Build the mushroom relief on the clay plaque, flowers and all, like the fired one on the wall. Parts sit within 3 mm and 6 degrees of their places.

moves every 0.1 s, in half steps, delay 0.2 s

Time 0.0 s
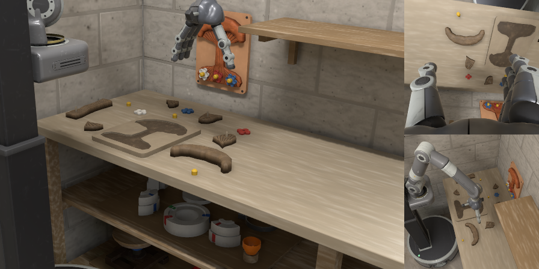C521 R505591641500600500417500556152t500408676i530590678m500590678r470590678e431460617

hold
B495500494
B484500480
B470501462
R498498490 B459502447
B453503440
B453502442
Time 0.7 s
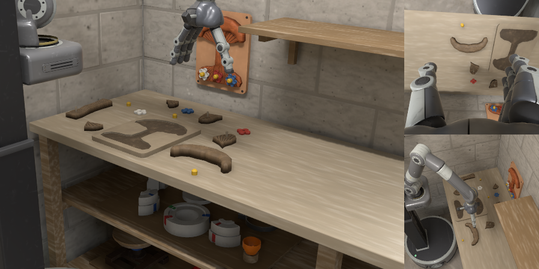C521 R503591619500600500424500565152t500408676i530590678m500590678r470590678e427460603

B460502452
B472501465
R502500504 B487500483
B502500490
R502502508 B515500479
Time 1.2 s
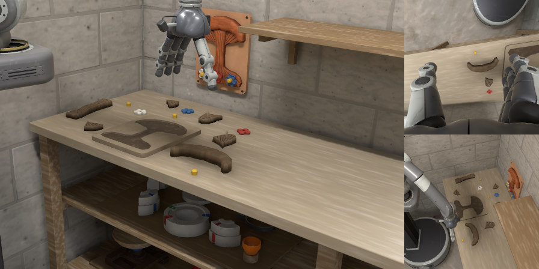C521 R494591585500600501435500576152t500408676i530590678m500590678r470590678e418460583

R504502502 B527499460
R504502496 B535499445
B540498438
B541498436
B539498440
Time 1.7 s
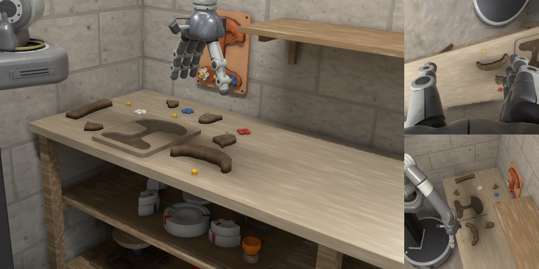C521 R506591576500600500445500584152t500408676i530590678m500590678r470590678e427460583

B533499450
B524499464
B512500481
hold
R496498502
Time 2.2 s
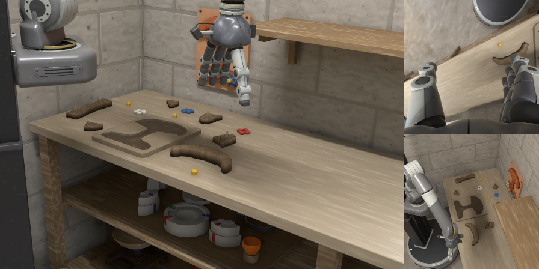C521 R520591560500600500462500593152t500408676i530590678m500590678r470590678e445460581

hold
R502500502
hold
hold
hold
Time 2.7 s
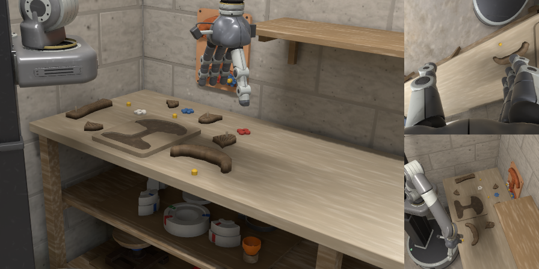C521 R519591560500600500462500592152t500408676i530590678m500590678r470590678e445460581

hold
Ri500501500r500501500
Ri500508497r500508497
Ri500517491r500517491
Ri500528483r500528483
Ri500524485
Ri500518487r500518487
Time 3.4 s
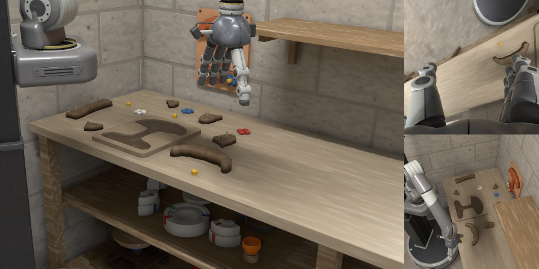C521 R519591560500600500462500592152t500408676i530601673m500590678r470601673e445460581

Ri500509493r500509492
hold
hold
R486506516500492500500t500506500m500494500
R470516534500480500500t500512500m500488500
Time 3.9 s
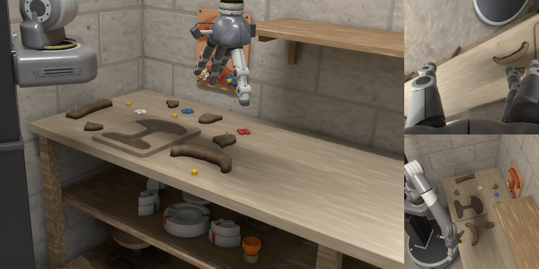C521 R519591560500600500462500592152t500407676i530624657m500590678r470623658e445460581

R446528562500464500500t500511500m500489500
R432538584500452500500t500510499m500490499
R447544592500448500500t500508499m500490499
R473544592500446500500t500507500m500489500
R491546598500446500500t500507500m500488500
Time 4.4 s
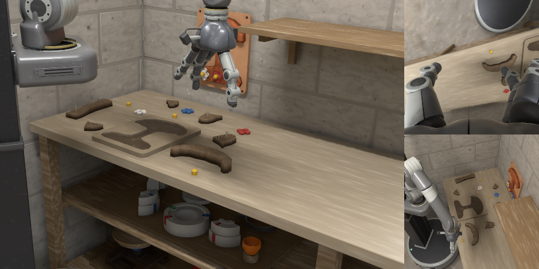C521 R507598576500600500436500577131t500421676i530623658m500576678r470624656e439458585

R497546606502448500500t500507500m500488500
R491544618502448500500t500507500m500488500
R483544628500446500500t500508500m500488500
R469544640500446500500t500508499m500488500
R457544648502446500500t500509500m500488500
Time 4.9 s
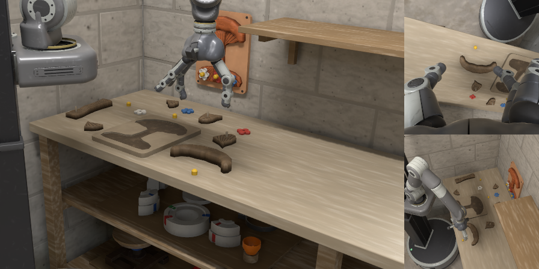C521 R504611605500600500406500535104t500431676i530623658m500558678r470625656e448462593

R439544652502446500500t500509500m500488500
R421544652502446500500t500510500m500488500e512522586
R405542647502448500500t500510500m500495500
R393542639502450500500t500510500m500495500e502528582
R383542623502450500500t500510500e496528580
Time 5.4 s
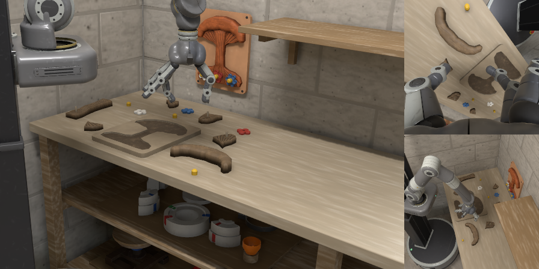C521 R487623646500600499401500484074t500443676i530623658m500540678r470624656e453468614

R377540609502450500500t500511500e480528588
R367540595502450500500t500511500m500499500
R360542583502448500500t500503500i500501499m500493499r500499501
R362544567500448500500t500501500m500499500r500500501
R368544553500448500500t500504499m500497499
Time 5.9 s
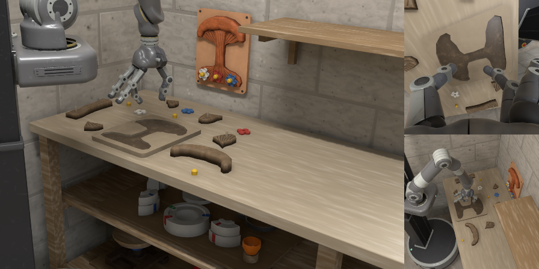C521 R457633674500600500417500444059t500455676i530623658m500537678r470624656e449474634

R374546539502446502500t500504500i500502498m500503501
R382548527502446502500
R400542515500450500500i500503497
R418534508500456500500m500501500
R442522506502468502500
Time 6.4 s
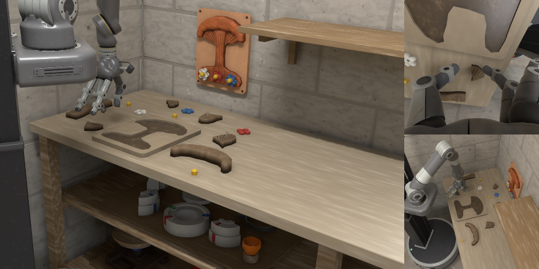C521 R421646688500600500456500410052t500460676i530622659m500536678r470625657e431484657

R468514502502480502500
R486506498500490500500
hold
hold
hold
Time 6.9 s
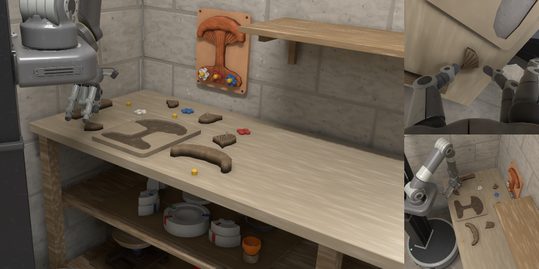C521 R407652689500600500482500402053t500461676i530622659m500537678r470624657e421489664

R502514500
R502526500502502502500
R500534502
R502536500500502500500
R500532500
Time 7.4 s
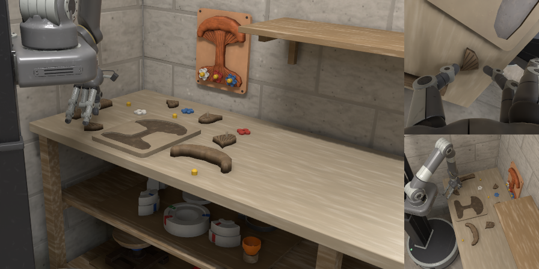C521 R407655689500600500481500402053t500461676i530622659m500537678r470624657e420491666

R500526500
R500516500
R500508500
R500502500
hold
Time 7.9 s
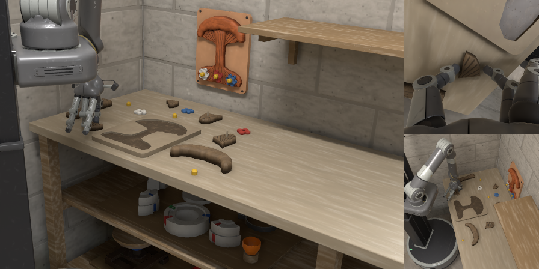C521 R407663689500600500480500402053t500461676i530622659m500537678r470624657e416497671

hold
R500500500
Rt500505500i500503498m500495500
Rm500494500
Rt500506500
Rt500506500m500494500
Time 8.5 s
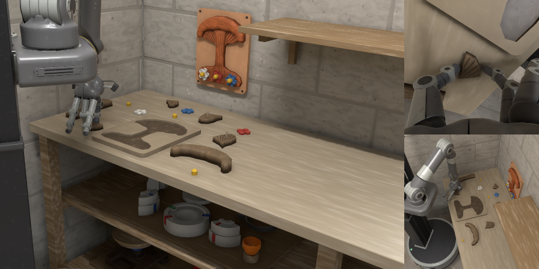C521 R407663689500600500480500402049t500462676i530623658m500535678r470624657e416497671

Rt500506500m500494500
Rt500502499m500497499
Rt500505498i500497503m500492497r500498501
Rt500508497i500493506m500486495r500494505
R500498500t500510497i500493506m500484495r500493506
R500488500i500492506r500492506
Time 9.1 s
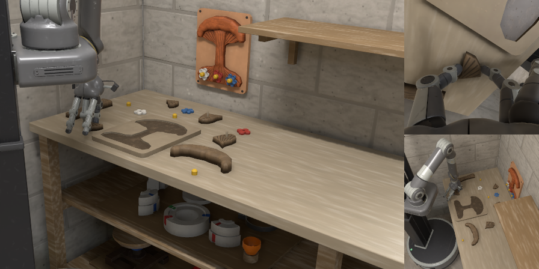C521 R407664689500600500480500402040t500467676i530624658m500530678r470623659e416497671

R502476500500502500500i500492506r500492506
R506464500500512500500i500492506r500492506e516470478
R514458500500526500500i500492505r500492505e520466472
R524458502500548500500i500492505r500492505e524466470
R534464502500568502500i500492505r500492505e526472472
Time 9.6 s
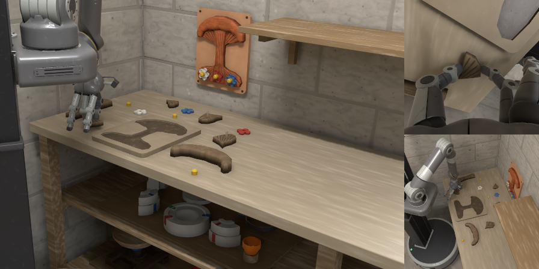C521 R408659689500600500476500403039t500467676i530613667m500529678r470613666e418494668

R538478502500576502500i500492505r500492505e520484482
R538494502500576500500i500492504r500492504e512496492
R536500504500576500500r500496502e510500498
R536500504498576500500r500497501
R538498504498574500500i500496501r500497501
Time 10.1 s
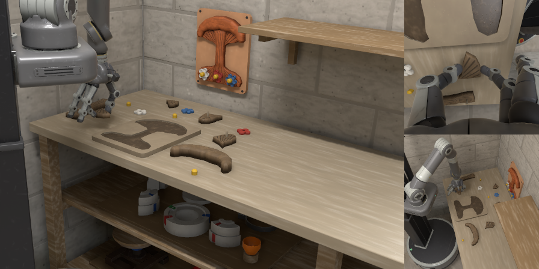C521 R417652690500600501420500440039t500467676i530599674m500529678r470599675e424487662

R536500504500574500500
R536500504500576500500
R538500504500576500500
R538498504500574498500
R536498504500574498500
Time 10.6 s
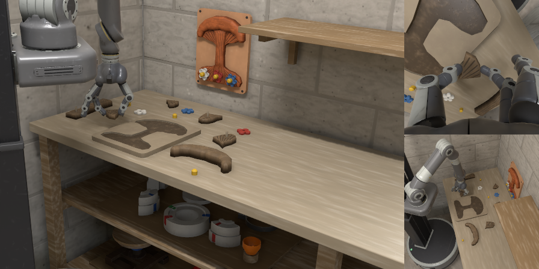C521 R427651691500600500400500509039t500467676i530594676m500529678r470596676e427488662

R534500504500576500500
R538500502500576500500
R538500502500574500500
R536500504500574500500e498504504
R536500504500576500500e496506504
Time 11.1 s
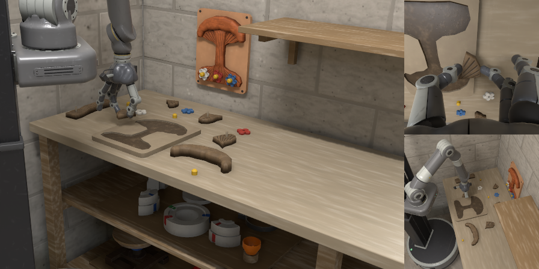C521 R436651692500600500427500568039t500467676i530594676m500529678r470596676e428488662

R536498504500576500500e498504504
R538498502500576500500e498506506
R538498504500574500500
R536500504500574500500
R536500504500574500500
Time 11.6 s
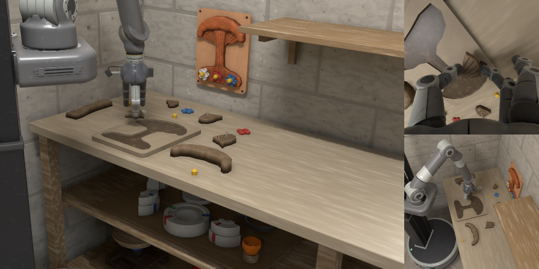C521 R448651693500600500499500600039t500467676i530594676m500529678r470596676e427490664

R532500502500568500500
R528500502500558500500
R520504502500540498500
R512506502500522498500
R504504500500510500500
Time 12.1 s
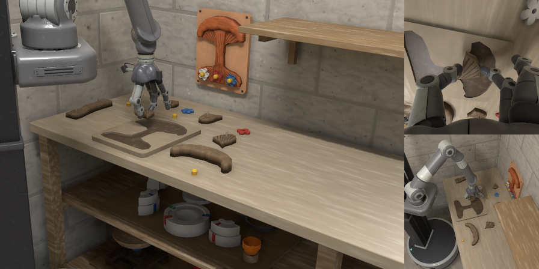C521 R456652694500600500558500581039t500467676i530594676m500529678r470596676e426493666

hold
hold
hold
R500508500502500500500
R500518498502502502500
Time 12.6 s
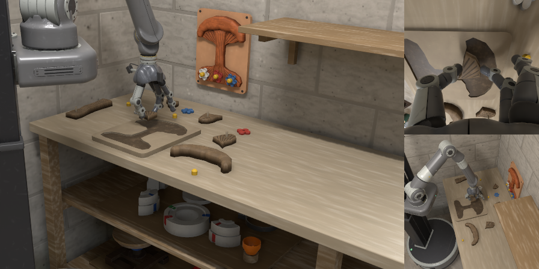C521 R457652694500600500564500577039t500467676i530594676m500529678r470596676e426494666

R500524498502502502500
R500524500
R498522498
R500516500
R502510500
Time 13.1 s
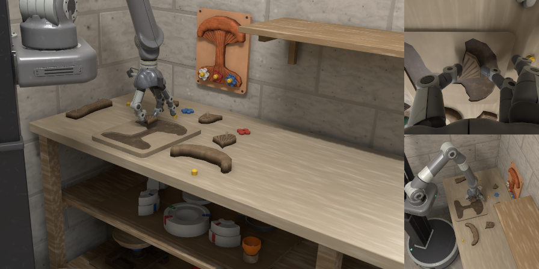C521 R457657694499600501565500576039t500467676i530594676m500529678r470596676e430497667

hold
R500502500
hold
hold
Rt500507498m500489497r500499500
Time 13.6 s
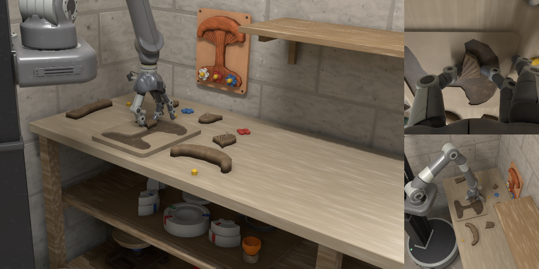C521 R457660694499600501565500576039t500468675i530594676m500529678r470595676e431499668

Rt500502499m500496499
Rt500499500m500501500r500501500
Rt500498500m500502500r500501500
Rt500496500m500503500
R498496498t500495500m500503500
R500488498t500486500i500514493m500512500r500514492
R500478500i500517491r500517491
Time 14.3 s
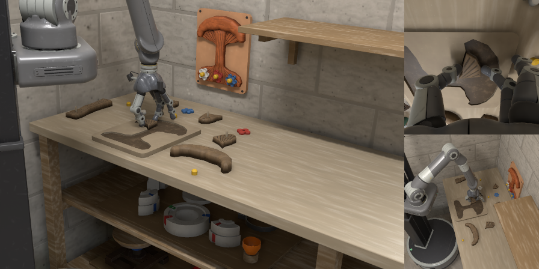C521 R457660694499600501565500576044t500465675i530594676m500533678r470596676e431499668

R500466500t500491500i500521488m500509500r500517490
R502458498500502500500i500515490r500516489
R516472492500512502500i500512491r500511491e492482490
R534490486502526502500i500509493r500509492e512496494
R562500474502548502500r500504496e540502488
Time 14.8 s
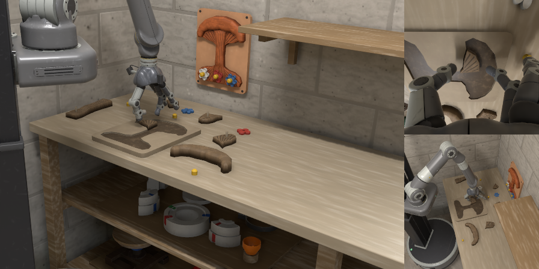C521 R458652694499600501566500575067t500453675i530617663m500544678r470618663e428493665

R588500464504566504500i500503497r500503497e556504482
R598500457506572504500r500503497
R598500457508572502500
R596500457508572500500i500501499r500503497
R596500457506574498500r500503497
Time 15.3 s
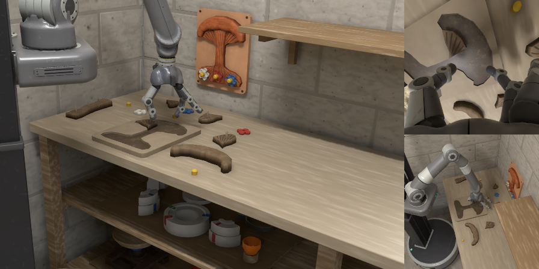C521 R478652685498600506595500531068t500453675i530624657m500544678r470618663e442494661

R596500459506574498500
R594500459506572498500r500505496
R596500459506572496500
R594500459506572494500e518526506
R584500464504564494500r500505496
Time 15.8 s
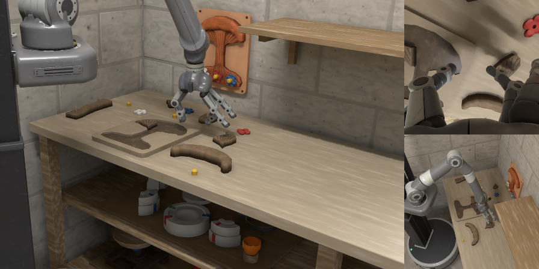C521 R505652674505599511592499461068t500453675i530625657m500544678r470617664e452499658

R572500470504554496500r500504496
R552500480502538496500
R530502488500524496500r500504496
R512502496r500503497
R502500500500502498500
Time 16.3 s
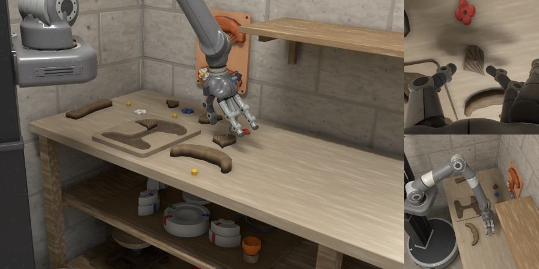C521 R525652666514599509561499421068t500453675i530625657m500544678r470621661e455506661

hold
Rr500503497
R498502500
R500514498r500503497
R500526498r500503497
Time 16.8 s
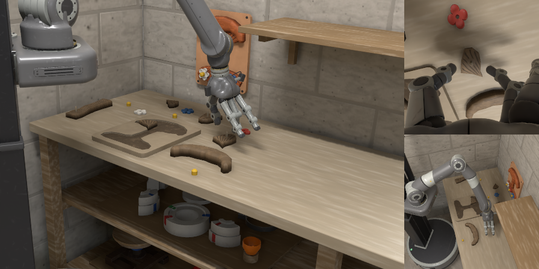C521 R525652666515598509559498419068t500453675i530625657m500544678r470620661e455506661

R500534500r500503497
R500536500500498500500r500503497
R500534498r500503497
R500524500
R500516500r500505496
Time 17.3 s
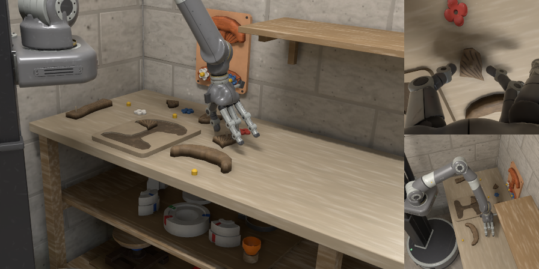C521 R525660666515599509560498420068t500453675i530625657m500544678r470617664e459511661

R500508502
hold
R500500500r500505496
Rr500505496
hold
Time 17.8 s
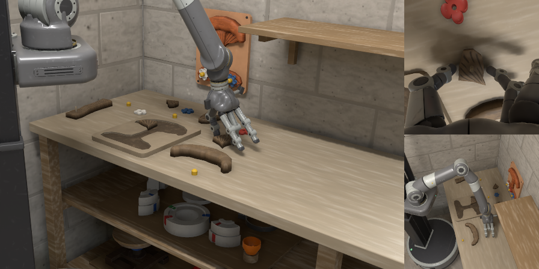C521 R525663666515598509560498420068t500453675i530625657m500544678r470621661e460513661

Rt500504500m500496500
Rt500505500m500495500
Rm500495500
Rt500505500m500495500
Rt500504500m500495500
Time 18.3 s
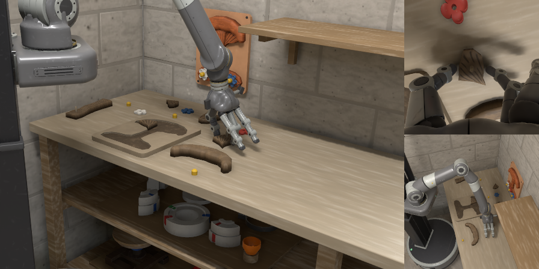C521 R525663666515598509560498420061t500456675i530625657m500541678r470625657e460513661

Rt500504500m500495500
Rt500504500i500498502m500493499r500498501
Rt500509499i500495505m500485497r500494505
Rt500513497i500493506m500479494r500493506
R500490500t500513497i500492506r500492506
R496478500500498500500t500515497i500492506m500478494r500492506
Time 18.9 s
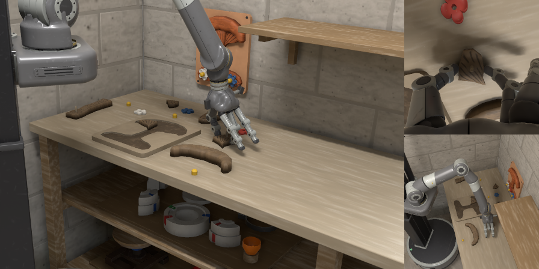C521 R525663666515598509560498420054t500459676i530621660m500537678r470620661e460513661

R482464498500490500500i500492506r500492506
R460456498500476500500i500492505r500492505
R426454498500456500500i500492505r500492505e486428464
R398462499500440500500i500492505r500492505e492420448
R386478497500434500500i500492505r500492505e508434438
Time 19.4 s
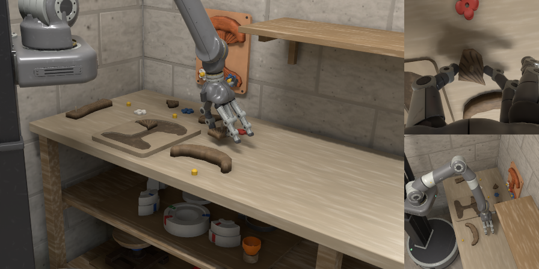C521 R516654666513598512574498433054t500460676i530608669m500537678r470608669e457501656

R386492497500432502500i500492505r500492505e522452434
R394500499500436502500e530468436
R402502499500440502500e536480436
R408502497500446502500
R420502496500454502500
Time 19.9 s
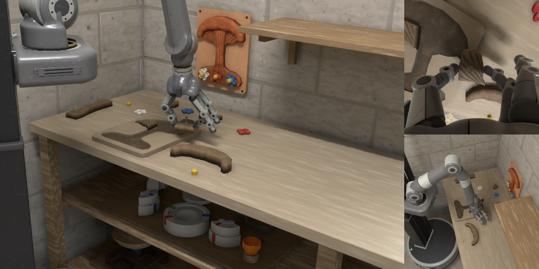C521 R486651665505598517599497488054t500460676i530599675m500537678r470598675e463488637

R430500498500458502500
R422502500500454502500
R402502501500444502500
R388500497500436502500
R386500497500432502500
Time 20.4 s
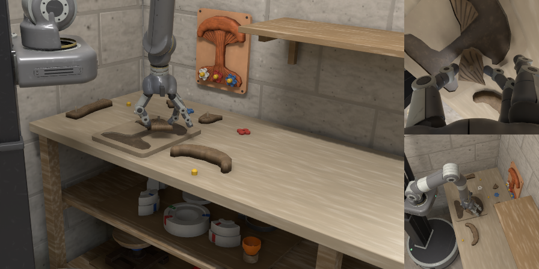C521 R463651665497599516594497535054t500460676i530599675m500537678r470598675e471488626

R388500499500434502500
R398500501500440502500e478504540
R418500500500452502500e478506538
R446504498500468502500e482506532
R470506500500484500500
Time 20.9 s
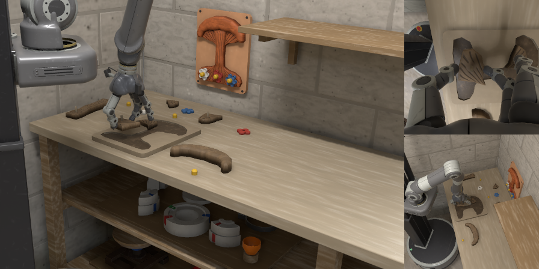C521 R437651665488599512562498578054t500460676i530599675m500537678r470598675e467489633

R488502498500494500500
R498500498
hold
hold
R502508500498500502500
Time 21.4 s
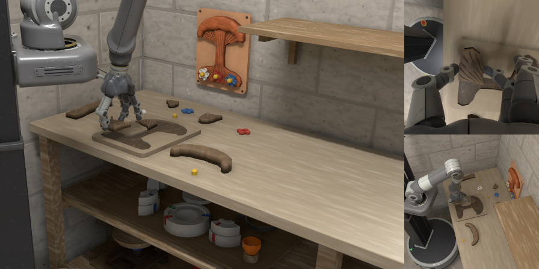C521 R431652664487599511553498585054t500460676i530599675m500537678r470598675e465490638

R502516500
R500524502
R500524502
R500520500
R500516500
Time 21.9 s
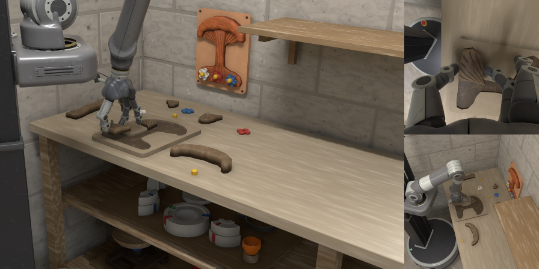C521 R431657665486598510553499585054t500460676i530599675m500537678r470598675e468496640

R502510500
R500506500
hold
hold
hold
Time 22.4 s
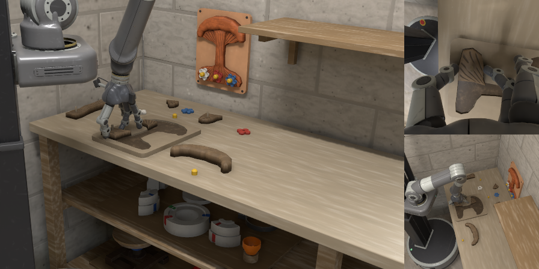C521 R431660665486598510553499585054t500460676i530599675m500537678r470598675e471499640

Rt500507499m500489498
Rt500500501m500499500
Rt500498500m500501500
Rt500497500m500502500
Rt500496500m500503500
R500498500t500494500i500507496m500506500r500508496
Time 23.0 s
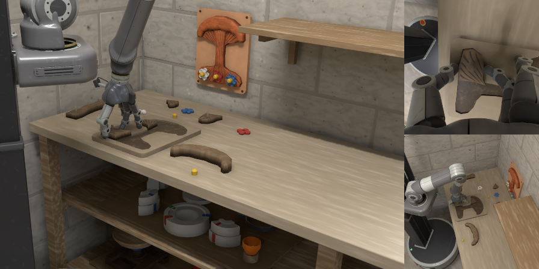C521 R431660665486598510553499585057t500458676i530599675m500539678r470598675e471499641

R500488500t500494500i500515491r500515491
R500478500t500497500i500520487m500504500r500519487
R500466500i500517487r500516489
R502458502498502500500i500511491r500512491
R506458512498514500500i500507494r500508493
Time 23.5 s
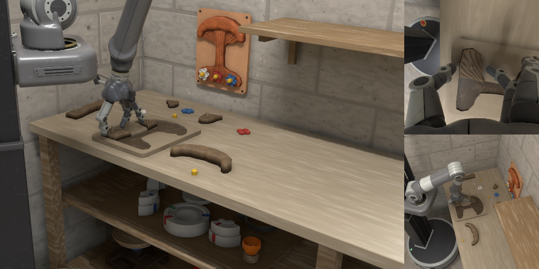C521 R431655665486598510553499585068t500453676i530617664m500544678r470616664e467493640

R512466530498526500500i500505496
R520482544498536500500r500503497
R522494554498544498500
R522500554498548498500
R522500554498546498500
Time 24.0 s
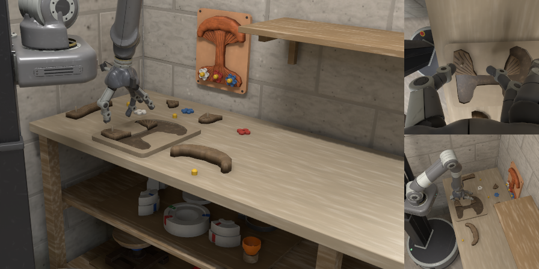C521 R435648672488599511571500571068t500453676i530625657m500545678r470624657e453483643

R524500552498544498500e406502555
R522498554498542496500e414506546
R522500552496542498500e428512540
R526500558496548498500e432518538
R528500564496554498500e428524540
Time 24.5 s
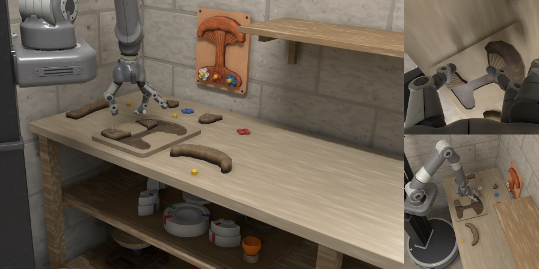C521 R441648687495599513594500535068t500453676i530625657m500545678r470625657e432484656

R528498570496560498500e414534546
R532500578496566498500e404550551
R538500588496574498500e406568551
R541500594496578500500e418580548
R543500596498580500500e438588546
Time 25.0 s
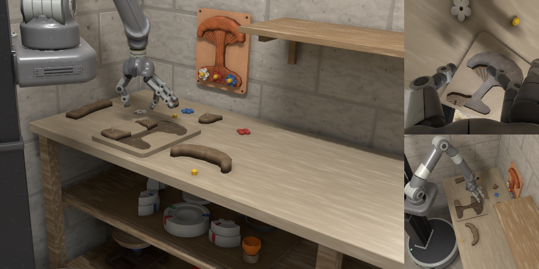C521 R449648706502600509598500479068t500453676i530625657m500545678r470625657e410493668

R543500596498580502500e462594542
R543500594498580502500
R543500594498580502500
R543500594500580504500
R542502590502576504500
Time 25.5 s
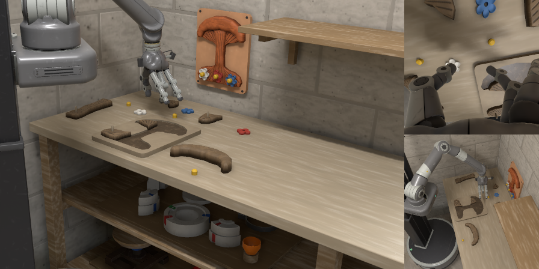C521 R462648735504600501549499413068t500453676i530625657m500545678r470625657e396523682

R540502586502572504500
R534508576502564504500
R530516566504554502500
R528520556504546502500
R520516540504534502500
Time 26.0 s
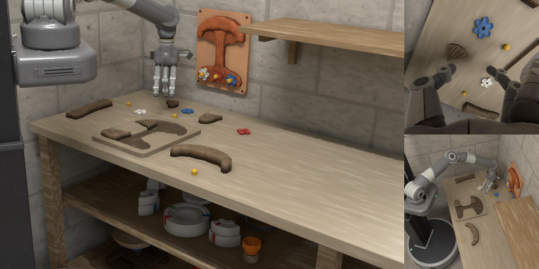C521 R472650757501600498487499401068t500453676i530625657m500545678r470625657e412546686

R514510526504520502500
R506502512504508502500
R504498504
hold
hold
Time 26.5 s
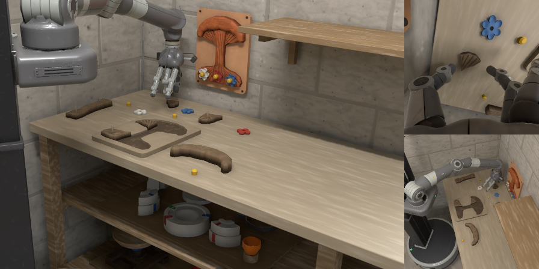C521 R474653763500600499469499405068t500453676i530625657m500545678r470625657e422555684

hold
R500512500
R500526498
R500536498
R500536500502500498500
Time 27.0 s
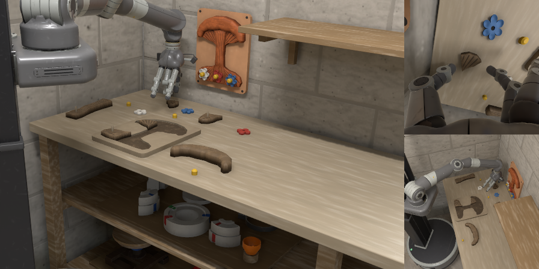C521 R474655763500600500469500405068t500453676i530625657m500545678r470625657e423556684

R500530500
R500526498
R502516500
R500508500
hold
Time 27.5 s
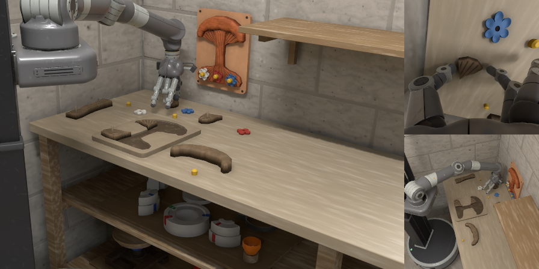C521 R475663763500600500469501405068t500453676i530625657m500545678r470625657e425561683

hold
hold
R500500500t500504500m500496500
Rt500505500m500495500
Rt500505500m500495500
Rt500505500m500495500
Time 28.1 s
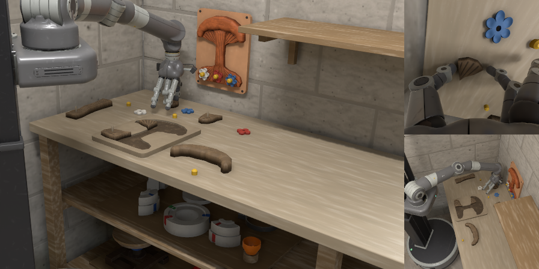C521 R474663763500600501469501405066t500454676i530625657m500543678r470625657e424561683

Rt500505500m500495500
Rt500505500m500495500
Rt500502499m500496499r500499501
Rt500505499i500496503m500490498r500495504
Rt500509498i500493506m500485496r500493506
Rt500510498i500493506m500485496r500492506
R500498500t500511498i500492506m500485497r500492506
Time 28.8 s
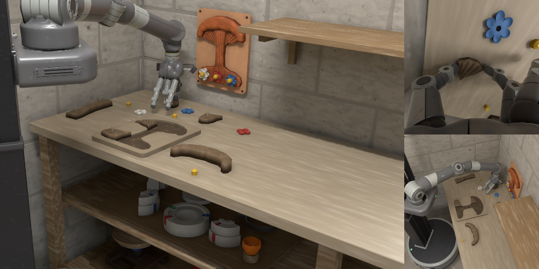C521 R474663763500600501469501405056t500459676i530624658m500538678r470623658e424561683

R500488500i500492506r500492506
R500476498i500492506r500492505
R502462482500494500500i500492505m500485497r500492505
R502456462500486500500i500492505r500492505e444438512
R502460440500480500500i500492505r500492505
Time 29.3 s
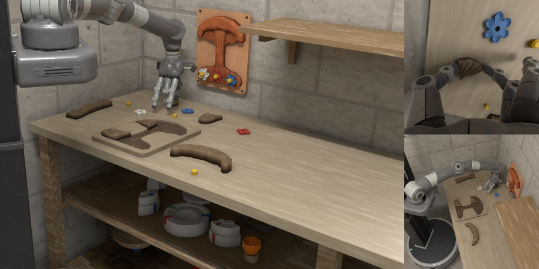C521 R474660762500600501470501405055t500459676i530611668m500537678r470610668e421556685

R504470426498474500500i500492504r500492505
R504478420498472500500r500491504
R503486406498466500500
R503494388498460500500i500495502r500495502
R503498378498458500500
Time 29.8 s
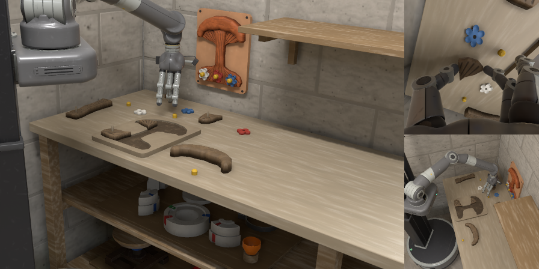C521 R475652744500600502493502400054t500459676i530599674m500537678r470598675e407536685

R505498378498458500500e498432484
R505500378498458500500e508438482
R505500378498458500500
R507498378498456500500
R507498380498456500500
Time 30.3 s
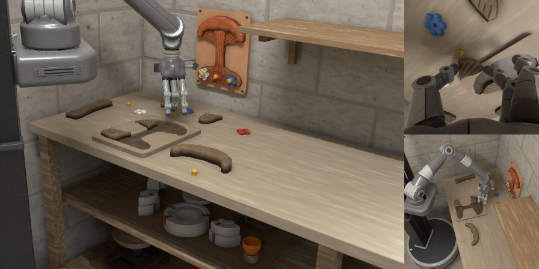C521 R476652711500600502532502405054t500459676i530595676m500537678r470595676e408516680

R505500390498462500500
R503500404498468500500
R502502432498476500500e530478484
R502506460498484502500
R500506482
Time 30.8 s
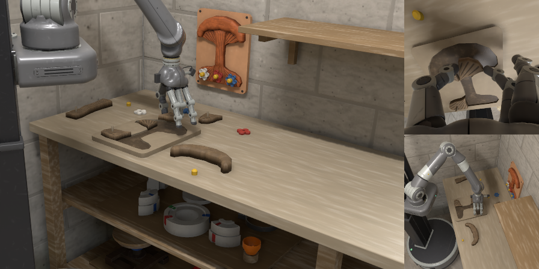C521 R478651682500600502564501423054t500459676i530595676m500537678r470594676e420502673

hold
hold
hold
R502508500500500498500
R502518500
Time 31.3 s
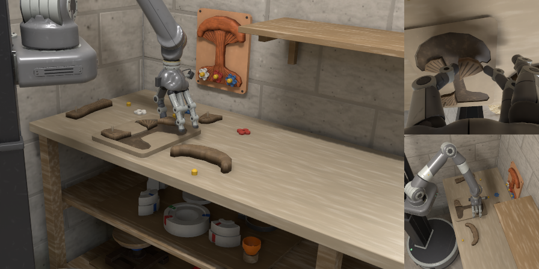C521 R478652678499600501567501426054t500459676i530595676m500537678r470594676e422502673

R500524500
R500524500500498500500
R498522500
R500516500
R500510500
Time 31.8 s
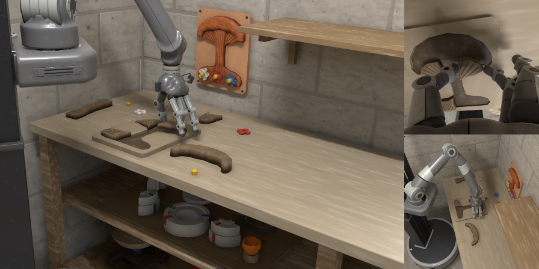C521 R478658678500600501568500427054t500459676i530595676m500537678r470594676e424506674

R500504500
R500502500
hold
hold
Rt500508499m500488498
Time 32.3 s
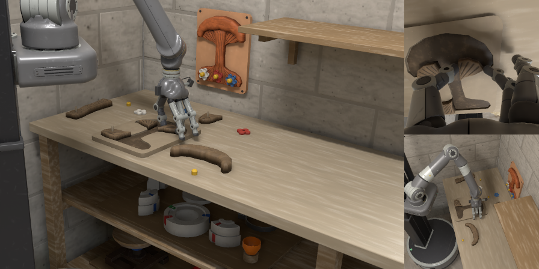C521 R478660678500600501568500427055t500459676i530595676m500537678r470594676e425508675

Rt500503500m500496500
Rt500499500m500501500
Rt500498500m500502500
Rt500497500m500503500
R500498500t500496500m500504500
R500488500t500495500i500514493m500507500r500514493
R500476500t500497500i500520489r500517491
R500464500i500522486m500503500r500521488
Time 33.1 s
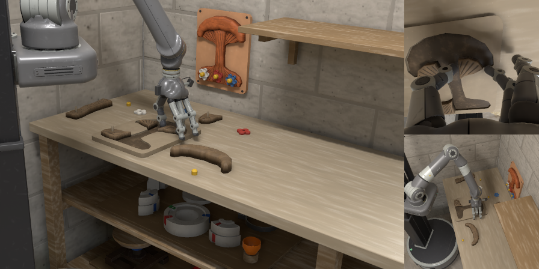C521 R478660678500600501568500427062t500455676i530595676m500541678r470595676e425507675

R502460502i500515489r500517488
R510474514500498498500i500511491r500513490
R524490530502494496500r500506495
R546500556504490496500i500504496
R564500578506486494500i500502498r500505496
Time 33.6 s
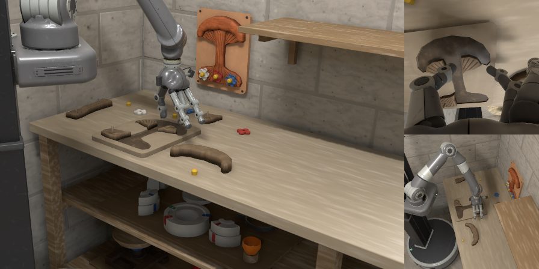C521 R481652682502600502570500428068t500454676i530622659m500545678r470620661e422503673

R570500588506482492500e514540516
R568500588508482492500e518544516
R568500588508482492500i500501500r500502498e526542512
R570500586508484492500
R564500580508486492500
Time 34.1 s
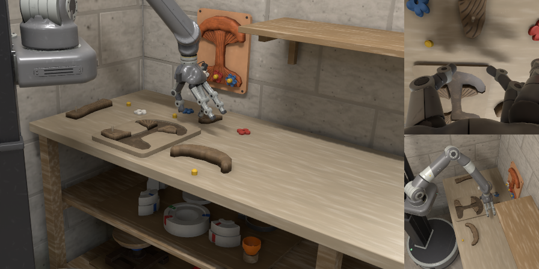C521 R499652705507599508580499440068t500454676i530625657m500545678r470623659e427514677

R554500568508488494500r500503497
R538500548508490496500
R522502528
R508500512504498498500
R502500504
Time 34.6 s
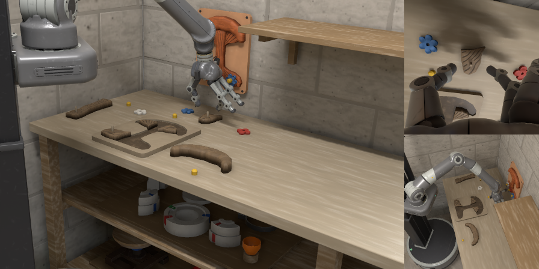C521 R511652720510599513586499448068t500454676i530625657m500545678r470622659e434522678

hold
hold
R502512500t500501500m500499500
R502526500
R500536500498498500500
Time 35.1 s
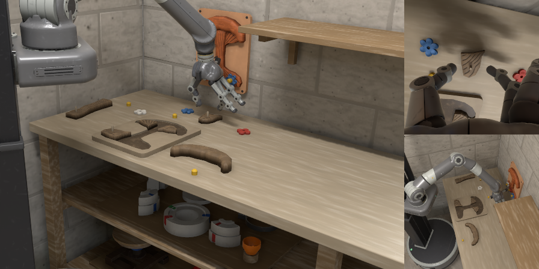C521 R512652721510598514586499449068t500454676i530625657m500545678r470622659e435522678

R500538500
R500532500
R500524498
R500516498
R500510500
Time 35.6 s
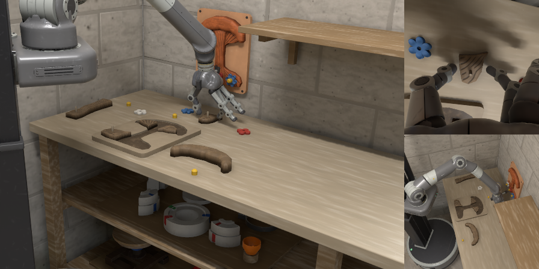C521 R512662721510599513586498449067t500454676i530625657m500544678r470622659e438530679

hold
hold
hold
Rt500505500m500495500r500502498
hold
Rt500505500m500495500
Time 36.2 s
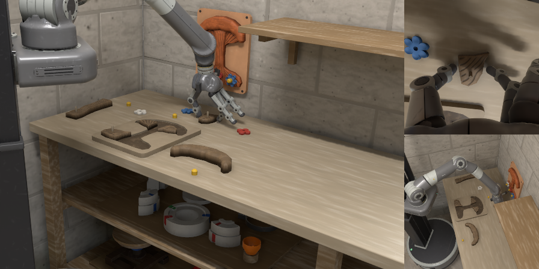C521 R512663721510599514586498449066t500454676i530625657m500544678r470622659e438531679

Rt500505500m500495500r500503497
Rt500505500m500495500
Rt500501500m500495500
Rt500503499m500496499r500503497
Rt500508498i500497503m500488497r500500499
Rt500514497i500493506m500481495r500497503
Rt500515497i500491508m500479495r500494505
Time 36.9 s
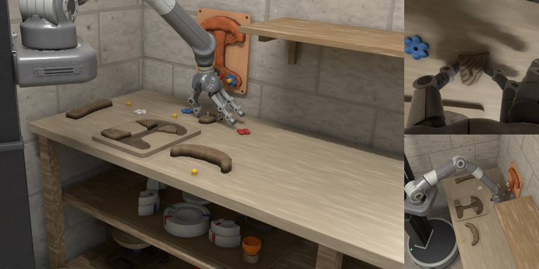C521 R512663721510599514586498449055t500459676i530625657m500538678r470621660e438531679

R500492500t500515497i500492506m500479495r500494505
R500482500i500492506r500493505
R494470492502496500500i500493505r500494504
R484460476500488500500i500497502r500496503
R466454452500478500500r500495503e488426482
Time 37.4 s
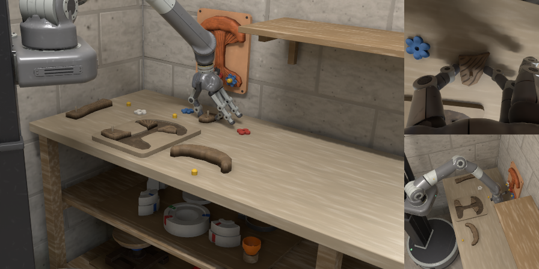C521 R512662721510599514586498449052t500461676i530611668m500537678r470612667e438529679

R446456428500464500500
R434470412500454500500r500498501
R429486406498452500500r500497501
R429498404498452502500r500496502
R429500406498452502500
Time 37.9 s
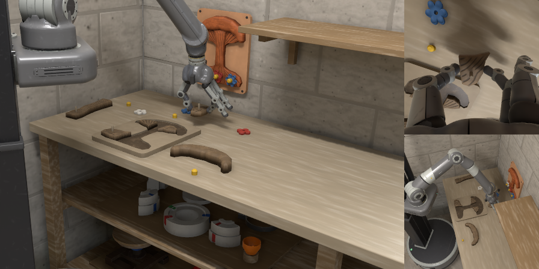C521 R499651704507598517598497478052t500461676i530605672m500537678r470606671e439503668

R429500406498452502500r500495503
R429500406498450502500
R432500410500452502500e558466426
R438500416500456502500e558476424
R442500420498460502500e556484426
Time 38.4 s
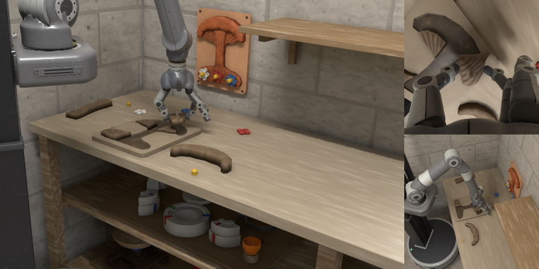C521 R480651678499599517597497525052t500461676i530605672m500537678r470599675e455489647

R446502426498462502500e556492424
R448502430500464502500
R448502432500466502500
R448500430500466502500
R452502440498468502500
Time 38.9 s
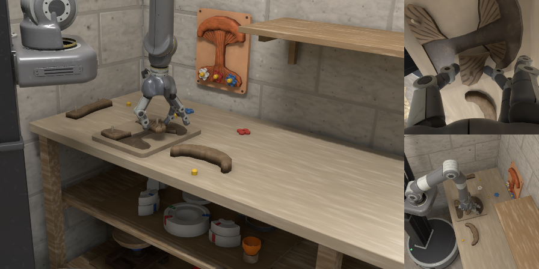C521 R464651658493599515581497558052t500461676i530605672m500537678r470598675e472487623

R468506460498478502500
R482506478500488502500
hold
hold
hold
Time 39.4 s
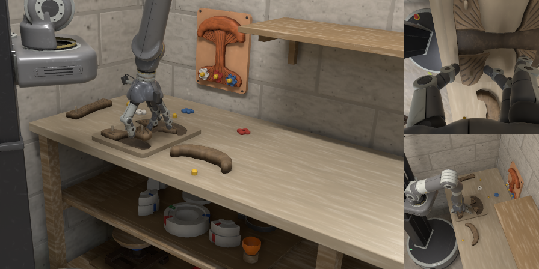C521 R455652647489599513567498574052t500461676i530605672m500537678r470598675e477489615

R500508500
R498518498500502500500
R498522498
R500522498
R498520500e526532484
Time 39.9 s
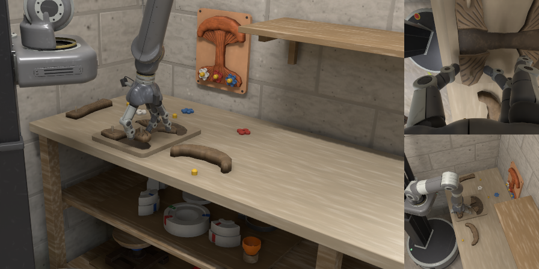C521 R455654646489599513567498574052t500461676i530605672m500537678r470598675e479491614

R500516500e522526484
R500510498e512516492
R500504500e504508498
R500502500e502502498
hold
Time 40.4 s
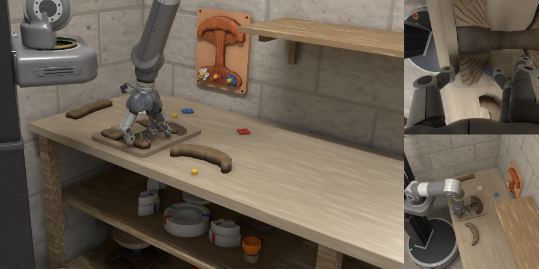C521 R455659646489598513568498574052t500461676i530605672m500537678r470598675e485499611

hold
hold
Rt500511498i500502499m500483496
Rt500504499i500501500m500494499
Rt500499500m500501500
Rt500498500m500502500
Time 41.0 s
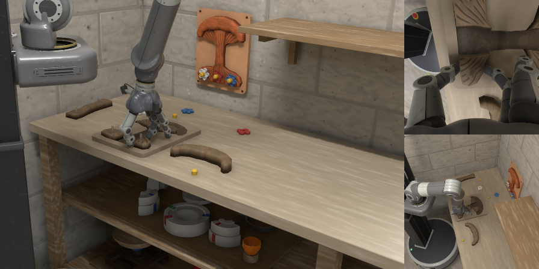C521 R455660646489598513568498574052t500461676i530606672m500537678r470598675e485499611

Rt500496500m500503500
R500496500t500495500m500503500
R500488500t500494500i500509494m500504500r500513492
R500478500i500515489r500519488
R500466500i500512492r500519487
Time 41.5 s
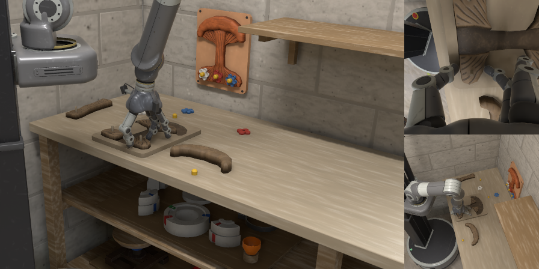C521 R455659646489598513568498574060t500458676i530605672m500541678r470599675e484497611

R502460500r500513490
R516474496500498498500i500506495m500501500r500509492
R540492490498498496500i500505496
R576500480496496496500i500505496r500504496
R602500473494494494500i500505496
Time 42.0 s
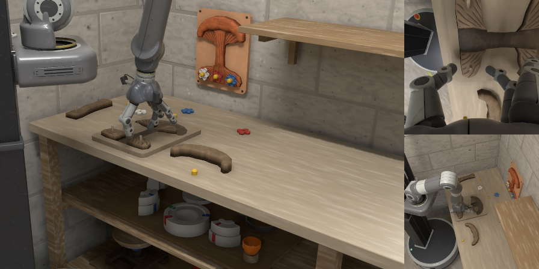C521 R456651645490599513567497574065t500454676i530617663m500543678r470620661e477488613

R614500471494494490500r500502499
R616500469494492490500
R618500467494492490500
R614500469494494490500
R602500471494494490500
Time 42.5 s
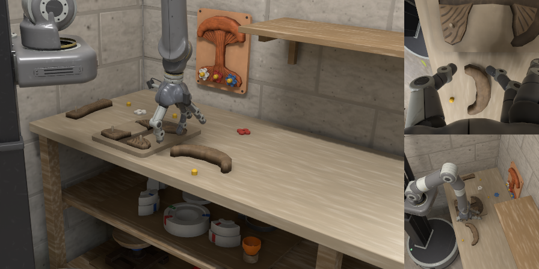C521 R483652638495599509563496578065t500454676i530624658m500543678r470626656e470486624

R590500476496494490500
R562502482
R536504490498498496500
R516502496
hold
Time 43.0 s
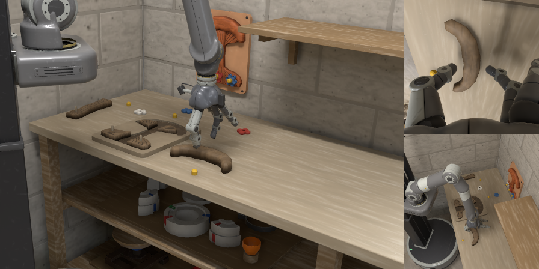C521 R510652631502600505558495581066t500454676i530625657m500543678r470625657e473491627

hold
hold
R500514500t500504500m500496500
R502526500t500503500i500499501m500495500r500499501
R502536500500502500500t500503500i500500499m500497500r500499500e518528508
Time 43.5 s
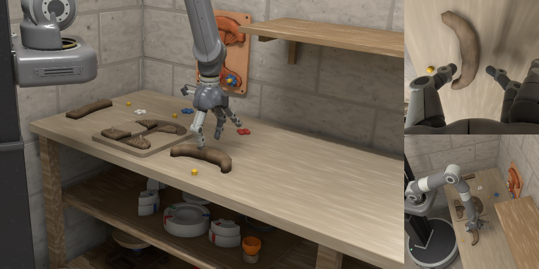C521 R511652631503600505558495581066t500454676i530625657m500543678r470625657e473491627

R502538502t500504499i500499501m500494499r500499501e520530506
R500532502t500501500i500501499m500500501r500501499e520526498
R500524500m500501500r500504496e516518494
R500516500r500503497e512514494
R500510500e506506496
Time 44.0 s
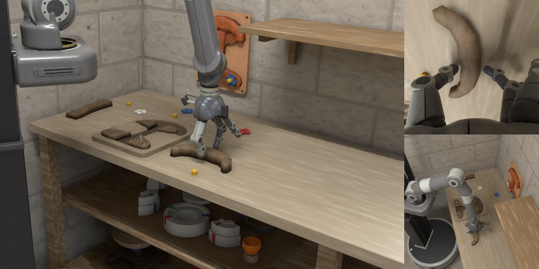C521 R511661631503600504559495581056t500458675i530624657m500538678r470622659e478498628

Rr500503497e502502498
hold
hold
Rt500505500m500495500r500502498
hold
hold
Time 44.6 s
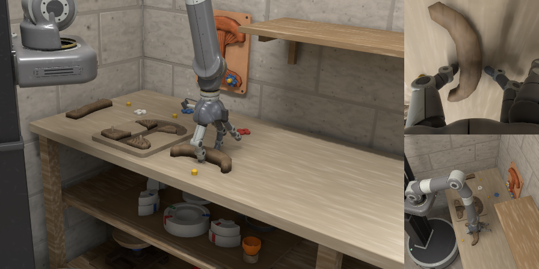C521 R511663631503600504559495581059t500458676i530625657m500540678r470622659e480500627

Rt500505500m500495500r500503497
Rt500505500m500495500
Rt500500501m500495500
Rt500501500m500499500
Rt500508498i500497503m500488497r500502498
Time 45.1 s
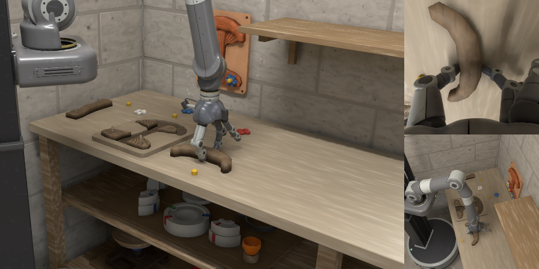C521 R511663631503600504559495581047t500463676i530625657m500533678r470621661e480500627

Rt500517495i500493506m500477492r500499501
Rt500523493m500468488r500495504
R500494500i500492506r500493505
R500482500i500492506r500492506
R494468510i500492506m500469489r500492506
R484456526i500492505r500492505
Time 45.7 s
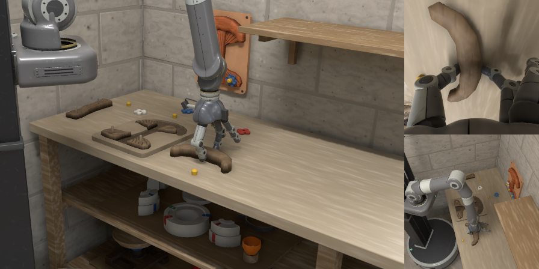C521 R511663631503600504558495581043t500465676i530618663m500531677r470616665e480500627

R468450554i500492505r500495503
R452454586498500500500i500492505r500498501
R443468608i500492505r500496502
R439484614i500492504
R439496612500502500500
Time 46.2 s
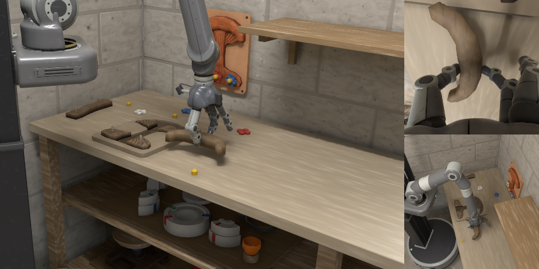C521 R503652646503600505559494581042t500465676i530605672m500531677r470606671e463490641

R439498612r500496502
R439498612i500496502r500496502e414518576
R439498614
R443498606i500497501r500496502
R449500594
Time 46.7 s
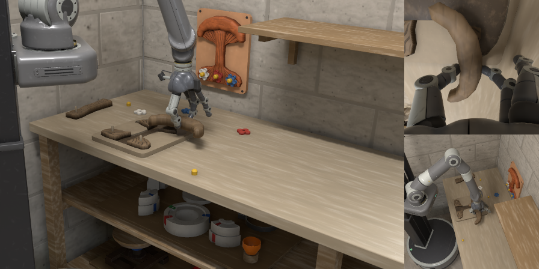C521 R487651677504600504559494580042t500465676i530597676m500531677r470600674e441494661

R460502572500500500500
R474504546
R488504522
hold
hold
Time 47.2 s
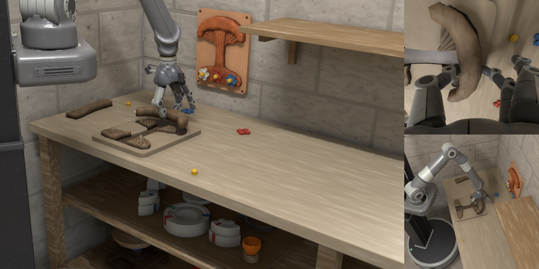C521 R476653697504600504560495580042t500465676i530594676m500531677r470597676e428499669

R500494500
R500496500
R500500500500502502500
R500508498
R502516498502500502500
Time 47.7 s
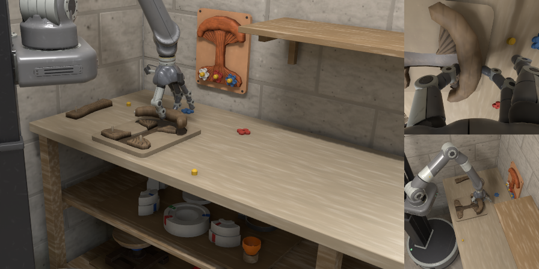C521 R475653698504600504560494580042t500465676i530594676m500531677r470597676e429499669

R502522500
R500520500500500502500
R498514500
R500508498
R500506498
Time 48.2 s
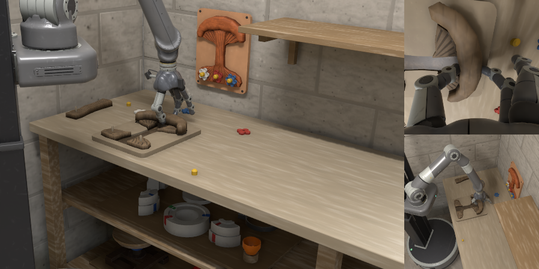C521 R475659698502600505560495580042t500465676i530594676m500531677r470597676e433503670

hold
hold
hold
hold
R500496498
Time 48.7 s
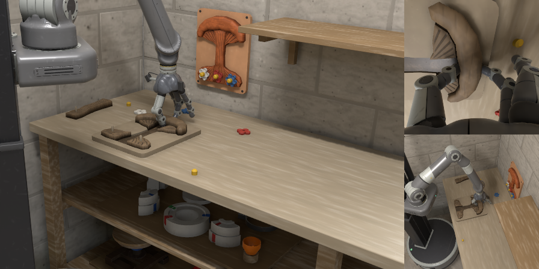C521 R475660698502600505560495580042t500465676i530594676m500531677r470597676e433504671

hold
hold
R500498498
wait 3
R500498500t500511498m500484496
Rt500499500m500499500
Rt500499500m500501500
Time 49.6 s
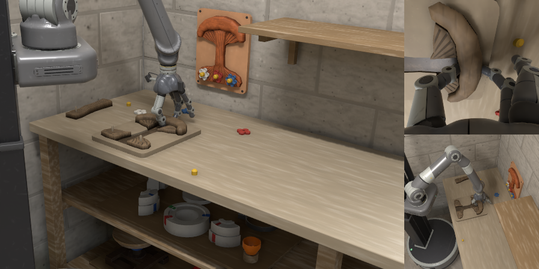C521 R475660697502600505560495580042t500465676i530594676m500531677r470597676e434504671

R500498498500500500500t500498500m500503500
Rt500497500m500504500
R500498500t500493500i500509496m500509500r500508496
R500488500t500491500i500519490m500510500r500516490
R498478500t500494500i500520489r500516490
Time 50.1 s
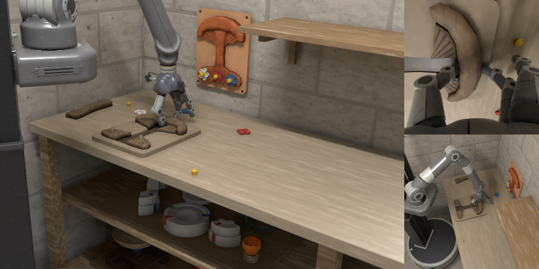C521 R476660697502600505560495580050t500461676i530594676m500535678r470597676e434504670

R498466498i500517489m500504500r500516489e480476492
R498460500i500512490r500513490e476472490
R484468504500506502500i500509493r500511492e474478494
R460484508502514502500i500506494e466486502
R428496516502526504500i500504497
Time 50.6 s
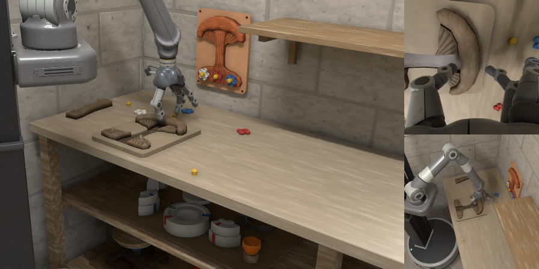C521 R475652698502600505561494579065t500455676i530619662m500543678r470619661e429498668

R400500523502534506500r500501499
R388500527504538506500
R386500525504538504500
R386500525504538504500
R388500525506538504500
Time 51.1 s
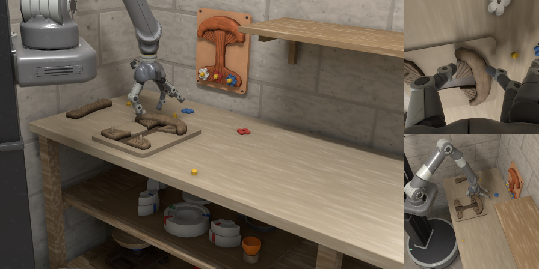C521 R454651702500600508579495562065t500455676i530625657m500543678r470624657e416495670

R388500525506538504500e422496494
R388500527506538506500e414500492
R388500527506538504500
R386500525508538502500
R386500525508538502500
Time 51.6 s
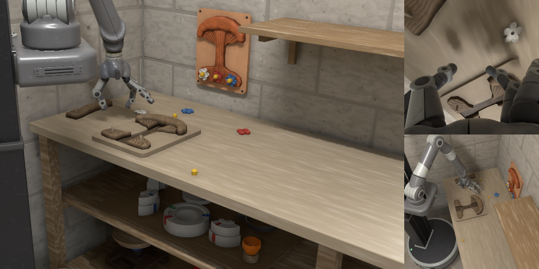C521 R420651710500599513597497525065t500455676i530625657m500543678r470624657e388494668

R390500525508538502500
R398500525506534502500
R412500520506530502500e428514472
R438502514504520500500e460508482
R466504506502512500500e478506492
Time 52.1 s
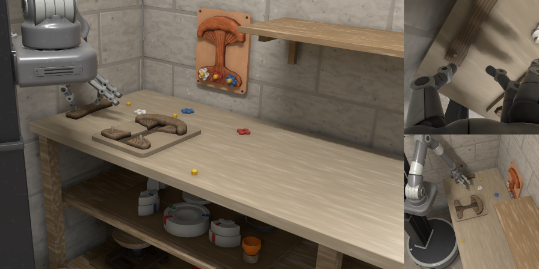C521 R393652716504598518600498493065t500455676i530625657m500543678r470624657e366497662

R484502504
hold
R500500500
hold
R500502500
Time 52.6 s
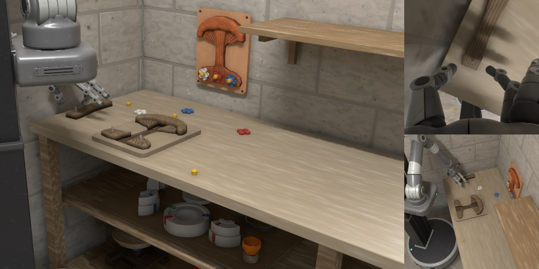C521 R384652718506598520598498482065t500455676i530625657m500543678r470624657e359499659

R500512498e518502512
R500526498e532506524
R500534500e532514528
R498538500e526520526
R498534498e522520522
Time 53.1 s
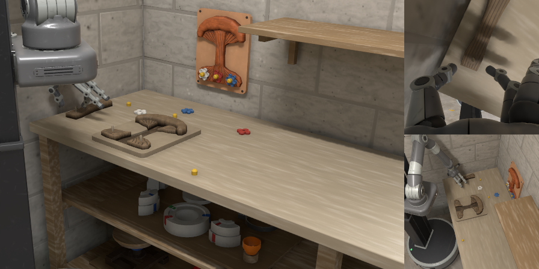C521 R383655718506598520598498482065t500455676i530625657m500543678r470624657e363500662

R500524498e520514518
R500514500e514508512
R500508500e510504508
R500504500e506502504
Re504500502
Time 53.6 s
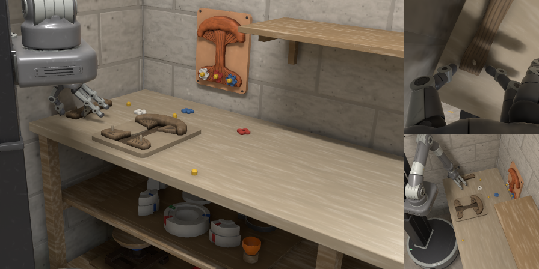C521 R383663718506598520598498482065t500455676i530625657m500543678r470624657e368505667

Re502500500
Re498500500
Re498500500
Re500500500
Re500500500
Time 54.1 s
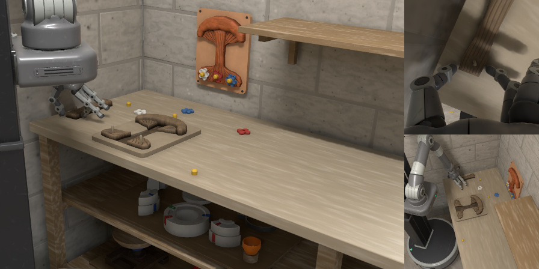C521 R383663718505598520598498482065t500454676i530625657m500543678r470624657e369505668

Re496500498
hold
Rt500504500m500496500
Rt500505500m500495500
Rt500505500
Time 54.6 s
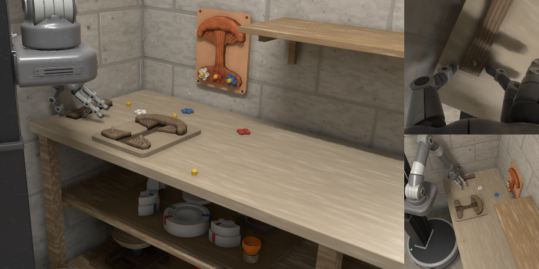C521 R383664718505598520598498482065t500454676i530625657m500543678r470624657e368505667

Rt500505500m500495500
Rt500501500m500495500
hold
Rt500503499r500499501
Rt500508498i500497503m500492498r500495505
Rt500512498i500493506m500486497r500493506
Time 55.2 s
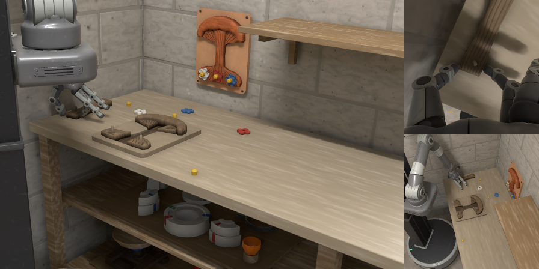C521 R383663718505598520598498482055t500458676i530625657m500537678r470624657e368505667

Ri500491508r500493506
Rt500511498i500492506m500485497r500492506
R506500498i500492506r500492506
R514500498i500493505r500492506
R524500496r500492505
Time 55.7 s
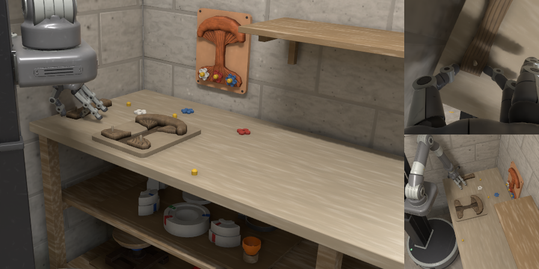C521 R384664718505598520598498482052t500460676i530611668m500536678r470614666e369504668

R532500494r500492505
R534500492
R530500494i500502499r500494503
R520500496
R510500498
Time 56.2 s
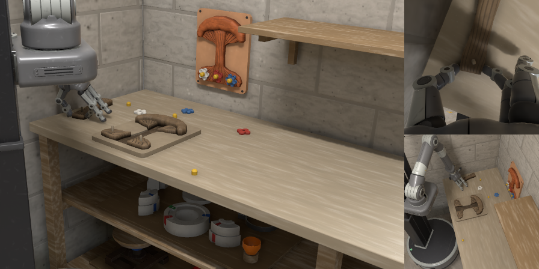C521 R391664716505598520598498482049t500461676i530606672m500534678r470604672e380502671

R506500498r500496502
Rr500495502
hold
hold
Rt500505499m500494498r500501500
Rt500499500m500499500r500502499
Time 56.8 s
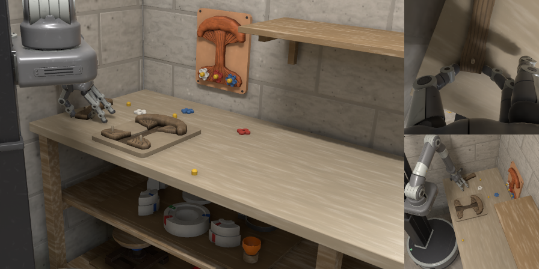C521 R392664716505598520598498482050t500461675i530608670m500534678r470597676e383502671

Rt500498500m500501500r500502499
Rt500497500m500502500
Rt500496500m500504500
R500496500t500493500i500505497m500508500r500508496
R500488500t500493500i500509494r500515491
R500478500t500497500i500507495r500516490
R500466498i500506495r500516489
R500456502502500500500i500508493r500512491e462472470
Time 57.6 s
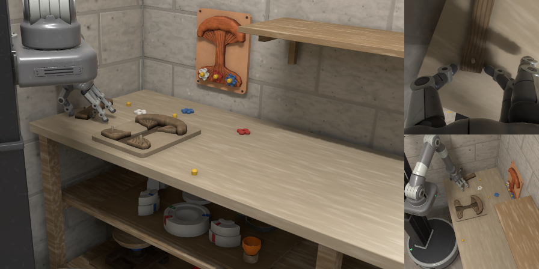C521 R392662716505598520598498482063t500455676i530612668m500541678r470604672e382501671

R504456516i500505496r500509493e464478472
R510466530504500500500i500506495r500506495e470492482
R520482558506498498500e486510500
R526494580510498498500i500505496e502524518
R528500582510500498500i500505496r500501499e508528522
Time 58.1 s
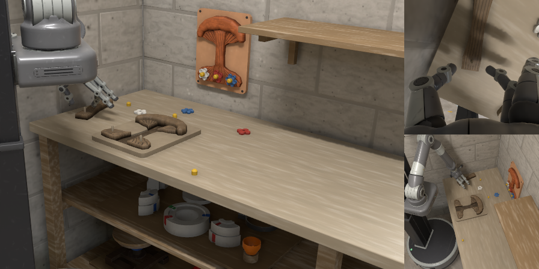C521 R393652719505597522598499482066t500454675i530619662m500543678r470622659e374496664

R524500572510500498500i500505496
R516500550508498498500
R508502528
R502502514
R500500504
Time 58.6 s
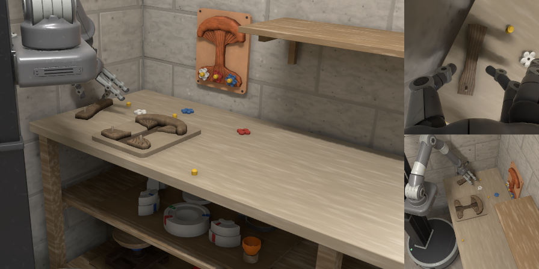C521 R400652739507595530599498484066t500454675i530624658m500543678r470624657e375503669

hold
hold
R500514498t500504500m500496500
R500528500t500510500m500495500
R502536500502500500500
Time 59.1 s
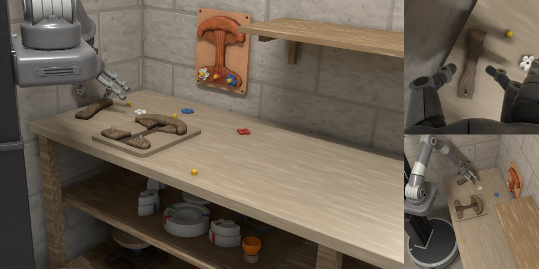C521 R400652740507595530599498484066t500454675i530625657m500543678r470624657e375503670

R500536500t500505500m500495500
R500532498t500504500m500495500
R498524500t500500501m500499500
R500514500t500504499i500499501m500496499r500499501
R500510498t500502500i500500499m500498500r500501500
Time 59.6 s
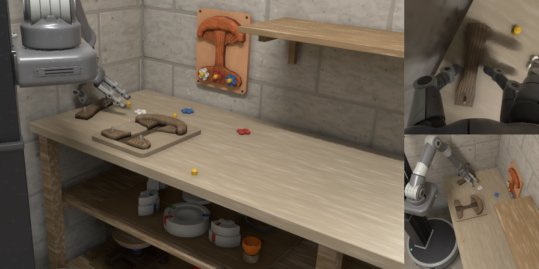C521 R400662740507595531599498483050t500462676i530625657m500536678r470624657e382509675

Rt500504499i500499501m500495499r500499501
Rt500500501i500501499m500499501r500501500
hold
hold
Rt500504500m500496500
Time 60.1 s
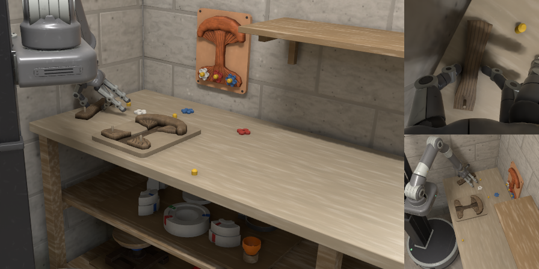C521 R400663740507595531599498483045t500465676i530625657m500533678r470625657e384510675

Rt500506500m500495500
Rm500495500
Rt500506500m500495500
Rt500501500m500495500
Rm500495500
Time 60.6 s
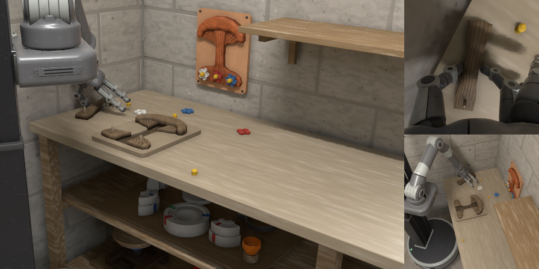C521 R400663740507595531599498483038t500468676i530625657m500529678r470623658e384509675

R502500500t500506498i500499501m500493498r500501499
Rt500515495i500494505m500482493r500498502
Rt500523492i500493506m500471487r500494505
Rt500524491i500493506m500468486r500491507
R500496500i500492506r500490507
R500488500i500492506r500493505
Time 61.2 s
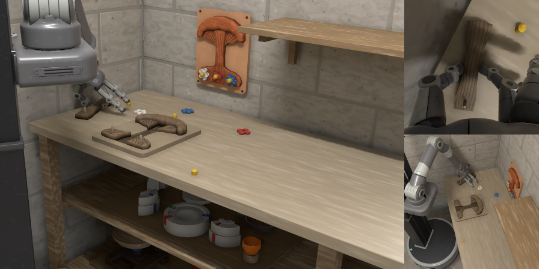C521 R400663740507595531599498483031t500471676i530620661m500525678r470619662e384510675

R502476496i500492506
R512462484500502500500i500492505r500501499
R526450468500506500500i500492505
R542450448500508500500i500493504
R550456434500508500500i500493504
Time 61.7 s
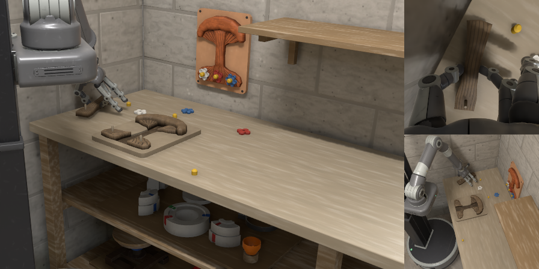C521 R401659739507595531599498483030t500471675i530610669m500525678r470606672e383506673

R556460430500510500500
R560470426500510502500t500522492i500495502r500505497e598454469
R560480420498510502500e582466470
R568488410498512500500i500497501m500468486e582472468
R575494406500514500500i500496502e590480468
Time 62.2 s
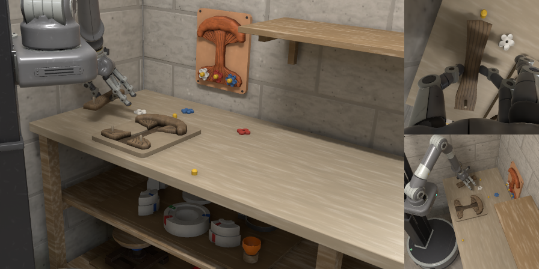C521 R415648723510595531597498474030t500471675i530600674m500525678r470603673e408490666

R577498402500514500500e598488463
R577500400500514500500e600490457
R577500400500514502500e594494451
R577498400498516502500e588494444
R573504406498514500500e582502448
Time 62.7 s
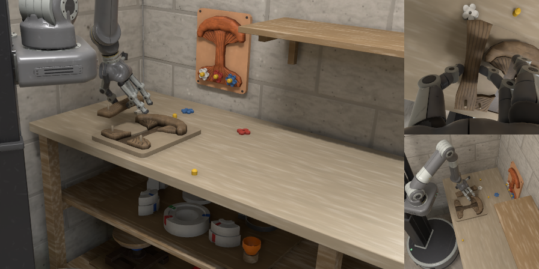C521 R437647694514595529592498461030t500471675i530595677m500525678r470608670e439484654

R566512416500512500500e576514456
R548516436500510500500e560518468
R530512460498506500500e536514478
R514506480e514508490
Re502502498
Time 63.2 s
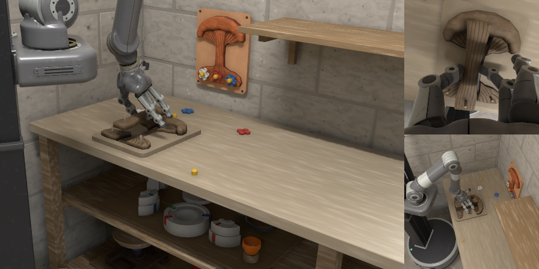C521 R453649673516595528587499452030t500471675i530594677m500525678r470608670e456486644

hold
hold
R500498500500502500500
R500504500500502498500
R500510500500502498500
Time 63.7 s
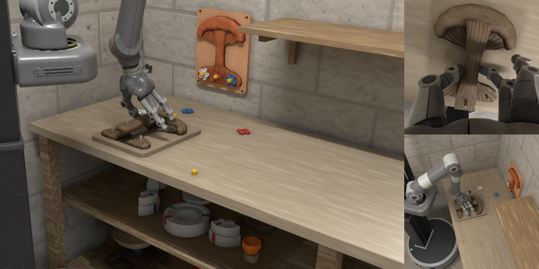C521 R455650671517595527587499451030t500471675i530594677m500525678r470608670e458487642

R500518500500502498500
R500522500500502498500
R498524500
R498522500
R500518498
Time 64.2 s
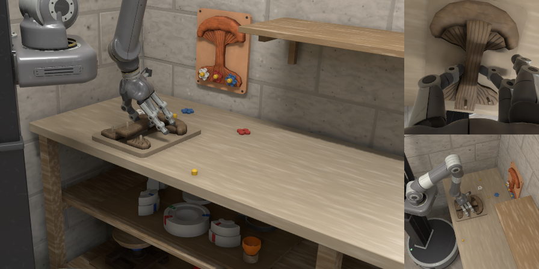C521 R455655671519595526586497449030t500471675i530594677m500525678r470608670e461493647

R502512500
R500506500
R500502500
hold
hold
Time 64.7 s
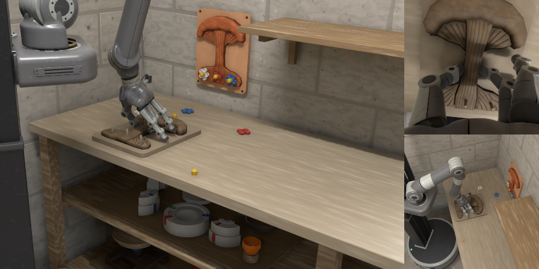C521 R455659671519595526586497449030t500471675i530594677m500525678r470608670e463497648

hold
R498498498
R498498498498500500500
hold
hold
hold
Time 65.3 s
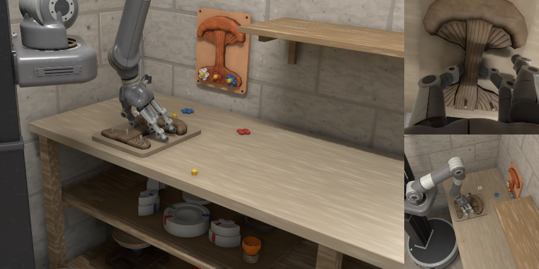C521 R455659671519595526586497449030t500471675i530594677m500525678r470608670e462497649

R500500498t500511497m500483494
Rt500501500m500499500
Rt500498500m500501500
Rt500497500m500502500
Rt500496500m500502499
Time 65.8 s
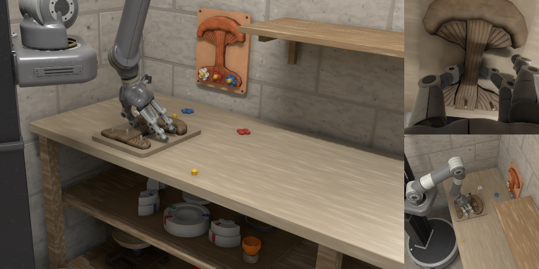C521 R455659671519595526586497449033t500471676i530594677m500528678r470608670e462497648

R500498500t500494500i500509496m500506500r500505497
R500486500t500493500i500517491r500507495
R500474500t500496500i500517490
R500458500t500499500i500515490r500511491
R500448500i500513490r500509492
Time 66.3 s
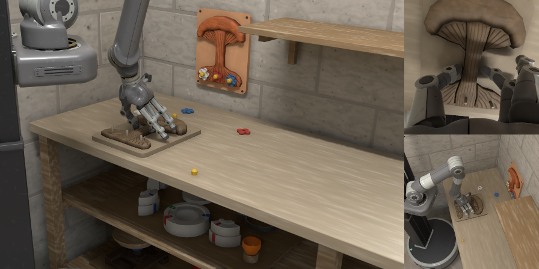C521 R455657671519595525586497449044t500464676i530605671m500532678r470612668e461496648

R500446500i500512491r500509492
R500450500i500509493r500509492
R500464500r500507494
R500480500r500506495
R500492500r500505496
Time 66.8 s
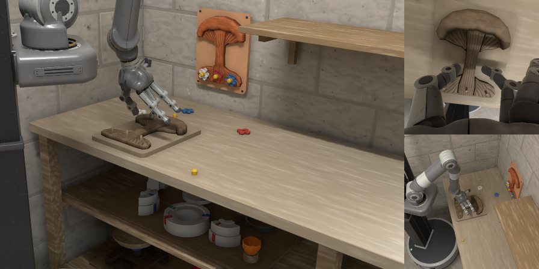C521 R455643671519595526586497449045t500464676i530624657m500533678r470620661e452480640

hold
Rr500502498
hold
Rm500501500r500502498
Rt500492503m500509502
Rt500473506m500527505r500503497
Rt500455504m500545503
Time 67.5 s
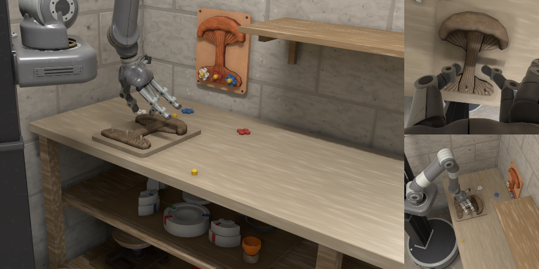C521 R455643671519595525586497449048t500463676i530625657m500535678r470623659e451479640

Rt500452498m500546498
Rt500467496m500533495
hold
Rt500489496
hold
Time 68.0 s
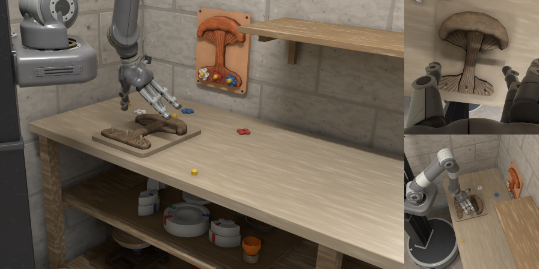C521 R455643671519595525586497449152t500412678i530625657m500589679r470622659e451479640

R500500502t500501498m500497499r500502498
R504502508500490500500t500511499m500488499
R510504518498478500500m500489500
R520506534496462502500t500510500m500489500r500503497
R526508548494446502500t500508500m500488500
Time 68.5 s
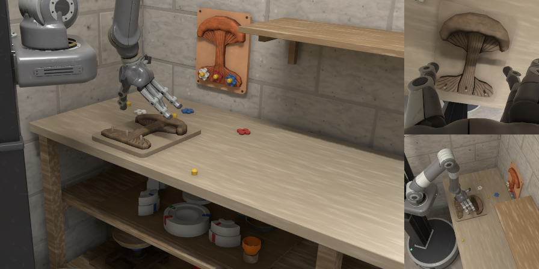C521 R456643672517595526589496454143t500415677i530625657m500582678r470621660e451480640

R530510554494440502500t500508500m500488500
R528510554494440502500t500507500m500489500
R528510554492440502500t500506499m500488500
R528510556492440500500t500507499m500488500
R528510556494440498500t500507500m500488500
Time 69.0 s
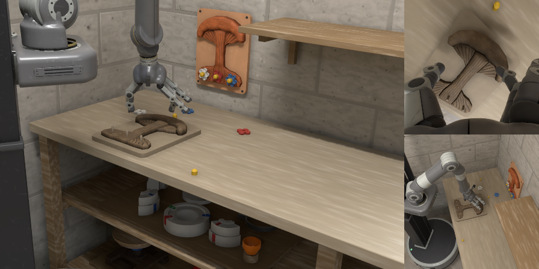C521 R463646687501597525599497510113t500427676i530625657m500564678r470621661e458485640

R528510556496438498500t500509500m500488500
R528510556494440498500t500509500m500488496
R528510556494440496500t500510500m500488492
R526510556496440496500t500510500m500488485
R526510556496440496500t500510500m500490486
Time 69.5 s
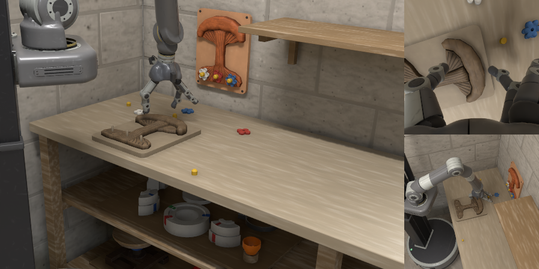C521 R470649701491598517581497559086t500437676i530625657m500546676r470621661e464493643

R526508556496440494500t500509500m500496493
R526508556498440494500t500510497m500498496e516548520
R524504556498440492500t500512490e514548518
R528500554498440492500t500512486m500499498e506546522
R526498556500440492500t500511487e500544526
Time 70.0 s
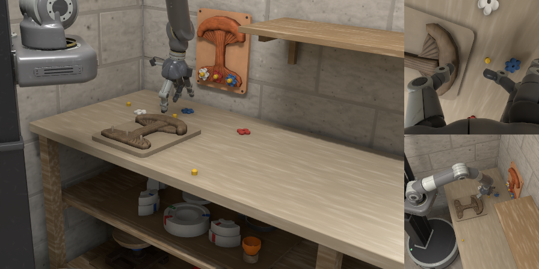C521 R477651716489599506534498594060t500451675i530625657m500535662r470621661e469506648

R524500556502438492500t500508498i500499501m500494498r500503498e496542528
R526500554502438492500t500497503i500500499m500500499r500504496
R524500554502440494500t500499499m500501500
R524510556502440494500t500501496i500500499m500499500r500502498
R526520554502440492500t500505497i500499500m500492497r500495504
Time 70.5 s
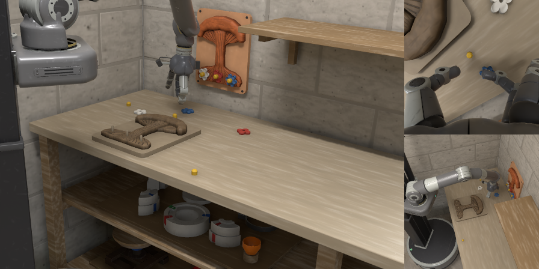C521 R484651731493600501476497597046t500462665i530623659m500532659r470623659e470519655

R522524550504446492500t500500497i500505496m500501500r500501500
R520526542504454494500t500499498i500503497
R514520528504466496500t500499497i500503497m500506502
R508512516504480498500t500499498i500505496
R504504508502492498500i500505496
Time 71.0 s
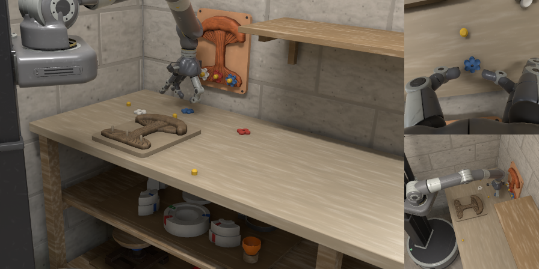C521 R490657745498600501430498572045t500464659i530618663m500533659r470624657e467537663

Ri500505496
Ri500505496
hold
hold
R500512500
R500526502
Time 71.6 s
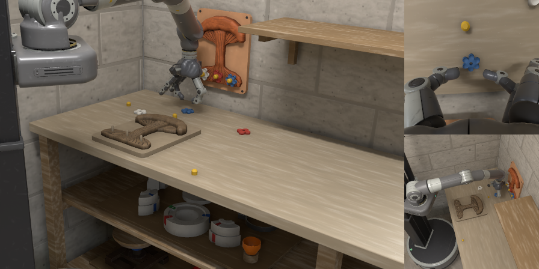C521 R491658746499600501428498569047t500464658i530623659m500534660r470625657e466538664

R500536500
R502536500502498500500
R500532500
R500524500
R500516500500500500500
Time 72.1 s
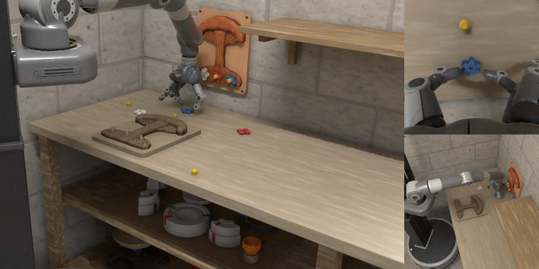C521 R491665746499600502427498569047t500464658i530623659m500534660r470625657e466544665

R500508500
hold
hold
hold
Rt500504500m500495500
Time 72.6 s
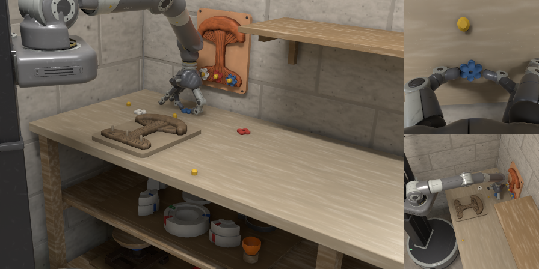C521 R491669746498600502427498569047t500464658i530623659m500534660r470625657e465547665

hold
Rm500495500
Rt500506500m500495500
Rm500495500
Rt500501500m500499500
Rt500502498i500500499m500494497r500497502
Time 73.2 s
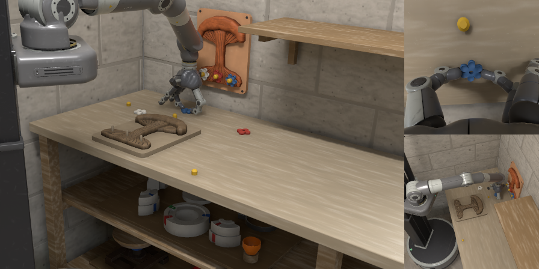C521 R491668746498600502427498569037t500468658i530623659m500529660r470625657e466547665

Rt500505497i500496503m500489495r500493506
Rt500508496i500493506m500487494r500493506
Rt500508497i500493505r500492506
R500494500t500509497i500495504m500486495r500492506
R500484500i500495504r500492506
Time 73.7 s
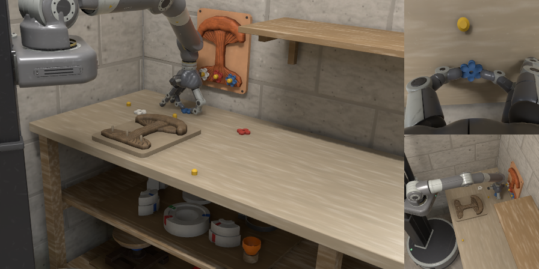C521 R491669746498600502427498569037t500468658i530615665m500528660r470617663e465547665

R498472488500504500500i500493505r500492505
R490460470500512500500i500496502r500492505
R484454448500522500500r500492505
R474454428500530500500i500501499r500492505
R470458416500536502500r500492504
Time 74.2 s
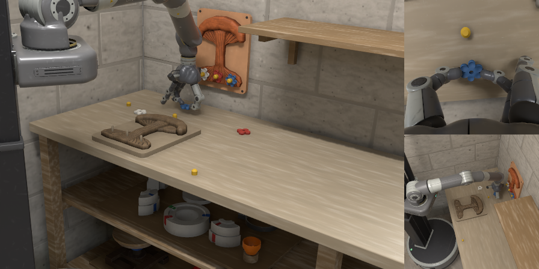C521 R489660740499600502434498575037t500468658i530604673m500528660r470605671e468533661

R465458406498540502500e508402452
R463458394498544502500
R459466386498546502500r500497501
R455484380498550502500
R455498376498552502500
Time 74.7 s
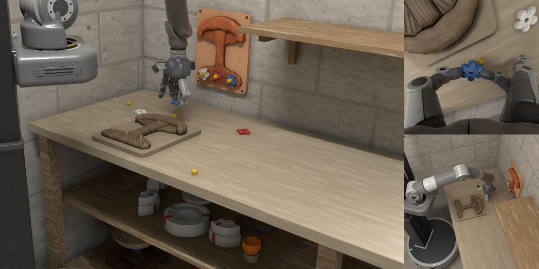C521 R480649713500600503467497594037t500468658i530603673m500528660r470597675e469505648

R455500376498552502500
R455500376498552502500
R453500374498552500500
R455502376498550500500
R455502376498550502500
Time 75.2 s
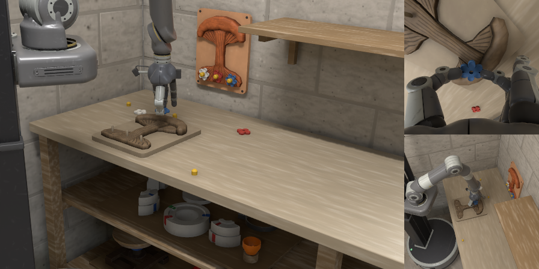C521 R468649679501600504517496599037t500468658i530603673m500528660r470595676e458487643

R457508382498550502500
R461518394498546502500
R470524416498534500500
R482518444498522500500
R490510470498512500500
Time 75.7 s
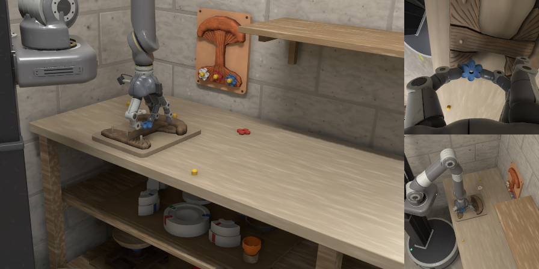C521 R457652649502600503557497582037t500468658i530603673m500528660r470595676e451484646

hold
hold
hold
hold
R500508498498500500500
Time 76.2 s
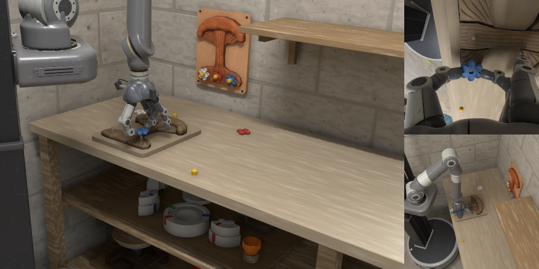C521 R456654645502600502561497579037t500468658i530603673m500528660r470595676e450486648

R500518498496500498500
R500522500
R500522500498500496500
R500520498
R500516500
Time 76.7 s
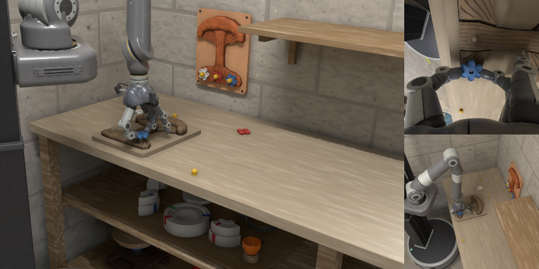C521 R456658645503600500561498579037t500468658i530603673m500528660r470595676e449490653

R502512500
R502506500
R500502500
hold
hold
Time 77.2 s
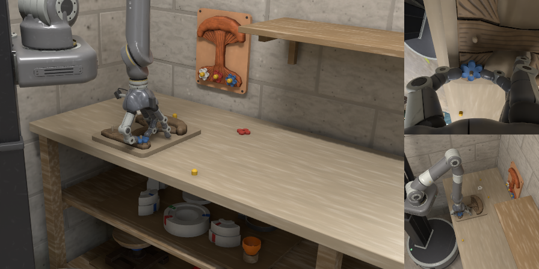C521 R456661645504600500561498579037t500468658i530603673m500528660r470595676e449493656

Rt500504498i500503499m500493497
Rt500501500i500501500m500499500
Rt500498500m500501500
Rt500497500m500503500
Rt500495500m500505500
R500498500t500494501i500506496m500507500r500508496
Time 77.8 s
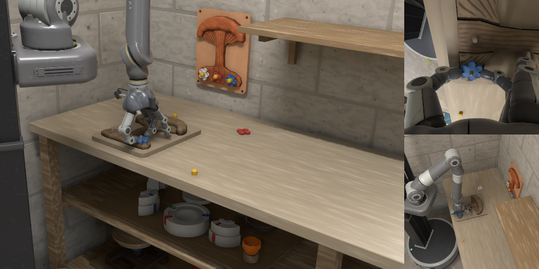C521 R456661645504600500561498579038t500467658i530603673m500529660r470595676e449493656

R500488500t500497500i500508495m500505500r500516491
R500480500i500513491m500502500r500517490
R500482500i500517487r500516490
R502488498r500513491
R520494488r500510492
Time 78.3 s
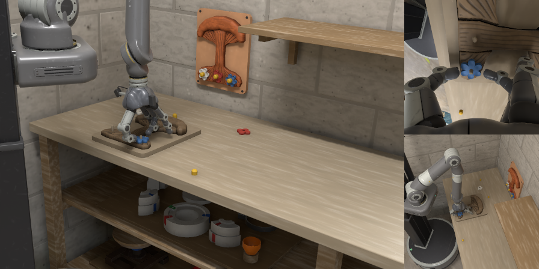C521 R456658645504600500561498579049t500463658i530611669m500535661r470610668e448490654

R542498478502500502500i500509492r500508494
R566500460i500508493
R586500442i500505496
R590500432i500505496
R582500428502500500500i500502498
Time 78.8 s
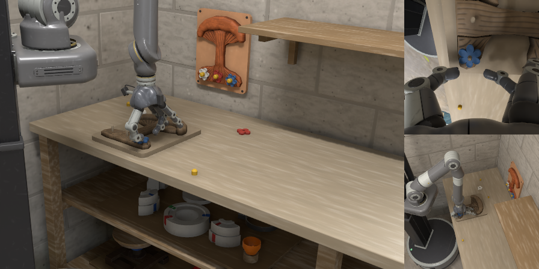C521 R467657639503600501561498579049t500463658i530622660m500535661r470624657e461489641

R576500426502498500500
R568500424
R562500424i500503497
R556500426502500500500
R552498426
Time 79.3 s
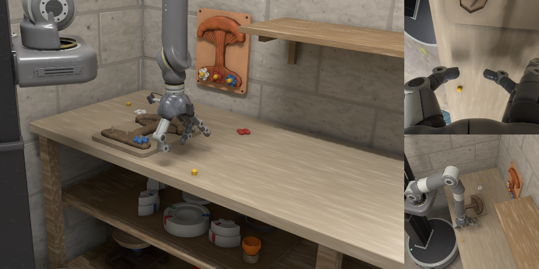C521 R488657619503600502560497580049t500463658i530622659m500535661r470624657e478490614

R546500430
R530502448
R518504470500500500500
R508504486
hold
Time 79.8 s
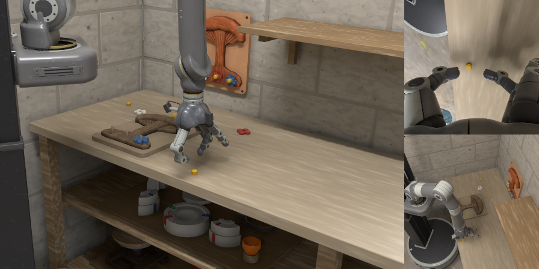C521 R499657602502600503560496580049t500463658i530622659m500535661r470624657e483491593

R500500500500500500500
R500498502
hold
R500502500t500504500i500502498m500496500
R500514502t500505500m500495500
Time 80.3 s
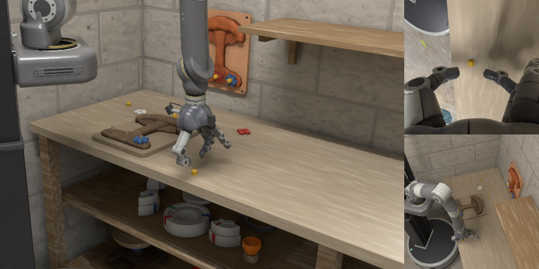C521 R501658600502600503560497580049t500463658i530622659m500535661r470624657e484491590

R500524502
R500532502m500494499
R500536502t500502499m500499499
R500532500t500504498i500502498m500496498r500499501
R500526500t500504500i500503497m500497500r500500499
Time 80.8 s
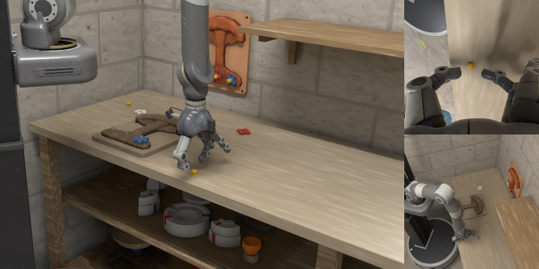C521 R501663601502600503559497580038t500467658i530621660m500529660r470624657e487497595

R500516500t500502499i500503497m500497499r500499500
R500508500t500504499i500500499m500493498r500496503
Rt500499500i500504496m500499500r500501499
Rt500502499i500503497m500496499r500498502
R500500500t500501501i500507494m500503502r500503498
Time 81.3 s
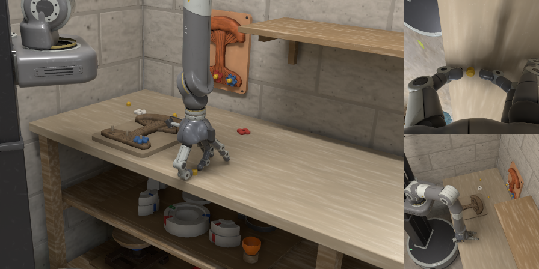C521 R501669601502600503560497580031t500471657i530620661m500525659r470623658e489501598

Ri500505496
Rt500503501i500506495m500498502
Rt500505500
Rt500505500m500495500
Rt500504500m500495500
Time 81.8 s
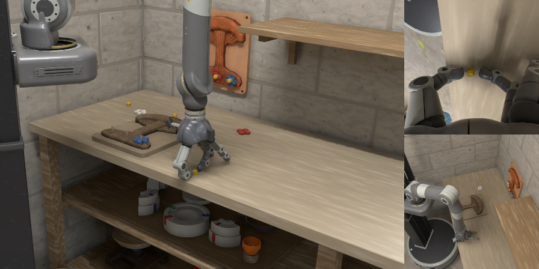C521 R501669601502600503560497580027t500473658i530623658m500524660r470625657e489501599

Rt500503500m500495500
Rt500503500m500495500
Rt500503500m500495500
Rt500504500m500495500
Rt500500499m500498498r500499501
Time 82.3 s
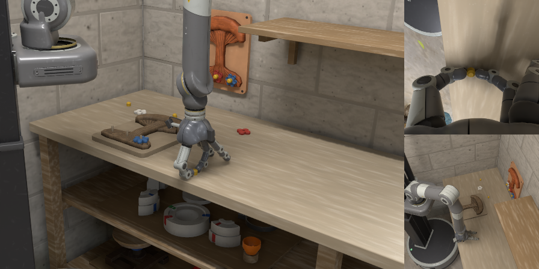C521 R501669601502600503560497580015t500478658i530624658m500517660r470625657e489501599

Rt500502498i500497502m500495497r500496504
R500500500i500492506m500495496r500491508
R500490500t500504498i500490508m500494497r500491507
R498478502i500493505r500492506
R490464516500510500500i500497502r500492506
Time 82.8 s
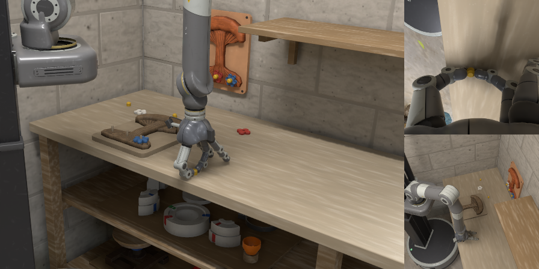C521 R501668601502600503560497580013t500479658i530615665m500515660r470619662e489500598

R480454534500522500500i500499501r500492505
R460448566500540500500i500501499r500492505
R440448590500554502500r500493504
R431464594500558502500r500492504
R430484586500554500500i500497502r500492504
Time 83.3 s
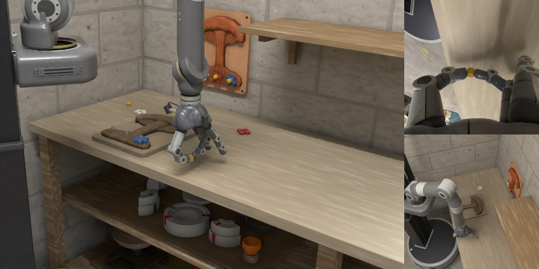C521 R496658609503600503573496569012t500479657i530607671m500515659r470608670e482491604

R426496580500552500500i500495503r500493504
R414500580500552502500r500494503
R408500577500552502500
R408500567500550500500e428498584
R416498554502544500500i500498501
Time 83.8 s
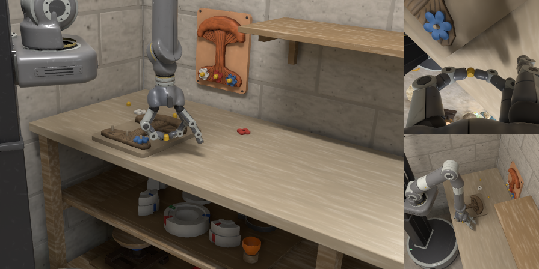C521 R475653632503600501597497522012t500479657i530604673m500515659r470598675e466486631

R440496536502530500500
R466496518500516500500
R488498506500508502500i500498501m500495498r500499500
hold
hold
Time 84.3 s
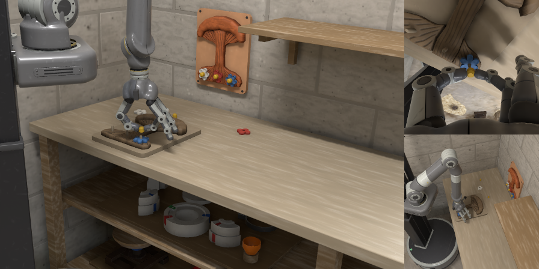C521 R457653645504600499599496488012t500479657i530602674m500515659r470595676e451485646

R500500500
hold
R500504500
R502512500500500498500
R502518502
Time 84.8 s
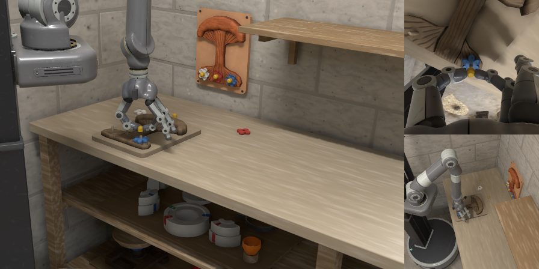C521 R456653645503600500599497487012t500479657i530600674m500515660r470594676e451485646

R500520502
R500518500
R500516498
R500510498
R500506500
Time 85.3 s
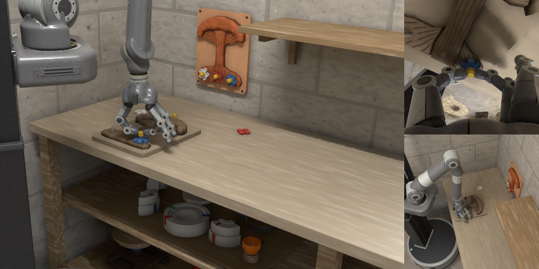C521 R456658645504600500599496487012t500479657i530600674m500515660r470594676e453490650

hold
hold
Ri500499500m500495498
Rt500501499m500498499
Rt500499500i500501500m500501500
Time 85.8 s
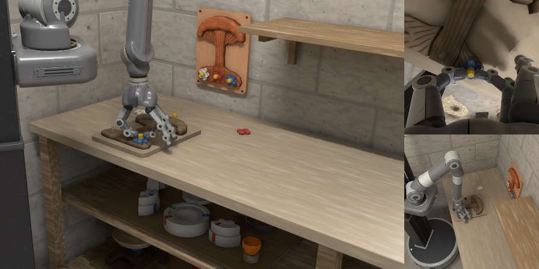C521 R456659645504600500599496487012t500479657i530600674m500515660r470594676e454491650

Rt500498500i500501500m500502500
Rt500497500m500503500
R500496500t500496500m500504500
R500488500t500491500i500509495m500510500r500511494
R500480500t500487502i500516489m500515500r500520489
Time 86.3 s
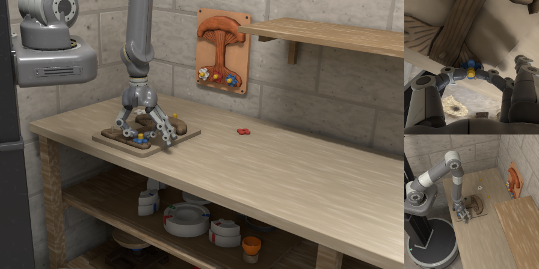C521 R456659645504600500599496487016t500477658i530601674m500517660r470594676e454491650

R500474500t500489501i500516489r500520489
R502474500t500493501r500515490
R518484508500498500500i500508494r500512491
R538496520498496500500t500499500i500506495r500509493
R570500538498492500500t500500499i500505496r500507495
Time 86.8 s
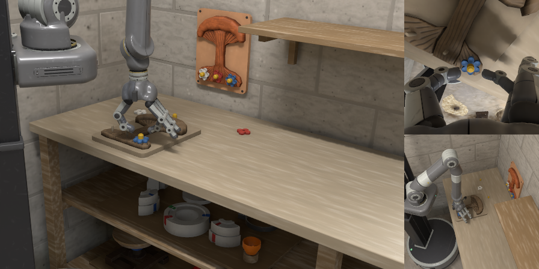C521 R456653645504600500599496487044t500465658i530614666m500532660r470615665e451485647

R596500551498488502500i500505496
R608500555496486502500
R610500555496486500500i500505496r500501499
R606500555498486500500i500504496
R606500555498488500500r500502498
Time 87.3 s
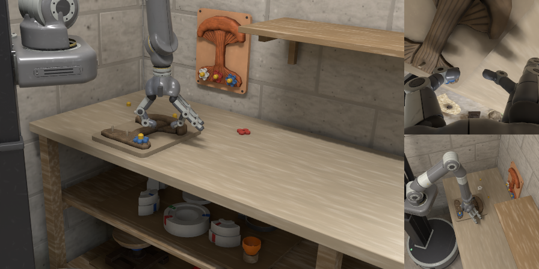C521 R477653656503600498600497495045t500464658i530620661m500533660r470623658e457488644

R610500555498488500500
R608498557498486500500e540544498
R606498555498486498500e540550500
R608500555498488498500
R608502557498488498500r500503497
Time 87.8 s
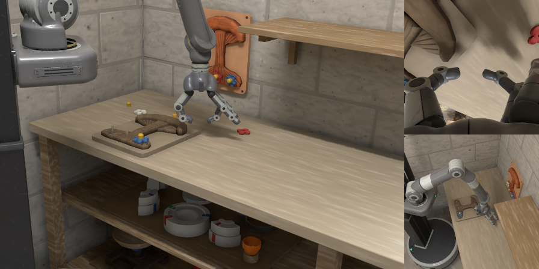C521 R509653673502600495599498510045t500464658i530624657m500533660r470623659e470501643

R606506555498486498500
R598514551498488498500
R584522544498490498500
R560520532500492498500
R536512518
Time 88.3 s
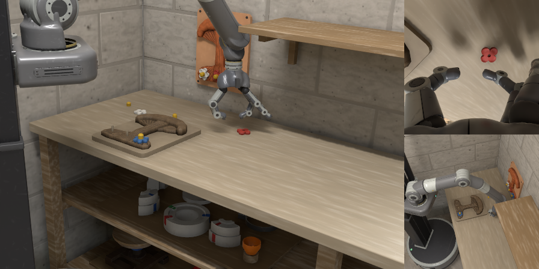C521 R535654687503600492598499520045t500464658i530624657m500533660r470622659e478518646

R516504508
hold
hold
hold
R500510500500498498500
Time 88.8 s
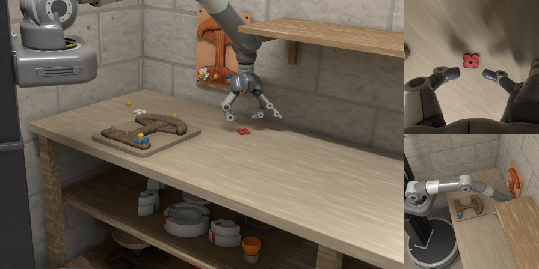C521 R544658691504600492597498524045t500464658i530624657m500533660r470622659e480529647

R500524500
R500536500
R500538500
R500532500
R500524500
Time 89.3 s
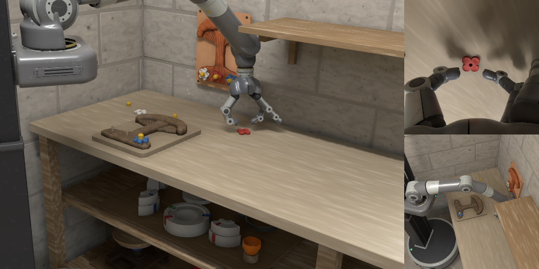C521 R544663691504600492597498525045t500464658i530624657m500533660r470622659e481534648

R500516500
R498510500
R500504500
R500500500
hold
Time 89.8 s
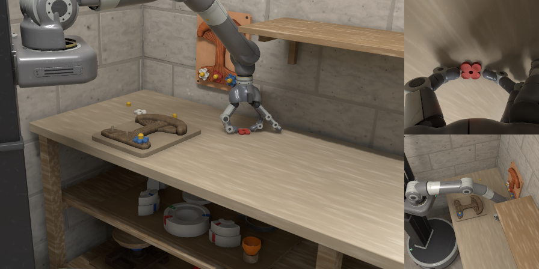C521 R544669691504600492597498525045t500464658i530624657m500533660r470622659e481537648

hold
Rt500503500m500495500r500502498
hold
Rm500495500
Rt500506500m500495500
Rm500495500
Rm500495500
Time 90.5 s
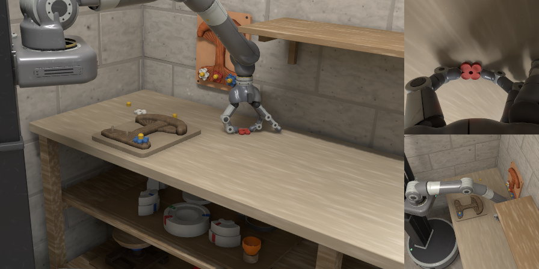C521 R544669691505600492597497525038t500467658i530624657m500528660r470621660e481537648

Rt500500499m500497499
Rt500503498i500495504m500492496r500500499
Rt500506497i500493506m500488494r500496503
Rt500507497i500492506m500488494r500493505
R500494500t500509497i500492506m500487495r500494505
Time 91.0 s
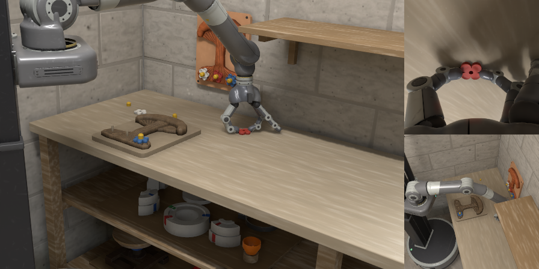C521 R544669691505600492597498525034t500469658i530621660m500526660r470618663e481537648

R500484500t500506498i500492506m500491497r500496503
R490472496t500504498i500492505m500494498r500498501
R470460488i500492505
R444452480500502500500i500492505r500499501
R420450472i500492505r500496502
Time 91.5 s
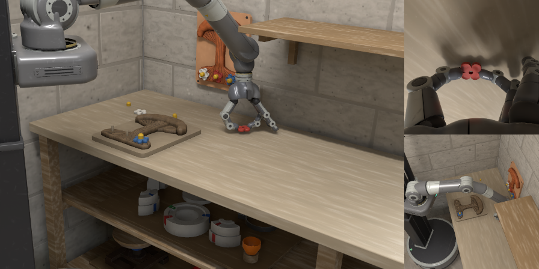C521 R542664691505600492597497525033t500469658i530610668m500526660r470609670e481533648

R402452467500504500500t500505498i500492504r500495503
R390450463t500506498i500491504m500492497r500497502
R380452459498504502500i500493503m500491496r500496502
R376470457498504502500t500507497m500490496r500497501
R376490457498504502500t500508496m500488495r500498501
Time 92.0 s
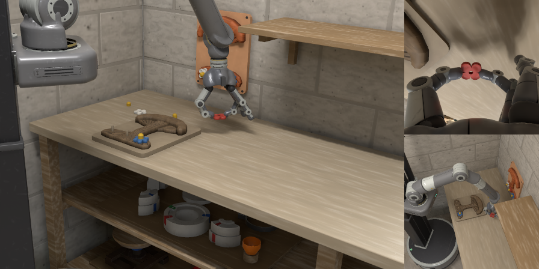C521 R517651682506600493597496522033t500469658i530598674m500526660r470605672e470506647

R376500457498506504500t500507497i500499501m500490496r500497501
R374502457i500499501m500491497r500496502
R376502457498504502500t500506497m500492497
R376500457498504500500t500504498m500494498r500496502
R376502457498504502500t500505498m500493498
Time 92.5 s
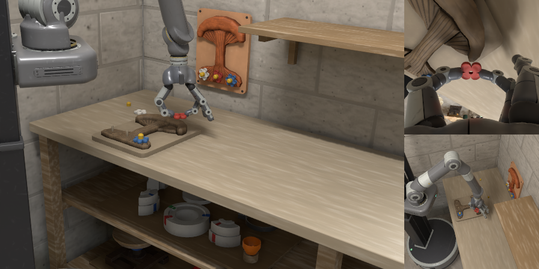C521 R480648669504600492598497517033t500469658i530595676m500526660r470599675e451487649

R378508457500504502500t500506498m500491497
R390518463500504502500t500507497m500490496
R404524467498504502500m500489495r500499500
R434520476t500508497m500488495
R462512486t500509496m500487494r500499500
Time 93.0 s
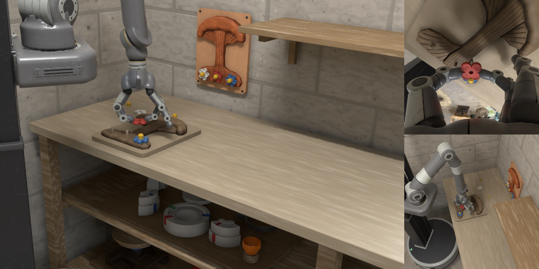C521 R451651658504600492599497514033t500469658i530594676m500526660r470596676e437484654

R484506492t500507496m500489495
Rt500505498i500499500m500493497r500499500
Rt500504498m500494498
Ri500501500
Rr500501500
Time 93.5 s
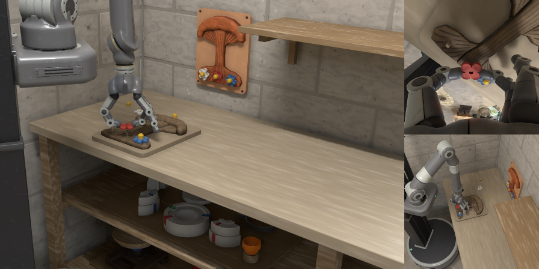C521 R443653655503600491599498513033t500469658i530594676m500526660r470594676e432486658

R500508502502502500500
R500516502
R500524500502502502500
R502524502
R502522500
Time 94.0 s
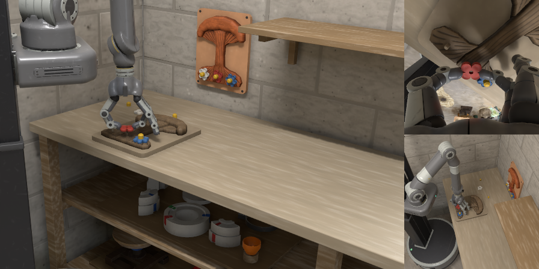C521 R443657656503600493599498512033t500469658i530595676m500526660r470595676e435489660

R500516500
R500510500
R500506500m500493497
Rt500505498i500499500
Rm500492497
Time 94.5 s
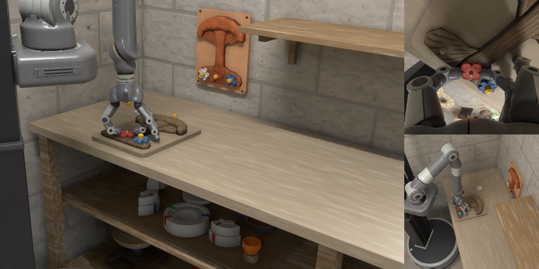C521 R444661656502600493599499512033t500469658i530595676m500526661r470595676e437493662

Rt500506497m500491496
hold
Rt500505498m500493497
Rt500502499m500497499
Rt500499500m500501500
Rt500497500m500502500
Rt500496500m500504500
Rt500495500m500505500
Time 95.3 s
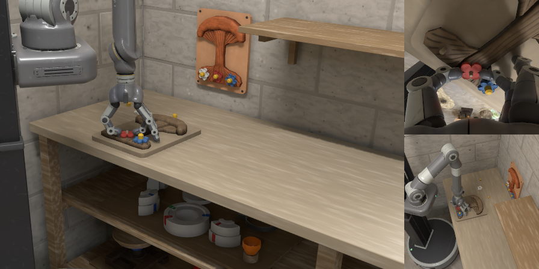C521 R443661656502600493599498512035t500469658i530595676m500527660r470595676e437493662

R500498500t500495500i500512494m500507500r500514492
R500488500i500514492r500517491
R500476500t500498500i500525484r500520488
R500466500i500519487r500516489
R502462502i500515489r500513490
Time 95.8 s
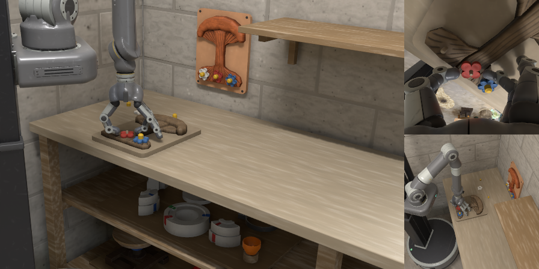C521 R443658656502600493599499512048t500463658i530609668m500534661r470611668e436490660

R508474514
R518492534r500505496
R534500566502500500500
R547500592504500498500i500501499r500501499
R551500600e520518508
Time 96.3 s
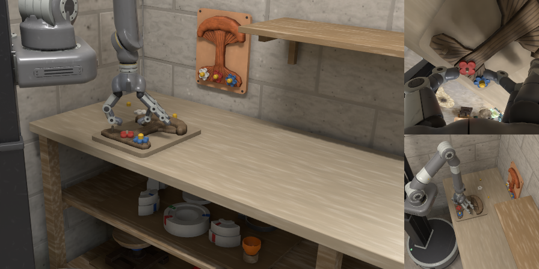C521 R446653661502600493599498512048t500463658i530623658m500535661r470624658e434486657

R551500600502500500500e526522510
R555500602504500500500
R553500602r500502498
R551500600504498498500
R551500602506498498500
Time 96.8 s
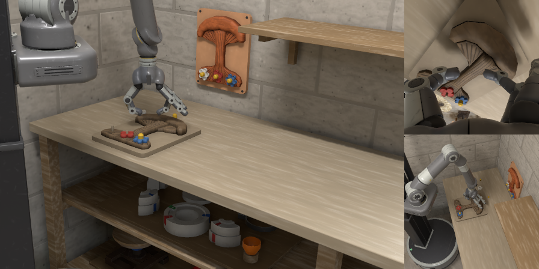C521 R460653689503600496599498512048t500463658i530624657m500535661r470623659e439491660

R551500602506500500500r500503497
R551504600504500500500
R548514590504500498500
R540524578504500498500
R528520554
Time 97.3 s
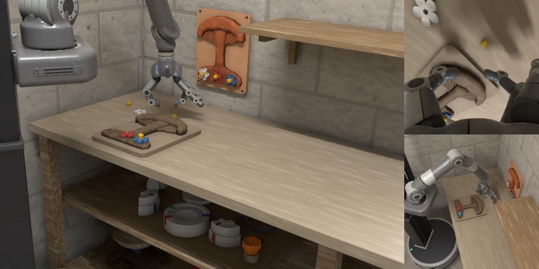C521 R475654719503600499599497512048t500463658i530624657m500535661r470623659e445507667

R516512530504500500500
R508504512
hold
hold
hold
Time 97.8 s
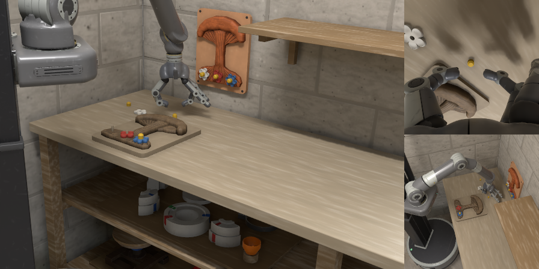C521 R480658727503600500599497512048t500463658i530624657m500535661r470622659e447514669

R500512500t500505500m500495500r500502498
R500526500
R500536500500500498500
R500538500t500505500m500495500
R500532500t500502499m500498499
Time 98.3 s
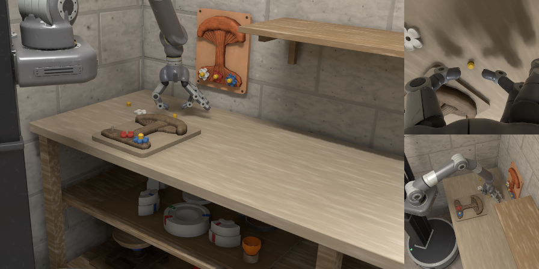C521 R480662728504600500599496512040t500467658i530624657m500530660r470621660e447518671

R500526500t500504499i500497503m500494498r500501499
R500516500t500500499i500501500m500498499r500503497
R500508500t500503499i500497503m500494498r500501499
R502502500t500502501i500501499m500500501r500504496
Rt500501500m500497500r500504497
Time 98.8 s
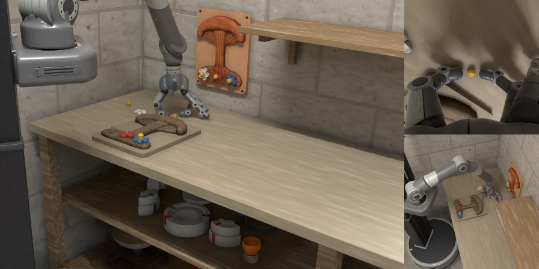C521 R479669728504600500599496512032t500470657i530624658m500525659r470620661e448522672

Rt500504499i500499501m500493498r500501499
Rt500501501i500504496m500501501r500505496
Rt500503500i500503497m500498501r500503497
Rt500504501m500497502
Rt500505500
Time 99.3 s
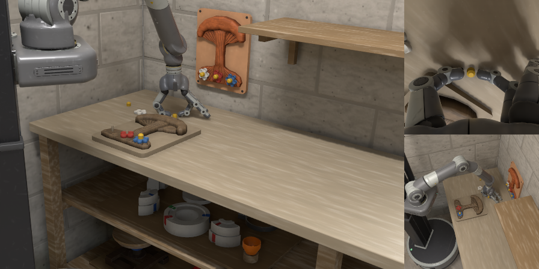C521 R480669728504600501599496512026t500473658i530622660m500522659r470624658e448523672

Rt500505500m500495500
Rt500504500m500495500
Rt500504500m500495500
Rt500499499m500499499
Rt500501499i500502498m500497498r500501499
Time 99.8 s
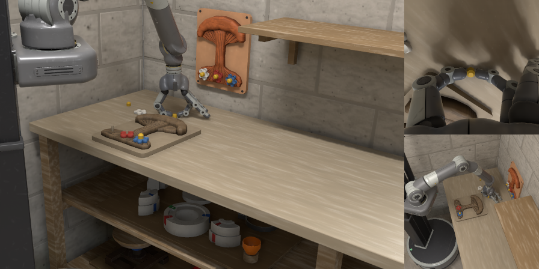C521 R480669728504600501599496512015t500478658i530621660m500516660r470621660e448523672

R500500500t500502498i500497503m500495497r500497503
R500490500i500493505r500493506
R498476496t500504499i500492506m500494498r500492506
R492464482t500504499i500492506r500492506
R482456464i500492505r500494505
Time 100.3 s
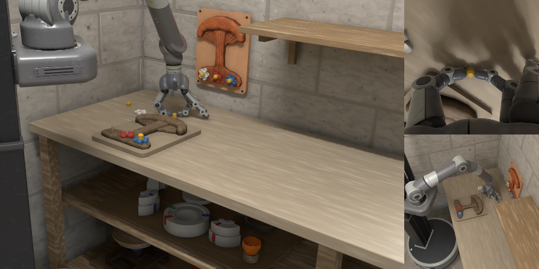C521 R480667728504600501599496512014t500478657i530616665m500515660r470617664e448522672

R468448436i500492505r500494504
R454442410r500497502
R447446396i500494504
R447454396
R447474396
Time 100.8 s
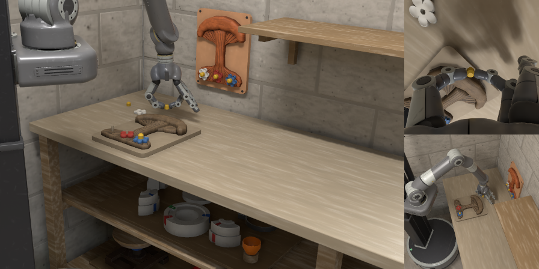C521 R471654711505600501599495512013t500478658i530605671m500515660r470605672e444503666

R447494398i500499500
R447502398498500502500
R449500398
R449500398i500498501
R449502400i500496502r500502498
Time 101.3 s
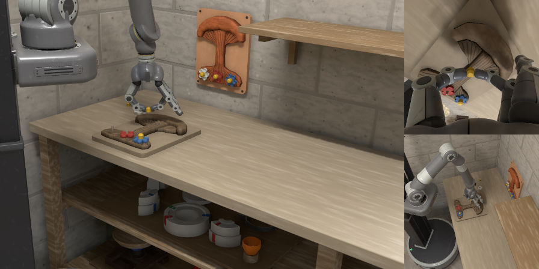C521 R456649680504600501599496512013t500478658i530601674m500515660r470605672e438485655

R453510408
R460518420
R472518444498500502500
R484512468
R494506486i500498500
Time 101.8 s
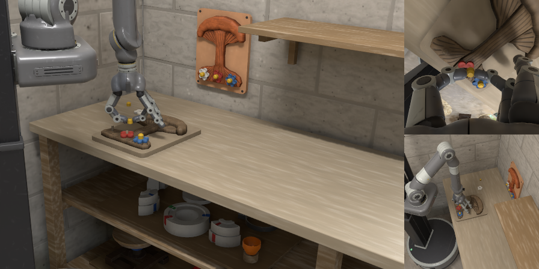C521 R445652658504600501599496512013t500478658i530598675m500515660r470602674e436484654

hold
hold
Ri500499501
hold
R500506502
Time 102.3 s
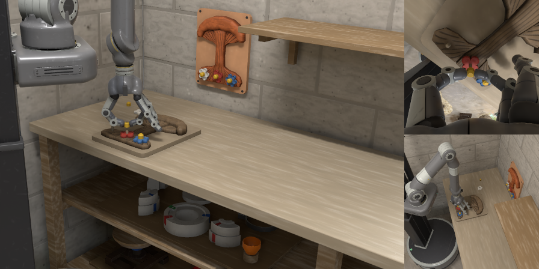C521 R444653656503600500599497513013t500478658i530596676m500515660r470601674e438485655

R500514502
R500518502
R500520500
R500516500
R500512500
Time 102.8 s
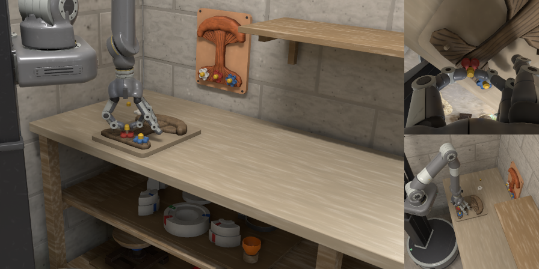C521 R444657656503600500599497513013t500478658i530595677m500515660r470601674e439489658

R500508500
R500506500
hold
hold
hold
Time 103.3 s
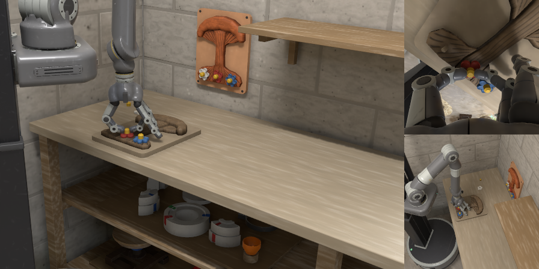C521 R444659656503600500599497513013t500478658i530595677m500515660r470601674e439491659

Rt500502499m500497499r500503498
Rt500499500m500500501r500501500
Rt500498500m500502500
Rt500497500m500503499
Rt500496500m500504499
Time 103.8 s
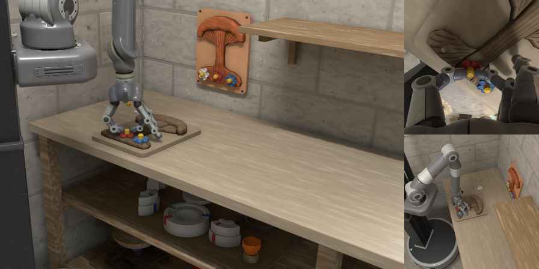C521 R444659656503600500599497513014t500478658i530595677m500516661r470601675e439491659

R500496498t500492500i500509496m500509500r500507496
R500488498t500486502i500517491m500517500r500513491
R500478500i500521487m500516502r500511492
R500474500i500517488r500510493
R500476504500498500500i500513489r500512491
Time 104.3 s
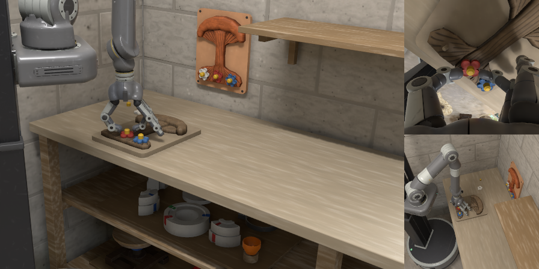C521 R444656656503600500599497512042t500466659i530610669m500531660r470611668e439488657

R500486518500494500500i500509492r500510491
R500496540500490500500i500506495
R502500576500484500500r500505496
R503500604500476500500
R503500616500472500500r500505496
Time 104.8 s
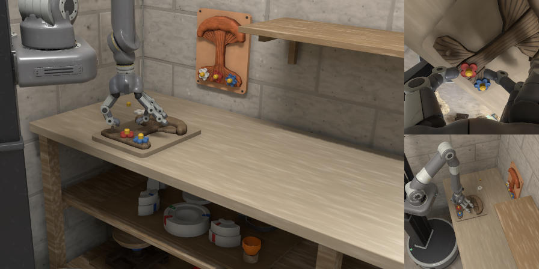C521 R444653665503600501598496520050t500462660i530624657m500535662r470619662e435485657

R503500616500472500500r500504496
R505498616500472500500e502524518
R503498618500472500500r500501499e508528518
R505500616500474500500e508534522
R503500616500474500500e506538526
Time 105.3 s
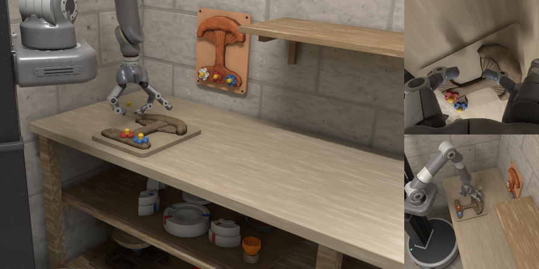C521 R445653694503600501590497543050t500462660i530624657m500536662r470624657e432490661

R503500616502472500500e508544528
R503504614502472502500e508550530
R505514604502476500500e508560532
R502524590502480500500e506562530
R502520562502486500500
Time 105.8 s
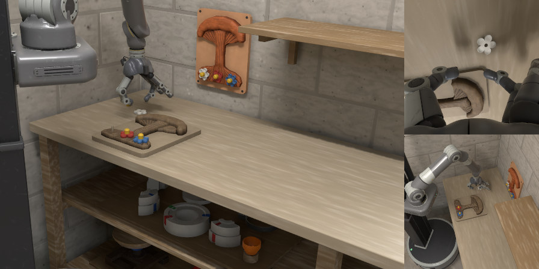C521 R445654729502600501575498566050t500462660i530624657m500536662r470624657e435505671

R500512538502490500500
R500504516
hold
hold
hold
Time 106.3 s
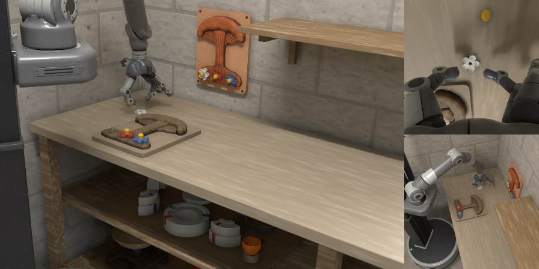C521 R445658738502600501569498572050t500462660i530624657m500536662r470624657e435513674

hold
R502512500
R504526500
R502536500
R502538500
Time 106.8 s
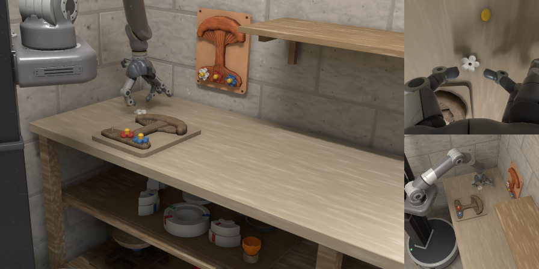C521 R446660738502600502569498572050t500462660i530624657m500536662r470624657e436515675

R500532500
R500524500
R500516498
R500510498
hold
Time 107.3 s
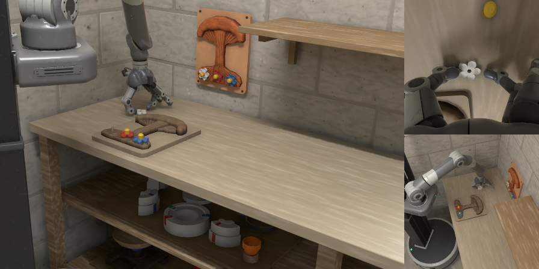C521 R446668738502600501569498572050t500462660i530624657m500536662r470624657e436521677

R500502500500502500500
hold
hold
Rt500505498m500495498
hold
hold
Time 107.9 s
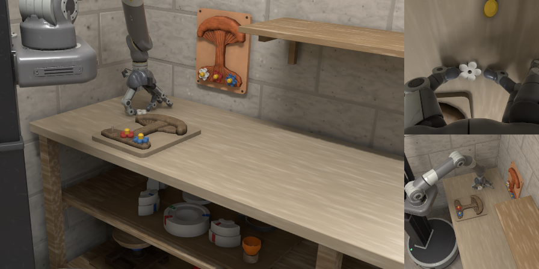C521 R446668738501600501570498572050t500462659i530624657m500536662r470624657e436521677

Rm500494500
Rt500499501m500496499
Rt500502500i500495504m500491497r500495504
Rt500506498i500493506m500488494r500493506
Rt500508498i500493506m500488495r500493506
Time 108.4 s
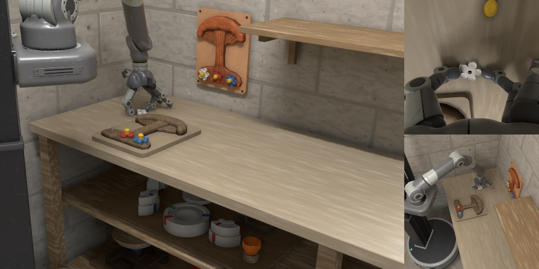C521 R446669738502600502570498572042t500465658i530624657m500530661r470624657e436521677

R500496500t500509496i500492506m500488495r500492506
R500484500i500492506m500489496r500492506
R498470490500494500500i500492506r500492506
R494460470500488500500i500492505r500492505
R486450440500476500500i500492505r500492505
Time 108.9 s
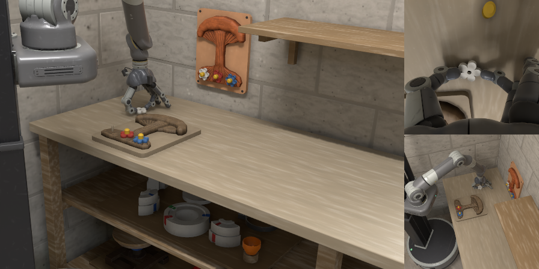C521 R446665737502600501569498573040t500465659i530612667m500528659r470612667e436518676

R477444406500460500500i500494504m500489497r500493504
R473452384500450500500i500493504r500493504
R471472376498448500500
R471490378498450500500i500498501r500495502
R471498380498450500500i500498501r500496502
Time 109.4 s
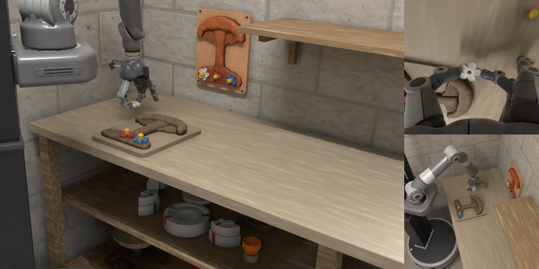C521 R440653712501600503537496593040t500465658i530601674m500529659r470601674e437496665

R471500378498448500500
R471502378498448500500r500496502
R473502386496452500500
R475500398496458500500
R480500420498468500500
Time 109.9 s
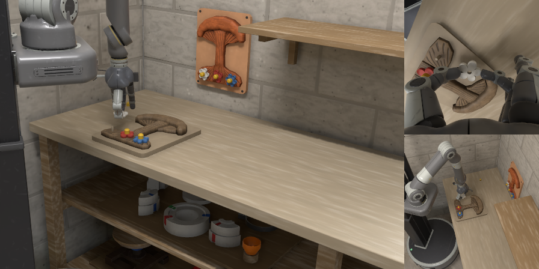C521 R432653679500600503489497599040t500465658i530599675m500529659r470596676e431487659

R486504448498480500500
R494504474498490500500
R500502492498496500500
hold
hold
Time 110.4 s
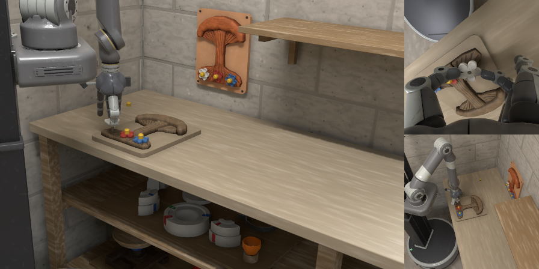C521 R429653667500600502471498596040t500465658i530599675m500529659r470595677e423486661

hold
R498508500
R498518500498502498500
R498524500498502496500
R500524502
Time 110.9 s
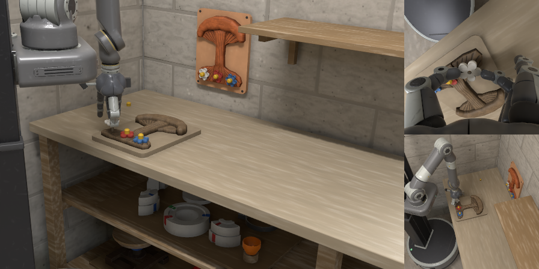C521 R429655667500600501472499596040t500465658i530599675m500529659r470595677e422488663

R500522500
R500516500
R500510500
R500506500
hold
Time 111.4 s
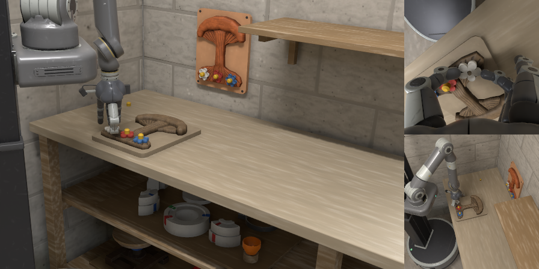C521 R429660667501600501472499596040t500465658i530599675m500529659r470595677e419493667

hold
hold
Rt500505498m500494499
Rt500500499m500499500
Rt500499502m500501500
Rt500497505m500502499
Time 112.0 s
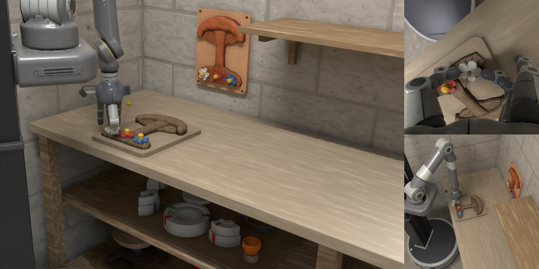C521 R429661667501600501472499596040t500465658i530599675m500529660r470595677e418493668

Rt500498505m500502500
R500498500m500502500
R500490500t500496504
R500480500t500497502
R500466500t500499499i500507496m500504502r500509496
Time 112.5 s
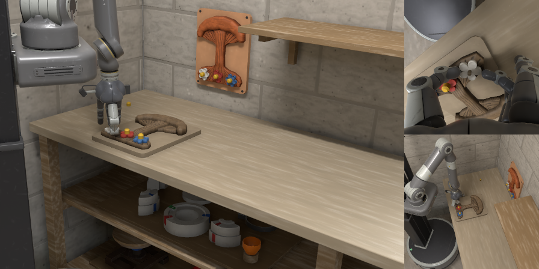C521 R429660667502600501472500596044t500464662i530599675m500532660r470595677e419492667

R500460502500502500500t500501496i500515491r500517491
R500474518500508500500i500516490m500503502r500517490
R500492540500514500500t500500498i500513491r500513491
R502500574500526502500i500508493r500511492
R503500602500538502500i500507494r500512490
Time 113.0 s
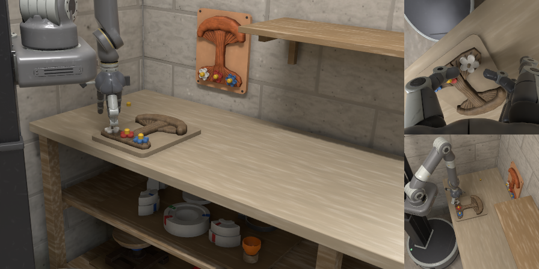C521 R429653668502600501475499597049t500463661i530612668m500535662r470609670e422485661

R505500614500542502500i500507494
R503500616502542500500i500506495
R503500616502542500500r500505496
R501498614504542500500r500505496e506534524
R503500614504542500500e502538526
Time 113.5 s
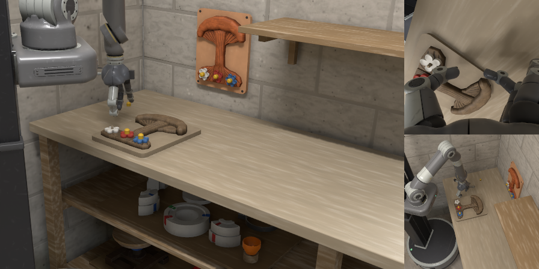C521 R430653695501600500509499600050t500462660i530623658m500536662r470619662e430490662

R505500614504540500500r500504497e490542530
R503500614502540500500
R503500616502542500500
R503500616504542500500
R503504612504540498500
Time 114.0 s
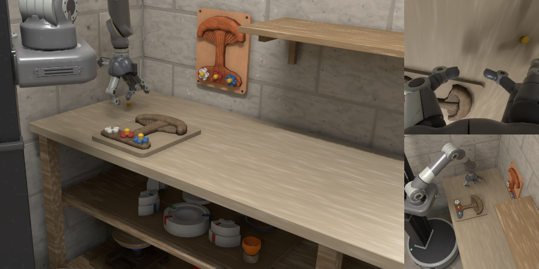C521 R430653730502600501551499586050t500462660i530624657m500536662r470624658e428505673

R503514604504536498500
R502522590504532498500
R502520562504522500500
R500512536504512500500
R502504516
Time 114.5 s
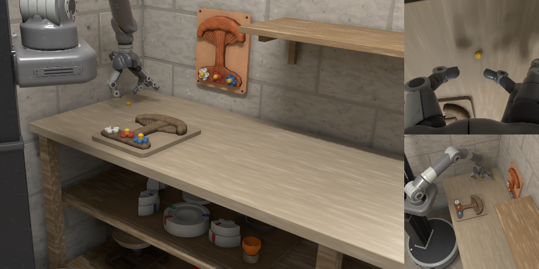C521 R431656756503600501576497565050t500462660i530624657m500536662r470624658e423521681

hold
hold
R502500498500500500500
R502500500
hold
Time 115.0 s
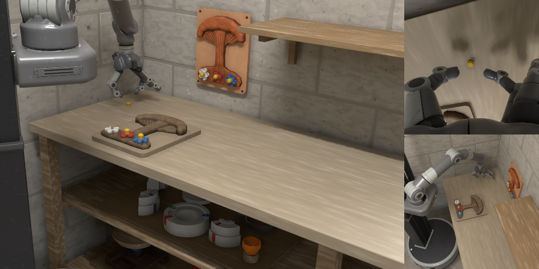C521 R430657761503600502579497561050t500462660i530624657m500536662r470624658e422526682

R500502500t500504497m500496498
R500512500t500506498m500494499
R500526500t500502499i500499501m500496499r500500499
R500536500t500501499i500500499m500499499r500501499
R500536500t500502500m500498499
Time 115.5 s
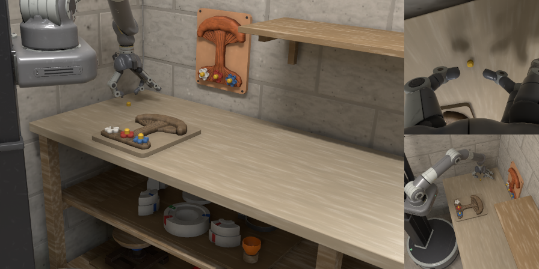C521 R431659761503600502579497561043t500466659i530624657m500532661r470624658e422529683

R500532498500500498500t500501500i500498501m500493497r500502498
R502524500t500505500i500501499m500496500r500503497
R500516500t500504499i500500501m500497499r500502498
R500508500t500507498i500498502m500494498r500499500
R500504500t500500499i500501500m500499500r500503497
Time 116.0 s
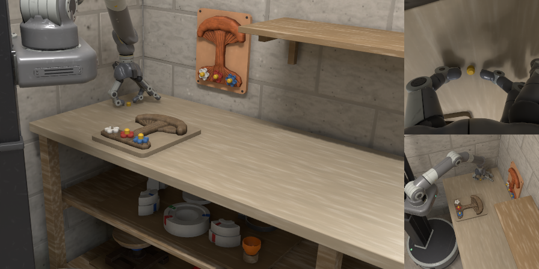C521 R431668761503600502579496561036t500467658i530623658m500527659r470621660e421535684

Rt500502499i500497503m500495499r500502498
Rt500500501i500502498m500502502r500507494
Rt500501500i500499500m500498500r500505495
Rt500503501i500501499m500498502r500506495
Rt500505500m500496501
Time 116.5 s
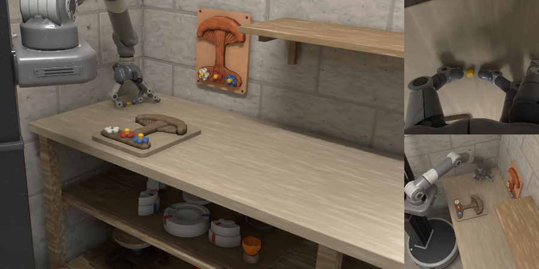C521 R431669761503600502579496561029t500472657i530623659m500523659r470621661e421536684

Rt500505500m500496501
Rt500505500m500495500
Ri500503497m500495500
Rt500503500m500495500
Rt500504500m500495500
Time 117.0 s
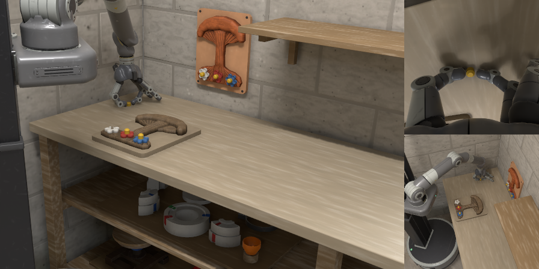C521 R431669761503600502579496561018t500477658i530622659m500518660r470625657e421536684

Rt500499500m500499500
Rt500501499i500502498m500497498r500498502
Rt500502498i500497502m500495496r500493506
R500498500i500493506r500492507
R500488500t500504499i500492506m500494498r500492507
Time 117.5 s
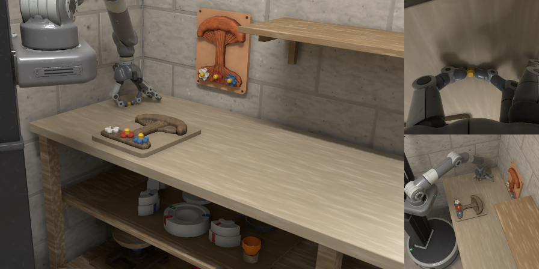C521 R431669761503600502579496561014t500478658i530621661m500515660r470624657e421536684

R500478496t500504499i500494504r500492506
R500466480500496500500i500495503r500492506
R500454460500490500500i500494504r500493505
R498450434500484500500i500493504r500493505
R498450412500480500500
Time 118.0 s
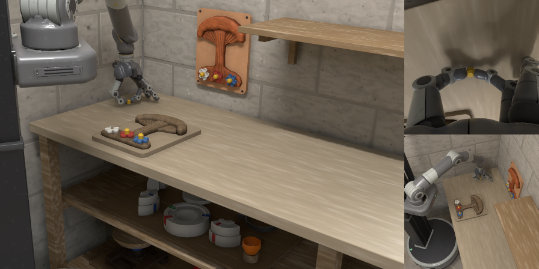C521 R431665759503600502579496562012t500479658i530610669m500514660r470613667e422531683

R499460398498476502500
R497478388498474502500i500495502r500500499
R497492384498472500500
R497498382498472500500i500495502r500501499
R499500382498474500500i500495502r500495503
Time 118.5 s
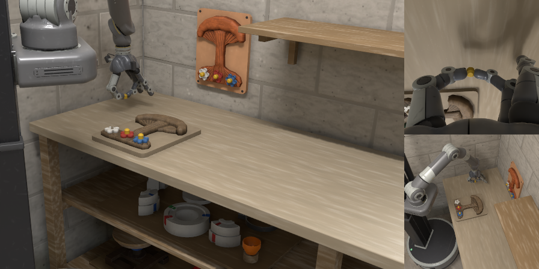C521 R430654735502600504565496576012t500479658i530602673m500514660r470606672e425505673

R499502382498472500500r500492504
R497500384498472500500r500494503
R497500384498474500500r500496502
R497500384498472500500r500496502
R497500384498472500500
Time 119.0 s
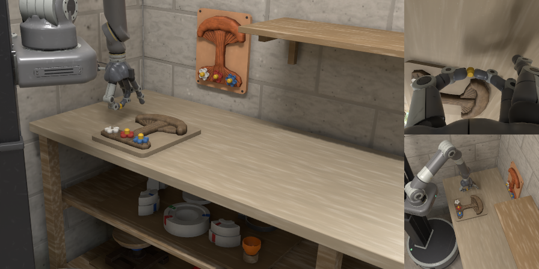C521 R430653703502600504542495591012t500479658i530595676m500514660r470600674e427492665

R497500392498476500500
R497500404498478500500
R498500426498482500500
R500498452498490500500
R500496476498494500500
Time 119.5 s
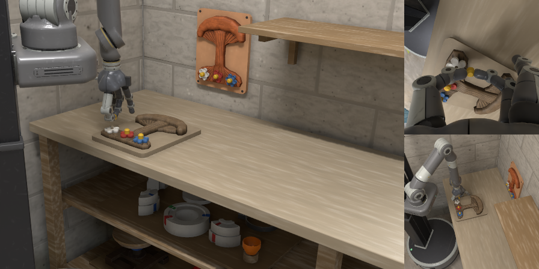C521 R429653671501600504517496598012t500479658i530595676m500514660r470596676e423485661

R500498492
hold
hold
hold
R500508502
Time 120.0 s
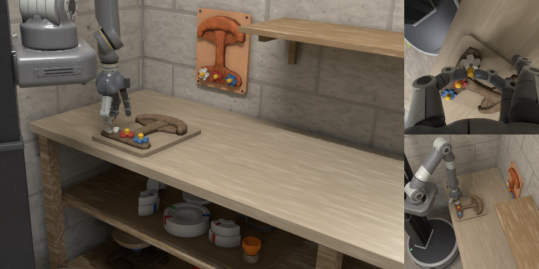C521 R429653666501600504513496599012t500479658i530595676m500514660r470596676e422485660

R500514502500502502500
R500518502
R500520500
R500518500
R500514500
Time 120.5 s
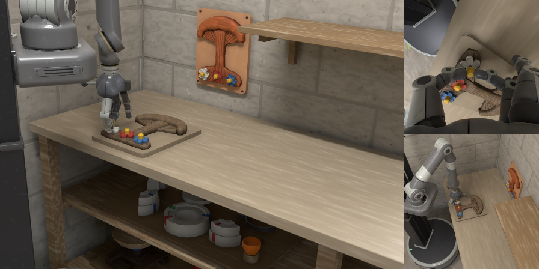C521 R429656667500600503514497599012t500479658i530595676m500514660r470596676e423489663

R500508500
R500504500
hold
hold
hold
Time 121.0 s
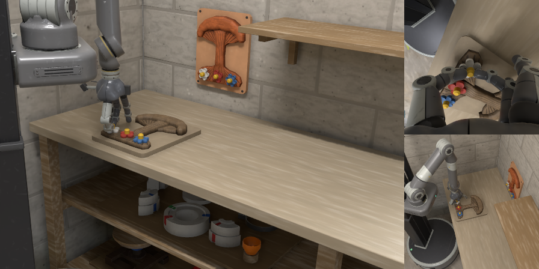C521 R429659667500600504514496599012t500479658i530595676m500514660r470596676e423491665

Rt500502499m500497499r500499500
Rt500499500m500499500r500501500
Rt500498500m500501500r500501500
Rt500497500m500503500
Rt500496500m500504499r500499500
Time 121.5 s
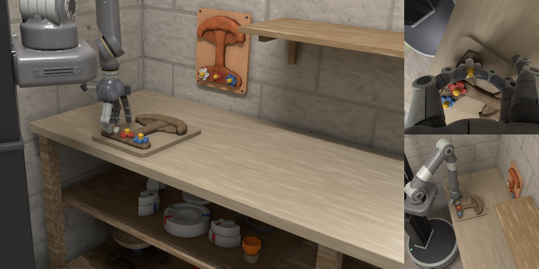C521 R429659667500600504514496599013t500478658i530595676m500515661r470596676e423491665

R500498500t500492500i500508496m500510500r500507496
R500488500t500486502i500519490m500517500r500515491
R500478498i500520488m500516502r500520487
R500468498i500518488r500516489
R498464502i500513490m500505501r500514490
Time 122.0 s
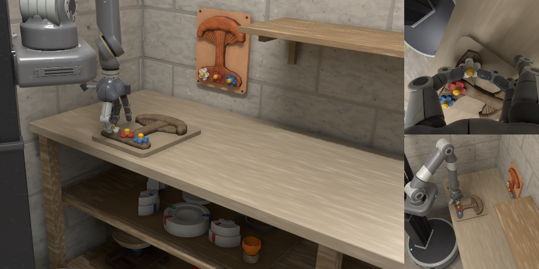C521 R429657667500600504514496599036t500468659i530607670m500528661r470606671e423488663

R488476510500494500500i500509493r500509493
R472488520500488500500i500505496r500506495
R448478536498480500500
R430458546498474500500i500501499r500504496
R426442544500474500500
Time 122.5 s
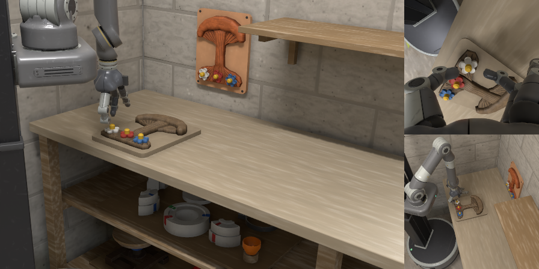C521 R426651669500600504509496599050t500462660i530623658m500535662r470622660e422483659

R436440536500476500500
R456456524500482500500i500501499
R476474512500490500500e510486482
R488488506e512494492
R498498502500500502500e508500498
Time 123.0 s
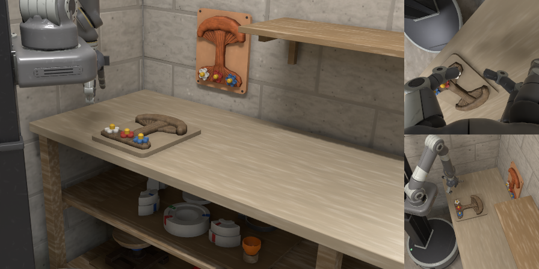C521 R409638679500600503487497599050t500462660i530624657m500535662r470622660e416474650

hold
hold
hold
hold
hold
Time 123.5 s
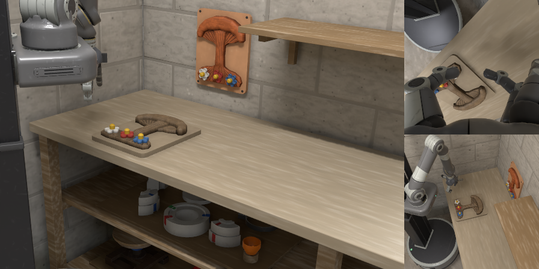C521 R408636680499600503486497599050t500462660i530625657m500535662r470622660e418473649

hold
hold
hold
hold
hold
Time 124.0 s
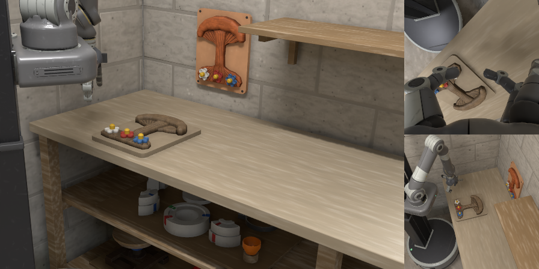C521 R408636680499600503486497599050t500462660i530625657m500535662r470622660e418473649

hold
hold
hold
hold
hold
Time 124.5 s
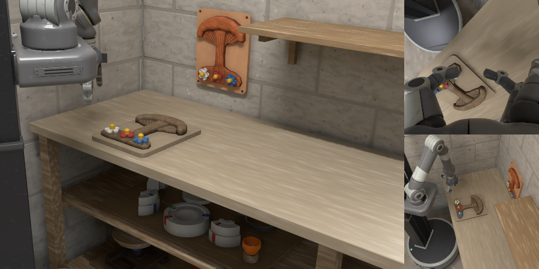C521 R408636680499600503486497599050t500462660i530625657m500535662r470622660e418473649

done
